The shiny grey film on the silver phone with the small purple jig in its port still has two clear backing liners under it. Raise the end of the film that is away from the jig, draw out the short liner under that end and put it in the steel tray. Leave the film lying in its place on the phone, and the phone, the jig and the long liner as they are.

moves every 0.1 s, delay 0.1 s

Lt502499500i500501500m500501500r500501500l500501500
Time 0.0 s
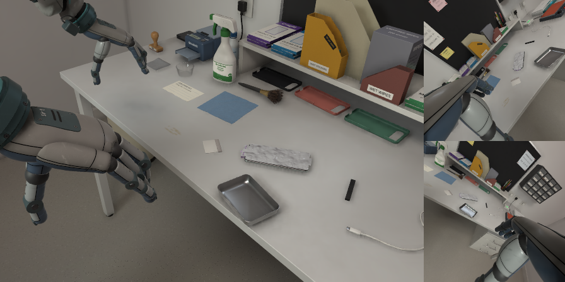C537 R465576325500600499589501545093t515490622i521603619m504605623r487605619l472601598e388512249 L446600449500600501411500455093t515510622i521397619m504395623r487394619l472398598e436519363

Lt500484500i500515504m500513501r499501500l500510505
Lt500482500i500519504m500520501r499513503l496510505
Li502510503m499516502r497520504l495512505
Li502511501m499519498r497520503l497517505
Li501510501m500519497r499520501l498517504
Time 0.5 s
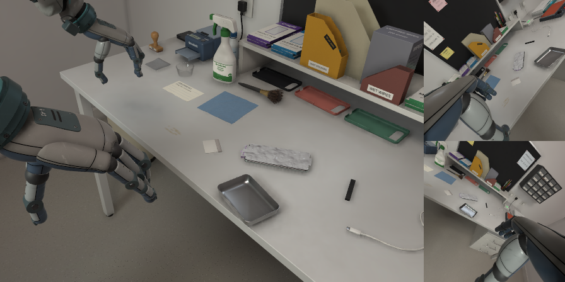C537 R465576325500600499589501545093t515490622i521603619m504605623r487605619l472601598e388512249 L446600449500600501411500455061t515492622i523414623m503417624r484414623l467415606e436519363

Li500510501m501519496r502520499l501517502
Li499509500m502518494r503519498l504516500
Li499512500m501517493r503519496l506515499
Li499512499m501516491r502518494l506515497
Li499511499m500515490r502518493l506514496
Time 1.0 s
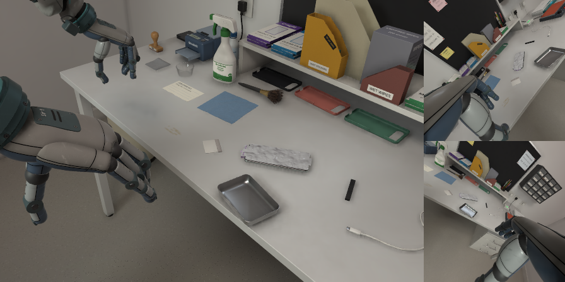C537 R465576325500600499590501545093t515490622i521603619m504605623r487605619l472601598e388512249 L446600449500600501411500455038t515491622i522431624m505445616r487442620l472439607e436519363

Li499512498m500514489r502517491l506514495
Lm500513488r502516490l505513494
Lm500512487r502515489l505513492
R500502500 L500502500m500510486r502511490l504510493
R500507500e500507500 L500507500m500508487r501507492l504507494e500507500
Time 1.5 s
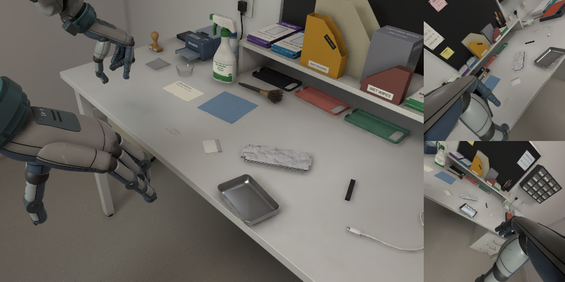C537 R465576325500600499590501545093t515490622i521603619m504605623r487605619l472601598e388512249 L446600449500600501411500455020t515491622i521445621m505469595r491470604l480463596e436519363

R500514500e500515500 L500514500m500504490r500504494l503504495e500515500
R500520500e500520500 L500520500m500502492r500502495l503503496e500520500
R501524500e501521500 L501524500m500500493r500502495l503502496e501521501
R500526500e501521500 L500526500m500499494r500501495l503502496e501521502
R500523500e500520500 L500523500m500499494r500501495l503501496e500521501
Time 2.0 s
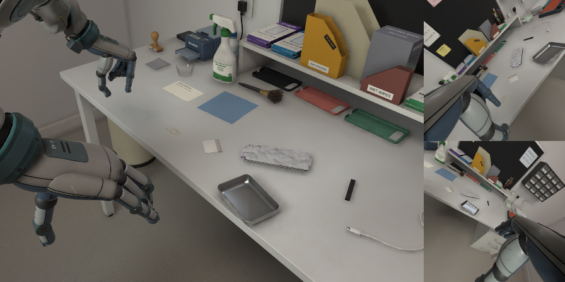C537 R465586325500600499590501545093t515490622i521603619m504605623r487605619l472601598e388520249 L446611449500600501411500455017t515491622i521445621m505473581r491475595l481468591e436527363

R500519500e500520500 L500519500m500499494r500501494l503501496e500520500
R500519500e500520500 L500519500r500501494l503501495e500520500
R500519500e500520500 L500519500r500501494l503502495e500520500
R500519500e500520500 L500519500r500501494l503501495e500520500
R500520500e500520500 L500520500r500500494l503501495e500520500
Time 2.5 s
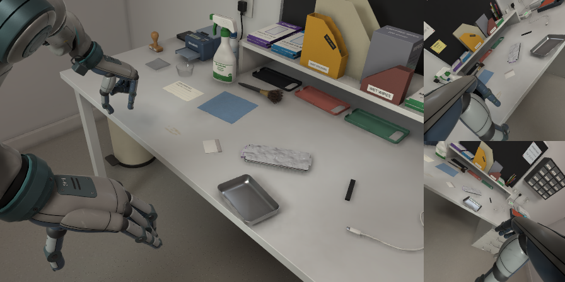C537 R465598325500600499590501545093t515490622i521603619m504605623r487605619l472601598e388531249 L446622449500600501411500455018t515491622i521445621m505472574r492476586l481471584e436538364

R500520500e500520500 L500520500r500500494l503501495e500520500
R500520500e500520500 L500520500r500499494l503501495e500520500
R500519500e500520500 L500519500r500499494l502500495e500520500
R500515500e499519500 L500515500r500499494l502500495e499519498
R500510500e498516500 L500510500r499499494l502500495e498516497
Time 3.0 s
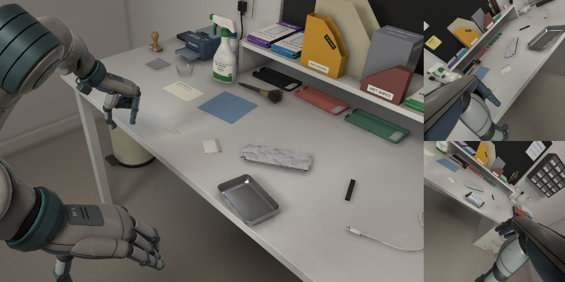C537 R465609325500600499590501545093t515490622i521603619m504605623r487605619l472601598e388542249 L446633449500600501411500455018t515491622i521445621m505472574r492476576l482472577e437549364

Lr499499494l502500495
Lr499498495l502500495
Ll502499495
Ll502499495
Ll501499495
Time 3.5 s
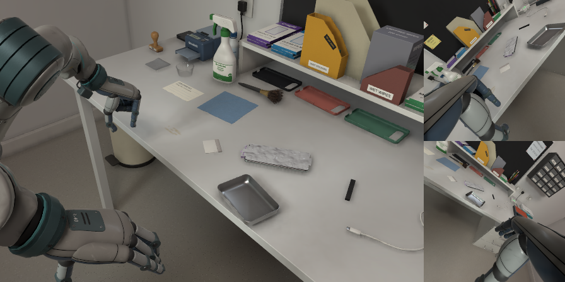C537 R465610325500600499590501545093t515490622i521603619m504605623r487605619l472601598e388546249 L446634449500600501411500455018t515491622i521445621m505472574r492474568l482472569e436553363

L504500499501501500500r500500501
L515499497504504501500l502499497
L528498495507507503500
L539497493509509504500
L546498492511510504500
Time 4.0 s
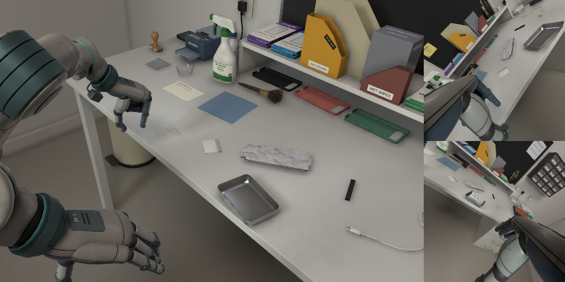C537 R465610325500600499590501545093t515490622i521603619m504605623r487605619l472601598e388546249 L458633447497599510407501463018t515491622i521445621m505472574r492474568l482471565e439557356

L549498491512511504500
L549498491512512504500
L549499491512512504500
L548500491512512503500
L548500491512512503500
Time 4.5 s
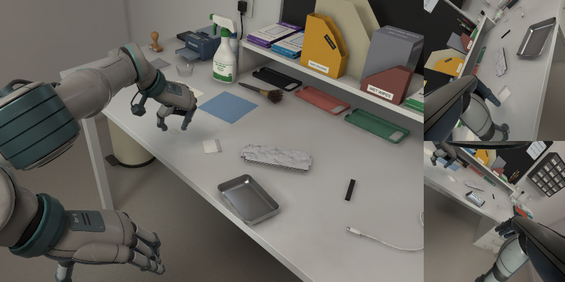C537 R465610325500600499590501545093t515490622i521603619m504605623r487605619l472601598e388546249 L484632444494594533401499485018t515491622i521445621m505472574r492474568l482471565e444569345

L548500491512512504500
L548501491512512504500
L548502492512512503500
L548502492512511503500
L548503492512511504500
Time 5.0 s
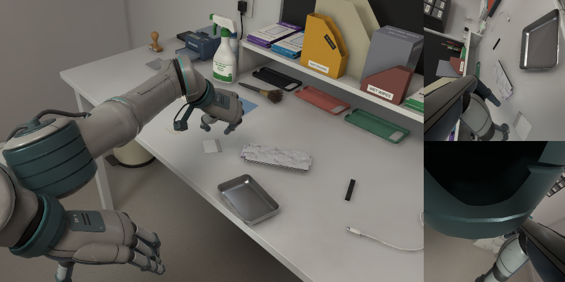C537 R465610325500600499590501545093t515490622i521603619m504605623r487605619l472601598e388546249 L509632440496585553400492504018t515491622i521445621m505472574r492474568l482471565e448577343

L547504492512512504500
L547504492512512503500
L546505493512512503500
L547506493512512503500
L547507493512512503500
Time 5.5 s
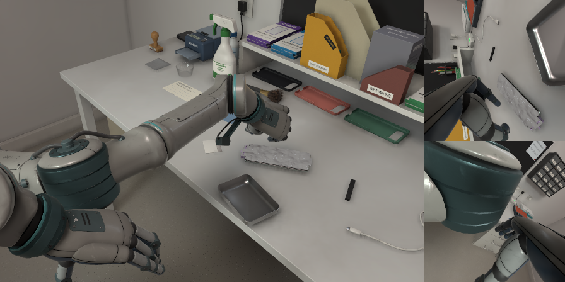C537 R465610325500600499590501545093t515490622i521603619m504605623r487605619l472601598e388546249 L535634437503571571405481523018t515491622i521445621m505472574r492474568l482471565e454588346

L547509493512512503500
L546511494512512503500
L546514494512511503500
L540517496510510503500
L531520497508508502500
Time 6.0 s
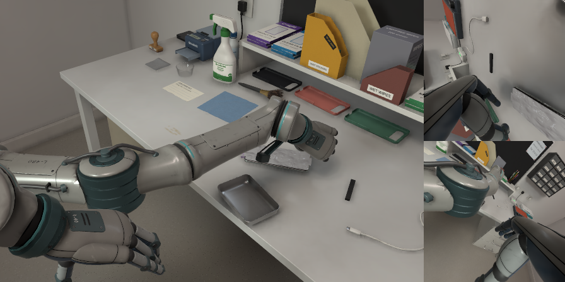C537 R465610325500600499590500545093t515490622i521603619m504605623r487605619l472601598e388546249 L561641433514555583413466537018t515491622i521445621m505472574r492474568l482471565e460601359

L519519499505506500500
L509515500503503500500
L503507501
L501502501
hold
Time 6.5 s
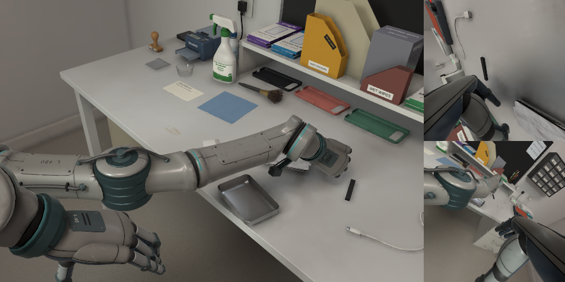C537 R465610325500600499590501545093t515490622i521603619m504605623r487605619l472601598e388546249 L569648432519549585417462540018t515491622i521445621m505472574r492474568l482471565e462609370

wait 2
L494501499500501500500
L488503497
L487504496500501500500
L488506498
L491507499
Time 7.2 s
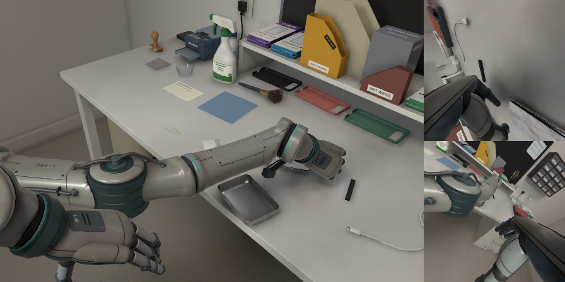C537 R465610325500600499590501545093t515490622i521603619m504605623r487605619l472601598e388546249 L565649431520549585417463542018t515491622i521445621m505472574r492474568l482471565e461607362

L494506500
L497504500
L499503500
hold
L500501500
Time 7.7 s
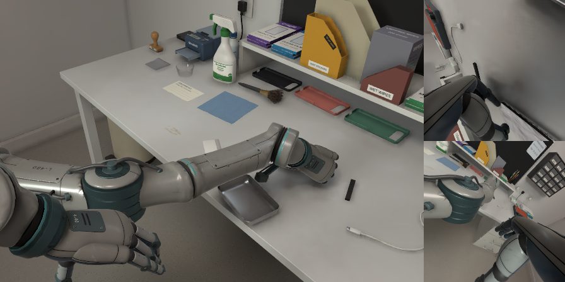C537 R465610325500600499590501545093t515490622i521603619m504605623r487605619l472601598e388546249 L562652431520549585417462542018t515491622i521445621m505472574r492474568l482471565e461607358

Li500499500
Li501499501
Li501498501
L497500501
L495499502i501497501
L494500502
L494500503i500499500
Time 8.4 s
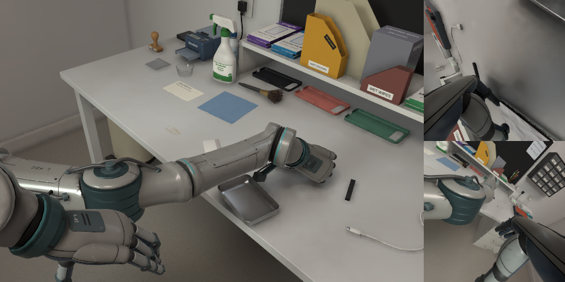C537 R465610325500600499590501545093t515490622i521603619m504605623r487605619l472601598e388546249 L560651432520549585417463542019t515491622i522443622m505472574r492474568l482471565e460606356

L495497502502499501500i499501500
L496494501504499501500i498504499
L496493501506499501500i498506499
L494494501507499501500i499508498
L493495499508499502500i500502500
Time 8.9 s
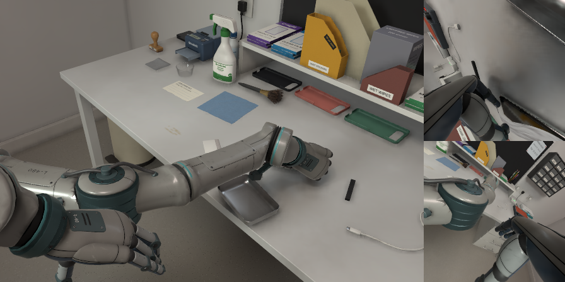C537 R465610325500600499589501545093t515490622i521603619m504605623r487605619l472601598e388546249 L558649432518542589417458537016t515491622i520448620m505472574r492474568l482471565e459606352

L494496498508499503500i501497501
L497498499
L499499500502500500500i501497501
hold
hold
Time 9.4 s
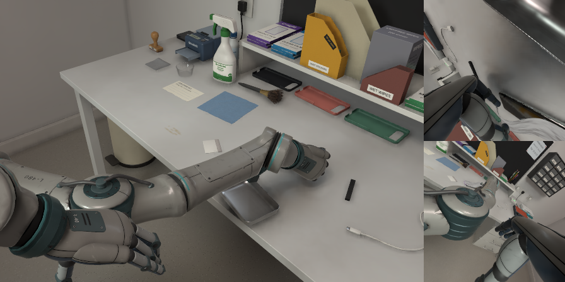C537 R465610325500600499590501545093t515490622i521603619m504605623r487605619l472601598e388546249 L556647432517536592418453533018t515491622i521445621m505472574r492474568l482471565e458608350

hold
L500499500505500505500
L500497500510501509500
L500497500512501510500
L499497499512501510500
L498496499511501509500
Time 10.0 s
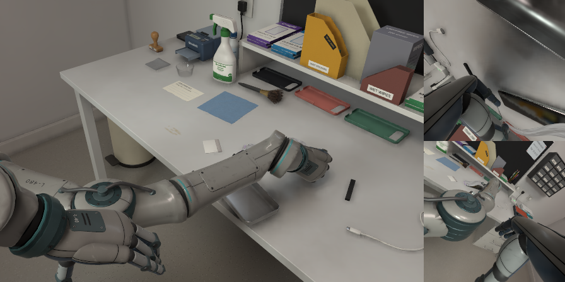C537 R465610325500600499590501545093t515490622i521603619m504605623r487605619l472601598e388546249 L556646432514524596425439526018t515491622i521444621m505472574r492474568l482471565e458613350

L498497499509501508500
L499498499505501505500
hold
hold
L500500500
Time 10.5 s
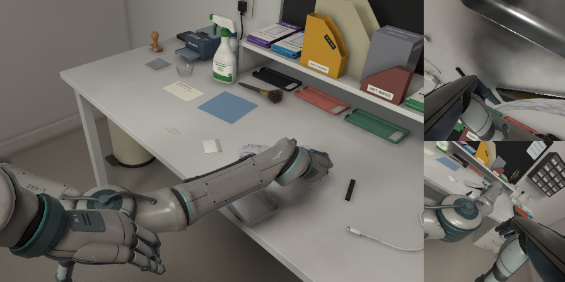C537 R465610325500600499590501545093t515490622i521603619m504605623r487605619l472601598e388546249 L555644432514515598432429520018t515491622i521444621m505472574r492474568l482471565e458614350

hold
L500500498500500499500
L499500495500500498500
L499500494500500498500
L499499494499500498500
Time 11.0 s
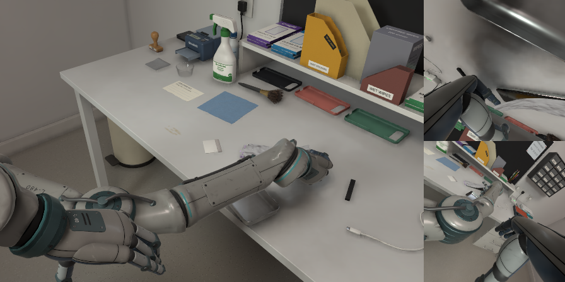C537 R465610325500600499590501545093t515490622i521603619m504605623r487605619l472601598e388546249 L555644431514515598431430520018t515491622i521444621m505472574r492474568l482471565e458615349

L499499497
hold
hold
Lt500492500
Lt500477499
Lt499474498
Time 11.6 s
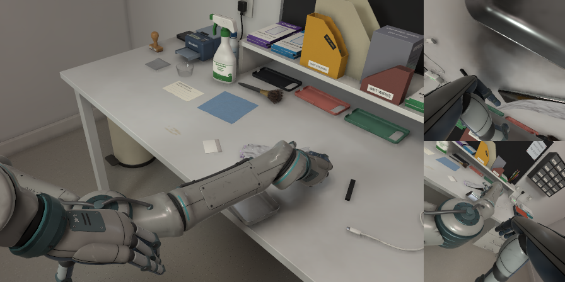C537 R465610325500600499590501545093t515490622i521603619m504605623r487605619l472601598e388546249 L555644429514515598430432521016t515490622i521444621m505472574r492474568l482471565e457614347

Lt500479498
Lt501483498
Lt501488499
hold
Lt500496499
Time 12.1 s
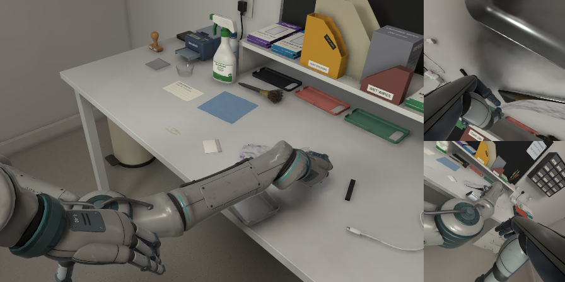C537 R465610325500600499590501545093t515490622i521603619m504605623r487605619l472601598e388546249 L555644429514515598430432521000t516458621i521444621m505471574r492474568l482471565e457614347

hold
hold
Lt510495498
hold
hold
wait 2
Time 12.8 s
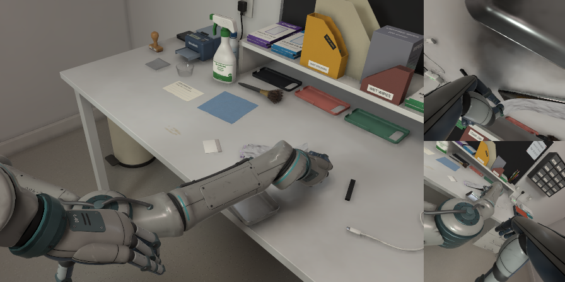C537 R465610325500600499590501545093t515490622i521603619m504605623r487605619l472601598e388546249 L555644429514515598430432521000t525456620i521442622m505472574r492474568l482471565e457614347

hold
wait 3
Lt491499500
hold
hold
Lt497498499
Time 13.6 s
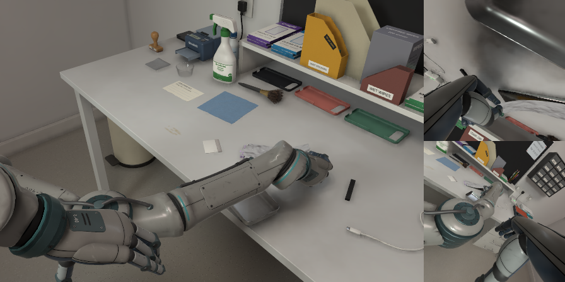C537 R465610325500600499590501545093t515490622i521603619m504605623r487605619l472601598e388546249 L555644429514515598430432521000t517457621i521443622m505472574r492474568l482471565e457614347

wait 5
L501503500499499500500
L502505500498497501500
L503506500496496501500
L503506501495496501500
hold
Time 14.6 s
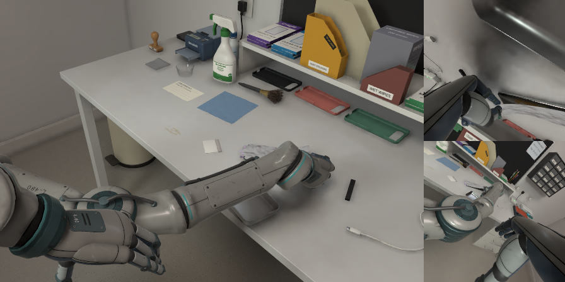C537 R465610325500600499590501545093t515490622i521603619m504605623r487605619l472601598e388546249 L555646429510520597430432521000t517457621i521443622m505472574r492474568l482471565e458615350

L500501500
hold
hold
L501500500
L502500499
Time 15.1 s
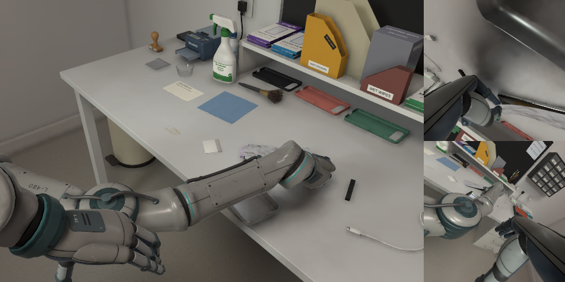C537 R465610325500600499590501545093t515490622i521603619m504605623r487605619l472601598e388546249 L556647429509521597430432521000t517457621i521443622m505472574r492474568l482471565e459615352

L502500499500499500500
L502500499
hold
hold
hold
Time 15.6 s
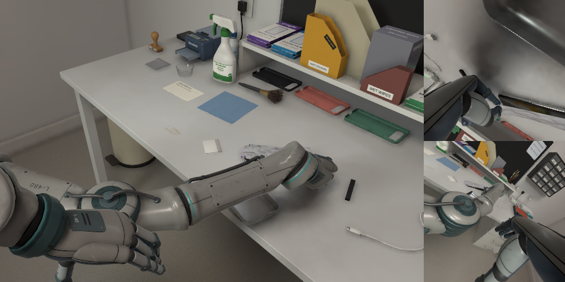C537 R465610325500600499590501545093t515490622i521603619m504605623r487605619l472601598e388546249 L556647429508521597430432521000t517457621i521443622m505472574r492474568l482471565e459615353

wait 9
L501500500
L502500499
hold
hold
L500500500
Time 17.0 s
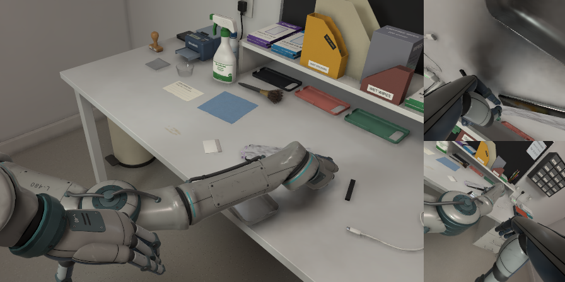C537 R465610325500600499590501545093t515490622i521603619m504605623r487605619l472601598e388546249 L557647429508521597430432521000t517457621i521443622m505472574r492474568l482471565e459615354

hold
Lt498501501
hold
hold
hold
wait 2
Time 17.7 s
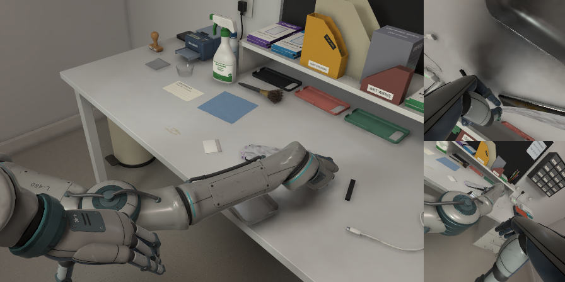C537 R465610325500600499590501545093t515490622i521603619m504605623r487605619l472601598e388546249 L557647428508521597430432521000t516458622i521444621m505472574r492474568l482471565e459615354

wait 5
L501500500
L502501499
L502501499499499501500
L501500500
hold
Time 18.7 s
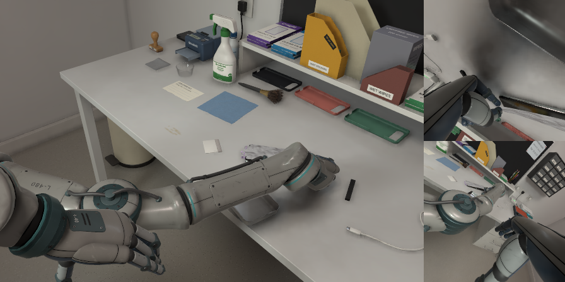C537 R465610325500600499590501545093t515490622i521603619m504605623r487605619l472601598e388546249 L557647428507522597430432521000t516458622i521444621m505472574r492474568l482471565e460615355

hold
L501500500
L502500499
L502500499500500499500
L502500499
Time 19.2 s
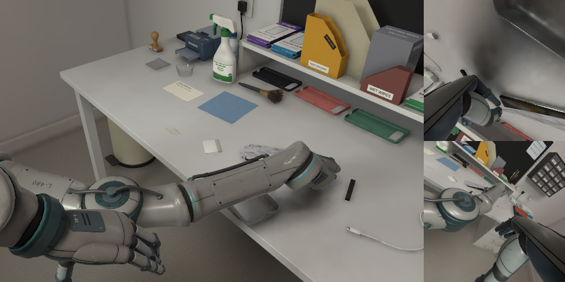C537 R465610325500600499590501545093t515490622i521603619m504605623r487605619l472601598e388546249 L558647428507522597430432521000t516459622i521444621m505472574r492474568l482471565e460615356

hold
hold
hold
L502501500
L503501500
L503500500
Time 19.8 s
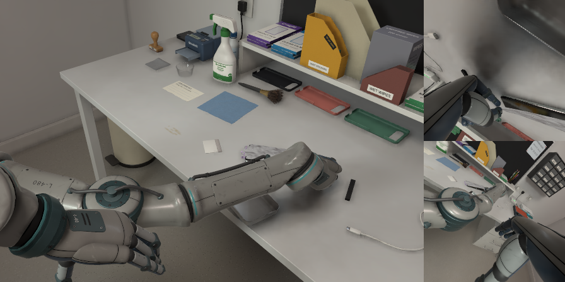C537 R465610325500600499590501545093t515490622i521603619m504605623r487605619l472601598e388546249 L559647428507522597430432521000t516458622i521444621m505472574r492474568l482471565e460615357

L502500499
L501500499
hold
hold
hold
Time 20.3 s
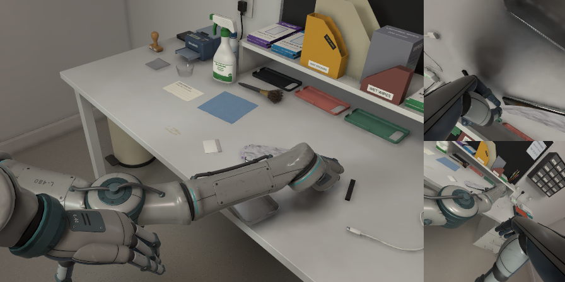C537 R465610325500600499590501545093t515490622i521603619m504605623r487605619l472601598e388546249 L560647428507522597430432521000t516458622i521444621m505472574r492474568l482471565e460615359

Lt499498499
hold
hold
Lt500498499
hold
Lt500498499
Lt500498499
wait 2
L502500500499501499500t499498499
L503500499499502499500
L503499499500502498500
L503500498499502498500
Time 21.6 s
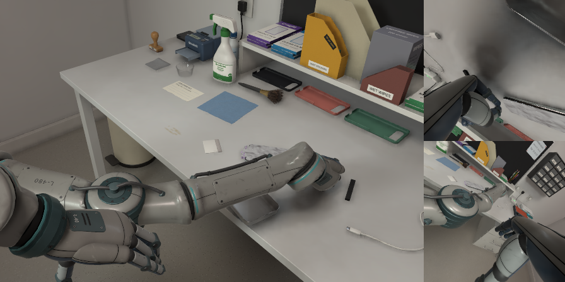C537 R465610325500600499590501545093t515490622i521603619m504605623r487605619l472601598e388546249 L561647427510523597429434523000t517456621i521444621m505472574r492474568l482471565e460615358

L504501498499502498500
L504500499499502498500
hold
hold
hold
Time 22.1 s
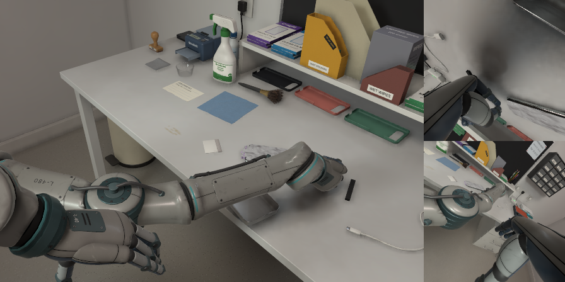C537 R465610325500600499590501545093t515490622i521603619m504605623r487605619l472601598e388546249 L562647427513524596428436525000t517456621i521444621m505472574r492474568l482471565e460615358

Lt499516501
Lt500523503
Lt501526503
Lt501523501
Lt500517500
L501500500t500512500
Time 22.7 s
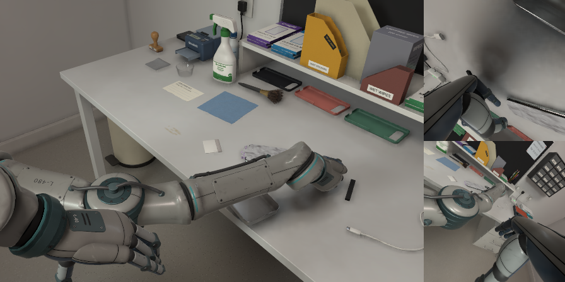C537 R465610325500600499590501545093t515490622i521603619m504605623r487605619l472601598e388546249 L562647427513524596428436525014t517487624i521444621m505472574r492474568l482471565e460615358

Lt499511500
Lt499510500
Lt499510499
Lt499510498
hold
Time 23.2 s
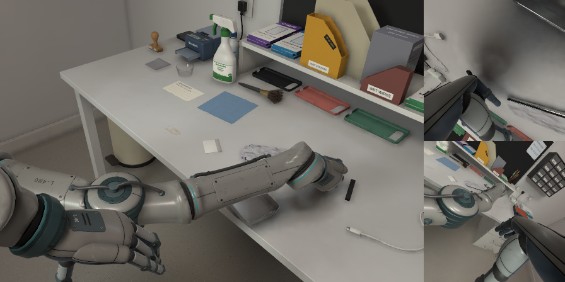C537 R465610325500600499590501545093t515490622i521603619m504605623r487605619l472601598e388546249 L562647427513524596428436525030t516503623i521444621m505472574r492474568l482471565e460615358

hold
L500501502496500496500
L500502504491500493500
L500503506489500492500
L499504507488499491500
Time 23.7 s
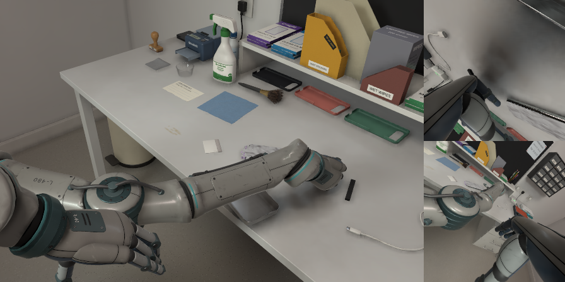C537 R465610325500600499590501545093t515490622i521603619m504605623r487605619l472601598e388546249 L563648428514531594424443531036t515510622i521444621m505472574r492474568l482471565e460613357

L499505507487500491500
L499505507488501493500
L498504506491501495500
L497503505493500497500
L496501503496500499500
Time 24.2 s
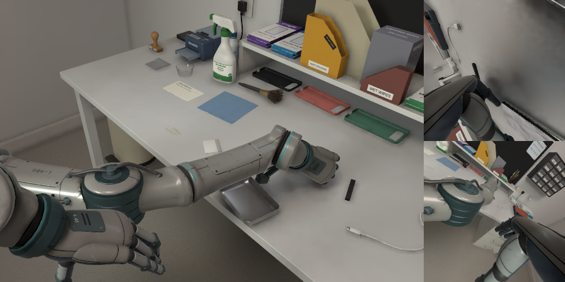C537 R465610325500600499589501545093t515490622i521603619m504605623r487605619l472601598e388546249 L562651431520547586417461540036t515510622i521444621m505472574r492474568l482471565e460607357

L495499503
L495497501
L496494501
L495493502502500499500i500501500e498491494
L493494502503500499500
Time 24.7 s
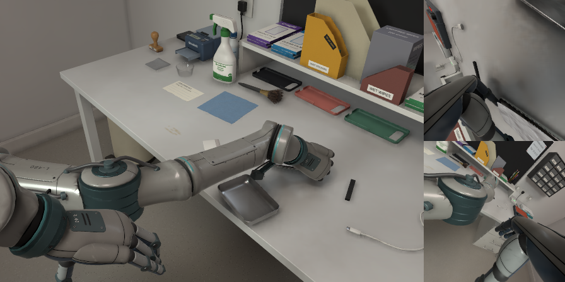C537 R465610325500600499590501545093t515490622i521603619m504605623r487605619l472601598e388546249 L560650432520549585417463541037t515510622i521444621m505472574r492474568l482471565e460605356

L491496501504499499500
L491497501504499498500
L491497501505499499500
L491497501506498500500
L492497501506498500500
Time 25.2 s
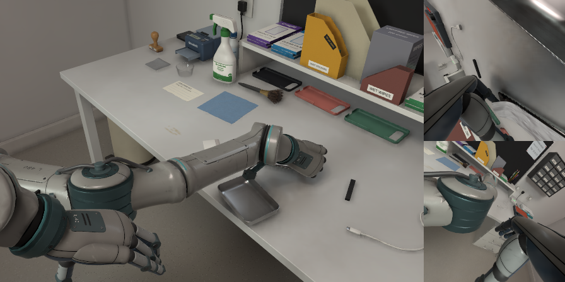C537 R465610325500600499590501545093t515490622i521603619m504605623r487605619l472601598e388546249 L555647433520541589415462537036t515510622i521445621m505472574r492474568l482471565e458602349

L494497501505499500500
L497498501503500500500
hold
hold
hold
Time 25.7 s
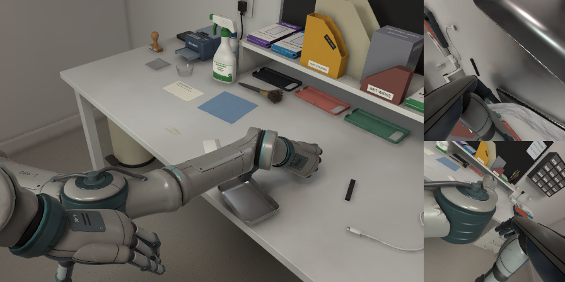C537 R465610325500600499589501545093t515490622i521603619m504605623r487605619l472601598e388546249 L553646434519536591415460534036t515510622i521445621m505472574r492474568l482471565e457603347

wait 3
Lt500499500
Lt499487500
Lt497487503
Lt498475503
Lt499476502
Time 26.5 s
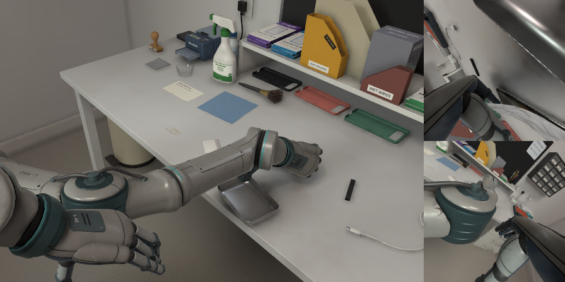C537 R465610325500600499590501545093t515490622i521603619m504605623r487605619l472601598e388546249 L553646434519536591415460534021t513494624i521445621m505472574r492474568l482471565e457603347

Lt501481500
Lt502486498
Lt502489497
hold
hold
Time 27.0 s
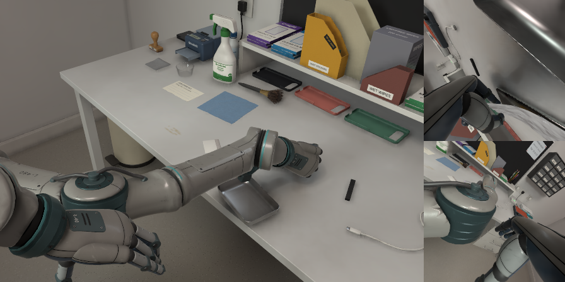C537 R465610325500600499590501545093t515490622i521603619m504605623r487605619l472601598e388546249 L553646434519536591415460534000t515470623i521445621m505472574r492474568l482471565e457603347

L500501500504500505500
L501501500508500510500
L502502499509500512500
L502502499509500513500
L502502499509500513500
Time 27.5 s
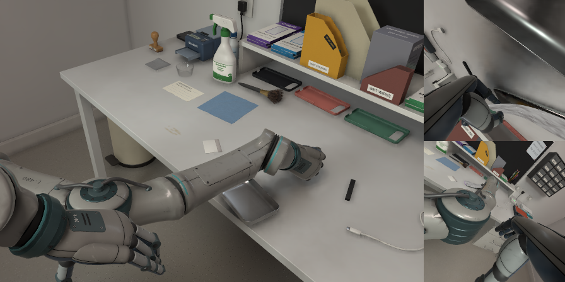C537 R465610325500600499590501545093t515490622i521603619m504605623r487605619l472601598e388546249 L553646434515528595422444529000t515468622i521445621m505472574r492474568l482471565e458607348

L501502499510499513500
L501502499509500512500
L502501499507501511500
L501500499504501507500
L500500500
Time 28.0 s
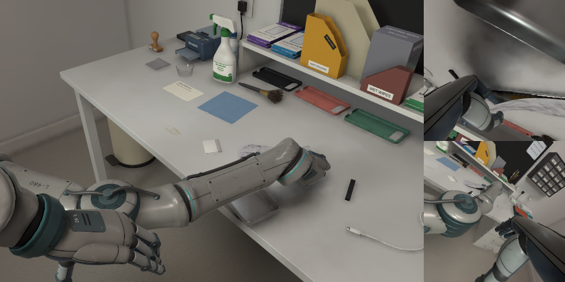C537 R465610325500600499590501545093t515490622i521603619m504605623r487605619l472601598e388546249 L554647433510516598438424518000t515468622i521445621m505472574r492474568l482471565e459614353

hold
hold
Lt499499500
Lt499497499
hold
Lt500498500
hold
hold
Lt500498500
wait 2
Lt500498500
hold
Lt500497499
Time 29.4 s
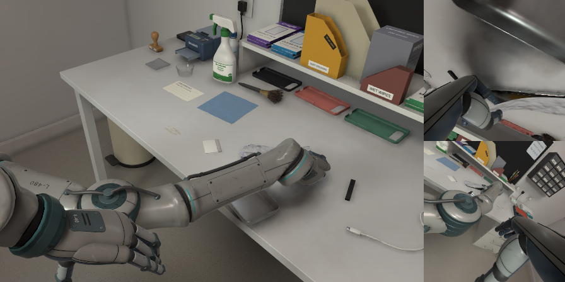C537 R465610325500600499590501545093t515490622i521603619m504605623r487605619l472601598e388546249 L554647433510516598438424519000t515462621i521445621m505471574r492474568l482471565e459614353

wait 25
L501500500t500498500
hold
Lt500497500
Lt500497499
Lt500496499
hold
Lt500497499
Lt500497499
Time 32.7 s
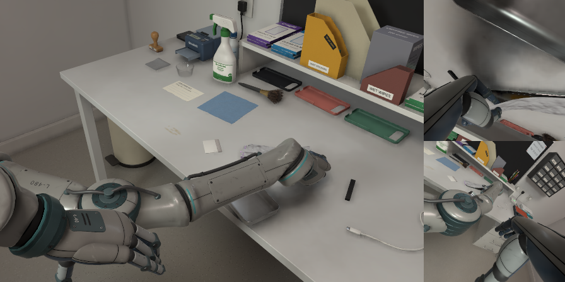C537 R465610325500600499590501545093t515490622i521603619m504605623r487605619l472601598e388546249 L554647433510516598438424518000t516459621i521445621m505471574r492474568l482471565e459614354

hold
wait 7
L501500499
L502500499
L502501500
L503501499
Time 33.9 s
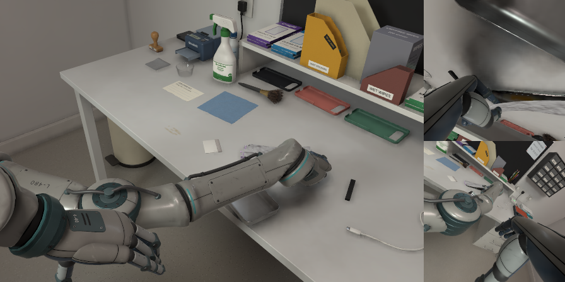C537 R465610325500600499590501545093t515490622i521603619m504605623r487605619l472601598e388546249 L554647433510516598438424518000t516458621i521445621m505471574r492474568l482471565e459614354

L503500499
L502500500
hold
L501500499
hold
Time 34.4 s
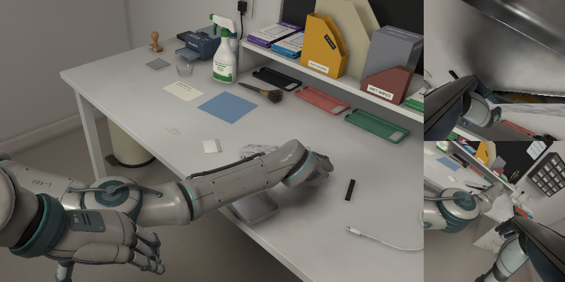C537 R465610325500600499590501545093t515490622i521603619m504605623r487605619l472601598e388546249 L555647433510516598438423518000t516458621i521445621m505471574r492474568l482471565e460615356

hold
hold
L499500501t500496499
L498500501
hold
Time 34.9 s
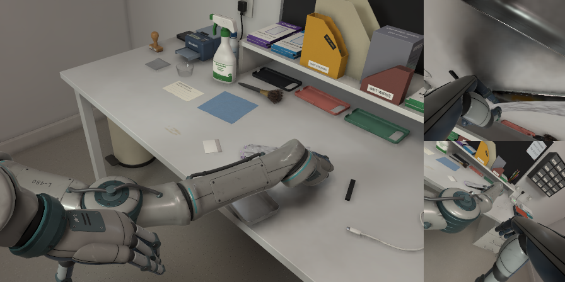C537 R465610325500600499590501545093t515490622i521603619m504605623r487605619l472601598e388546249 L555647433510516598438424518000t516458621i521444621m505471574r492474568l482471565e460615356

hold
hold
Lt501495498
Lt503485492
hold
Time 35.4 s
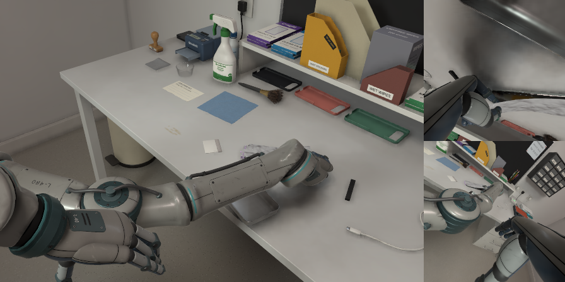C537 R465610325500600499590501545093t515490622i521603619m504605623r487605619l472601598e388546249 L555647433510516598438424519000t516457621i521444621m505471574r492474568l482471565e460615355

hold
hold
Lm501500500
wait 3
Lt509490495
hold
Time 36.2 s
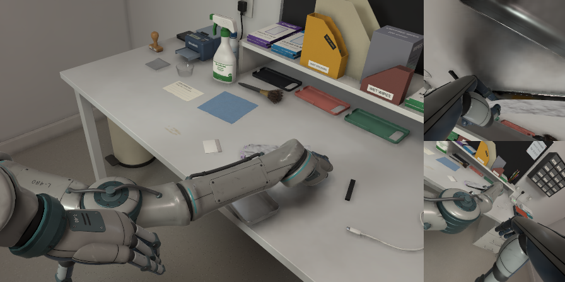C537 R465610325500600499590501545093t515490622i521603619m504605623r487605619l472601598e388546249 L555647433510516598438423518000t517454618i522441622m505471574r492474568l482471565e460615355

hold
hold
hold
Lt503491495
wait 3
L499497500
L499494500
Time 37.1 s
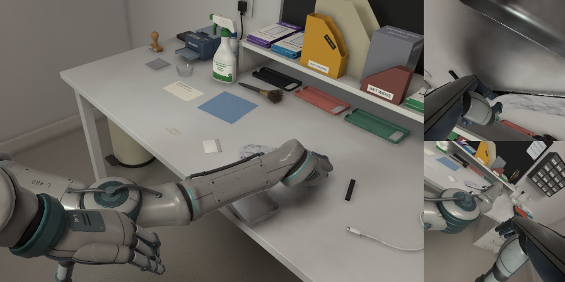C537 R465610325500600499590501545093t515490622i521603619m504605623r487605619l472601598e388546249 L555647433510516598438423519000t523452618i522439622m506471574r492474568l482471565e460615355

L499492500
L499493500
hold
L500499500
hold
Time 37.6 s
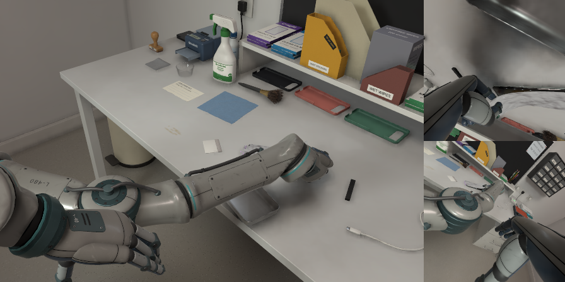C537 R465610325500600499590501545093t515490622i521603619m504605623r487605619l472601598e388546249 L555644433510516598438424519000t523452618i522439622m506471574r492474568l482471565e459613354

hold
Lt501513505
Lt506521504
Lt508526505
Lt507526502
Lt503524500
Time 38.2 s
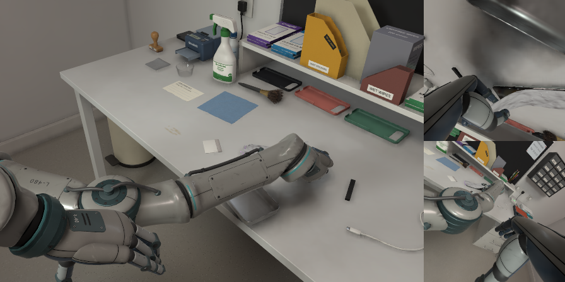C537 R465610325500600499590501545093t515490622i521603619m504605623r487605619l472601598e388546249 L555644433510516598438424519002t529475623i521444621m506471574r492474568l482471565e459613354

Lt501518500
Lt499513499
Lt499510499
Lt499509499
Lt500510499
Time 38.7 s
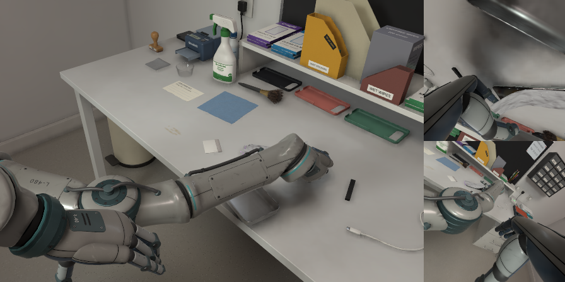C537 R465610325500600499590501545093t515490622i521603619m504605623r487605619l472601598e388546249 L555644433510516598438424519028t531501623i521445621m506471574r492474568l482471565e459613354

Lt501510499
Lt500507499
L500500500500500501500t499503499
L497497502497502505500
L494493503494505509500
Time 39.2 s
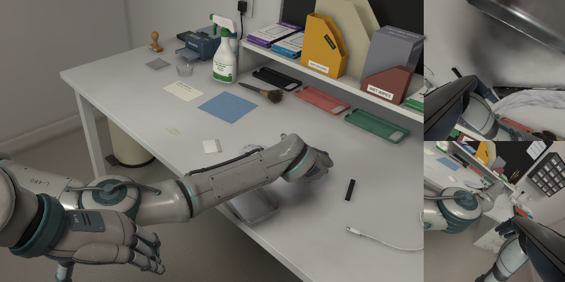C537 R465610325500600499590501545093t515490622i521603619m504605623r487605619l472601598e388546249 L554644433510516598440422519038t530511621i521445621m506471574r492474568l482471565e460613354

L491491504492506511500
L490493504492507513500
L490495505493508515500
L491496504494509515500
L491497504495509514500
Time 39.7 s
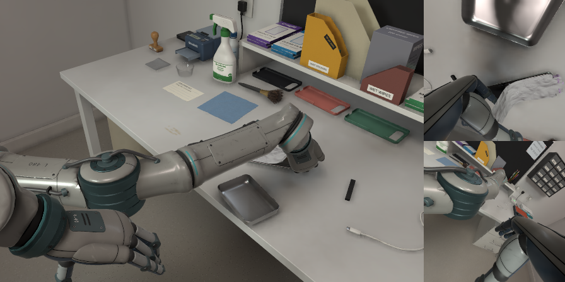C537 R465610325500600499589501545093t515490622i521603619m504605623r487605619l472601598e388546249 L550641435518533593464415537038t530511621i521445621m506471574r492474568l482471565e460603358

L491499503496509512500
L495500502497505508500
hold
hold
hold
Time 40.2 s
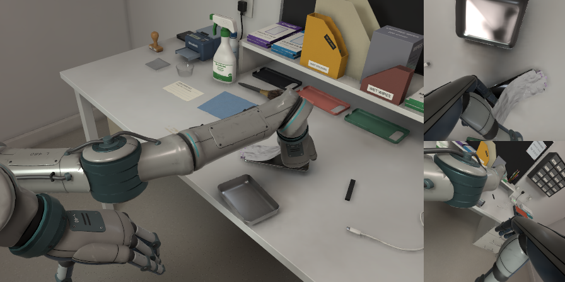C537 R465610325500600499590501545093t515490622i521603619m504605623r487605619l472601598e388546249 L547641436521541589481413545038t530511621i521445621m506471574r492474568l482471565e461599363

hold
hold
L500500500501501501500
L500501500503505505500
L500501499506508509500
L500501499508510512500
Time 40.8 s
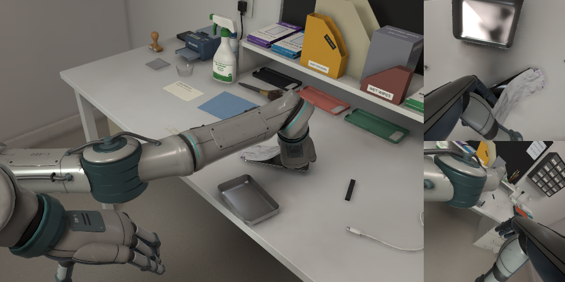C537 R465610325500600499590501545093t515490622i521603619m504605623r487605619l472601598e388546249 L547641435524539589487410543038t530511621i521445621m506471574r492474568l482471565e461599364

L501501499509511513500
L501501500509510513500
L500502499509510513500
L500502499509510513500e500514501
L500501499510509513500
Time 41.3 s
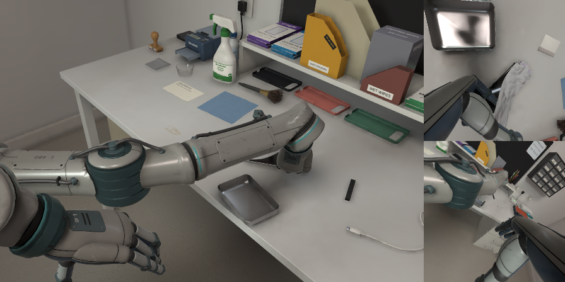C537 R465610325500600499590501545093t515490622i521603619m504605623r487605619l472601598e388546249 L548641435534530589521405524038t530511621i521445621m506471574r492474568l482471565e462604366

L500502499509508511500
L500502499507506509500e501510499
L500501499504503505500
hold
L500499501
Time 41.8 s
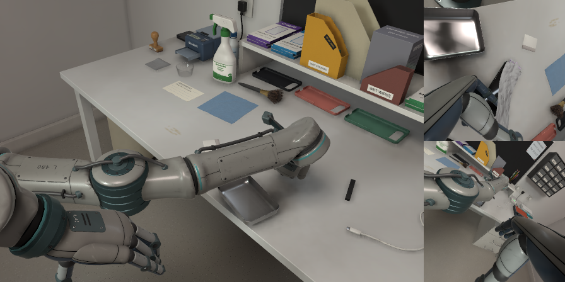C537 R465610325500600499590501545093t515490622i521603619m504605623r487605619l472601598e388547249 L548642434538526589535407512038t530511621i521445621m506471574r492474568l482471565e462609366

hold
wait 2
Lm500500505
Lm500497509
Lm500497509
Lm500496509
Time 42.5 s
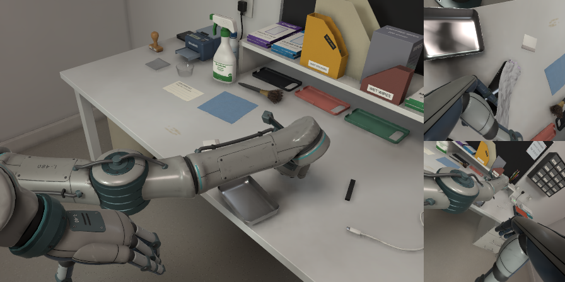C537 R465610325500600499590501545093t515490622i521603619m504605623r487605619l472601598e388547249 L548642435538526589535407512038t530511621i521445621m506471579r492474568l482471565e462608366

Lm500495509
Lm500496508
Lm500498506
Lm500499504
Lm500499504
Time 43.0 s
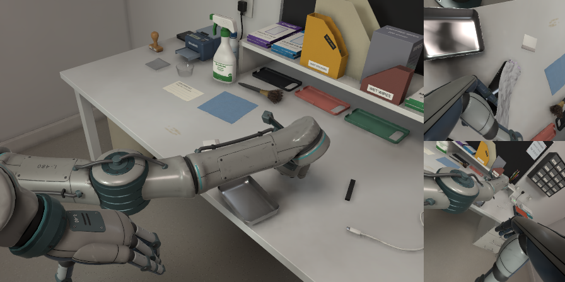C537 R465610325500600499590501545093t515490622i521603619m504605623r487605619l472601598e388547249 L548642435538526589535407512041t530511621i521445621m506464593r492474568l482471565e462608366

Lm500499504
Lm500499504
Lm500499504
Li500502499m500499504
Li501499500m500499504
Lm500499503
Li500501499m500499503
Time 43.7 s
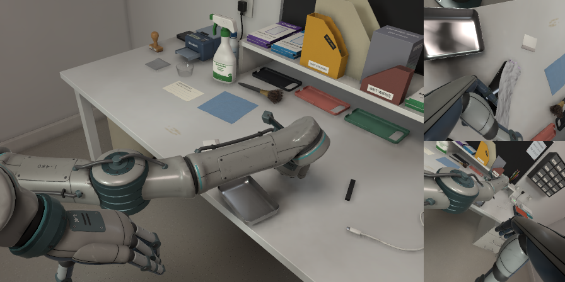C537 R465610325500600499590501545093t515490622i521603619m504605623r487605619l472601598e388547249 L548642435538526589535407512042t530511621i522445621m506462602r492474568l482471565e462608366

Li500503499m500499504
Li500504498m499499503
Li500504498m499498504
Lm500498504
Li499504498m500498504
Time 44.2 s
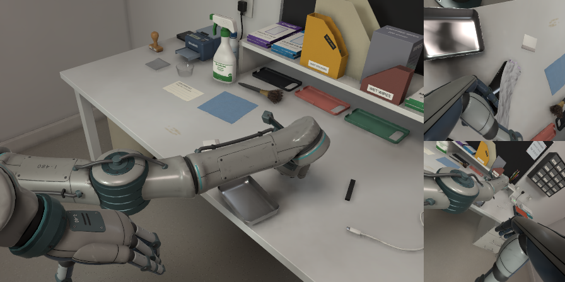C537 R465610325500600499589501545093t515490622i521603619m504605623r487605619l472601598e388547249 L548642435538526589535407512041t530511621i522450618m505460608r492474568l482471565e462608366

Li499504498m500498504
Li499504498m500497504
Li500503498m500497503
Lm500497503
Li500502498
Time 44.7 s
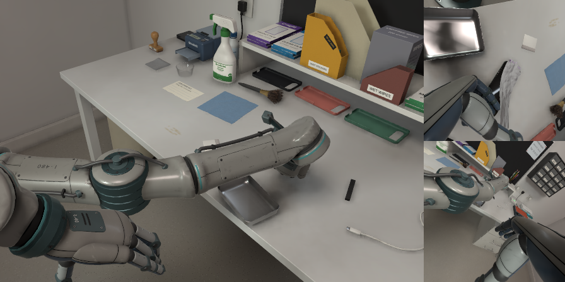C537 R465610325500600499590501545093t515490622i521603619m504605623r487605619l472601598e388547249 L548642435538526589535407512041t530511621i521455616m505456614r492474568l482471565e462608366

hold
Li500502498
Li499502497
Lt503500500i499503497
Li500503497
Lt503500500i500503497
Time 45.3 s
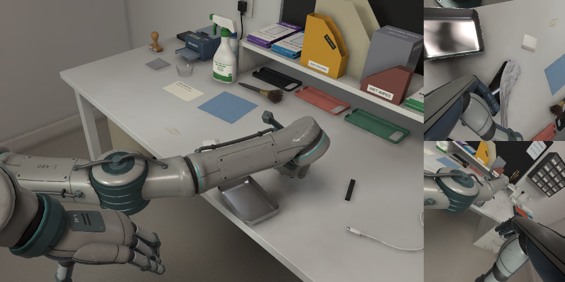C537 R465610325500600499590501545093t515490622i521603619m504605623r487605619l472601598e388547249 L548642435538526589535407512040t532512621i520459611m505455615r492474568l482471565e462608366

Lt501500500i500503497
Li500503497
Li499502497
Li499502497
Li500502497
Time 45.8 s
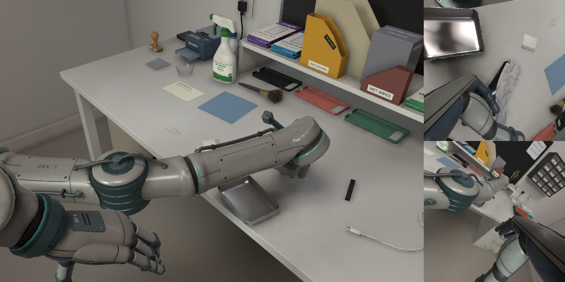C537 R465610325500600499590501545093t515490622i521603619m504605623r487605619l472601598e388547249 L548642435538526589535407512038t533512621i520463606m505455615r492474568l482471565e462608366

Li500502497
Li500502497
Li500501497
Li500501497
Li500501497
Lt500501500i500502496
L500501499499500500500
L499503499496500500500i500501496
L499505498493500501500
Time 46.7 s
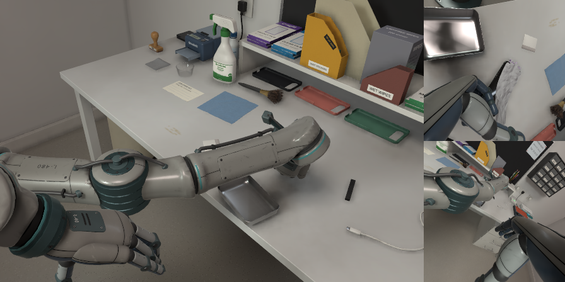C537 R465610325500600499590501545093t515490622i521603619m504605623r487605619l472601598e388547249 L548642434538527588535407513036t533513621i520468597m505455615r492474568l482471565e462608366

L499507498491500501500t499500500i499501496
L499508497490501500500i499501496
L498508497491501499500t499499500i500501496
L499506497493500499500t498499500i500501496
L499505497494499500500i500501496
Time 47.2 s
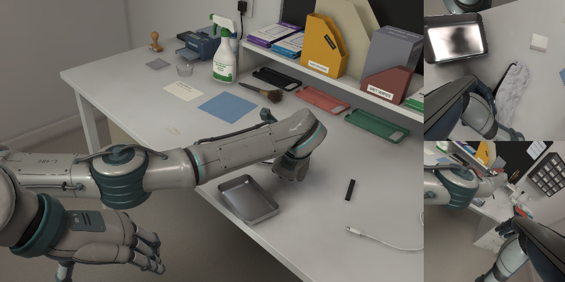C537 R465610325500600499590501545093t515490622i521603619m504605623r487605619l472601598e388547249 L547647433539541582535411528035t532512621i519469591m505455615r492474568l482471565e462606368

L499504499495499500500i500500496
Li500500496
Li500500496
Li500500496
Li500500496
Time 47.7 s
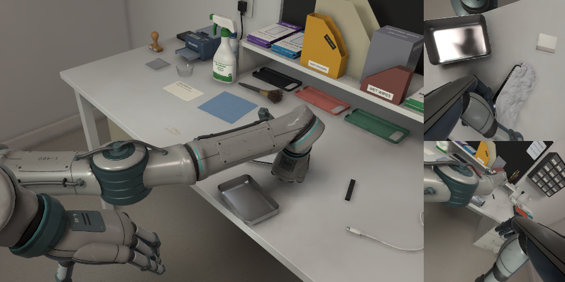C537 R465610325500600499590501545093t515490622i521603619m504605623r487605619l472601598e388547249 L547648432538546580535412533034t530512621i519470585m505455615r492474568l482471565e462605369

Li500500496
L501501498i500500496
L501502496499500501500i500500496
L501502495498500501500i500499496
L502501495497499500500
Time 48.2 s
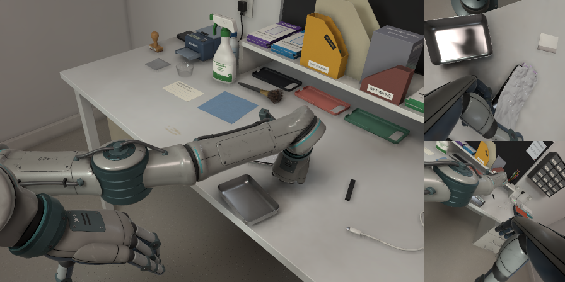C537 R465610325500600499590501545093t515490622i521603619m504605623r487605619l472601598e388547249 L547649431538547580535413534035t530512621i519470578m505455615r492474568l482471565e462606370

L503500493496498498500i500499496
L503499491496496496500
L503498491496495496500
hold
hold
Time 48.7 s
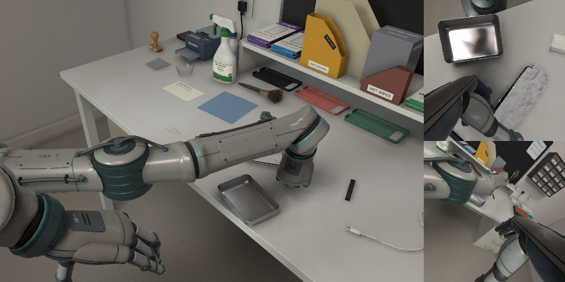C537 R465610325500600499590501545093t515490622i521603619m504605623r487605619l472601598e388547249 L549649427536550579530414541035t530512621i519469573m505455615r492474568l482471565e462605372

hold
hold
L502498499498497496500
L504497499496494492500
L505497499495492490500
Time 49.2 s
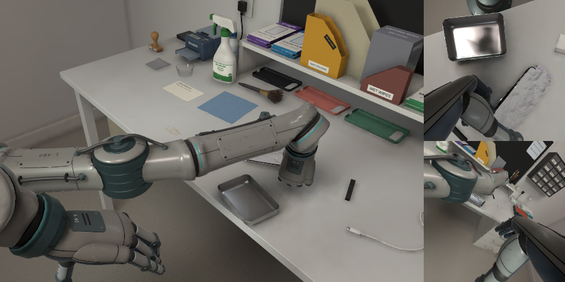C537 R465610325500600499590501545093t515490622i521603619m504605623r487605619l472601598e388547249 L550648427535550579522414545035t530512621i519469573m505455615r492474568l482471565e462604371

L505497500494491488500
L506497501494490488500
L507497502494490488500
L507498504494490488500
L507499504494490488500
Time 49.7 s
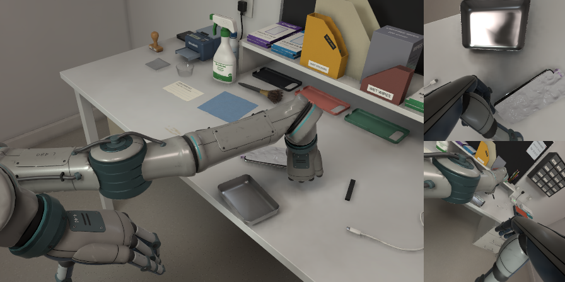C537 R465610325500600499589501545093t515490622i521603619m504605623r487605619l472601598e388547249 L553646428531552580492418556035t530512621i519469573m505455615r492474568l482471565e462602369

L508499505495490488500
L508499505495490488500
L507500506494490488500
L508500507495490488500
L508500508495489488500
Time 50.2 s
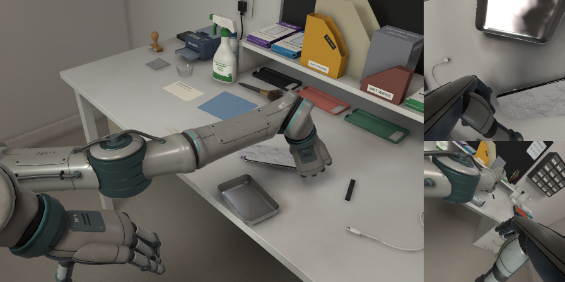C537 R465610325500600499590501545093t515490622i521603619m504605623r487605619l472601598e388547249 L557646431527553580463429560035t530512621i519469573m505455615r492474568l482471565e462602370

L508501508495489488500
L507502508496491490500
L505502507497494492500
L503500504498497496500
hold
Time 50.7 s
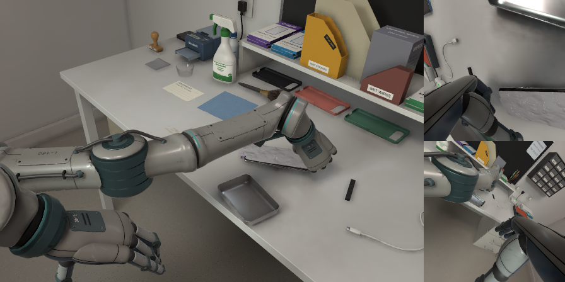C537 R465610325500600499590501545093t515490622i521603619m504605623r487605619l472601598e388547249 L560647435524555580443441557035t530512621i519469573m505455615r492474568l482471565e462603371

L500500500
hold
Lt485499501m499492505
Lt485493501m499490505
Lt489492500m499490504
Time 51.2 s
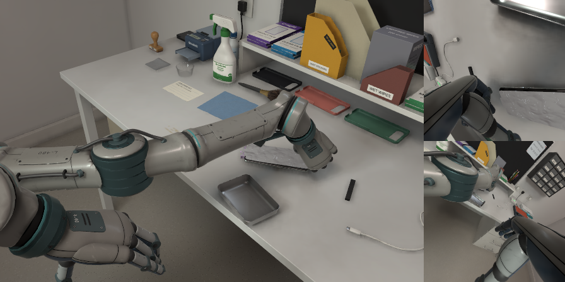C537 R465610325500600499590501545093t515490622i521603619m504605623r487605619l472601598e388547249 L560647435524555580443441557037t522511622i519469573m505450618r492474568l482471565e462603371

Lm500491503
Lm500491502
Lm500492502
hold
hold
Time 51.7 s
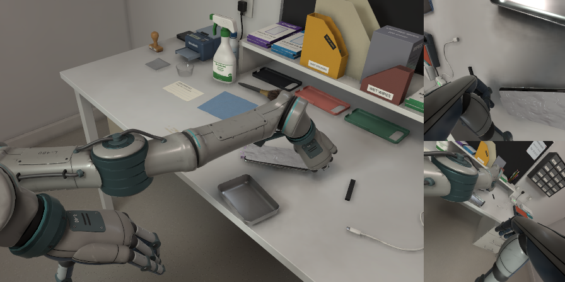C537 R465610325500600499590501545093t515490622i521603619m504605623r487605619l472601598e388547249 L560647435524555580444441557037t515504622i519469573m504435623r492474568l482471565e462603371

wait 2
L498506503
L497512505
L497513504
L498511503
L498507502
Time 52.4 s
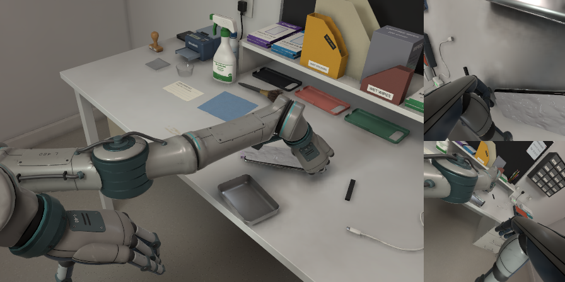C537 R465610325500600499589501545093t515490622i521603619m504605623r487605619l472601598e388547249 L559651436524555580443441557037t515504622i519469573m504435623r492474568l482471565e462605371

L497504502
L497502501
L497500501i500500501
L497497501502502501500
L497494501503504503500
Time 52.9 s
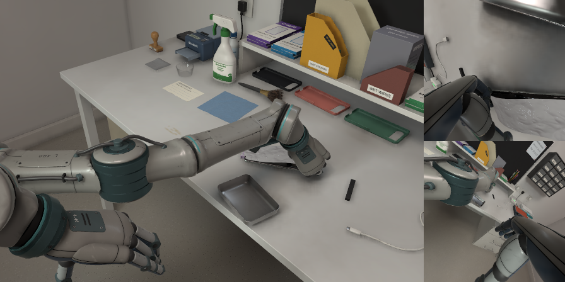C537 R465610325500600499590501545093t515490622i521603619m504605623r487605619l472601598e388547249 L557652437524554580444440557037t515504622i519469574m504434623r492474568l482471565e462604369

L497492500506508506500m500501499
L496492500508511510500m500502500
L495493500509512512500m500501500
L495494501509512511500
L494494501509512511500
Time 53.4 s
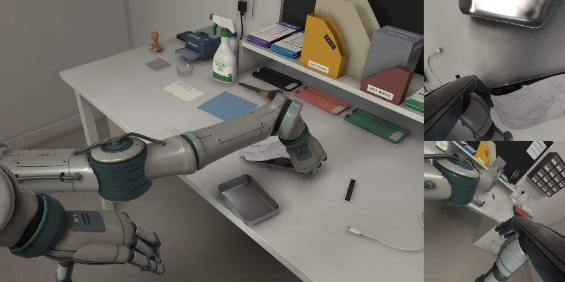C537 R465610325500600499589501545093t515490622i521603619m504605623r487605619l472601598e388547249 L556649437530549582462427557037t515504622i519469574m504435623r492474568l482471565e462603369

L492495503509511512500
L491496504509510512500
L491497504508509511500
L494498502505505507500
hold
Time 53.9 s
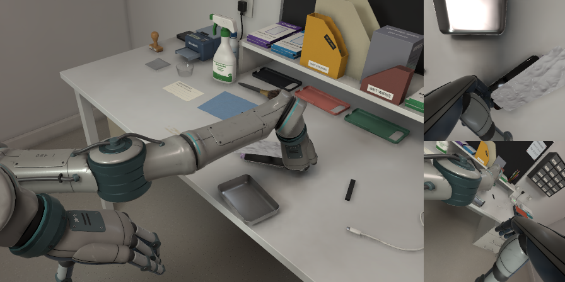C537 R465610325500600499589501545093t515490622i521603619m504605623r487605619l472601598e388547249 L551646439538542582493413548037t515504622i519469574m504435623r492474568l482471565e462602367

hold
hold
Lt500493501i500502503m500493500
Lt500491500i501503501
Lt500493500m500494500
Li502496509
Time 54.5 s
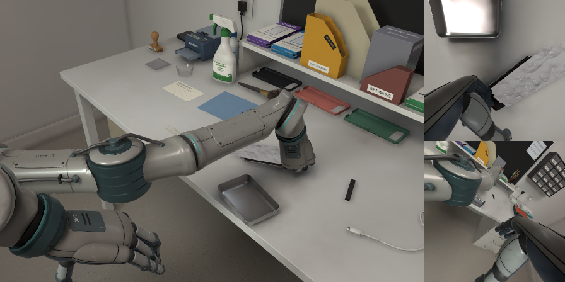C537 R465610325500600499590501545093t515490622i521603619m504605623r487605619l472601598e388547249 L551646439537542583493412548033t515498622i519470576m504430623r492474568l482471565e462602367

Li502496509
Li501496509
Li500495508
Li500495508
Li500494508
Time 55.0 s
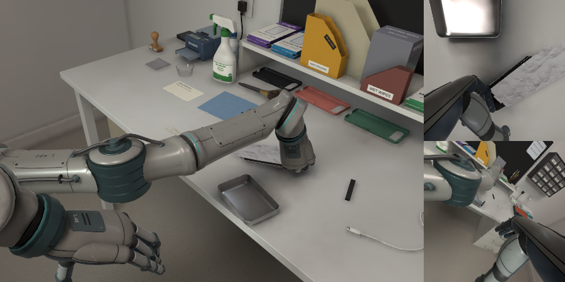C537 R465610325500600499590501545093t515490622i521603619m504605623r487605619l472601598e388547249 L551646439537542583493412548033t515495622i521466587m504428623r492474568l482471565e462602367

Li500494508
Li500494506
Li500496505
L500499500i499497504
L498490501497498499500i499498503
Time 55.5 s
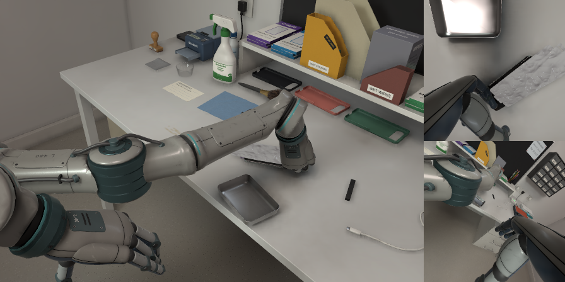C537 R465610325500600499590501545093t515490622i521603619m504605623r487605619l472601598e388547249 L551646439537542583493412548037t515495622i521457599m504428623r492474568l482471565e462602367

L495481502494495498500i500498503
L491480503491491496500i500499503
L490485504489489495500i500499503
L489489504488488495500i500499503
L489492504487488496500i500498503
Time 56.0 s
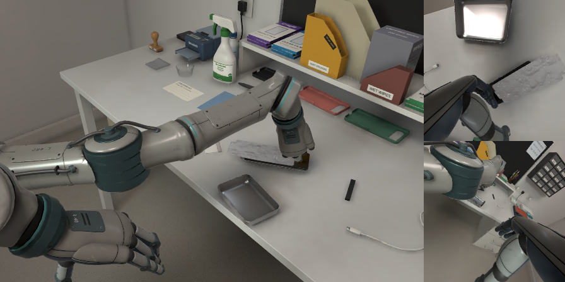C537 R465610325500600499589501545093t515490622i521603619m504605623r487605619l472601598e388547249 L547638440529552580480421558039t515495622i521454604m504428623r492474568l482471565e461596369

L489494504487488495500i500498503
L489495505488488495500i500498503
L489496504488488495500i500498503
L489497505487488495500i500497503
L488498505487488495500i500497503
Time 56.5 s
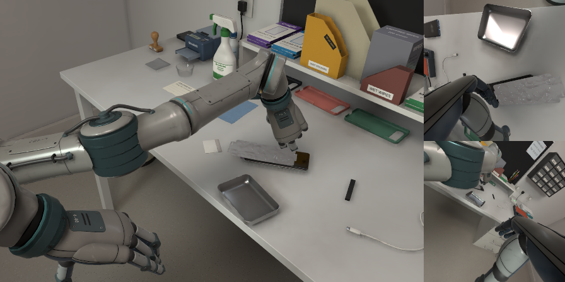C537 R465610325500600499589501545093t515490622i521603619m504605623r487605619l472601598e388547249 L541635441518567572460438568040t515495622i521451609m504428623r492474568l482471565e460591371

L488498505487487495500i500497503
L489499504488488496500
L489500505488488495500i500498502
L488501505488488495500i500497502
L488501505487488495500i500497502
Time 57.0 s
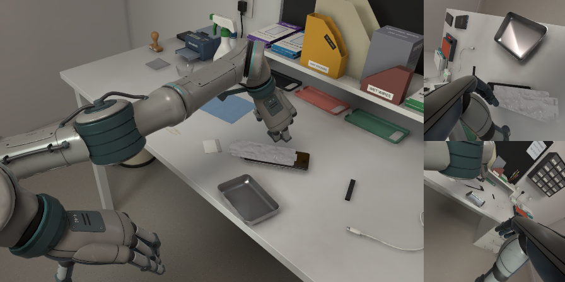C537 R465610325500600499589501545093t515490622i521603619m504605623r487605619l472601598e388547249 L534635444510582556437462568043t515495622i521447613m504428623r492474568l482471565e459586373

L488501505487488495500i500498502
L488503505487488495500i500498502
L488504506487488495500i500498502
L488504506488488495500i500497502
L488505505488488495500i500497502
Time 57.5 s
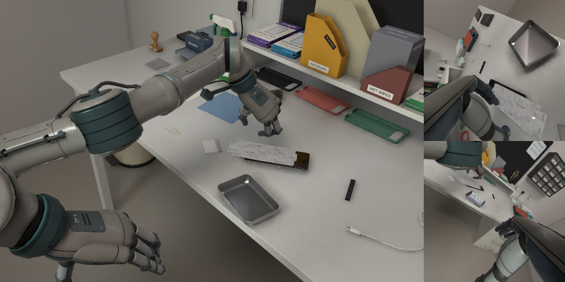C537 R465610325500600499589501545093t515490622i521603619m504605623r487605619l472601598e388547249 L527637446508593536420485557045t515495622i521442617m504428623r492474568l482471565e457583375

L488506504487488495500i500497502
L487507505487488495500i500497502
L487509506488488496500i500497502
L489511505489489496500i500496502
L490512504490491496500i500496502
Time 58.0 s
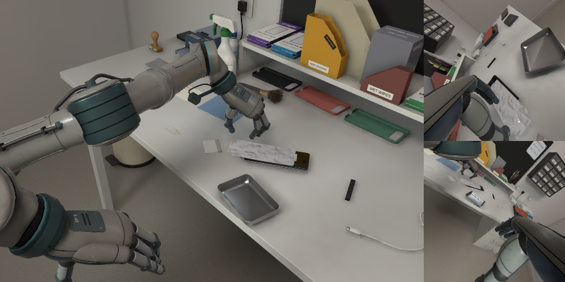C537 R465610325500600499589501545093t515490622i521603619m504605623r487605619l472601598e388547249 L521641448511598517409503540047t515495622i521438620m504428623r492474568l482471565e456581377

L492514503492493497500i500496501
L495515502495495498500i500495501
L498510501
Li500497501
L500500500500500500500i500498501
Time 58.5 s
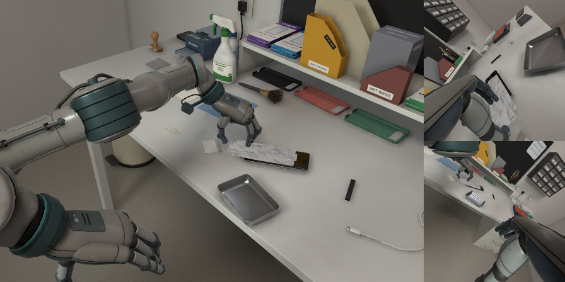C537 R465610325500600499590501545093t515490622i521603619m504605623r487605619l472601598e388547249 L517647449515599507405512528050t515495622i521431622m504428623r492474568l482471565e457582379

Li500498501
L500500500499500501500
L499502500496500504500i500499500
L499505501493499506500
L499506501495499504500
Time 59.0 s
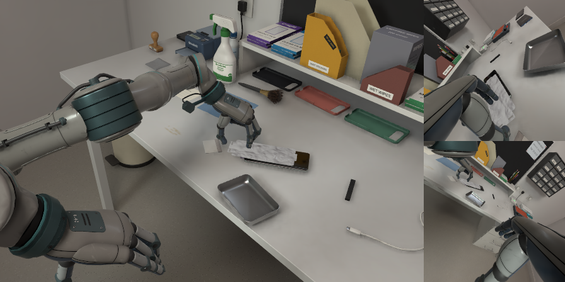C537 R465610325500600499590501545093t515490622i521603619m504605623r487605619l472601598e388547249 L517648449510600501404509527052t515495622i521428623m504428623r492474568l482471565e457583382

L499506500498500501500
L500504499
L500503500
hold
hold
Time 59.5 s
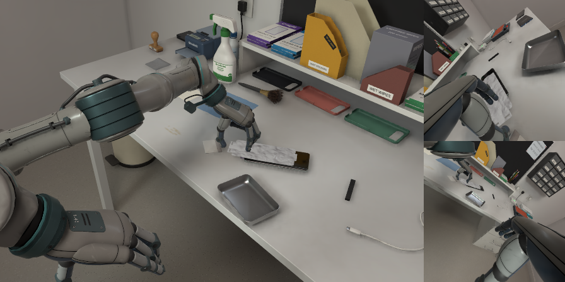C537 R465610325500600499590501545093t515490622i521603619m504605623r487605619l472601598e388547249 L517651449509600499404509527052t515495622i521428623m504428623r492474568l482471565e457584383

hold
L500502500
L500503500
hold
L500501500
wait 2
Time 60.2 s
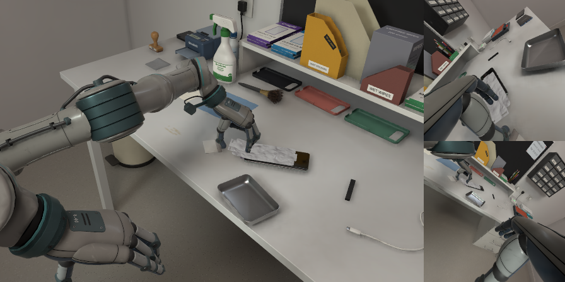C537 R465610325500600499590501545093t515490622i521603619m504605623r487605619l472601598e388547249 L517651449509600499404509527052t515495622i521428623m504428623r492474568l482471565e457584383

Lt500496500
Lt499488501
Lt499488500
Lt500489500
hold
hold
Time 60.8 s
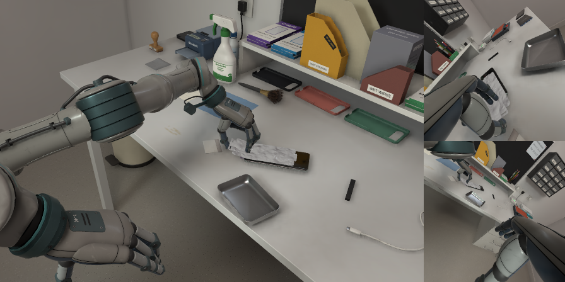C537 R465610325500600499590501545093t515490622i521603619m504605623r487605619l472601598e388547249 L517651449509600499404509527038t515480622i521428623m504428623r492474568l482471565e457584383

hold
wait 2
L500499500499500496500
L500498500498500492500
L500496500496500489500
L500493500495500486500
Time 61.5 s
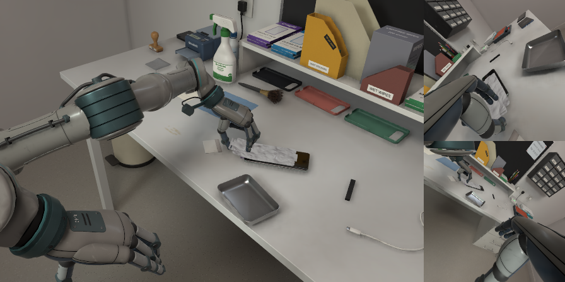C537 R465610325500600499589501545093t515490622i521603619m504605623r487605619l472601598e388547249 L517651449515599498405515527037t515479622i521428623m504428623r492474568l482471565e457583384

L500493500495500485500
L500493500496500485500e496493509
L500493500496500487500
L499495500497500489500
L499497500498500493500
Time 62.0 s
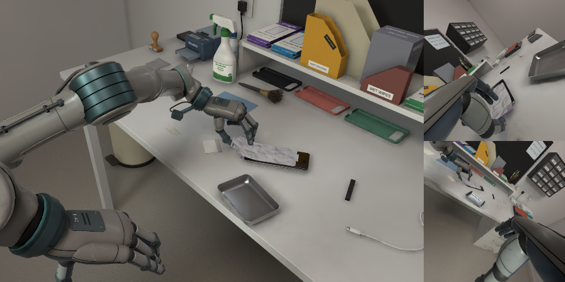C537 R465610325500600499590501545093t515490622i521603619m504605623r487605619l472601598e388546249 L518647448542590490413543524037t515479622i521428623m504428623r492474568l482471565e453578389

hold
hold
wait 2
Lt500498500i500501500m500501500
Lt499489500i501503500m499503501
Lt500484497i501508499m500508498
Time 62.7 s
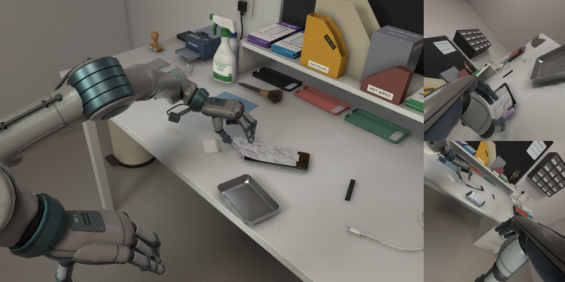C537 R465610325500600499590501545093t515490622i521603619m504605623r487605619l472601598e388546249 L518646448546588489415547524036t515479622i521428623m504428623r492474568l482471565e453578390

Lt501483497i501508499m500508498
Lt502484496i500508499m500508498
Lt502487496i499508498m500507497
Lt502487496i499508498m501507497
Lt502490497i499508498m501507497
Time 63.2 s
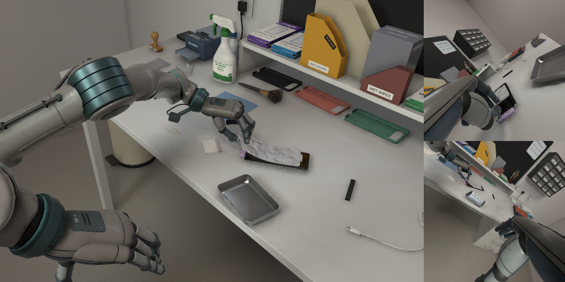C537 R465610325500600499590501545093t515490622i521603619m504605623r487605619l472601598e388546249 L518646448546588489415547524000t517454618i522441621m504440620r492474568l482471565e453578390

Li500507497
Li500508498m500506498
hold
Li499507498m500506498
Li499507498m500506498
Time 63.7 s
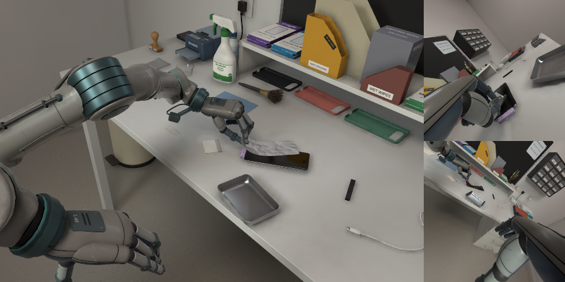C537 R465610325500600499590501545093t515490622i521603619m504605623r487605619l472601598e388546249 L518646448546588489415547524000t517452618i522440622m504446618r492474568l482471565e453578390

Lm500506497
Lm501506497
Lm501506497
hold
Lm500507496
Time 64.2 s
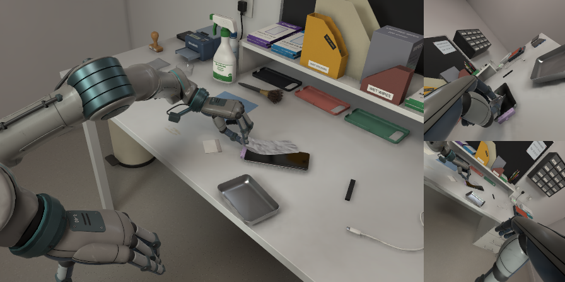C537 R465610325500600499590501545093t515490622i521603619m504605623r487605619l472601598e388546249 L518646448546588489415547524000t517453618i522440622m504448618r492474568l482471565e453578390

hold
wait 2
L500497500i498517494m501509495
L500495500
L500496500i498516494
Li498515494
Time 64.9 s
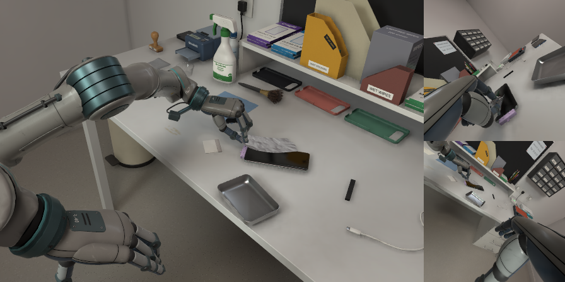C537 R465610325500600499590501545093t515490622i521603619m504605623r487605619l472601598e388546249 L518645448546588489415547524000t517453619i522441622m503452616r492474568l482471565e453577390

hold
hold
Lt503498500i499512497m501500502
Lt505489494i499515494m500486505
Li500512496m500488504
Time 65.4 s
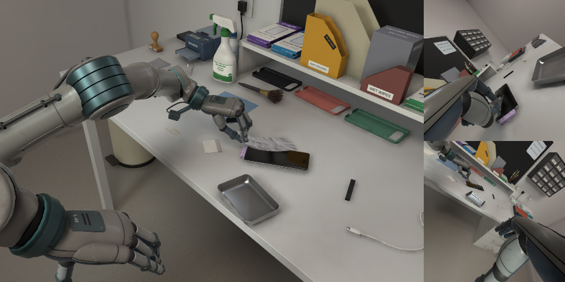C537 R465610325500600499590501545093t515490622i521603619m504605623r487605619l472601598e388546249 L518645448546588489415547524000t517455619i521442622m504452617r492474568l482471565e453577390

Li500510497m501489503
Li499513495m501488502
Li498511496m500488502
Lm500490501
Li499513495
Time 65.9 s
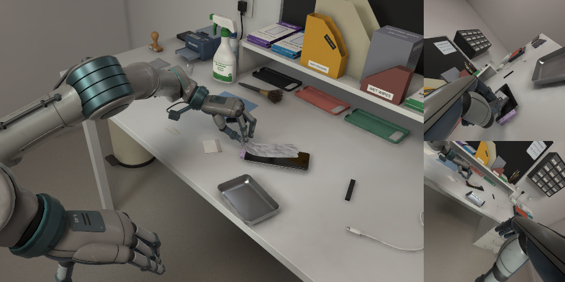C537 R465610325500600499590501545093t515490622i521603619m504605623r487605619l472601598e388546249 L518645448546588489415547524003t518454619i522441622m504430623r492474568l482471565e453577390

hold
Lm500499500
Li498514495
hold
hold
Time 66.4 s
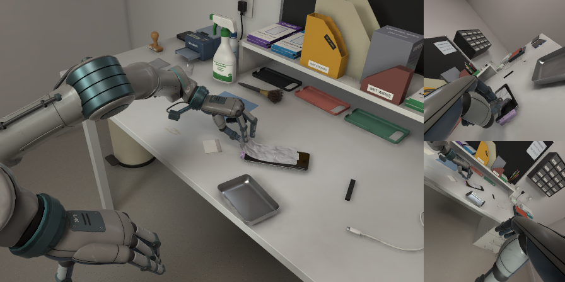C537 R465610325500600499590501545093t515490622i521603619m504605623r487605619l472601598e388546249 L518645448546588489415547524005t518454619i522442621m504426623r492474568l482471565e453577390

Li498513495
hold
hold
hold
Li499514495
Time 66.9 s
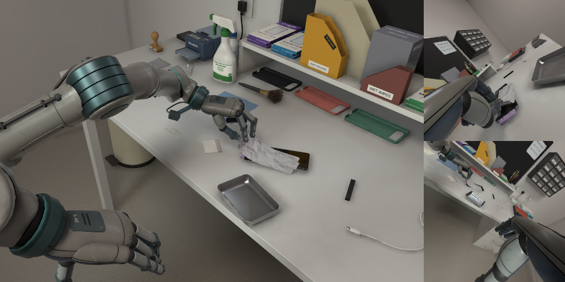C537 R465610325500600499590501545093t515490622i521603619m504605623r487605619l472601598e388546249 L518645448546588489415547524005t518454619i521442621m504426623r492474568l482471565e453577390

hold
hold
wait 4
Li499513495
hold
hold
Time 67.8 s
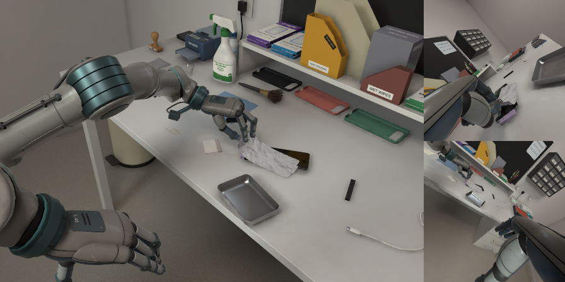C537 R465610325500600499590501545093t515490622i521603619m504605623r487605619l472601598e388546249 L518645448546588489415547524005t518454619i521442621m504426623r492474568l482471565e453577390

Li499514494
hold
Li499515494
Li499516493
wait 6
Rt504500500i500499500
Rt505515500i500485504
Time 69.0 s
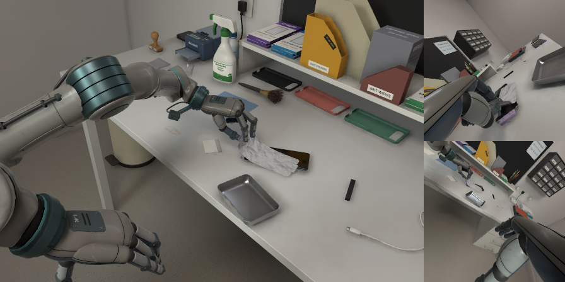C537 R465610325500600499590501545093t516490622i521603619m504605623r487605619l472601598e388546249 L518645448546588489415547524005t518454618i522441621m504426623r492474568l482471565e453577390

Rt503516501i500481504
Rt501515501i500483503
Rt501511500
Rt501508499i500495500
Rt500506499
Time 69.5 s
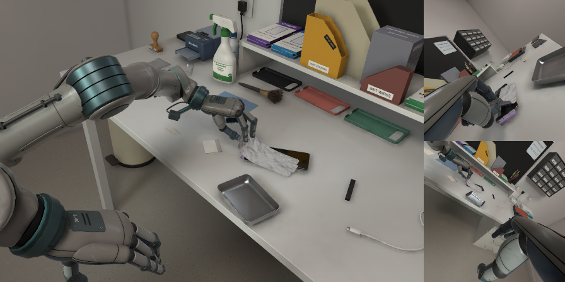C537 R465610325500600499590501545067t520511623i521582623m504605623r487605619l472601598e388546249 L518645448546588489415547524005t518454618i522441621m504426623r492474568l482471565e453577390

hold
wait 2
Re503503496
Re509508490
Re513513486
Re514515486
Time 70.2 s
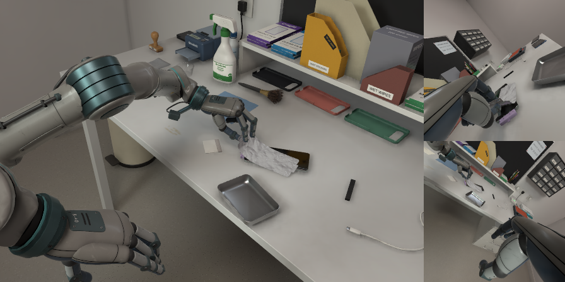C537 R465610325500600499590501545063t520514622i521580623m504605623r487605619l472601598e390548247 L518645448546588489415547524005t518454618i522441621m504426623r492474568l482471565e453577390

R503501503502501500500e513513490 L501497500500500501500
R508503508506503501500 L502490499500499502500
R513505513510504501500 L504483497500499502500
R517506518513506501500 L505477496501499503500
R520507521515507501500 L506475495501499504500
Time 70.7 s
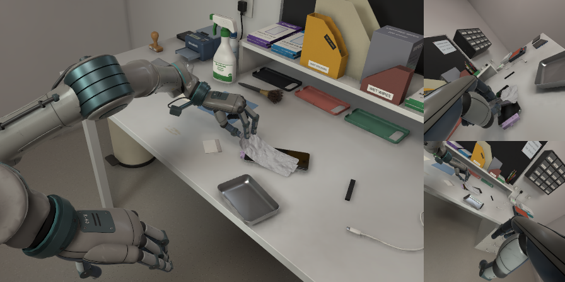C537 R469612330499599510592497540063t520514622i521580623m504605623r487605619l472601598e399556244 L519639447543590490413545523005t518454618i522441621m504426623r492474568l482471565e453575386

R520508521516506501500 L507474495501499504500
R520508521516506501500 L507474495500498504500
R520507521516507501500 L507475495500498503500
R520508522515507501500 L506475494501498503500
R520509522516507501500 L507474493501498503500
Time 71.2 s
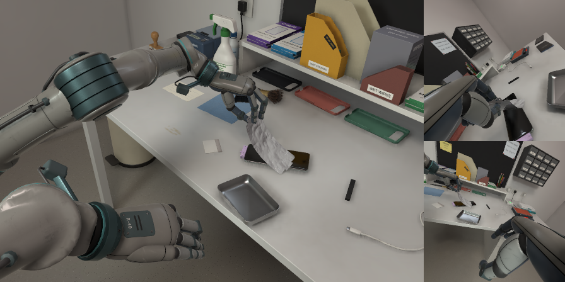C537 R479615341499593536596490528063t519514622i521580623m504605623r487605619l472602598e406561246 L522627445538592491410539521005t518454618i522441621m504426623r492474568l482471565e452572381

R520509521516507501500 L507475492501498503500
R520508521516507501500e512507516 L507475492501498503500
R520508522516507501500 L507475491500498503500
R520509522515507501500 L506477490500498504500
R520509522515507501500 L505478488501498504500
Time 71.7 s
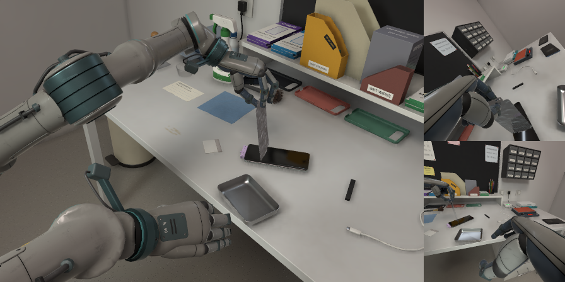C537 R491619354503579561599487511063t519514622i521580623m504605623r487605619l472602598e414566254 L526613441532594494407533518005t518454618i522441621m504426623r492474568l482471565e451569375

R520509522516507502500 L505478485501497503500
R520509521516507502500 L504480482501497503500
R521509521516508501500 L503483480500497503500
R521508521515508501500 L501487478500498502500
R521509522515508501500 L498491476500498502500
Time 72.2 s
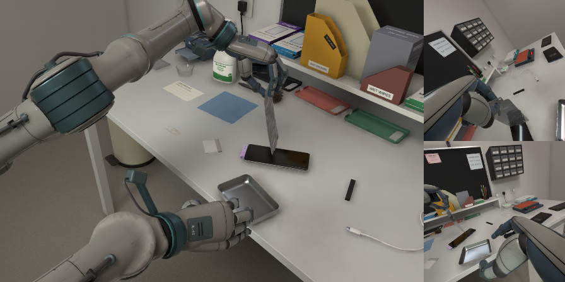C537 R501624367510558581599490495063t519514622i521580623m504605623r487605619l472602598e425583260 L528601432527596496405527513005t518454618i522441621m504426623r492474568l482471565e450568367

R521509522516508501500 L496495475500498502500
R521510522516508501500 L495499474500498501500
R520510521515508501500 L494502475500499501500
R517509520514507500500 L494503478500499501500
R514507516512506500500 L494503482
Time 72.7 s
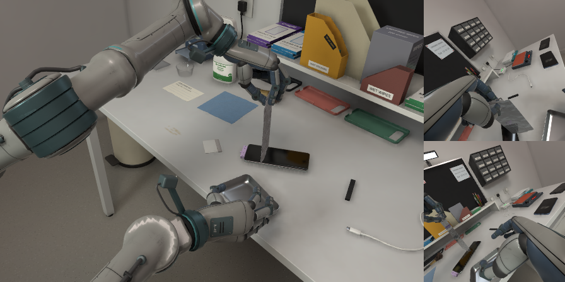C537 R514628382521531593598497479063t519514622i521580623m504605623r487605619l472602598e431613273 L526599417524597497404525510005t518454618i522441621m504426623r492474568l482471565e446568350

R511505512509505501500 L496502486
R507503507505503500500 L497501492
R503502503 L499501497
R501501501501501500500 L500500499
R500500500
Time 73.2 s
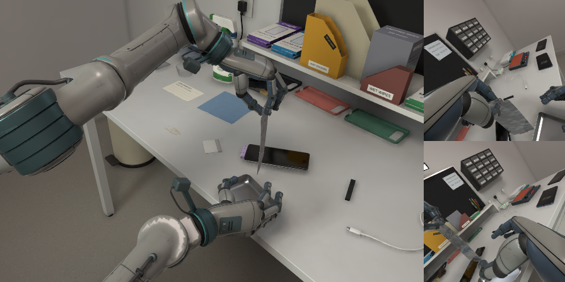C537 R518630386526521594596500474063t519514622i521580623m504605623r487605619l472602598e429620280 L524600412524597498403524509005t518454618i522441621m504426623r492474568l482471565e444568346

hold
hold
hold
hold
hold
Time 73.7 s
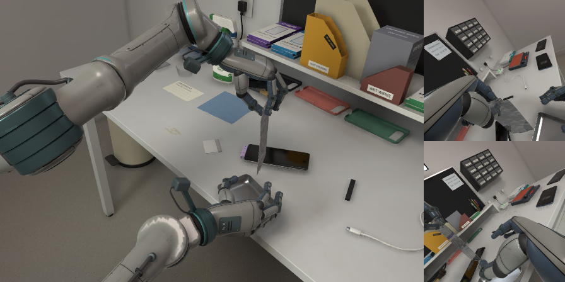C537 R518630386526521594596500473063t519514622i521580623m504605623r487605619l472602598e429620280 L524600412524597497403524510005t518454618i522441621m504426623r492474568l482471565e444568346

hold
hold
hold
hold
hold
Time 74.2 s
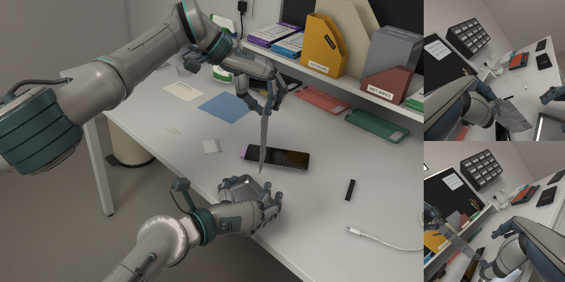C537 R518630386526521594596500473063t519514622i521580623m504605623r487605619l472602598e429620280 L524600412524597497403524510005t518454618i522441621m504426623r492474568l482471565e444568346

hold
hold
hold
hold
hold
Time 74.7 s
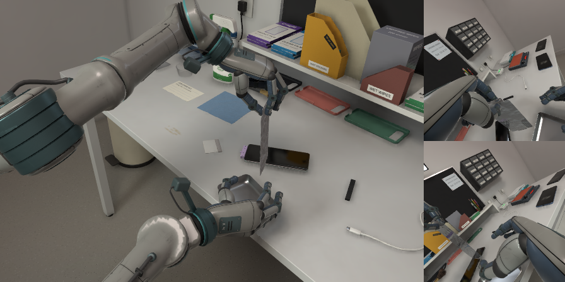C537 R518630386526521594596500473063t519514622i521580623m504605623r487605619l472602598e429620280 L524600412524597497403524510005t518454618i522441621m504426623r492474568l482471565e444568346

hold
Rt500498500 Li499509497
Le495492502
Le487479507
L499499501e481472511
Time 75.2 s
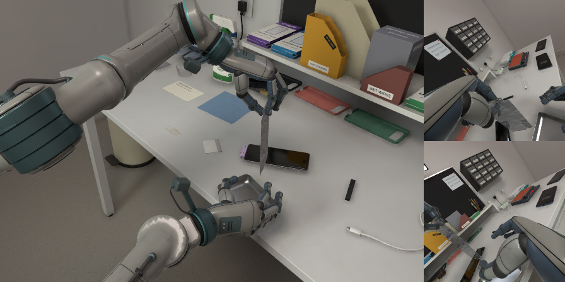C537 R518630386526521594596500473064t519513622i521580623m504605623r487605619l472602598e429620280 L524600412524597497403524510005t518454618i522441621m504426623r492474568l482471565e443567347

Le479471514
L500498500501500500500e479473516
Le478475518
Le478478520
Le479480522
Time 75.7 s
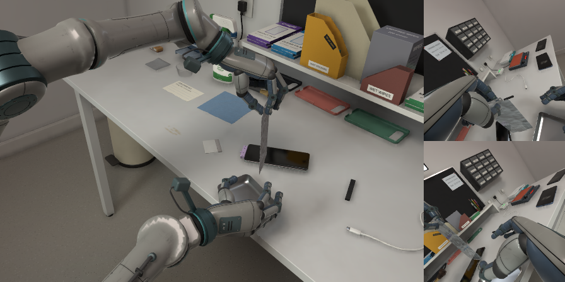C537 R518630386526521594596500473065t519513622i521580623m504605623r487605619l472602598e429620280 L524600412524597497403524509005t518454618i522441621m504426623r492474568l482471565e432552355

L500499501e480482524
L499498497500500499500e484488515
L497499492e490495500
L495500485e492498490
L493500479e490498484
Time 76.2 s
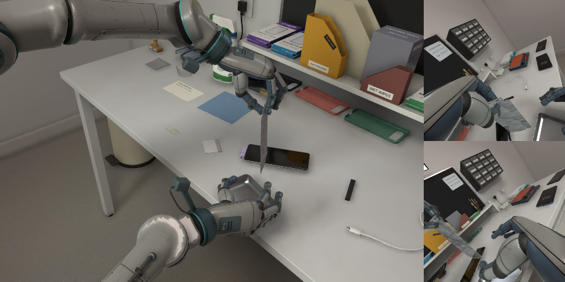C537 R518630386526521594596500473065t519513622i521580623m504605623r487605619l472602598e429620280 L523600409524597497403524509005t518454618i522441621m504426623r492474568l482471565e422544361

L491500475e488498480
L490500472e487499477
L491500471e486501477
L491500473e485500483
L492501478500500501500e486499488
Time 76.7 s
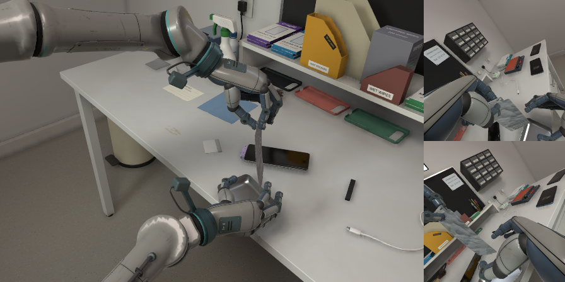C537 R518630386526521594596500473065t519513622i521580623m504605623r487605619l472602598e429620280 L518600395525597498404525509005t518454618i522441621m504426623r492474568l482471565e414544350

L494500484
L497500490
hold
hold
hold
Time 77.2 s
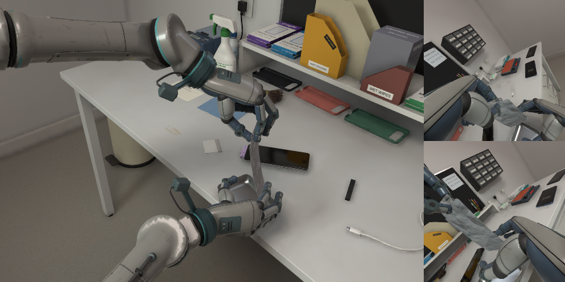C537 R518630386526521594596500473065t519513622i521580623m504605623r487605619l472602598e429620280 L516600388524597498403524509005t518454618i522441621m504426623r492474568l482471565e412544347

L500500500
hold
hold
hold
hold
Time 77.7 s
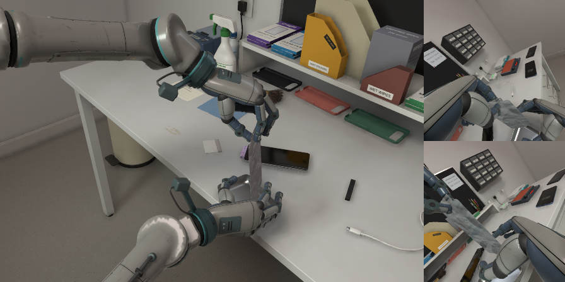C537 R518630386526521594596500473065t519513622i521580623m504605623r487605619l472602598e429620280 L516600388524597497403524509005t518454618i522441621m504426623r492474568l482471565e412544347

hold
hold
hold
hold
hold
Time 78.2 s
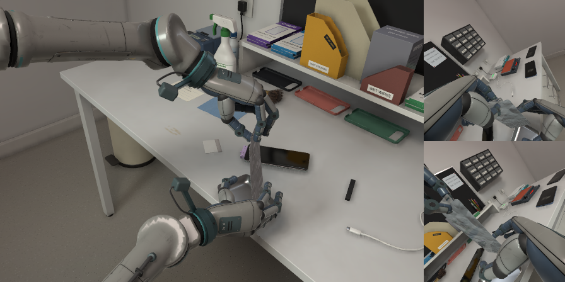C537 R518630386526521594596500473065t519513622i521580623m504605623r487605619l472602598e429620280 L516600388524597497403524509005t518454618i522441621m504426623r492474568l482471565e412544347

hold
hold
hold
hold
hold
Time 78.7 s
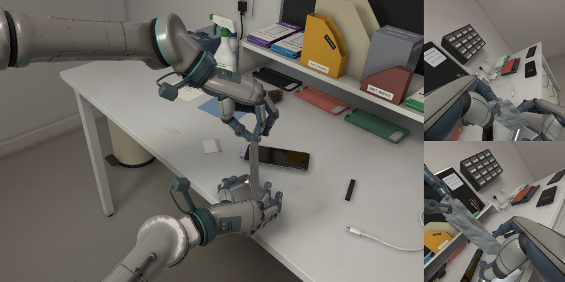C537 R518630386526521594596500473065t519513622i521580623m504605623r487605619l472602598e429620280 L516600388524597497403524509005t518454618i522441621m504426623r492474568l482471565e412544347

hold
hold
hold
hold
hold
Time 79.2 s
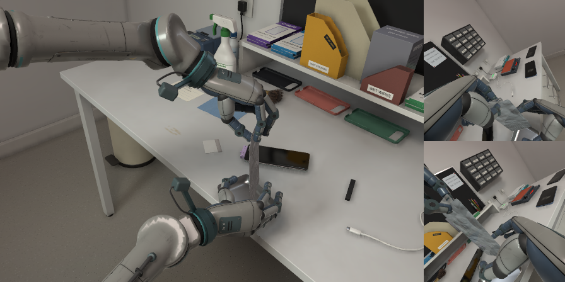C537 R518630386526521594596500473065t519513622i521580623m504605623r487605619l472602598e429620280 L516600388524597497403524509005t518454618i522441621m504426623r492474568l482471565e412544347

hold
hold
hold
hold
hold
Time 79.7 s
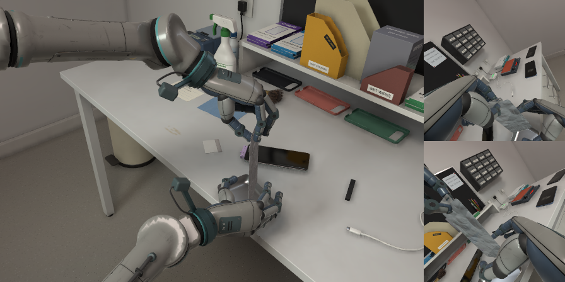C537 R518630386526521594596500473065t519513622i521580623m504605623r487605619l472602598e429620280 L516600388524597497403524509005t518454618i522441621m504426623r492474568l482471565e412544347

hold
Rt501503500i500496500
Rt501520499i502496500
Rt500521499i502490499
Rt500521498i501490499
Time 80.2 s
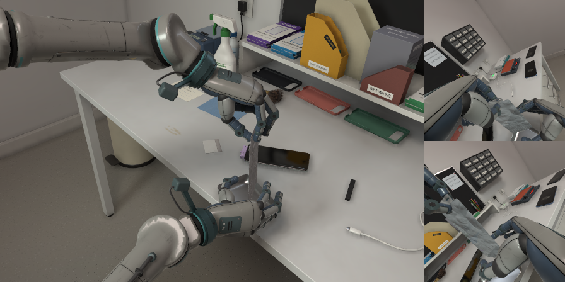C537 R518630386526521594596500473057t520519622i522577623m504605623r487605619l472602598e429620280 L516600388524597497403524509005t518454618i522441621m504426623r492474568l482471565e412544347

Rt502520496i499490499
Rt502516496i499490498
Ri499490498
Rt501505498i499490497
Rt501504498i499492498
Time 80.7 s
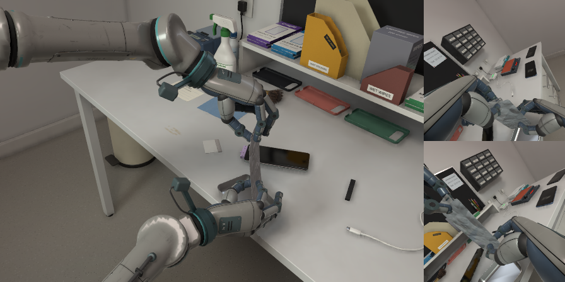C537 R518630386526521594596500473021t522548618i522561621m504605623r487605619l472602598e429620280 L516600388524597497403524509005t518454618i522441621m504426623r492474568l482471565e412544347

Ri499491497
Rt501506497
hold
hold
Rt501507497 Lt502503502i499504499
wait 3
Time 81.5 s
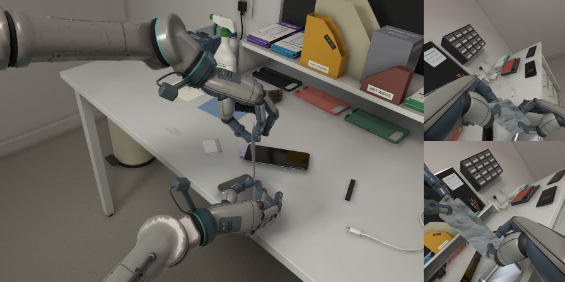C537 R518630386526521594596500473020t521548618i522561621m504605623r487605619l472602598e429620280 L516600388524597497403524509007t519456620i521442621m504426623r492474568l482471565e412544347

Rt501506497
Li500502500
Lt501500500
Li500501500
Li500499501
Li500498501
Li500497501
Li500495501
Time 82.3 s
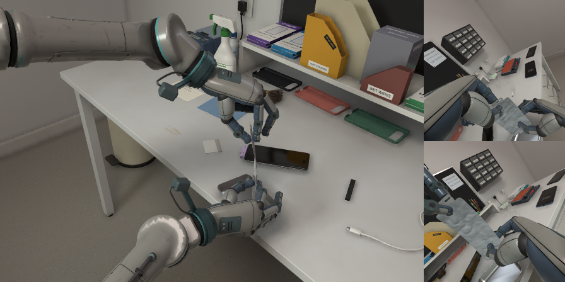C537 R518630386526521594596500473020t521548618i522561621m504605623r487605619l472602598e429620280 L516600388524597497403524509008t520458621i521442622m504426623r492474568l482471565e412544347

hold
L500499500500502500500
L501498501500505500500
L501497503500508500500
L501497504500509500500
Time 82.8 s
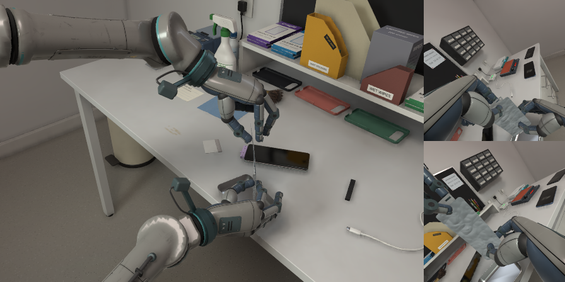C537 R518630386526521594596500473020t521548618i522561621m504605623r487605619l472602598e429620280 L517599389524597497404524513010t520457621i521437623m504426623r492474568l482471565e412543349

L501497503500508500500
hold
hold
hold
Lt503486492i500511497
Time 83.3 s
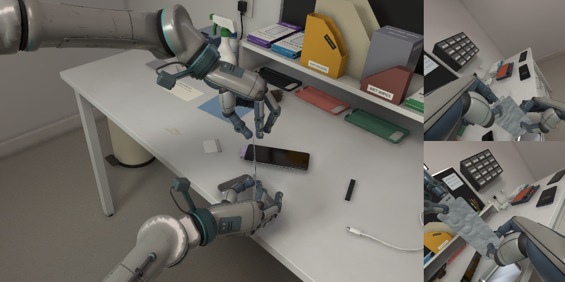C537 R518630386526521594596500473020t521548618i522561621m504605623r487605619l472602598e429620280 L517598390523597494406524523010t520457621i521437623m504426623r492474568l482471565e413542355

hold
Lt502489494i500510497
Li499511496
Li499512496
hold
Li499513495
hold
Li499514495
Li498515494
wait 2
Li500516494
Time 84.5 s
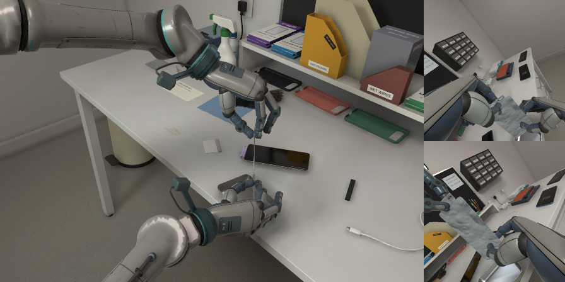C537 R518629386526521594596500473020t522548618i522561621m504605623r487605619l472602598e429620280 L517598390523597494406524523004t521453618i520440621m504426623r492474568l482471565e413542355

L500497500i500517494
L500495500
L500494499i498516494
L500493500
L500492500
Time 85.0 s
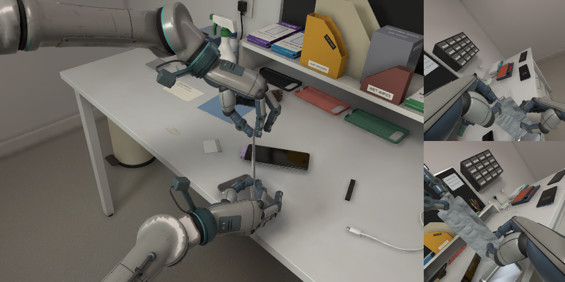C537 R518629386526520594596500473020t524548618i522561621m504605623r487605619l472602598e429620280 L517597389523597494406524523004t521453618i521440622m504426623r492474568l482471565e413542354

L500492500
Rt498507497 L500493500
hold
hold
hold
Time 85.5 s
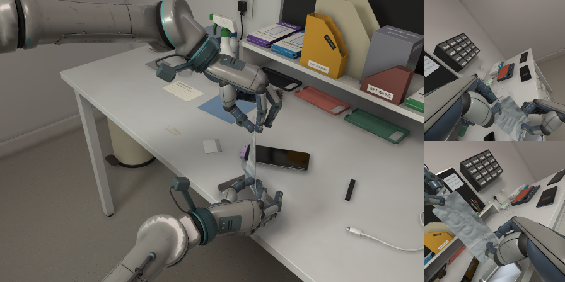C537 R518629386526520594596500473020t525548618i522561621m504605623r487605619l472602598e429620280 L517595389523597494406524523004t521453618i521440622m504426623r492474568l482471565e412542354

hold
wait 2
R500501500
hold
L500498500
L500496500
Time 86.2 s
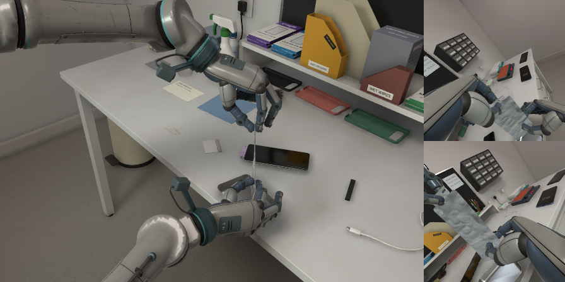C537 R518629386526520594596500473020t525548618i522561621m504605623r487605619l472602598e429620280 L517595389523597494406524523004t521453618i521440622m504426623r492474568l482471565e412542354

L499494500
L499491500
L500489500
L499489500
L499489500
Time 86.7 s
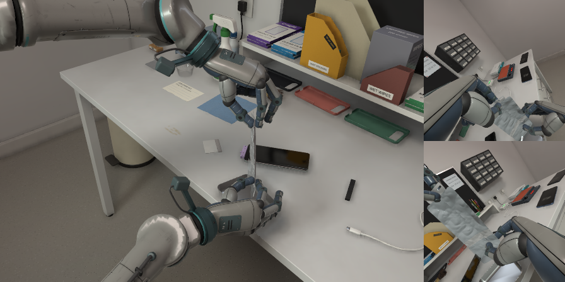C537 R518629386526520594596500473020t525548617i522561621m504605623r487605619l472602598e429620280 L517592389523597494406524523004t521453618i521440622m504426623r492474568l482471565e412542354

L499488500
L499487501
L499488501
L499489500
L499490500e497498502
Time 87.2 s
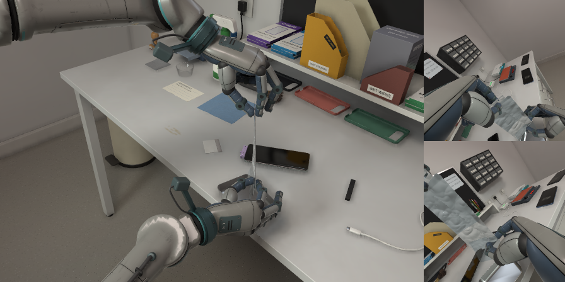C537 R518629386526520594596500473019t525548617i521561621m504605623r487605619l472602598e429620280 L516586390523597494406524523004t521453618i521440622m504426623r492474568l482471565e411542353

L500491500e498498503
L500493500
L500493500
L500492500
L499491500
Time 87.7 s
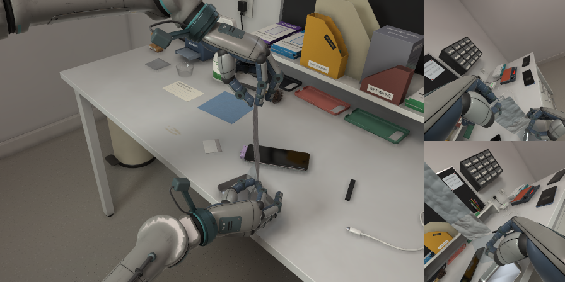C537 R518630386526521594596500473019t525548617i521560621m504605623r487605619l472602598e429620280 L516581390523597494406524523004t521453618i521440622m504426623r492474568l482471565e411541354

L499491500
L500491500
L500492500
L500495500
hold
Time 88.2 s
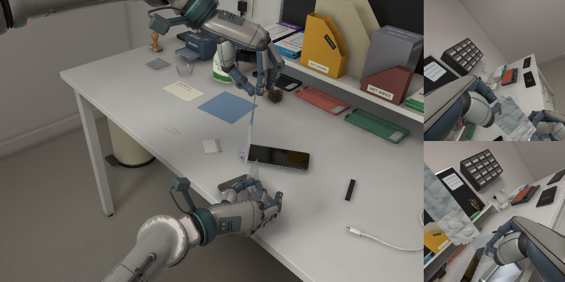C537 R518629386526521594596500473019t525548617i521560621m504605623r487605619l472602598e429620280 L516576390523597494406524523004t521453618i521440622m504426623r492474568l482471565e411541354

hold
L500500500
hold
hold
hold
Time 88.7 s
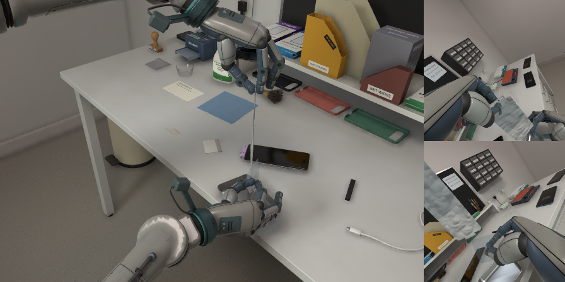C537 R518629386526521594596500473019t525548617i521560621m504605623r487605619l472602598e429620280 L516576390523597494406524523004t521453618i521440622m504426623r492474568l482471565e411541354

hold
hold
hold
hold
hold
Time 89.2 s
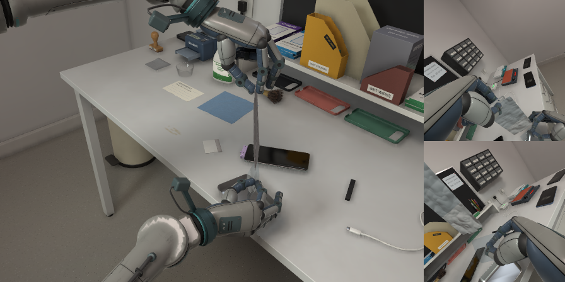C537 R518629386526521594596500473019t525548617i521560621m504605623r487605619l472602598e429620280 L516576390523597494406524523004t521453618i521440622m504426623r492474568l482471565e411541354

hold
hold
hold
hold
hold
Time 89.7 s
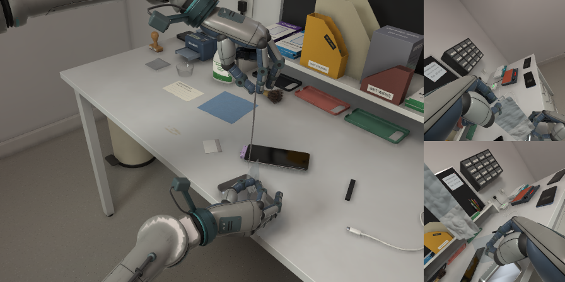C537 R518629386526521594596500473019t525548617i521560621m504605623r487605619l472602598e429620280 L516576390523597494406524523004t521453618i521440622m504426623r492474568l482471565e411541354

hold
hold
hold
hold
hold
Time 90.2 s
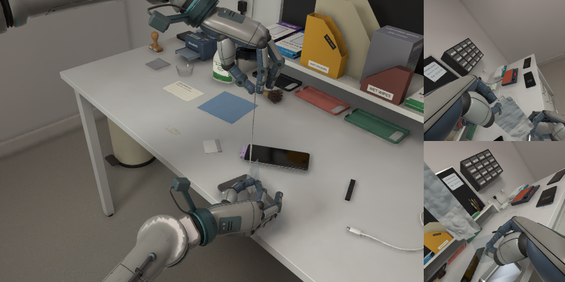C537 R518629386526521594596500473019t525548617i521560621m504605623r487605619l472602598e429620280 L516576390523597494406524523004t521453618i521440622m504426623r492474568l482471565e411541354

hold
hold
hold
hold
hold
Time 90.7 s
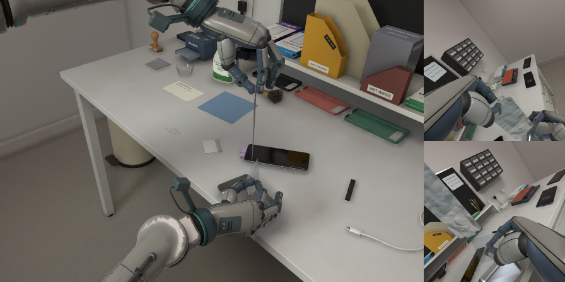C537 R518629386526521594596500473019t525548617i521560621m504605623r487605619l472602598e429620280 L516576390523597494406524523004t521453618i521440622m504426623r492474568l482471565e411541354

hold
hold
hold
hold
hold
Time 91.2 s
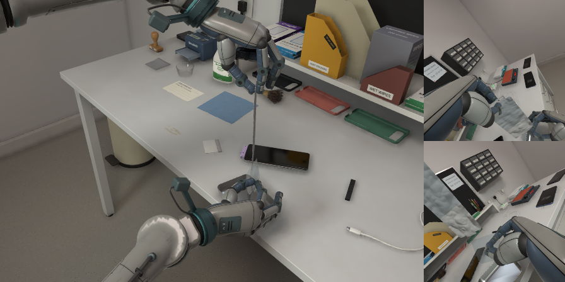C537 R518629386526521594596500473019t525548617i521560621m504605623r487605619l472602598e429620280 L516576390523597494406524523004t521453618i521440622m504426623r492474568l482471565e411541354

hold
hold
hold
hold
hold
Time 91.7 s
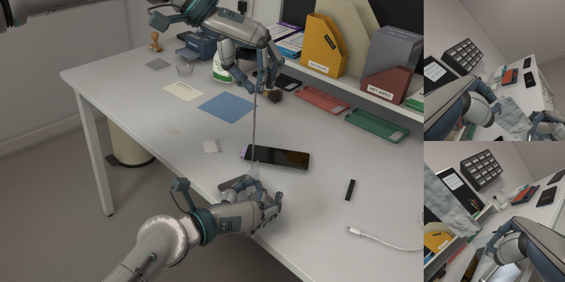C537 R518629386526521594596500473019t525548617i521560621m504605623r487605619l472602598e429620280 L516576390523597494406524523004t521453618i521440622m504426623r492474568l482471565e411541354

hold
hold
hold
hold
hold
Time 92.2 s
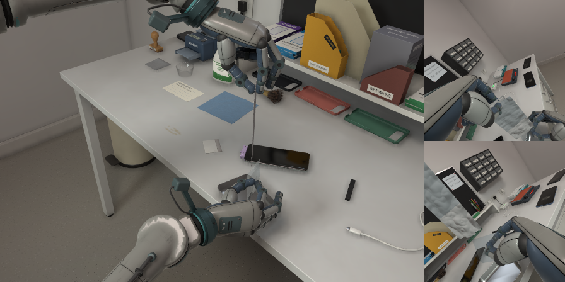C537 R518629386526521594596500473019t525548617i521560621m504605623r487605619l472602598e429620280 L516576390523597494406524523004t521453618i521440622m504426623r492474568l482471565e411541354

hold
hold
hold
hold
hold
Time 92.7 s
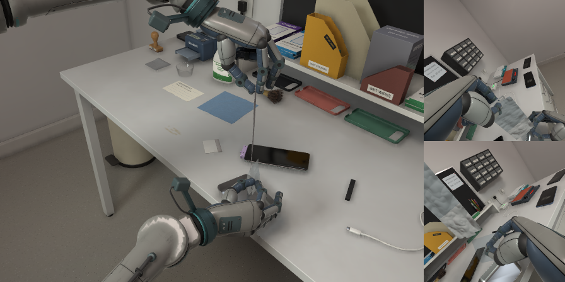C537 R518629386526521594596500473019t525548617i521560621m504605623r487605619l472602598e429620280 L516576390523597494406524523004t521453618i521440622m504426623r492474568l482471565e411541354

hold
hold
hold
hold
hold
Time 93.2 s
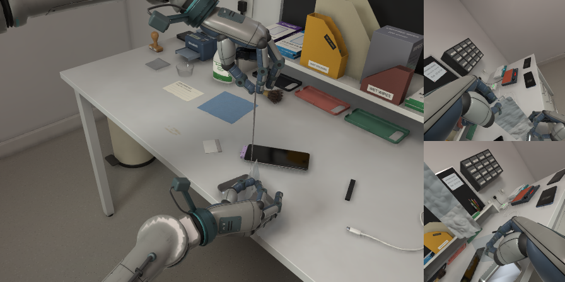C537 R518629386526521594596500473019t525548617i521560621m504605623r487605619l472602598e429620280 L516576390523597494406524523004t521453618i521440622m504426623r492474568l482471565e411541354

hold
hold
hold
hold
hold
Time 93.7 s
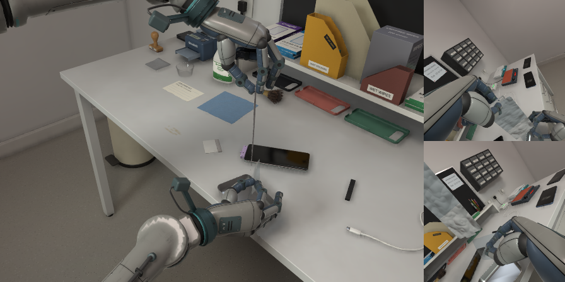C537 R518629386526521594596500473019t525548617i521560621m504605623r487605619l472602598e429620280 L516576390523597494406524523004t521453618i521440622m504426623r492474568l482471565e411541354

hold
hold
hold
hold
hold
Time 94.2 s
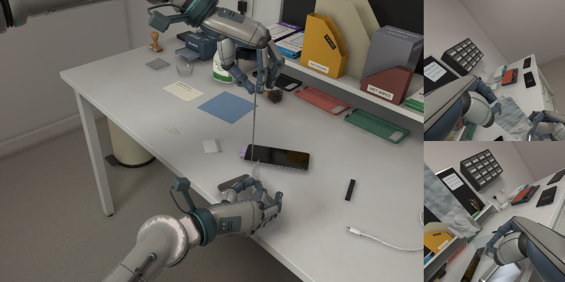C537 R518629386526521594596500473019t525548617i521560621m504605623r487605619l472602598e429620280 L516576390523597494406524523004t521453618i521440622m504426623r492474568l482471565e411541354

hold
hold
hold
hold
hold
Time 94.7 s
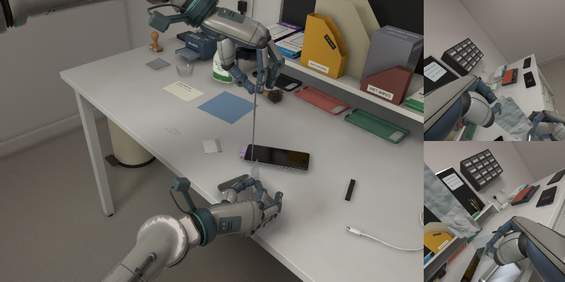C537 R518629386526521594596500473019t525548617i521560621m504605623r487605619l472602598e429620280 L516576390523597494406524523004t521453618i521440622m504426623r492474568l482471565e411541354

hold
hold
hold
hold
hold
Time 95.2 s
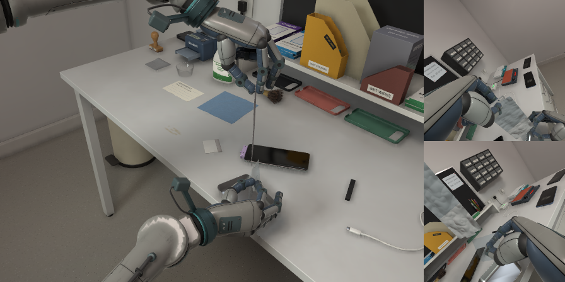C537 R518629386526521594596500473019t525548617i521560621m504605623r487605619l472602598e429620280 L516576390523597494406524523004t521453618i521440622m504426623r492474568l482471565e411541354

hold
hold
hold
hold
hold
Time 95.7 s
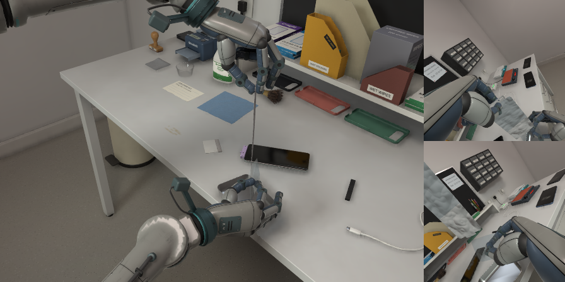C537 R518629386526521594596500473019t525548617i521560621m504605623r487605619l472602598e429620280 L516576390523597494406524523004t521453618i521440622m504426623r492474568l482471565e411541354

hold
hold
hold
hold
hold
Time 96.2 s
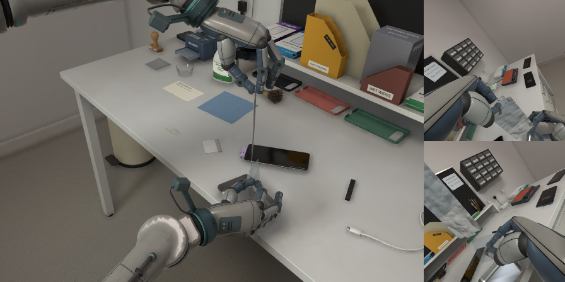C537 R518629386526521594596500473019t525548617i521560621m504605623r487605619l472602598e429620280 L516576390523597494406524523004t521453618i521440622m504426623r492474568l482471565e411541354

hold
hold
hold
hold
hold
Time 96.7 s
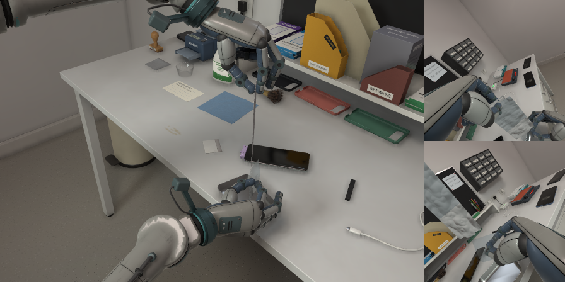C537 R518629386526521594596500473019t525548617i521560621m504605623r487605619l472602598e429620280 L516576390523597494406524523004t521453618i521440622m504426623r492474568l482471565e411541354

hold
hold
hold
hold
hold
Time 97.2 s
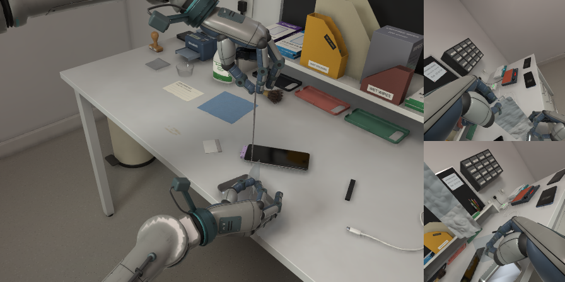C537 R518629386526521594596500473019t525548617i521560621m504605623r487605619l472602598e429620280 L516576390523597494406524523004t521453618i521440622m504426623r492474568l482471565e411541354

hold
hold
hold
hold
hold
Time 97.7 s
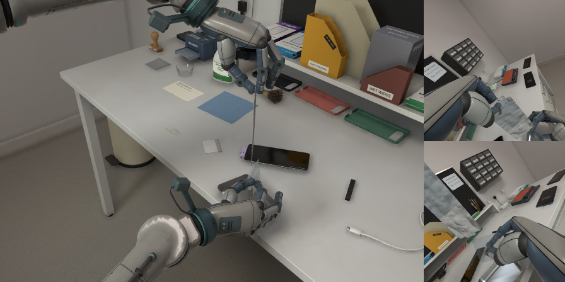C537 R518629386526521594596500473019t525548617i521560621m504605623r487605619l472602598e429620280 L516576390523597494406524523004t521453618i521440622m504426623r492474568l482471565e411541354

hold
hold
hold
hold
hold
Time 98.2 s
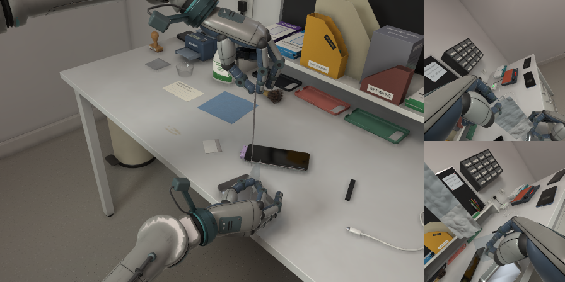C537 R518629386526521594596500473019t525548617i521560621m504605623r487605619l472602598e429620280 L516576390523597494406524523004t521453618i521440622m504426623r492474568l482471565e411541354

hold
hold
hold
hold
hold
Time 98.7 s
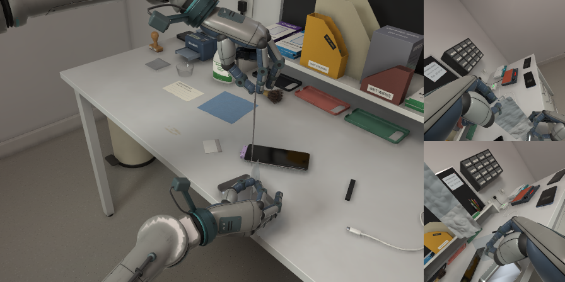C537 R518629386526521594596500473019t525548617i521560621m504605623r487605619l472602598e429620280 L516576390523597494406524523004t521453618i521440622m504426623r492474568l482471565e411541354

hold
hold
hold
hold
hold
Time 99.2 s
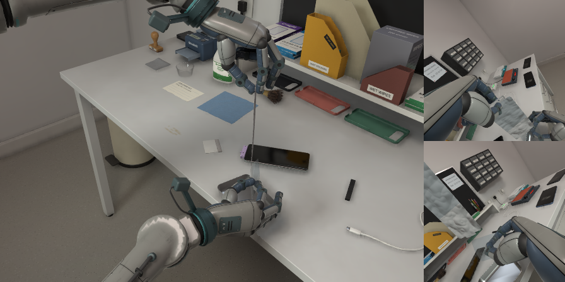C537 R518629386526521594596500473019t525548617i521560621m504605623r487605619l472602598e429620280 L516576390523597494406524523004t521453618i521440622m504426623r492474568l482471565e411541354

hold
hold
hold
hold
hold
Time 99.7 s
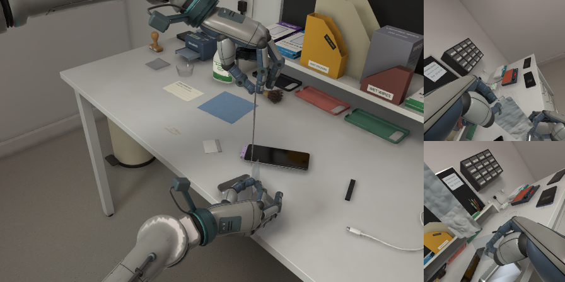C537 R518629386526521594596500473019t525548617i521560621m504605623r487605619l472602598e429620280 L516576390523597494406524523004t521453618i521440622m504426623r492474568l482471565e411541354

hold
hold
hold
hold
hold
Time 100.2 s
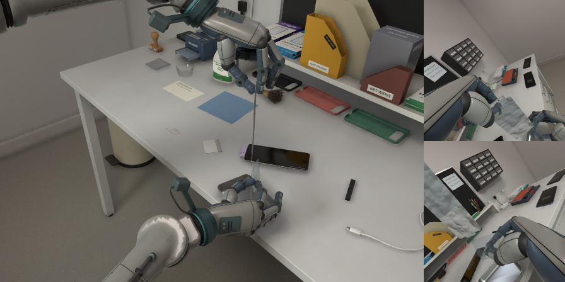C537 R518629386526521594596500473019t525548617i521560621m504605623r487605619l472602598e429620280 L516576390523597494406524523004t521453618i521440622m504426623r492474568l482471565e411541354

hold
hold
hold
hold
hold
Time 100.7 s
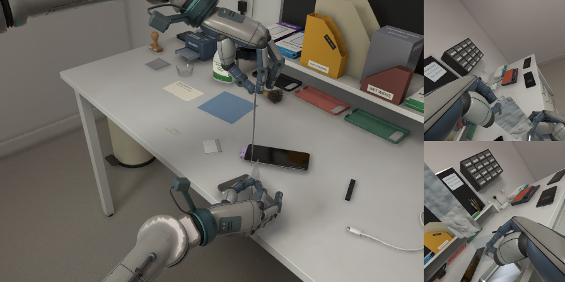C537 R518629386526521594596500473019t525548617i521560621m504605623r487605619l472602598e429620280 L516576390523597494406524523004t521453618i521440622m504426623r492474568l482471565e411541354

hold
hold
hold
hold
hold
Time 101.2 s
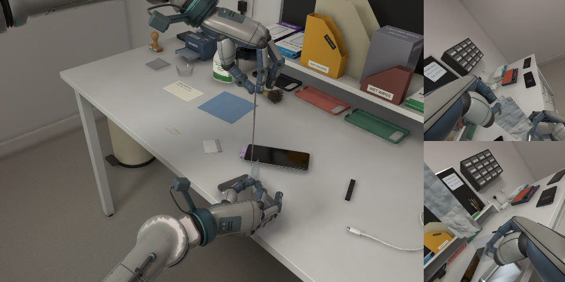C537 R518629386526521594596500473019t525548617i521560621m504605623r487605619l472602598e429620280 L516576390523597494406524523004t521453618i521440622m504426623r492474568l482471565e411541354

hold
hold
hold
hold
hold
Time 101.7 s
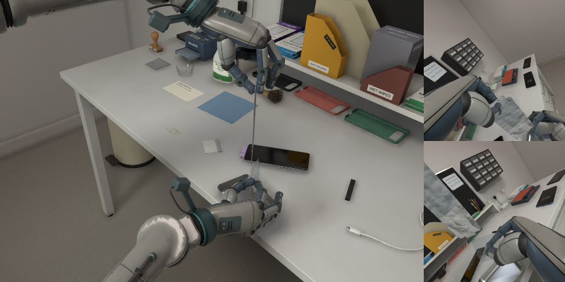C537 R518629386526521594596500473019t525548617i521560621m504605623r487605619l472602598e429620280 L516576390523597494406524523004t521453618i521440622m504426623r492474568l482471565e411541354

hold
hold
hold
hold
hold
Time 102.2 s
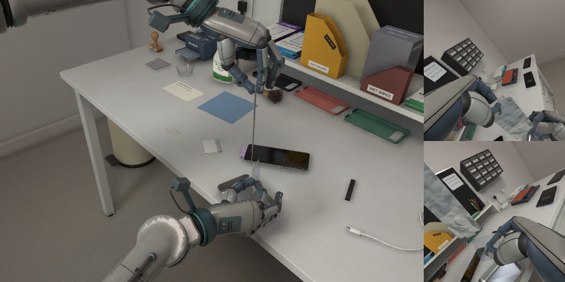C537 R518629386526521594596500473019t525548617i521560621m504605623r487605619l472602598e429620280 L516576390523597494406524523004t521453618i521440622m504426623r492474568l482471565e411541354

hold
hold
hold
hold
hold
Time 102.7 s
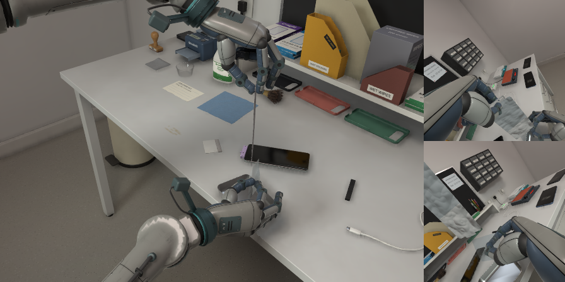C537 R518629386526521594596500473019t525548617i521560621m504605623r487605619l472602598e429620280 L516576390523597494406524523004t521453618i521440622m504426623r492474568l482471565e411541354

hold
hold
hold
hold
hold
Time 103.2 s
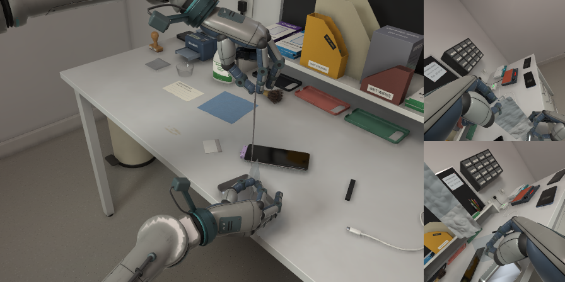C537 R518629386526521594596500473019t525548617i521560621m504605623r487605619l472602598e429620280 L516576390523597494406524523004t521453618i521440622m504426623r492474568l482471565e411541354

hold
hold
hold
hold
hold
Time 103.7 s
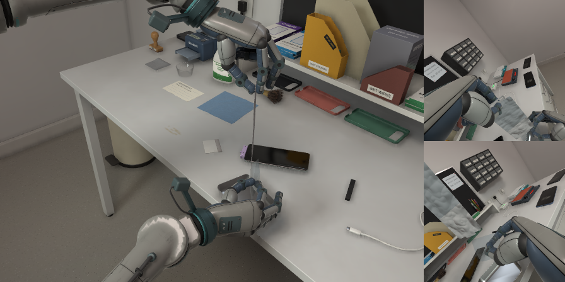C537 R518629386526521594596500473019t525548617i521560621m504605623r487605619l472602598e429620280 L516576390523597494406524523004t521453618i521440622m504426623r492474568l482471565e411541354

hold
hold
hold
hold
hold
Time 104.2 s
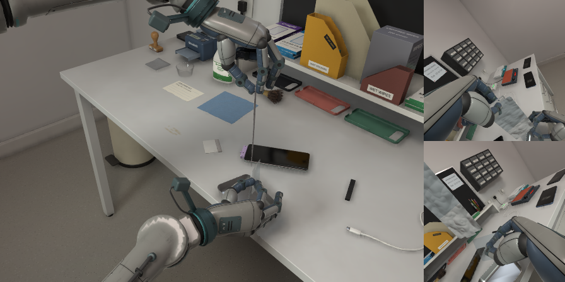C537 R518629386526521594596500473019t525548617i521560621m504605623r487605619l472602598e429620280 L516576390523597494406524523004t521453618i521440622m504426623r492474568l482471565e411541354

hold
hold
hold
hold
hold
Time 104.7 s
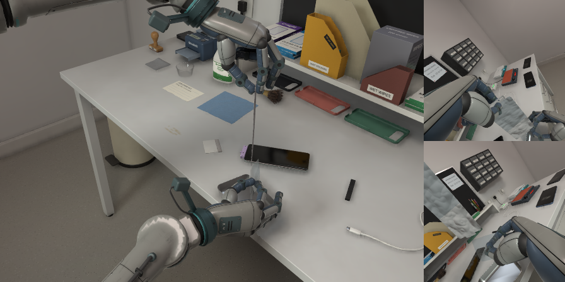C537 R518629386526521594596500473019t525548617i521560621m504605623r487605619l472602598e429620280 L516576390523597494406524523004t521453618i521440622m504426623r492474568l482471565e411541354

hold
hold
hold
hold
hold
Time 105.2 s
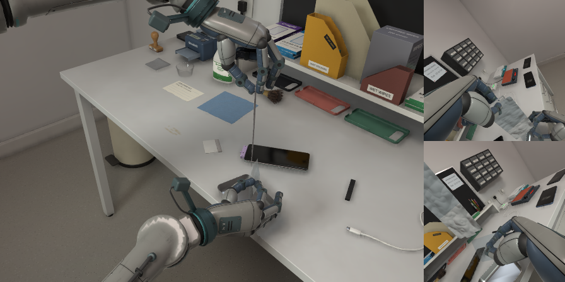C537 R518629386526521594596500473019t525548617i521560621m504605623r487605619l472602598e429620280 L516576390523597494406524523004t521453618i521440622m504426623r492474568l482471565e411541354

hold
hold
hold
hold
hold
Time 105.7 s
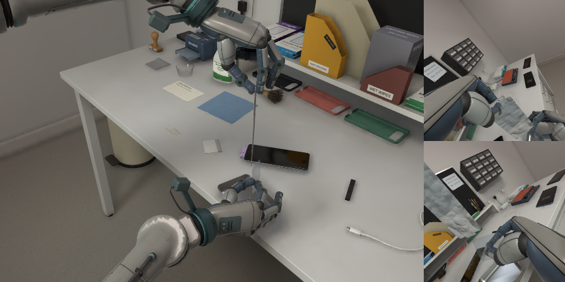C537 R518629386526521594596500473019t525548617i521560621m504605623r487605619l472602598e429620280 L516576390523597494406524523004t521453618i521440622m504426623r492474568l482471565e411541354

hold
hold
hold
hold
hold
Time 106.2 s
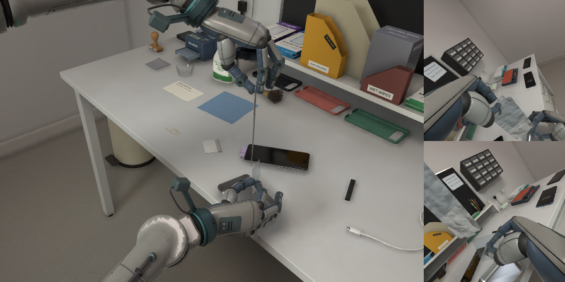C537 R518629386526521594596500473019t525548617i521560621m504605623r487605619l472602598e429620280 L516576390523597494406524523004t521453618i521440622m504426623r492474568l482471565e411541354

hold
hold
hold
hold
hold
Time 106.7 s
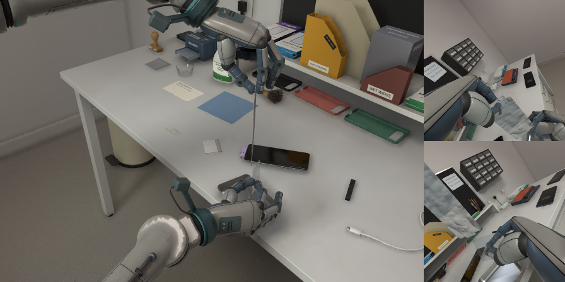C537 R518629386526521594596500473019t525548617i521560621m504605623r487605619l472602598e429620280 L516576390523597494406524523004t521453618i521440622m504426623r492474568l482471565e411541354

hold
hold
hold
hold
hold
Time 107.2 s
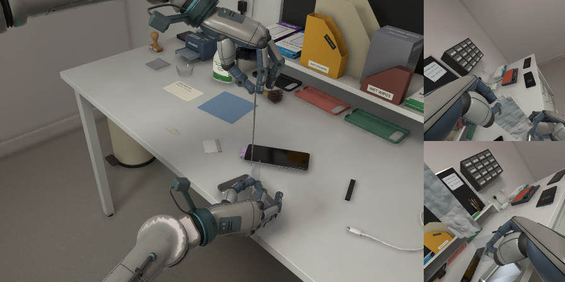C537 R518629386526521594596500473019t525548617i521560621m504605623r487605619l472602598e429620280 L516576390523597494406524523004t521453618i521440622m504426623r492474568l482471565e411541354

hold
hold
hold
hold
hold
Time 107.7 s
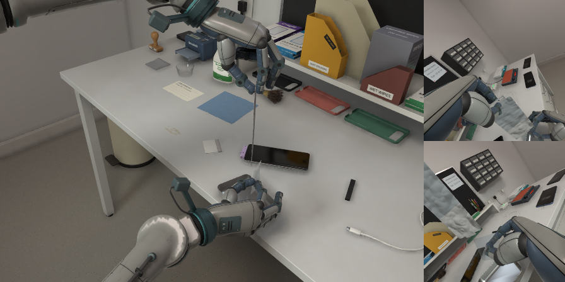C537 R518629386526521594596500473019t525548617i521560621m504605623r487605619l472602598e429620280 L516576390523597494406524523004t521453618i521440622m504426623r492474568l482471565e411541354

hold
hold
hold
hold
hold
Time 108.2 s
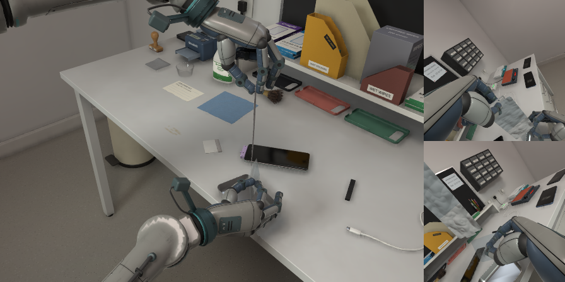C537 R518629386526521594596500473019t525548617i521560621m504605623r487605619l472602598e429620280 L516576390523597494406524523004t521453618i521440622m504426623r492474568l482471565e411541354

hold
hold
hold
hold
hold
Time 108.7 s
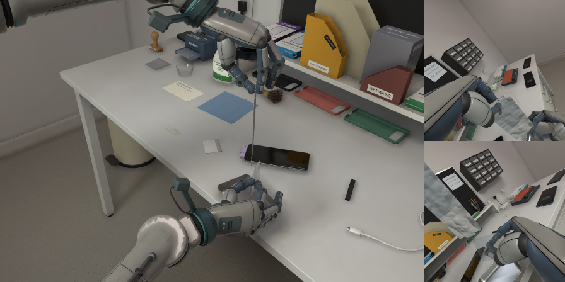C537 R518629386526521594596500473019t525548617i521560621m504605623r487605619l472602598e429620280 L516576390523597494406524523004t521453618i521440622m504426623r492474568l482471565e411541354

hold
hold
hold
hold
hold
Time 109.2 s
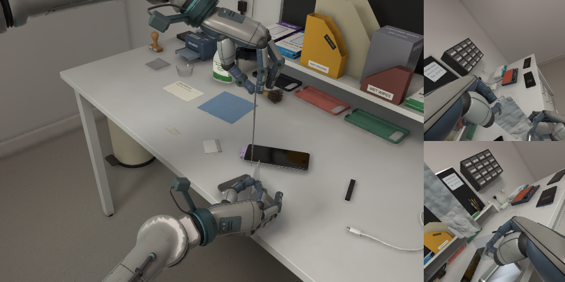C537 R518629386526521594596500473019t525548617i521560621m504605623r487605619l472602598e429620280 L516576390523597494406524523004t521453618i521440622m504426623r492474568l482471565e411541354

hold
hold
hold
hold
hold
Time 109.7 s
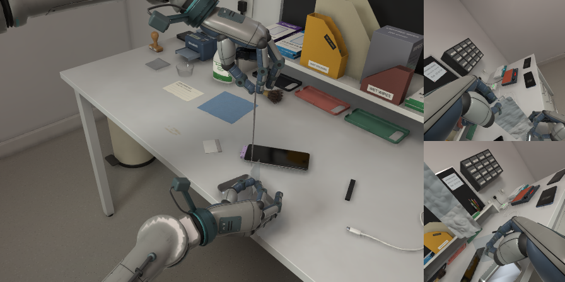C537 R518629386526521594596500473019t525548617i521560621m504605623r487605619l472602598e429620280 L516576390523597494406524523004t521453618i521440622m504426623r492474568l482471565e411541354

hold
hold
hold
hold
hold
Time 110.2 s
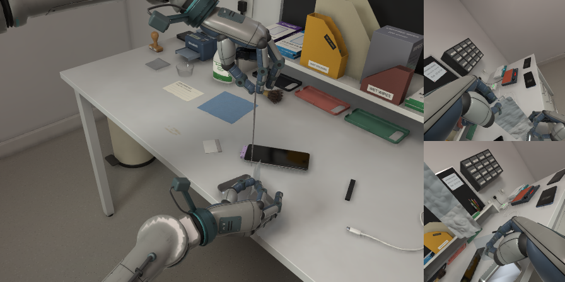C537 R518629386526521594596500473019t525548617i521560621m504605623r487605619l472602598e429620280 L516576390523597494406524523004t521453618i521440622m504426623r492474568l482471565e411541354

hold
hold
hold
hold
hold
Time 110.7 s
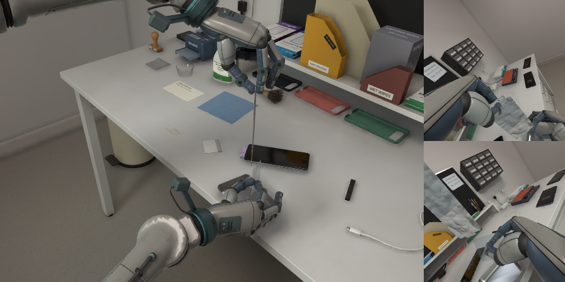C537 R518629386526521594596500473019t525548617i521560621m504605623r487605619l472602598e429620280 L516576390523597494406524523004t521453618i521440622m504426623r492474568l482471565e411541354

hold
hold
hold
hold
hold
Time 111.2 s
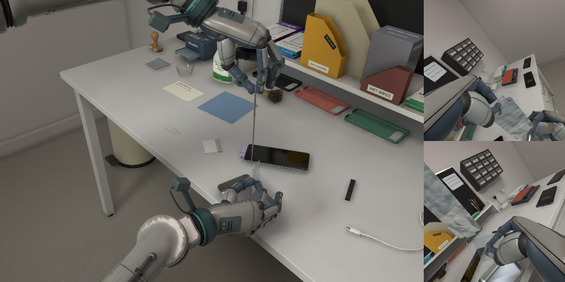C537 R518629386526521594596500473019t525548617i521560621m504605623r487605619l472602598e429620280 L516576390523597494406524523004t521453618i521440622m504426623r492474568l482471565e411541354

hold
hold
hold
hold
hold
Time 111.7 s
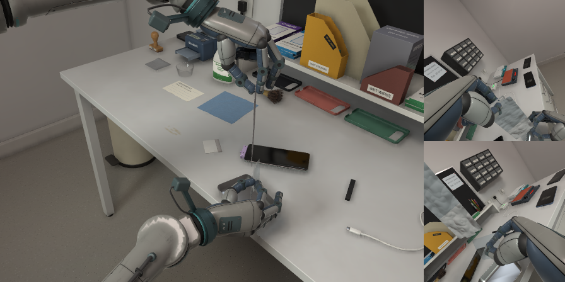C537 R518629386526521594596500473019t525548617i521560621m504605623r487605619l472602598e429620280 L516576390523597494406524523004t521453618i521440622m504426623r492474568l482471565e411541354

hold
hold
hold
hold
hold
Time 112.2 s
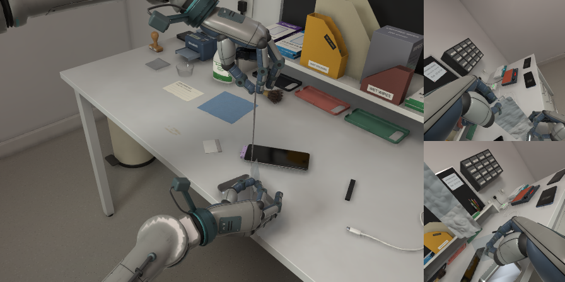C537 R518629386526521594596500473019t525548617i521560621m504605623r487605619l472602598e429620280 L516576390523597494406524523004t521453618i521440622m504426623r492474568l482471565e411541354

hold
hold
hold
hold
hold
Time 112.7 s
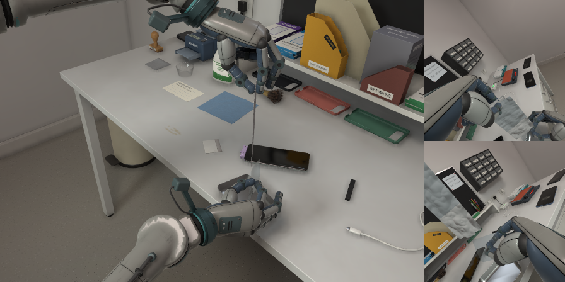C537 R518629386526521594596500473019t525548617i521560621m504605623r487605619l472602598e429620280 L516576390523597494406524523004t521453618i521440622m504426623r492474568l482471565e411541354

hold
hold
hold
hold
hold
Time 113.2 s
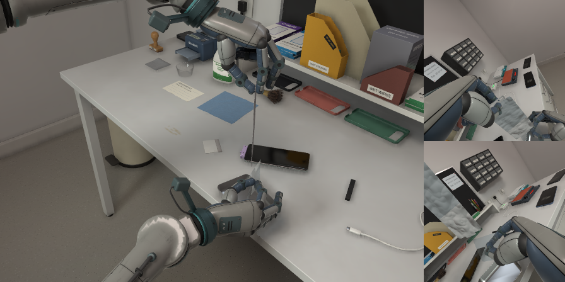C537 R518629386526521594596500473019t525548617i521560621m504605623r487605619l472602598e429620280 L516576390523597494406524523004t521453618i521440622m504426623r492474568l482471565e411541354

hold
hold
hold
hold
hold
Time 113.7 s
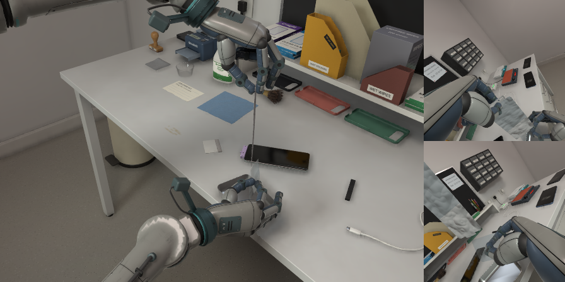C537 R518629386526521594596500473019t525548617i521560621m504605623r487605619l472602598e429620280 L516576390523597494406524523004t521453618i521440622m504426623r492474568l482471565e411541354

hold
hold
hold
hold
hold
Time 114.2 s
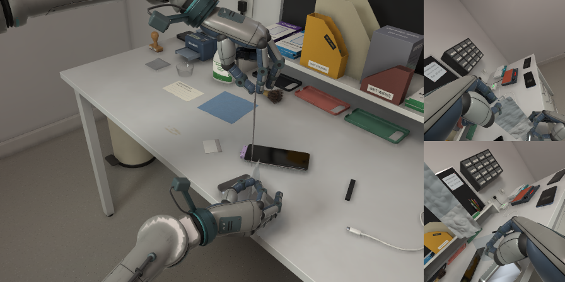C537 R518629386526521594596500473019t525548617i521560621m504605623r487605619l472602598e429620280 L516576390523597494406524523004t521453618i521440622m504426623r492474568l482471565e411541354

hold
hold
hold
hold
hold
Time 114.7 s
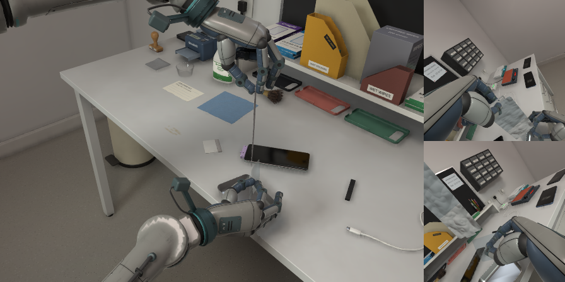C537 R518629386526521594596500473019t525548617i521560621m504605623r487605619l472602598e429620280 L516576390523597494406524523004t521453618i521440622m504426623r492474568l482471565e411541354

hold
hold
hold
hold
hold
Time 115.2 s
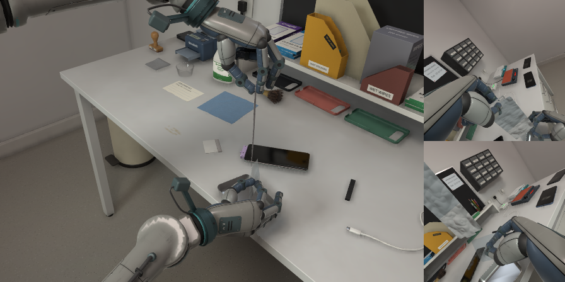C537 R518629386526521594596500473019t525548617i521560621m504605623r487605619l472602598e429620280 L516576390523597494406524523004t521453618i521440622m504426623r492474568l482471565e411541354

hold
hold
hold
hold
hold
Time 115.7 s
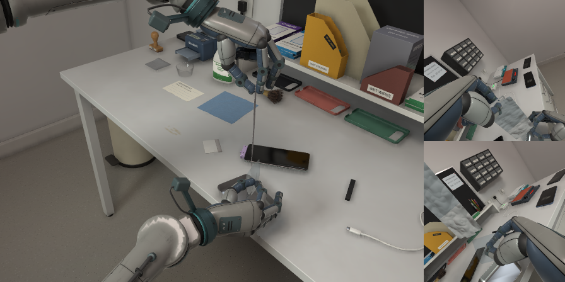C537 R518629386526521594596500473019t525548617i521560621m504605623r487605619l472602598e429620280 L516576390523597494406524523004t521453618i521440622m504426623r492474568l482471565e411541354

hold
hold
hold
hold
hold
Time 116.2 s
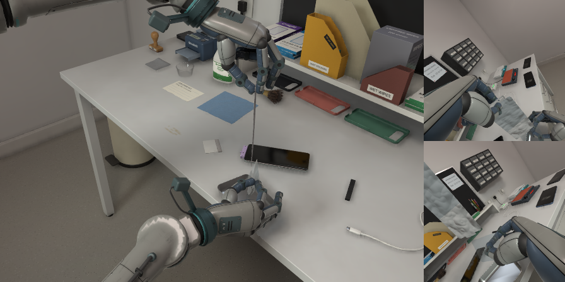C537 R518629386526521594596500473019t525548617i521560621m504605623r487605619l472602598e429620280 L516576390523597494406524523004t521453618i521440622m504426623r492474568l482471565e411541354

hold
hold
hold
hold
hold
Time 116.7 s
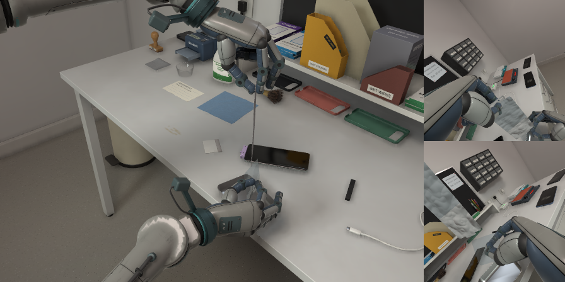C537 R518629386526521594596500473019t525548617i521560621m504605623r487605619l472602598e429620280 L516576390523597494406524523004t521453618i521440622m504426623r492474568l482471565e411541354

hold
hold
hold
hold
hold
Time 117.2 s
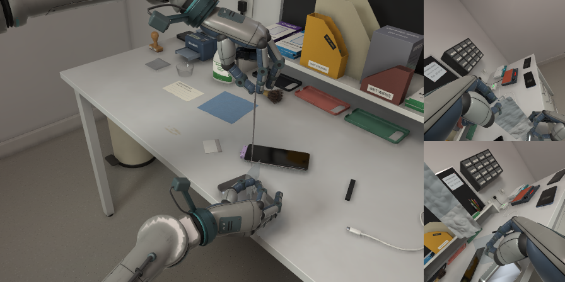C537 R518629386526521594596500473019t525548617i521560621m504605623r487605619l472602598e429620280 L516576390523597494406524523004t521453618i521440622m504426623r492474568l482471565e411541354

hold
hold
hold
hold
hold
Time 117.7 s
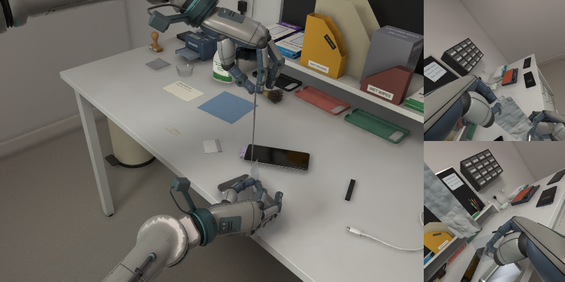C537 R518629386526521594596500473019t525548617i521560621m504605623r487605619l472602598e429620280 L516576390523597494406524523004t521453618i521440622m504426623r492474568l482471565e411541354

hold
hold
hold
hold
hold
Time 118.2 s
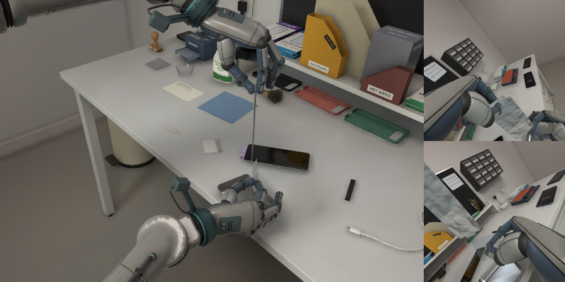C537 R518629386526521594596500473019t525548617i521560621m504605623r487605619l472602598e429620280 L516576390523597494406524523004t521453618i521440622m504426623r492474568l482471565e411541354

hold
hold
hold
hold
hold
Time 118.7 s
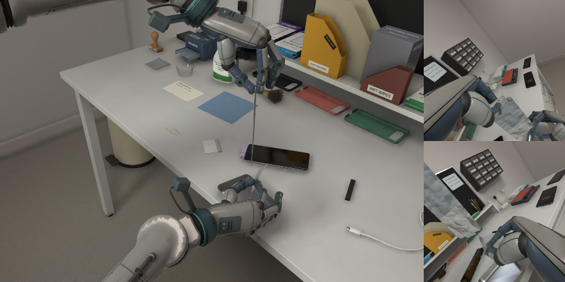C537 R518629386526521594596500473019t525548617i521560621m504605623r487605619l472602598e429620280 L516576390523597494406524523004t521453618i521440622m504426623r492474568l482471565e411541354

hold
hold
hold
hold
hold
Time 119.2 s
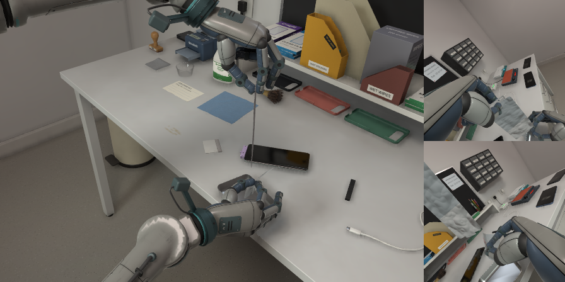C537 R518629386526521594596500473019t524548617i521561621m504605623r487605619l472602598e429620280 L516576390523597494406524523004t521453618i521440622m504426623r492474568l482471565e411541354

hold
hold
hold
hold
hold
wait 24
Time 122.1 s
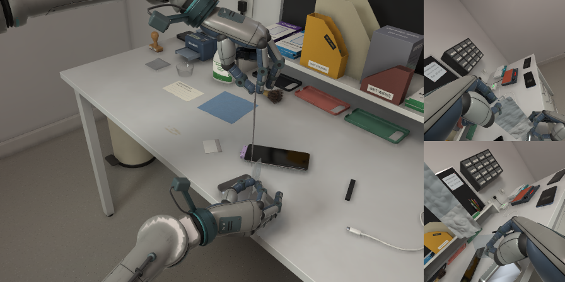C537 R518629386526521594596500473019t524548617i521561621m504605623r487605619l472602598e429620280 L516576390523597494406524523004t521453618i521440622m504426623r492474568l482471565e411541354

hold
hold
hold
hold
hold
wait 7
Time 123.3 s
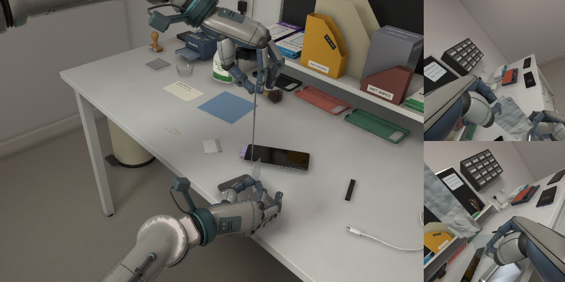C537 R518629386526521594596500473019t524548617i521561621m504605623r487605619l472602598e429620280 L516576390523597494406524523004t521453618i521440622m504426623r492474568l482471565e411541354

hold
hold
hold
hold
hold
hold
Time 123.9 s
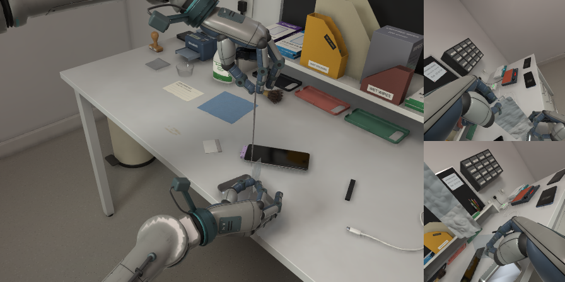C537 R518629386526521594596500473019t524548617i521561621m504605623r487605619l472602598e429620280 L516576390523597494406524523004t521453618i521440622m504426623r492474568l482471565e411541354

hold
hold
hold
hold
hold
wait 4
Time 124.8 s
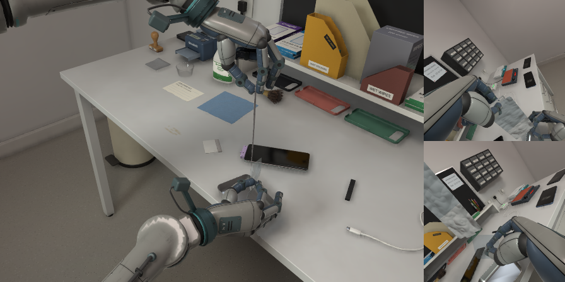C537 R518629386526521594596500473019t524548617i521561621m504605623r487605619l472602598e429620280 L516576390523597494406524523004t521453618i521440622m504426623r492474568l482471565e411541354

hold
hold
hold
hold
hold
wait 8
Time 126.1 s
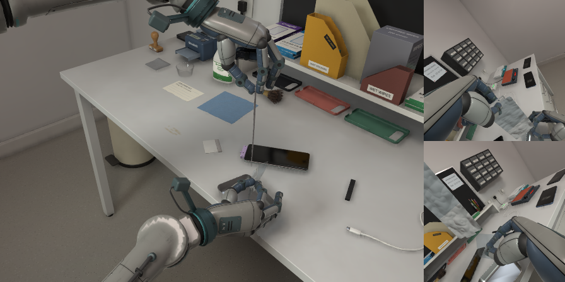C537 R518629386526521594596500473019t524549617i521561621m504605623r487605619l472602598e429620280 L516576390523597494406524523004t521453618i521440622m504426623r492474568l482471565e411541354

hold
hold
hold
hold
hold
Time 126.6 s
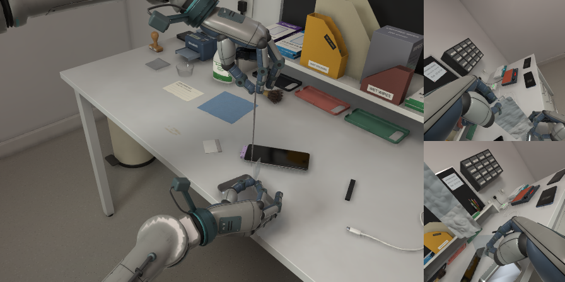C537 R518629386526521594596500473019t524549617i521561621m504605623r487605619l472602598e429620280 L516576390523597494406524523004t521453618i521440622m504426623r492474568l482471565e411541354

hold
hold
hold
hold
hold
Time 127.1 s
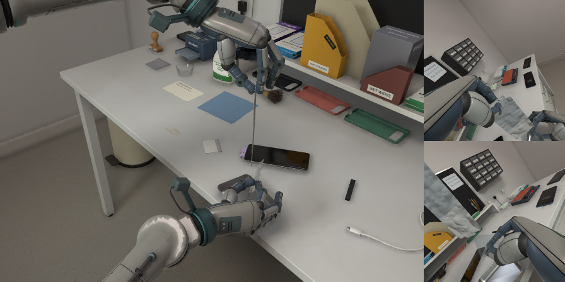C537 R518629386526521594596500473019t524549617i521561621m504605623r487605619l472602598e429620280 L516576390523597494406524523004t521453618i521440622m504426623r492474568l482471565e411541354

hold
hold
hold
hold
hold
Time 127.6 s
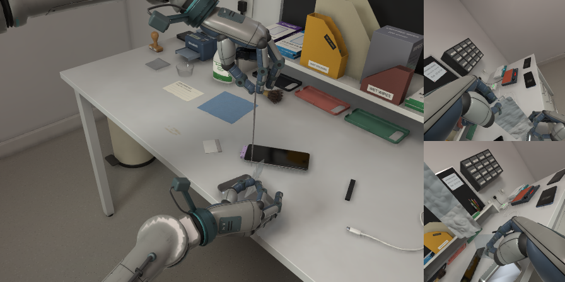C537 R518629386526521594596500473019t524549617i521561621m504605623r487605619l472602598e429620280 L516576390523597494406524523004t521453618i521440622m504426623r492474568l482471565e411541354

hold
hold
hold
hold
hold
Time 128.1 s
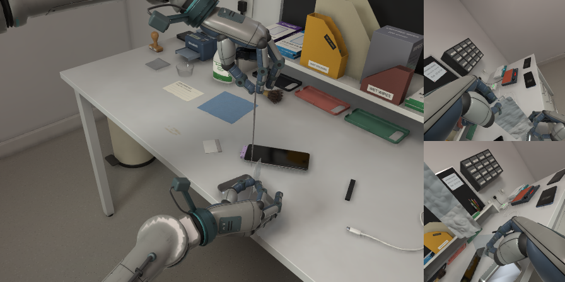C537 R518629386526521594596500473019t524549617i521561621m504605623r487605619l472602598e429620280 L516576390523597494406524523004t521453618i521440622m504426623r492474568l482471565e411541354

hold
hold
hold
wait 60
L502500505
L506501512499500499500
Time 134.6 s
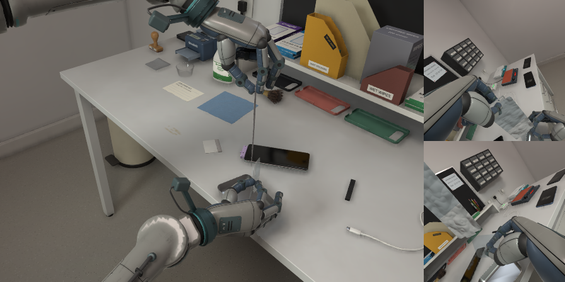C537 R518629386526521594596500473019t524548617i521561621m504605623r487605619l472602598e429620280 L516576390523597494406524523004t521453618i521440622m504426623r492474568l482471565e411541354

L513503522498500498500e516502515
L518504530498501497500e526507516
L521506532498501496500e528509519
L522507531498501496500
L521508531497501496500
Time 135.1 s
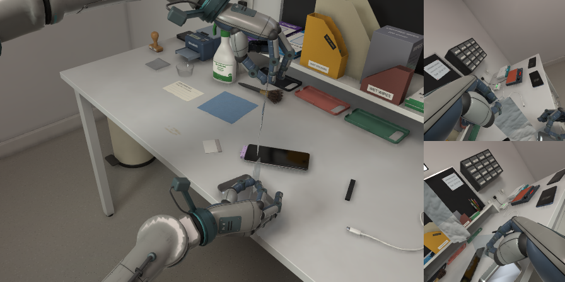C537 R518630386526521594596500473019t524548617i521561621m504605623r487605619l472602598e429620280 L523577402527596491407528523004t521453618i521440622m504426623r492474568l482471565e421543362

L521510530497500495500
L522511529498500495500
L522512528498501495500
L522515528498501495500
L521516528497500495500
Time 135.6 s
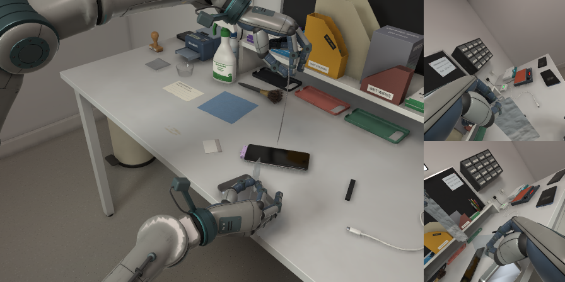C537 R518629386527521594596500473019t524548617i521561621m504605623r487605619l472602598e429620280 L537584420535593486410537523004t521453618i521440622m504426623r492474568l482471565e434551383

L521518528497500495500
L520521526498500495500
L518524524498500495500
L516525522498500495500
L512525518498500496500
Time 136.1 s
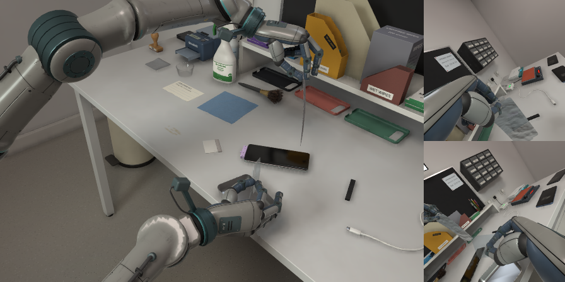C537 R518629386527521594596500473019t524548617i521561621m504605623r487605619l472602598e429620280 L547594433541589482413545522004t521453618i521441622m504426623r492474568l482471565e441562395

L507523513499500496500
L503518508499500497500e500508512
L501512504
L500506502500500499500
hold
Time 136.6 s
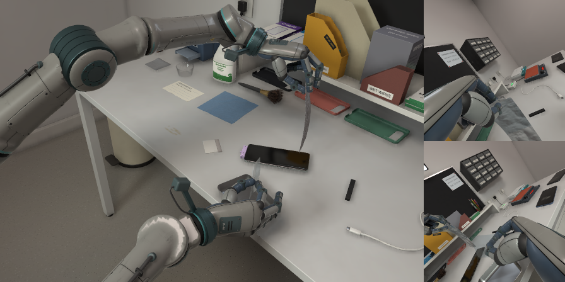C537 R518629386526521594596500473019t524548617i521561621m504605623r487605619l472602598e429620280 L550605440546586480416550521004t521453618i521441622m504426623r492474568l482471565e443570403

hold
hold
hold
hold
hold
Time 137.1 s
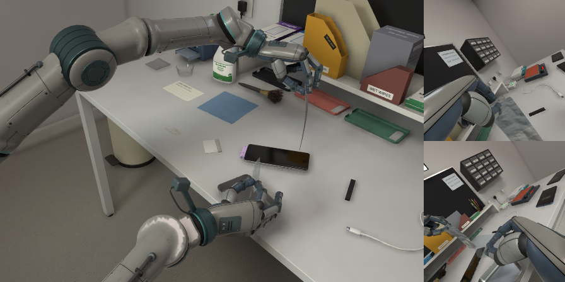C537 R518629386526521594596500473019t524548617i521561621m504605623r487605619l472602598e429620280 L550605440546586480416550521004t521453618i521441622m504426623r492474568l482471565e443570403

hold
hold
hold
hold
hold
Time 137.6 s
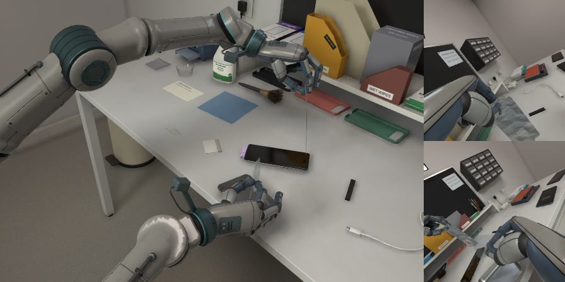C537 R518629386526521594596500473019t524548617i521561621m504605623r487605619l472602598e429620280 L550605440546586480416550521004t521453618i521441622m504426623r492474568l482471565e443570403

hold
hold
hold
hold
hold
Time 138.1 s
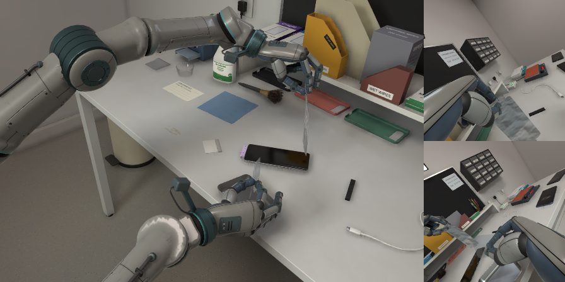C537 R518629386526521594596500473019t524548617i521561621m504605623r487605619l472602598e429620280 L550605440546586480416550521004t521453618i521441622m504426623r492474568l482471565e443570403

hold
hold
hold
hold
hold
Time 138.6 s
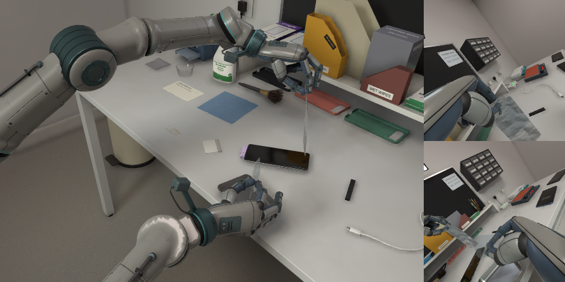C537 R518629386526521594596500473019t524548617i521561621m504605623r487605619l472602598e429620280 L550605440546586480416550521004t521453618i521441622m504426623r492474568l482471565e443570403

hold
hold
hold
hold
hold
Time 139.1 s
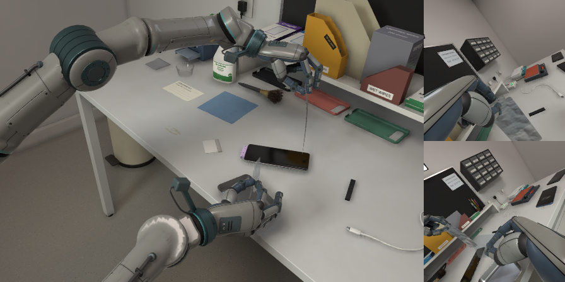C537 R518629386526521594596500473019t524548617i521561621m504605623r487605619l472602598e429620280 L550605440546586480416550521004t521453618i521441622m504426623r492474568l482471565e443570403

hold
hold
hold
L503506499500500499500
L504512499499500498500
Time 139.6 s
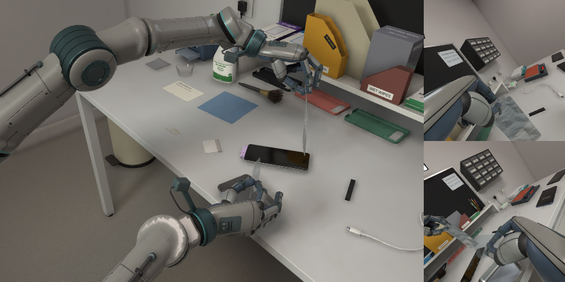C537 R518629386526521594596500473019t524548617i521561621m504605623r487605619l472602598e429620280 L550605440546586480416550521004t521453618i521441622m504426623r492474568l482471565e443570403

L502514500499500498500
L499513501499500498500
L493512502500500497500
L487511504500500497500
L482510505499500498500
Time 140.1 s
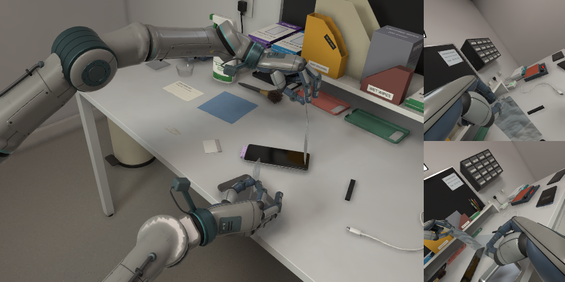C537 R518629386526521594596500473019t524548617i521561621m504605623r487605619l472602598e429620280 L549613440550584480419554521004t521453618i521441622m504426623r492474568l482471565e441569405

L480510506499500499500
L478512506499501498500
L476515507500501498500
L477517508500500498500
L478518507499500498500e486496513
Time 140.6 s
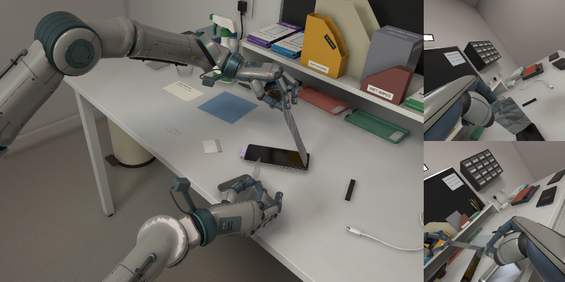C537 R518629386526521594596500473019t524548617i521561621m504605623r487605619l472602598e429620280 L538620444554581479421558520004t521453618i521441622m504426623r492474568l482471565e434564409

L479520506e489499511
L480521506499501499500e497501504
L484519505e501503502
L488517504500500499500
L493510502
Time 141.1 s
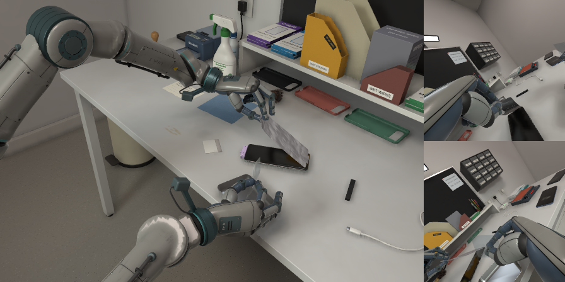C537 R518629386526521594596500473019t524548617i521561621m504605623r487605619l472602598e429620280 L528629446556580477422560520004t521453618i521440622m504426623r492474568l482471565e432564412

hold
hold
L500500499500500501500
L500500500
hold
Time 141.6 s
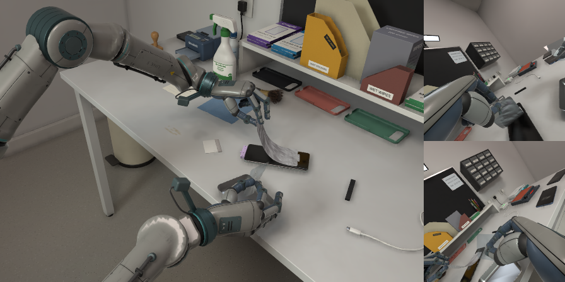C537 R518629386526521594596500473019t524548617i521561621m504605623r487605619l472602598e429620280 L526632447556580478423560520004t521453618i521440622m504426623r492474568l482471565e431564413

hold
hold
hold
hold
hold
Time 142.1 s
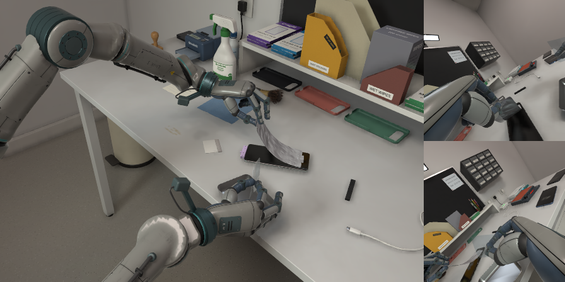C537 R518629386526521594596500473019t524548617i521561621m504605623r487605619l472602598e429620280 L526632447556580478422560520004t521453618i521440622m504426623r492474568l482471565e431564413

hold
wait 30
L496506501
L492513502
L490517502500501499500e501506505
L490519502499501498500e505508503
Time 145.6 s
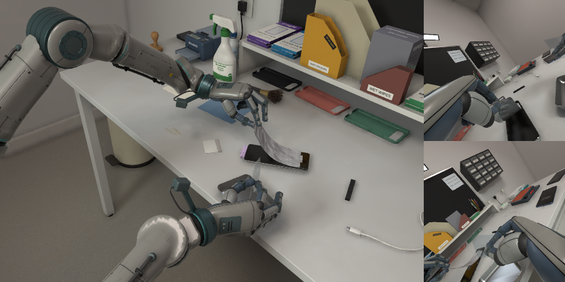C537 R518629386526521594596500473019t524548617i521561621m504605623r487605619l472602598e429620280 L524635447556580477423560520004t521453618i521440622m504426623r492474568l482471565e431566414

L491520502e505508504
L493519501
L495515500
L497513500500501500500
L499510500
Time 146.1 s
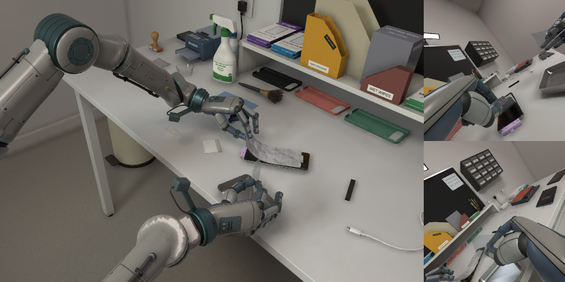C537 R518629386526521594596500473019t524548617i521561621m504605623r487605619l472602598e429620280 L520644448557579477424561520004t521453618i521440622m504426623r492474568l482471565e432569416

L500508501
L500504500
hold
hold
L500500500
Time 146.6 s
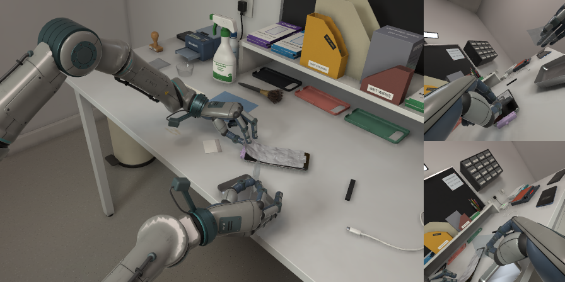C537 R518629386526521594596500473019t524548617i521561621m504605623r487605619l472602598e429620280 L520648448557579476424561521004t521453618i521440622m504426623r492474568l482471565e433571418

hold
hold
hold
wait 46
L500501500500502500500
L500502500500504500500
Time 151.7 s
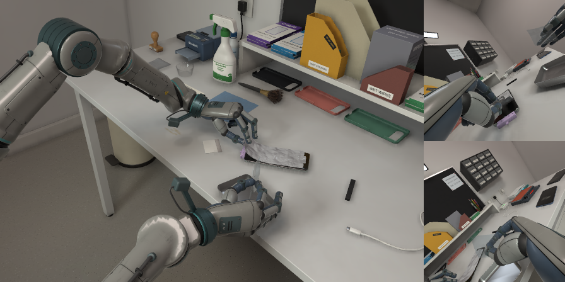C537 R518629386526521594596500473019t524548617i521561621m504605623r487605619l472602598e429620280 L520648448557579476424561521004t521453618i521440622m504426623r492474568l482471565e433571418

L500502501500503500500
hold
hold
hold
Lt494505503i500502500
Lt494510504i500488501
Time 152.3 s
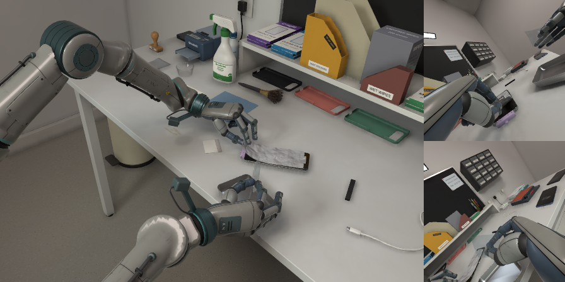C537 R518629386526521594596500473019t524548617i521561621m504605623r487605619l472602598e429620280 L520648448556579474425561524004t521453618i521440622m504426623r492474568l482471565e433573419

Li500489501
Li500489501
Li500494500
hold
hold
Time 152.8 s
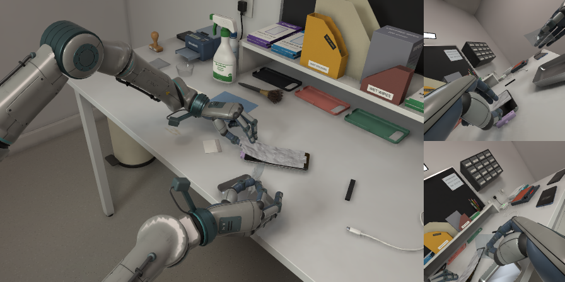C537 R518629386526521594596500473019t524548617i521561621m504605623r487605619l472602598e429620280 L520648448556579474425561523021t515463622i521427623m504426623r492474568l482471565e433573419

hold
hold
L497500500
L494499502
L492499503500500501500
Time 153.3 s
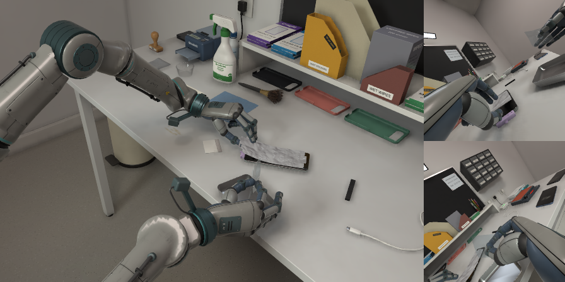C537 R518629386526521594596500473019t524548617i521561621m504605623r487605619l472602598e429620280 L519648448556579474425561523022t515463622i521426623m504426623r492474568l482471565e433572419

L490500503501500502500
L489500503501500502500
L490499503500500502500
L494500502
hold
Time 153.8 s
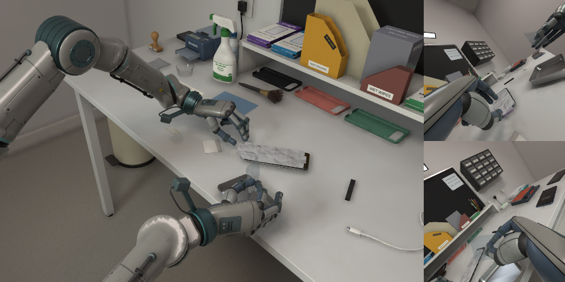C537 R518629386526521594596500473019t524548617i521561621m504605623r487605619l472602598e429620280 L514648450554580475423559524022t515463622i521426623m504426623r492474568l482471565e432570418

hold
hold
hold
hold
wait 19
L504496498502500504500
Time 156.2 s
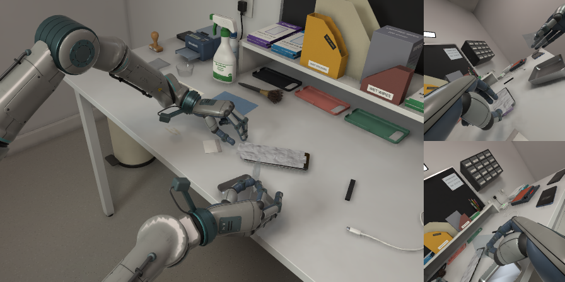C537 R518629386526521594596500473019t524548617i521561621m504605623r487605619l472602598e429620280 L513648450554581475423559524022t515463622i521426623m504426623r492474568l482471565e432570418

L509492496504499508500
L513491494506499512500
L515493493507498515500
L517495493507498515500
L517497493507498515500e517502474
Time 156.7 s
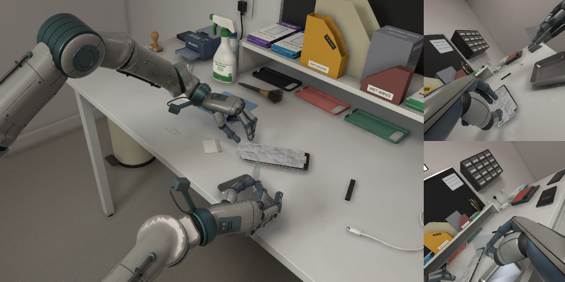C537 R518629386526521594596500473019t524548617i521561621m504605623r487605619l472602598e429620280 L519645447537592484412540527022t515463622i521426623m504426623r492474568l482471565e440567404

L517500493507498515500
L517502493507498515500
L515506493507498514500
L513509494506498512500
L509509497504499508500
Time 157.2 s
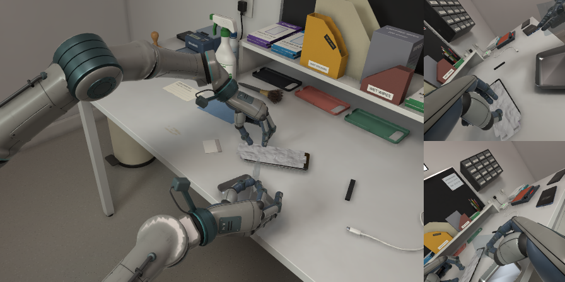C537 R518629386527521594596500473019t524548617i521561621m504605623r487605619l472602598e429620280 L527646444510599496404510527022t515463622i521426623m504426623r492474568l482471565e450573393

L505509498502500504500
L502506499
hold
hold
hold
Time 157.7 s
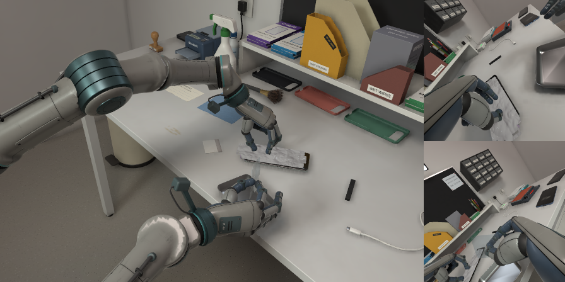C537 R518629386526521594596500473019t524548617i521561621m504605623r487605619l472602598e429620280 L529649444504600499404504527022t515463622i521426623m504426623r492474568l482471565e452576392

hold
hold
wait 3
L500502500
L500505500
L500505500
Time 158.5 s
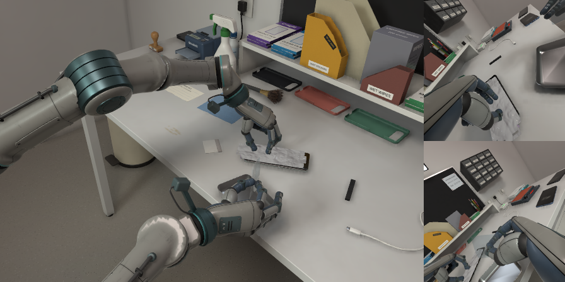C537 R518629386526521594596500473019t524548617i521561621m504605623r487605619l472602598e429620280 L529649444504600499404504527022t515463622i521426623m504426623r492474568l482471565e452576392

L500504500
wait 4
Lt499499499
Lt499497499
Lt500499499
Lt500500501
Lt500501501
Lt500501501
Lt501501500
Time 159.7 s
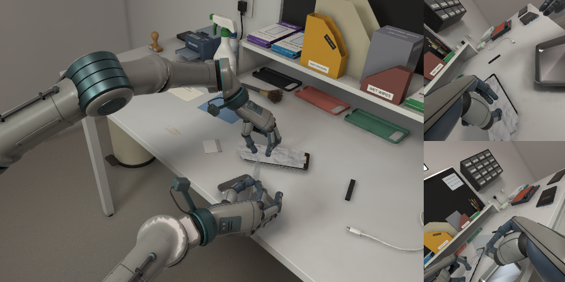C537 R518629386526521594596500473019t524548617i521561621m504605623r487605619l472602598e429620280 L529651444504600499404504527020t515462622i521426623m504426623r492474568l482471565e452576392

Lt501502500
hold
Lt500501500
hold
Lt500499500
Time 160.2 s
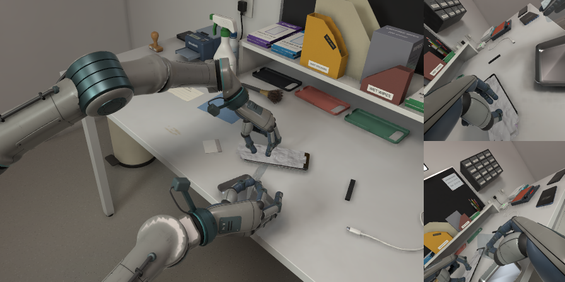C537 R518629386526521594596500473019t524548617i521561621m504605623r487605619l472602598e429620280 L529651444504600499404504527022t515463622i521426623m504426623r492474568l482471565e452576392

hold
hold
hold
hold
hold
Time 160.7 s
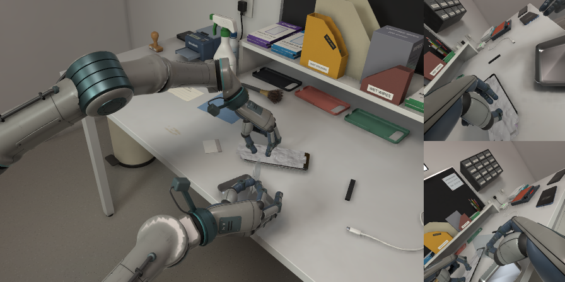C537 R518629386526521594596500473019t524548617i521561621m504605623r487605619l472602598e429620280 L529651444504600499404504527021t515462622i521426623m504426623r492474568l482471565e452576392

hold
hold
hold
hold
hold
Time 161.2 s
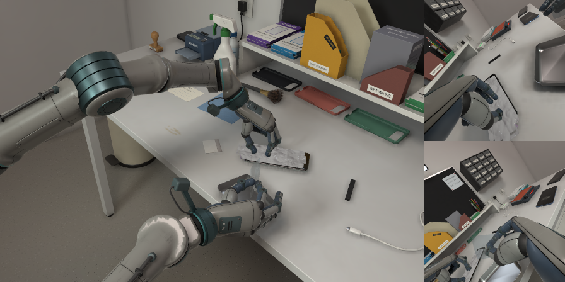C537 R518629386526521594596500473019t524548617i521561621m504605623r487605619l472602598e429620280 L529651444504600499404504527021t515462622i521426623m504426623r492474568l482471565e452576392

hold
hold
hold
hold
L500501500
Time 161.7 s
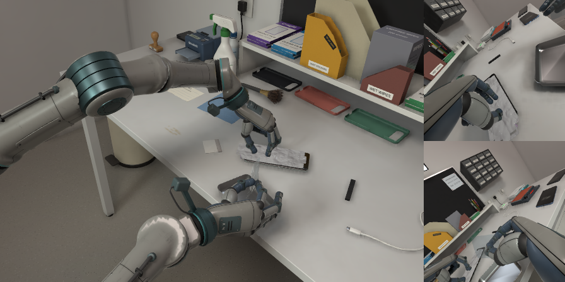C537 R518629386526521594596500473019t524548617i521561621m504605623r487605619l472602598e429620280 L529651444504600499404504527021t515462622i521426623m504426623r492474568l482471565e452576392

L500502500
hold
Lt499501500
Lt499500499
Lt499499499
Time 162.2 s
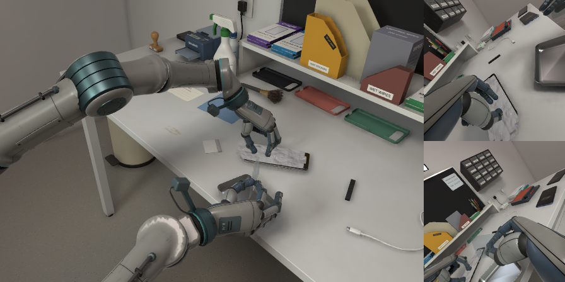C537 R518629386526521594596500473019t524548617i521561621m504605623r487605619l472602598e429620280 L528651444504600499404504527021t515462622i521426623m504426623r492474568l482471565e452577392

Lt500497498
Lt501496498
L502500500t501497499
L503500499t500502502
L504500499
L504500499500501500500t500503502
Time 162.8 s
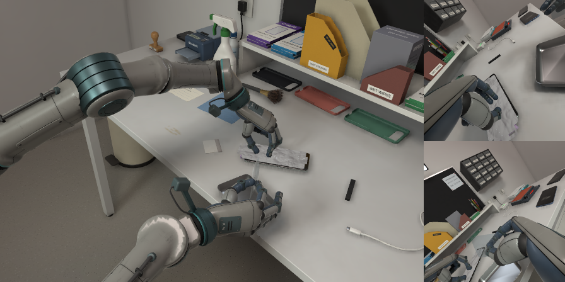C537 R518629386526521594596500473019t524548617i521561621m504605623r487605619l472602598e429620280 L530651443504600499404504527019t515461621i521426623m504426623r492474568l482471565e452577392

L504501499t500503501
L503501499t500503501
L502501499t500501500
Lt500499499
Lt501497498
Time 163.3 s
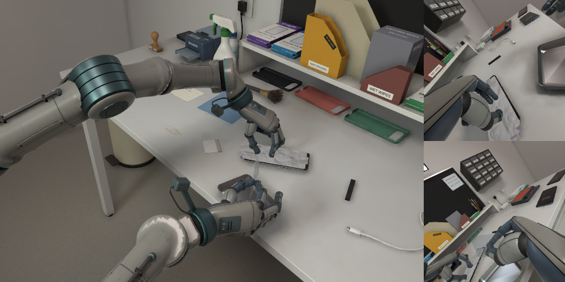C537 R518629386526521594596500473019t524548617i521561621m504605623r487605619l472602598e429620280 L531651443504600499404504527022t515463622i521426623m504426623r492474568l482471565e453578392

Lt501495498
Lt501495498
Lt500501501
L501500500t499503502
L502500500t499504502
hold
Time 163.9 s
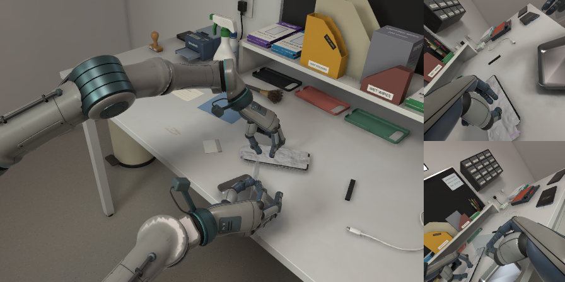C537 R518629386526521594596500473019t524548617i521561621m504605623r487605619l472602598e429620280 L531651443504600499404504527019t515461621i521426623m504426623r492474568l482471565e453579392

L501501500t499503501
L501501500
hold
Lt499500500
Lt500499499
Lt500498498
Lt500497498
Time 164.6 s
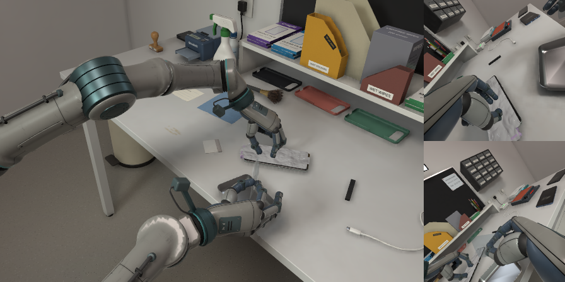C537 R518629386526521594596500473019t524548617i521561621m504605623r487605619l472602598e429620280 L532651443504600499404504527020t515462621i521426623m504426623r492474568l482471565e453579392

L501502500t500499500
Lt500502502
L501501499
L502501499t500504502
L502502499t500505502
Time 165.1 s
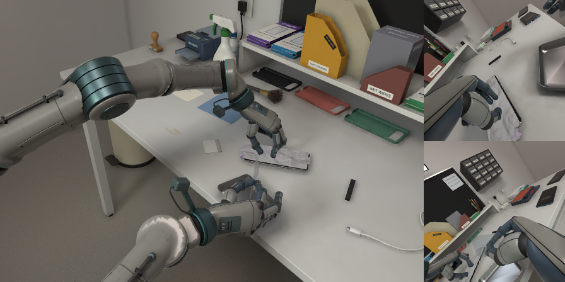C537 R518629386526521594596500473019t524548617i521561621m504605623r487605619l472602598e429620280 L532651443504600499404505527019t515460621i521426623m504426623r492474568l482471565e453579392

Lt501505502
Lt501504501
L501503500t502503500
Lt503502500
Lt503500499
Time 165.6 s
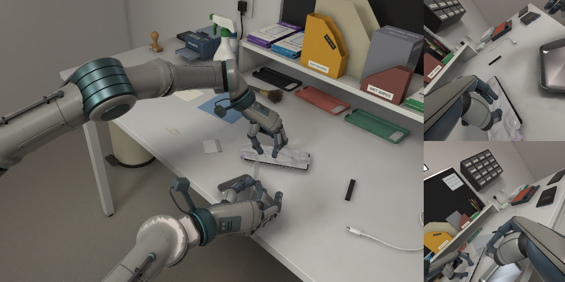C537 R518629386526521594596500473019t524548617i521561621m504605623r487605619l472602598e429620280 L533651443504600499404504527021t515463621i521426623m504426623r492474568l482471565e453579392

L500500500t503498499
L500497500t502496499
L500494499t499498500
L499491500t498501501
L492491504499500497500t497503502
L482493508498500494500e487479506
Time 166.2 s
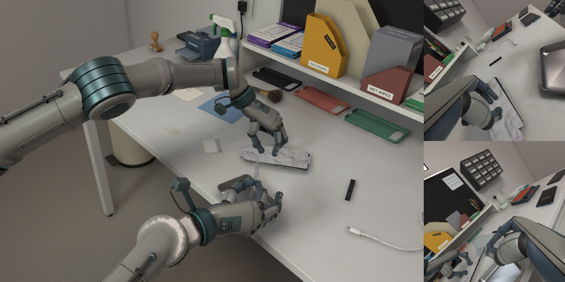C537 R518629386526521594596500473019t524548617i521561621m504605623r487605619l472602598e429620280 L532648443505600499404505528019t516461621i521426623m504426623r492474568l482471565e452577392

L473497510498499492500t499501501
L470500510498500492500
L473503509498500493500
L480506507498500495500
L489508504
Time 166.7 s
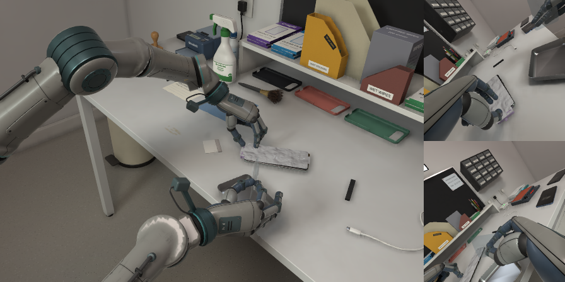C537 R518629386526521594596500473019t524548617i521561621m504605623r487605619l472602598e429620280 L519648447519598495405520526021t515462622i521426623m504426623r492474568l482471565e444566397

L496508502
L502505499
L504502498
L503500499
hold
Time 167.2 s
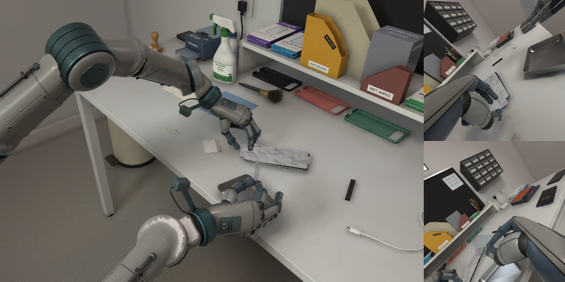C537 R518629386526521594596500473019t524548617i521561621m504605623r487605619l472602598e429620280 L518651448520598495406520526021t515462622i521426623m504426623r492474568l482471565e444567398

hold
L501501500
L502501500
L502500500
L502500500
hold
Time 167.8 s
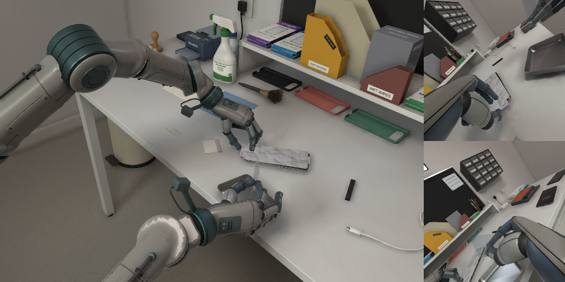C537 R518629386526521594596500473019t524548617i521561621m504605623r487605619l472602598e429620280 L518651448520598495406520526021t515462622i521426623m504426623r492474568l482471565e444568398

hold
hold
L501500501
L502500502
hold
hold
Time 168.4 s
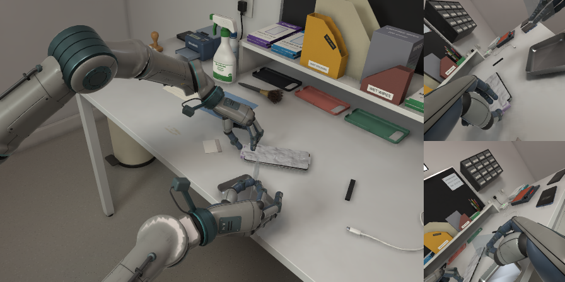C537 R518629386526521594596500473019t524548617i521561621m504605623r487605619l472602598e429620280 L519651448520598495406520526021t515462622i521426623m504426623r492474568l482471565e445569399

hold
L500500499
L500501499
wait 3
L499498500
L499496500
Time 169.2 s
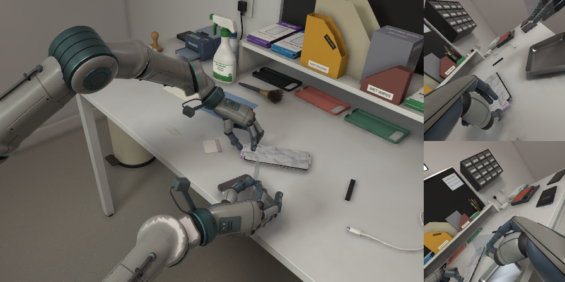C537 R518629386526521594596500473019t524548617i521561621m504605623r487605619l472602598e429620280 L519651448520598495406520526021t515462622i521426623m504426623r492474568l482471565e445569398

L501494499
L503493498
L505494497
L506497497
L504499498
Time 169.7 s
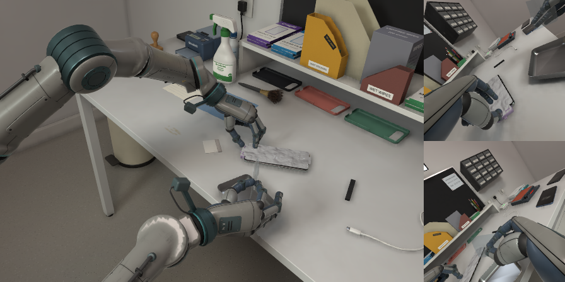C537 R518629386526521594596500473019t524548617i521561621m504605623r487605619l472602598e429620280 L521648447520598495406520526021t515462622i521426623m504426623r492474568l482471565e445568397

hold
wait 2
L500503500
L500507500
L500507500
L500505500
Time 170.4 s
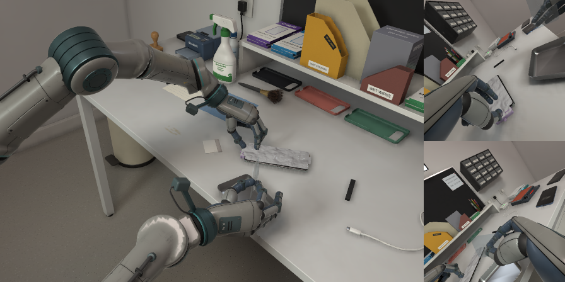C537 R518629386526521594596500473019t524548617i521561621m504605623r487605619l472602598e429620280 L521650447520598495406520526021t515462622i521426623m504426623r492474568l482471565e446569397

L500503500
L500502500
hold
hold
Lt500500499
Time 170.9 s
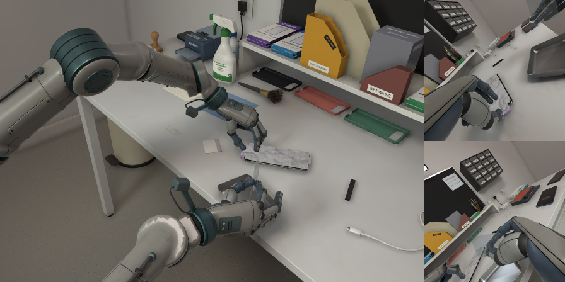C537 R518629386526521594596500473019t524548617i521561621m504605623r487605619l472602598e429620280 L521651447520598495406520526021t515462622i521426623m504426623r492474568l482471565e446569397

Lt500499498
L501501500
L501501500t500501500
Lt500501501
hold
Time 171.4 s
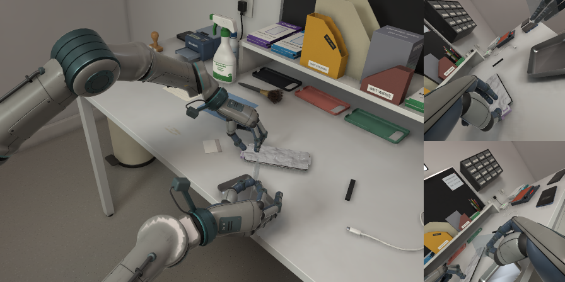C537 R518629386526521594596500473019t524548617i521561621m504605623r487605619l472602598e429620280 L521651447520598495406520526020t515461621i521426623m504426623r492474568l482471565e446569398

Lt500501502
Lt500500502
L500498500
L500496500t500501500
L500492500t500502500e496495501
L500487499
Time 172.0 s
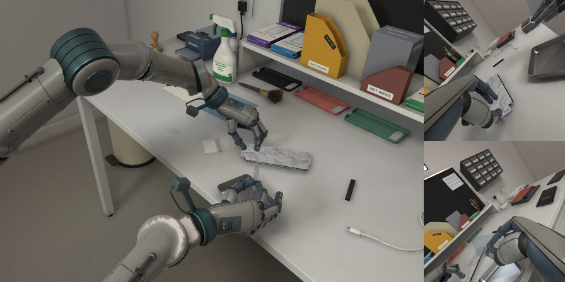C537 R518630386526521594596500473019t524548617i521561621m504605623r487605619l472602598e429620280 L521649447519598495406520526021t515462622i521426623m504426623r492474568l482471565e445568397

L499481499t500501500
L500475498
L501469494500499501500
L501464488500498501500
L501462483500498502500
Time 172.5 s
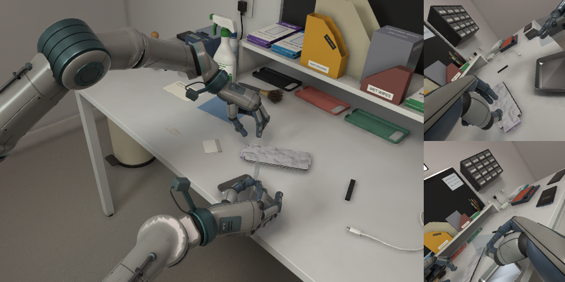C537 R518630386526521594596500473019t524548617i521561621m504605623r487605619l472602598e429620280 L522635444519598495405520525022t515463622i521426623m504426623r492474568l482471565e443562391

L501463479501498503500
L501468475501497504500
L501471471501496504500
L501475467501496504500e492490467
L501478464500496504500
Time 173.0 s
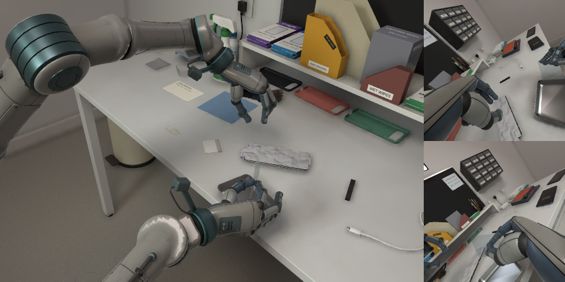C537 R518630386526520594596500473019t524548617i521561621m504605623r487605619l472602598e429620280 L522617429513599497403513519022t515463622i521426623m504426623r492474568l482471565e439555373

L500483462500496504500
L499488461501497504500
L498494459501497504500
L498499459501496504500
L497504462500497503500
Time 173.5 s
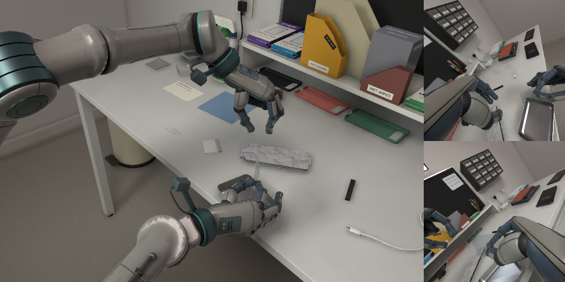C537 R518629386526521594596500473019t524548617i521561621m504605623r487605619l472602598e429620280 L522611407506600500401506512022t515463622i521426623m504426623r492474568l482471565e435556352

L496507468500498503500
L496509476
L498508483e492498491
L499504492e494496498
L499500498e498498500
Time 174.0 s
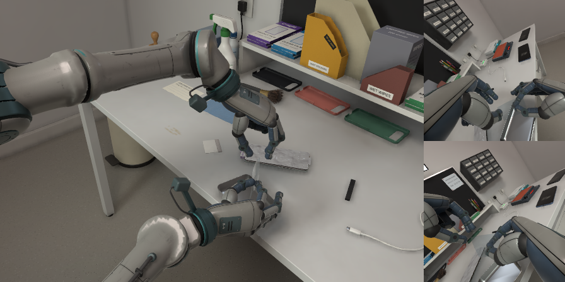C537 R518629386526521594596500473019t524548617i521561621m504605623r487605619l472602598e429620280 L520614395504600500401504510022t515463622i521426623m504426623r492474568l482471565e431557343

hold
hold
L500507500e498497504
L500515500e497493508
L500518500e497492510
L500519500e498493510
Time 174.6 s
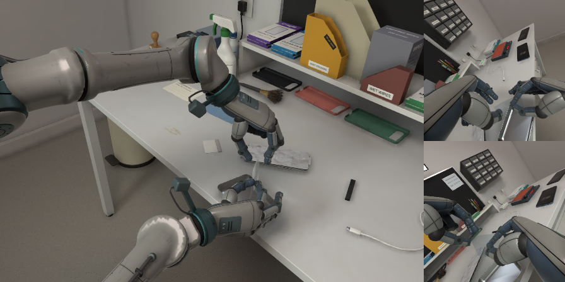C537 R518629386526521594596500473019t524548617i521561621m504605623r487605619l472602598e429620280 L520619395503600500401504510022t515463622i521426623m504426623r492474568l482471565e430554346

L500516500e500497506
L500512500e502500502
L500507500e501501500
L500502500e500501500
Le499500500
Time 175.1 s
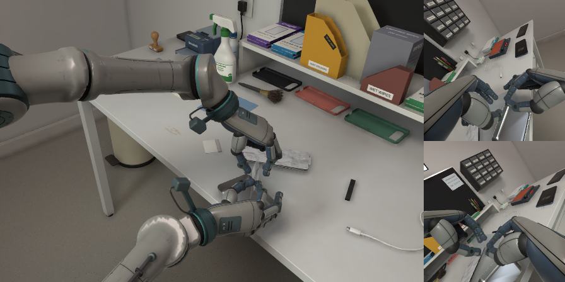C537 R518630386526521594596500473019t524548617i521561621m504605623r487605619l472602598e429620280 L520625395504600500401504510022t515463622i521426623m504426623r492474568l482471565e431554348

hold
hold
hold
Lt507487495i501503500
Li501508499
Li501508499
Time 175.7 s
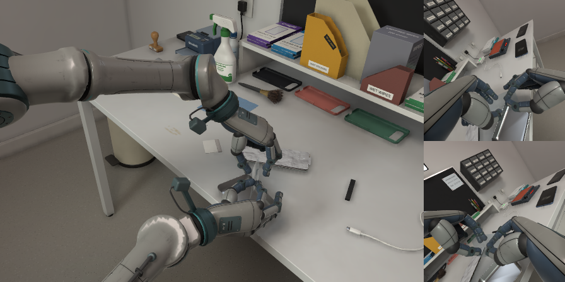C537 R518629386526521594596500473019t524548617i521561621m504605623r487605619l472602598e429620280 L520625395504600500401504510014t519456620i522428623m504426623r492474568l482471565e431554348

Li500508498
Li500508498
hold
Li500505499
Li499505499
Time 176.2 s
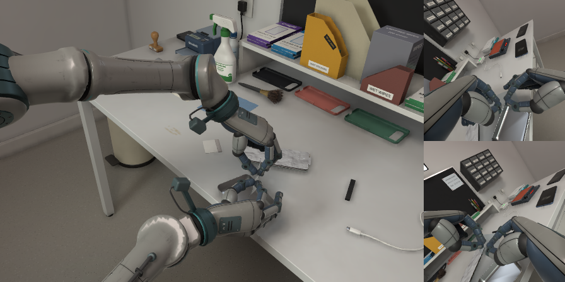C537 R518629386526521594596500473019t524548617i521561621m504605623r487605619l472602598e429620280 L520625395504600500401504510004t522451618i522438621m504426623r492474568l482471565e431554348

Li499506499
hold
Li500507498
Li500507498
Rt500486504i499496500
Ri499510502 Li499507498
Rt499486504i500510502
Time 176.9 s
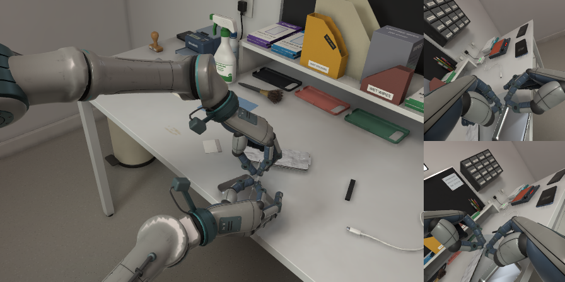C537 R518629386526521594596500473024t524542619i521559621m504605623r487605619l472602598e429620280 L520625395504600500401504510004t522452618i522439621m504426623r492474568l482471565e431554348

Rt499487502
Rt498487501i500508501 Li499507498
Rt499488500i500508500
Rt499489500i500507500
Rt499491500i500506500
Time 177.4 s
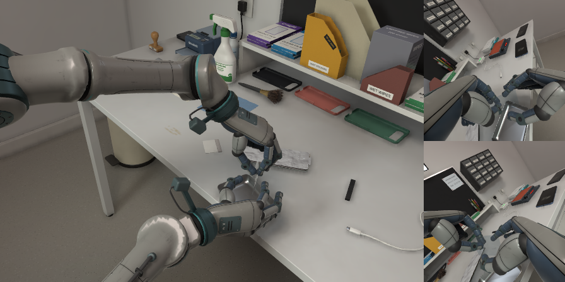C537 R518629386526521594596500473055t522521622i521576623m504605623r487605619l472602598e429620280 L520625395504600500401504510004t522452618i522439621m504426623r492474568l482471565e431554348

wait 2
Rt500498500
hold
Rt500498500
R500500498 L500500501500499500500
R496499489 L500501507500497501500
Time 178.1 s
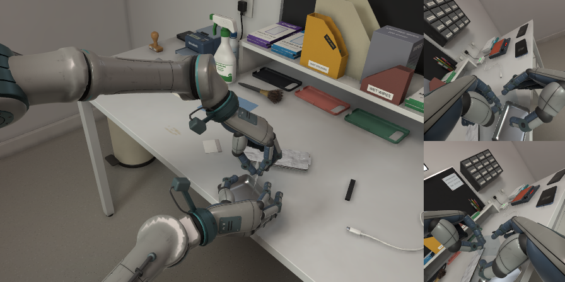C537 R518629386526521594596500473064t521514622i521580623m504605623r487605619l472602598e429620280 L520625395504600500401504510004t522452618i522439621m504426623r492474568l482471565e431554348

R491497478499499500500t500499500 L499503513500494502500
R486495468e500497459 L498504514499490502500
R482493463498499501500e497496454 L498505513499488502500
R478491461497498501500e494488451 L497507510500487503500
R475491462496497501500e491482452 L497508508500486503500
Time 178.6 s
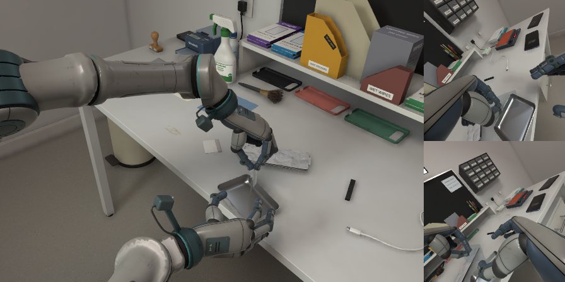C537 R511627371526523594596500474065t521513622i521580623m504605623r487605619l472602598e429619263 L519627402500600498400500494004t522452618i522439621m504426623r492474568l482471565e433556347

R474492463495497501500 L497509507500486503500i500507498
R472492464494496501500t500499500 L497510507500486503500e504508493
R471491467493496501500 L497511504500487503500e501504497
R471490468493496501500 L498512504500487503500e502504498
R472491471494496502500 L499513503500488503500e503505497
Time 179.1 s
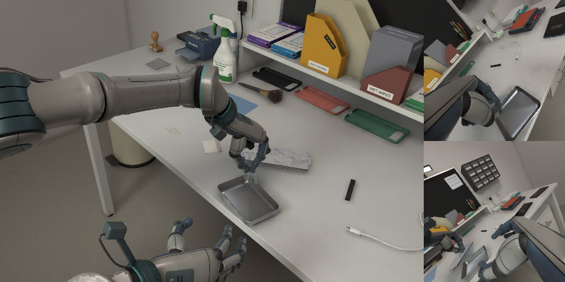C537 R496623351520533592598499479065t521512622i521580623m504605623r487605619l472602598e422607239 L517633405494600497406493468004t522452618i522440621m504426623r492474568l482471565e436560343

R474493474494496502500 L499513502500489502500e505508495
R480494480495497501500 L499512501500492502500i499507498
R486495487496498501500 L500510501500494502500
R492498494
R498499498499499500500 L500501500500499500500
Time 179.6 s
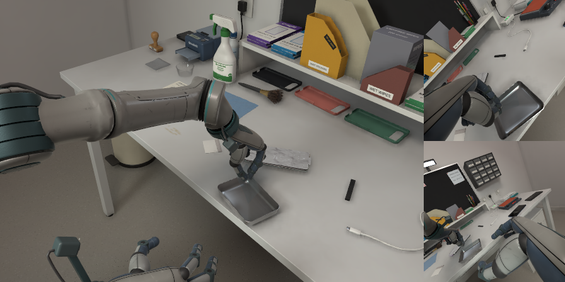C537 R484620340516542590599500483065t521512622i521580623m504605623r487605619l472602598e412595226 L516639406490599495413489453004t522453618i522440621m504426623r492474568l482471565e438565341

R500500500
L500500500
L500501500499500499500
L497504499494498498500
L494506499488496496500
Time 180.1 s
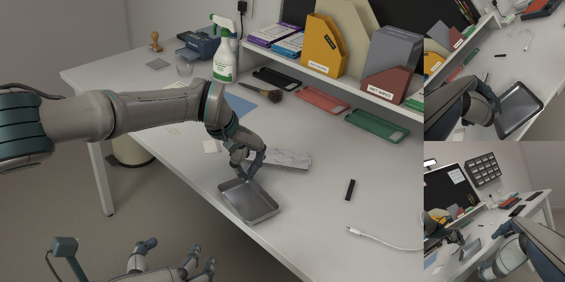C537 R484620340515542590599500484065t521512622i521580623m504605623r487605619l472602598e411594226 L516640405492599491413489452004t522453618i522440621m504426623r492474568l482471565e438564341

L493509500485496494500
L493512499485498494500
L495513499487498495500
L497513500489498497500
L499512501493499499500
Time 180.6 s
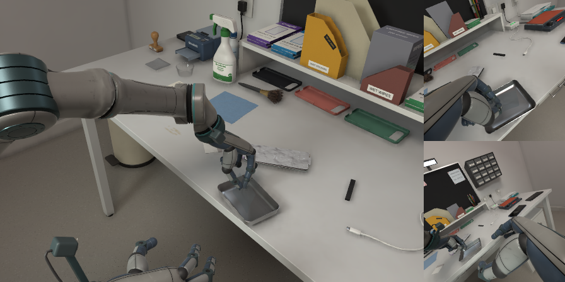C537 R484620340515542590599500484065t521512622i521580623m504605623r487605619l472602598e411594226 L513645404502595468414485450004t522453618i522440621m504426623r492474568l482471565e438559350

L502511502497500501500
L503509502499500501500
L504506501
L502503501e501500505
hold
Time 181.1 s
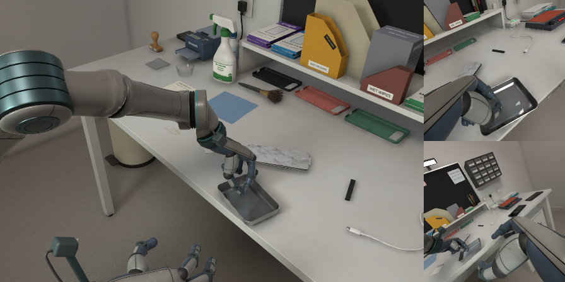C537 R484620340515542589599500483065t521512622i521580623m504605623r487605619l472602598e411594226 L514650405502593464415482451004t522453618i522440621m504426623r492474568l482471565e441560355

hold
hold
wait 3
L500499500
hold
hold
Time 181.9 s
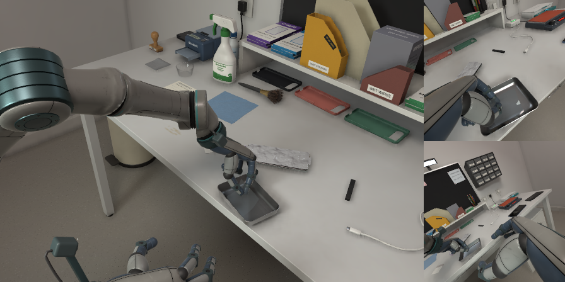C537 R484620340515542590599500484065t521512622i521580623m504605623r487605619l472602598e411594226 L514650405502593464415483451004t522453618i522440621m504426623r492474568l482471565e441559356

hold
Lt499513503i499492501m500494500
hold
Lt499513503m500494500
Lt499509502i499492501m500494500
Li500492501m500496500
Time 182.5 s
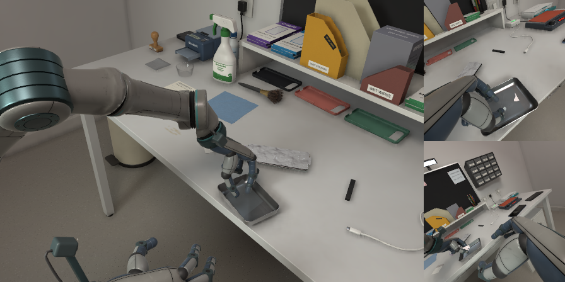C537 R484620340515542590599500484065t521512622i521580623m504605623r487605619l472602598e411594226 L514650405502593464415483451028t520467622i521431622m504418623r492474568l482471565e441559356

Li500492501
Li500493500
Lt500501500i500495500
Li500496500
hold
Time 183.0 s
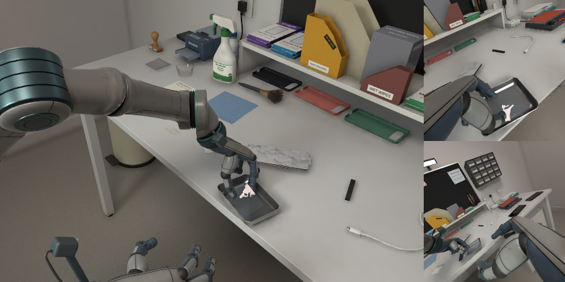C537 R484620340515542590599500484065t521512622i521580623m504605623r487605619l472602598e411594226 L514650405502593464415483451037t520470622i521420623m504416623r492474568l482471565e441559356

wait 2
L502498501
L503494502
L503489502501500500500
L502484501503501499500
L499475499507501500500
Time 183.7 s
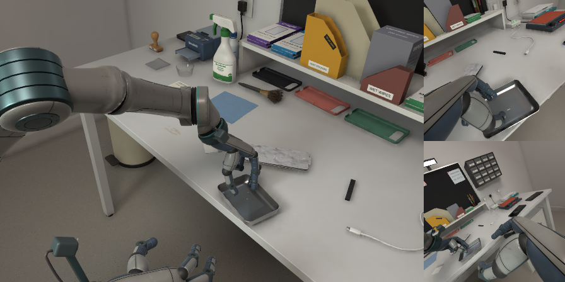C537 R484620340515542589599500484065t521512622i521580623m504605623r487605619l472602598e411594226 L515647406502593464415483451038t520471622i521419623m504416623r492474568l482471565e440559356

L497470499510501501500
L498479499507501501500
hold
hold
hold
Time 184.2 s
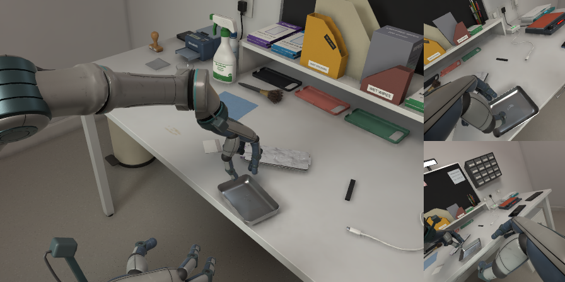C537 R484620340515542590599500484065t521512622i521580623m504605623r487605619l472602598e411594226 L515637406501597475414488450038t520471622i521419623m504416623r492474568l482471565e436558348

hold
hold
hold
Le506512489
L500501500e513525479
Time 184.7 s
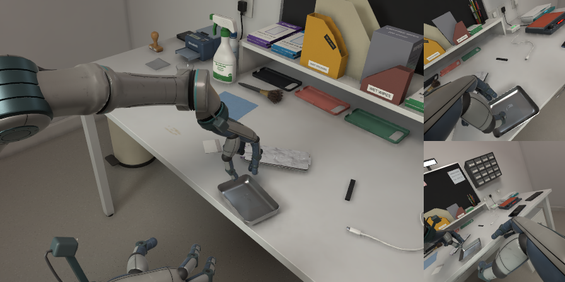C537 R484620340515542589599500484065t521512622i521580623m504605623r487605619l472602598e411594226 L515637406501597474414488450038t520471622i521419623m504416623r492474568l482471565e438560346

Le514531477
L500501499e514534480
Le513536482
L500501500499500500500e513537486
L500502500e512539489
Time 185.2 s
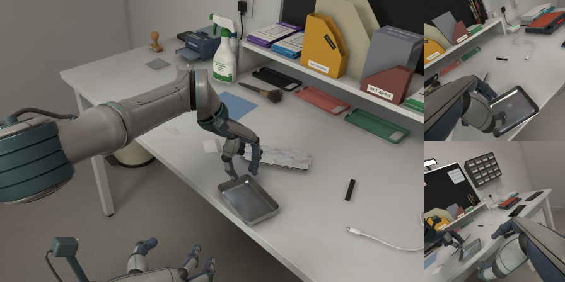C537 R484620340515542589599500483065t521512622i521580623m504605623r487605619l472602598e411594226 L515637406501597475414488451038t520471622i521419623m504416623r492474568l482471565e444575337

Le511539492
Le510540495
L499501500499499501500e509541498
Le508539502
L500501501e507539505
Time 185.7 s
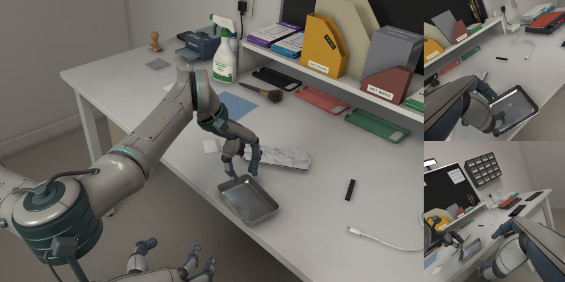C537 R484620340515542589599500483065t521512622i521580623m504605623r487605619l472602598e411594226 L515637406500597475414487450038t520471622i521419623m504416623r492474568l482471565e450601334

Le506542509
Le505541512
L500501501e503541514
Le502540518
L500500502499499499500e501539523
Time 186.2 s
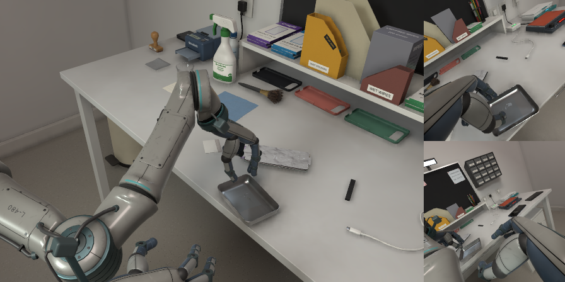C537 R484620340515542590599500484065t521512622i521580623m504605623r487605619l472602598e411594226 L515637406500597475414488451038t520471622i521419623m504416623r492474568l482471565e453624341

L500499502e499535523
L499490500500500500500e502512514
L497479499500501500500
L492468498502503499500
L487462498505505498500
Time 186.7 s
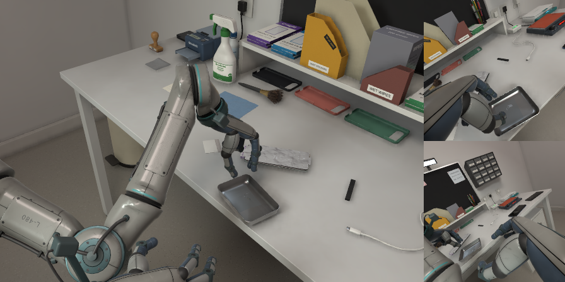C537 R484620340515542589599500484065t521512622i521580623m504605623r487605619l472602598e411594226 L514632406501597475414488451038t520471622i521419623m504416623r492474568l482471565e453630347

L481461496507508497500
L475465495508509497500
L472470494509510497500e495478483
L471475494509511497500e493481482
L474480495509510497500e494486487
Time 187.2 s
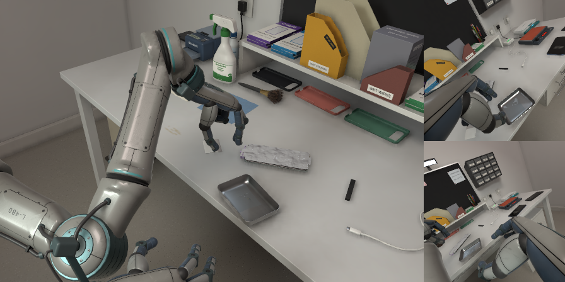C537 R484620340515542590599500484065t521512622i521580623m504605623r487605619l472602598e411594226 L503613404504599488407499463038t520471622i521419623m504416623r492474568l482471565e453617339

L476485495508509497500e493489487
L481490497506507498500
L487493498505505499500
L493496499503503500500
hold
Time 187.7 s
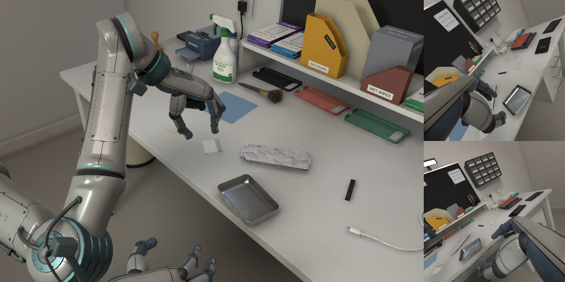C537 R484620340515542590599500484065t521512622i521580623m504605623r487605619l472602598e411594226 L491605402509600502403509478038t520471622i521419623m504416623r492474568l482471565e449610332

hold
hold
hold
hold
hold
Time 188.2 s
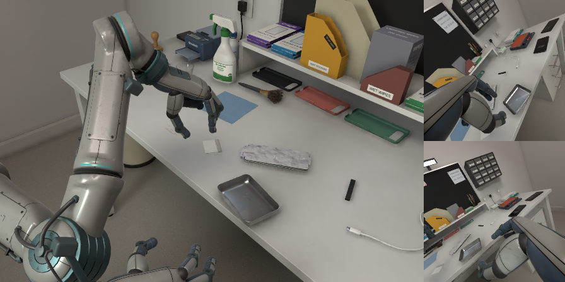C537 R484620340515542590599500484065t521512622i521580623m504605623r487605619l472602598e411594226 L491605402508600502403509478038t520471622i521419623m504416623r492474568l482471565e449610332

hold
hold
hold
hold
hold
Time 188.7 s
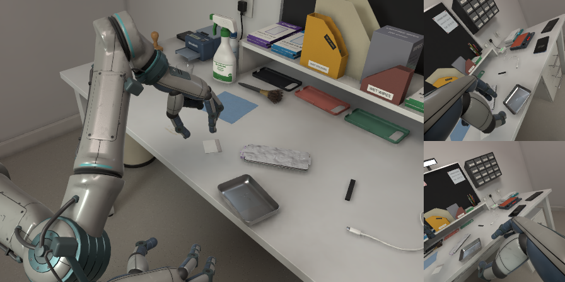C537 R484620340515542590599500484065t521512622i521580623m504605623r487605619l472602598e411594226 L491605402508600502403509478038t520471622i521419623m504416623r492474568l482471565e449610332

done
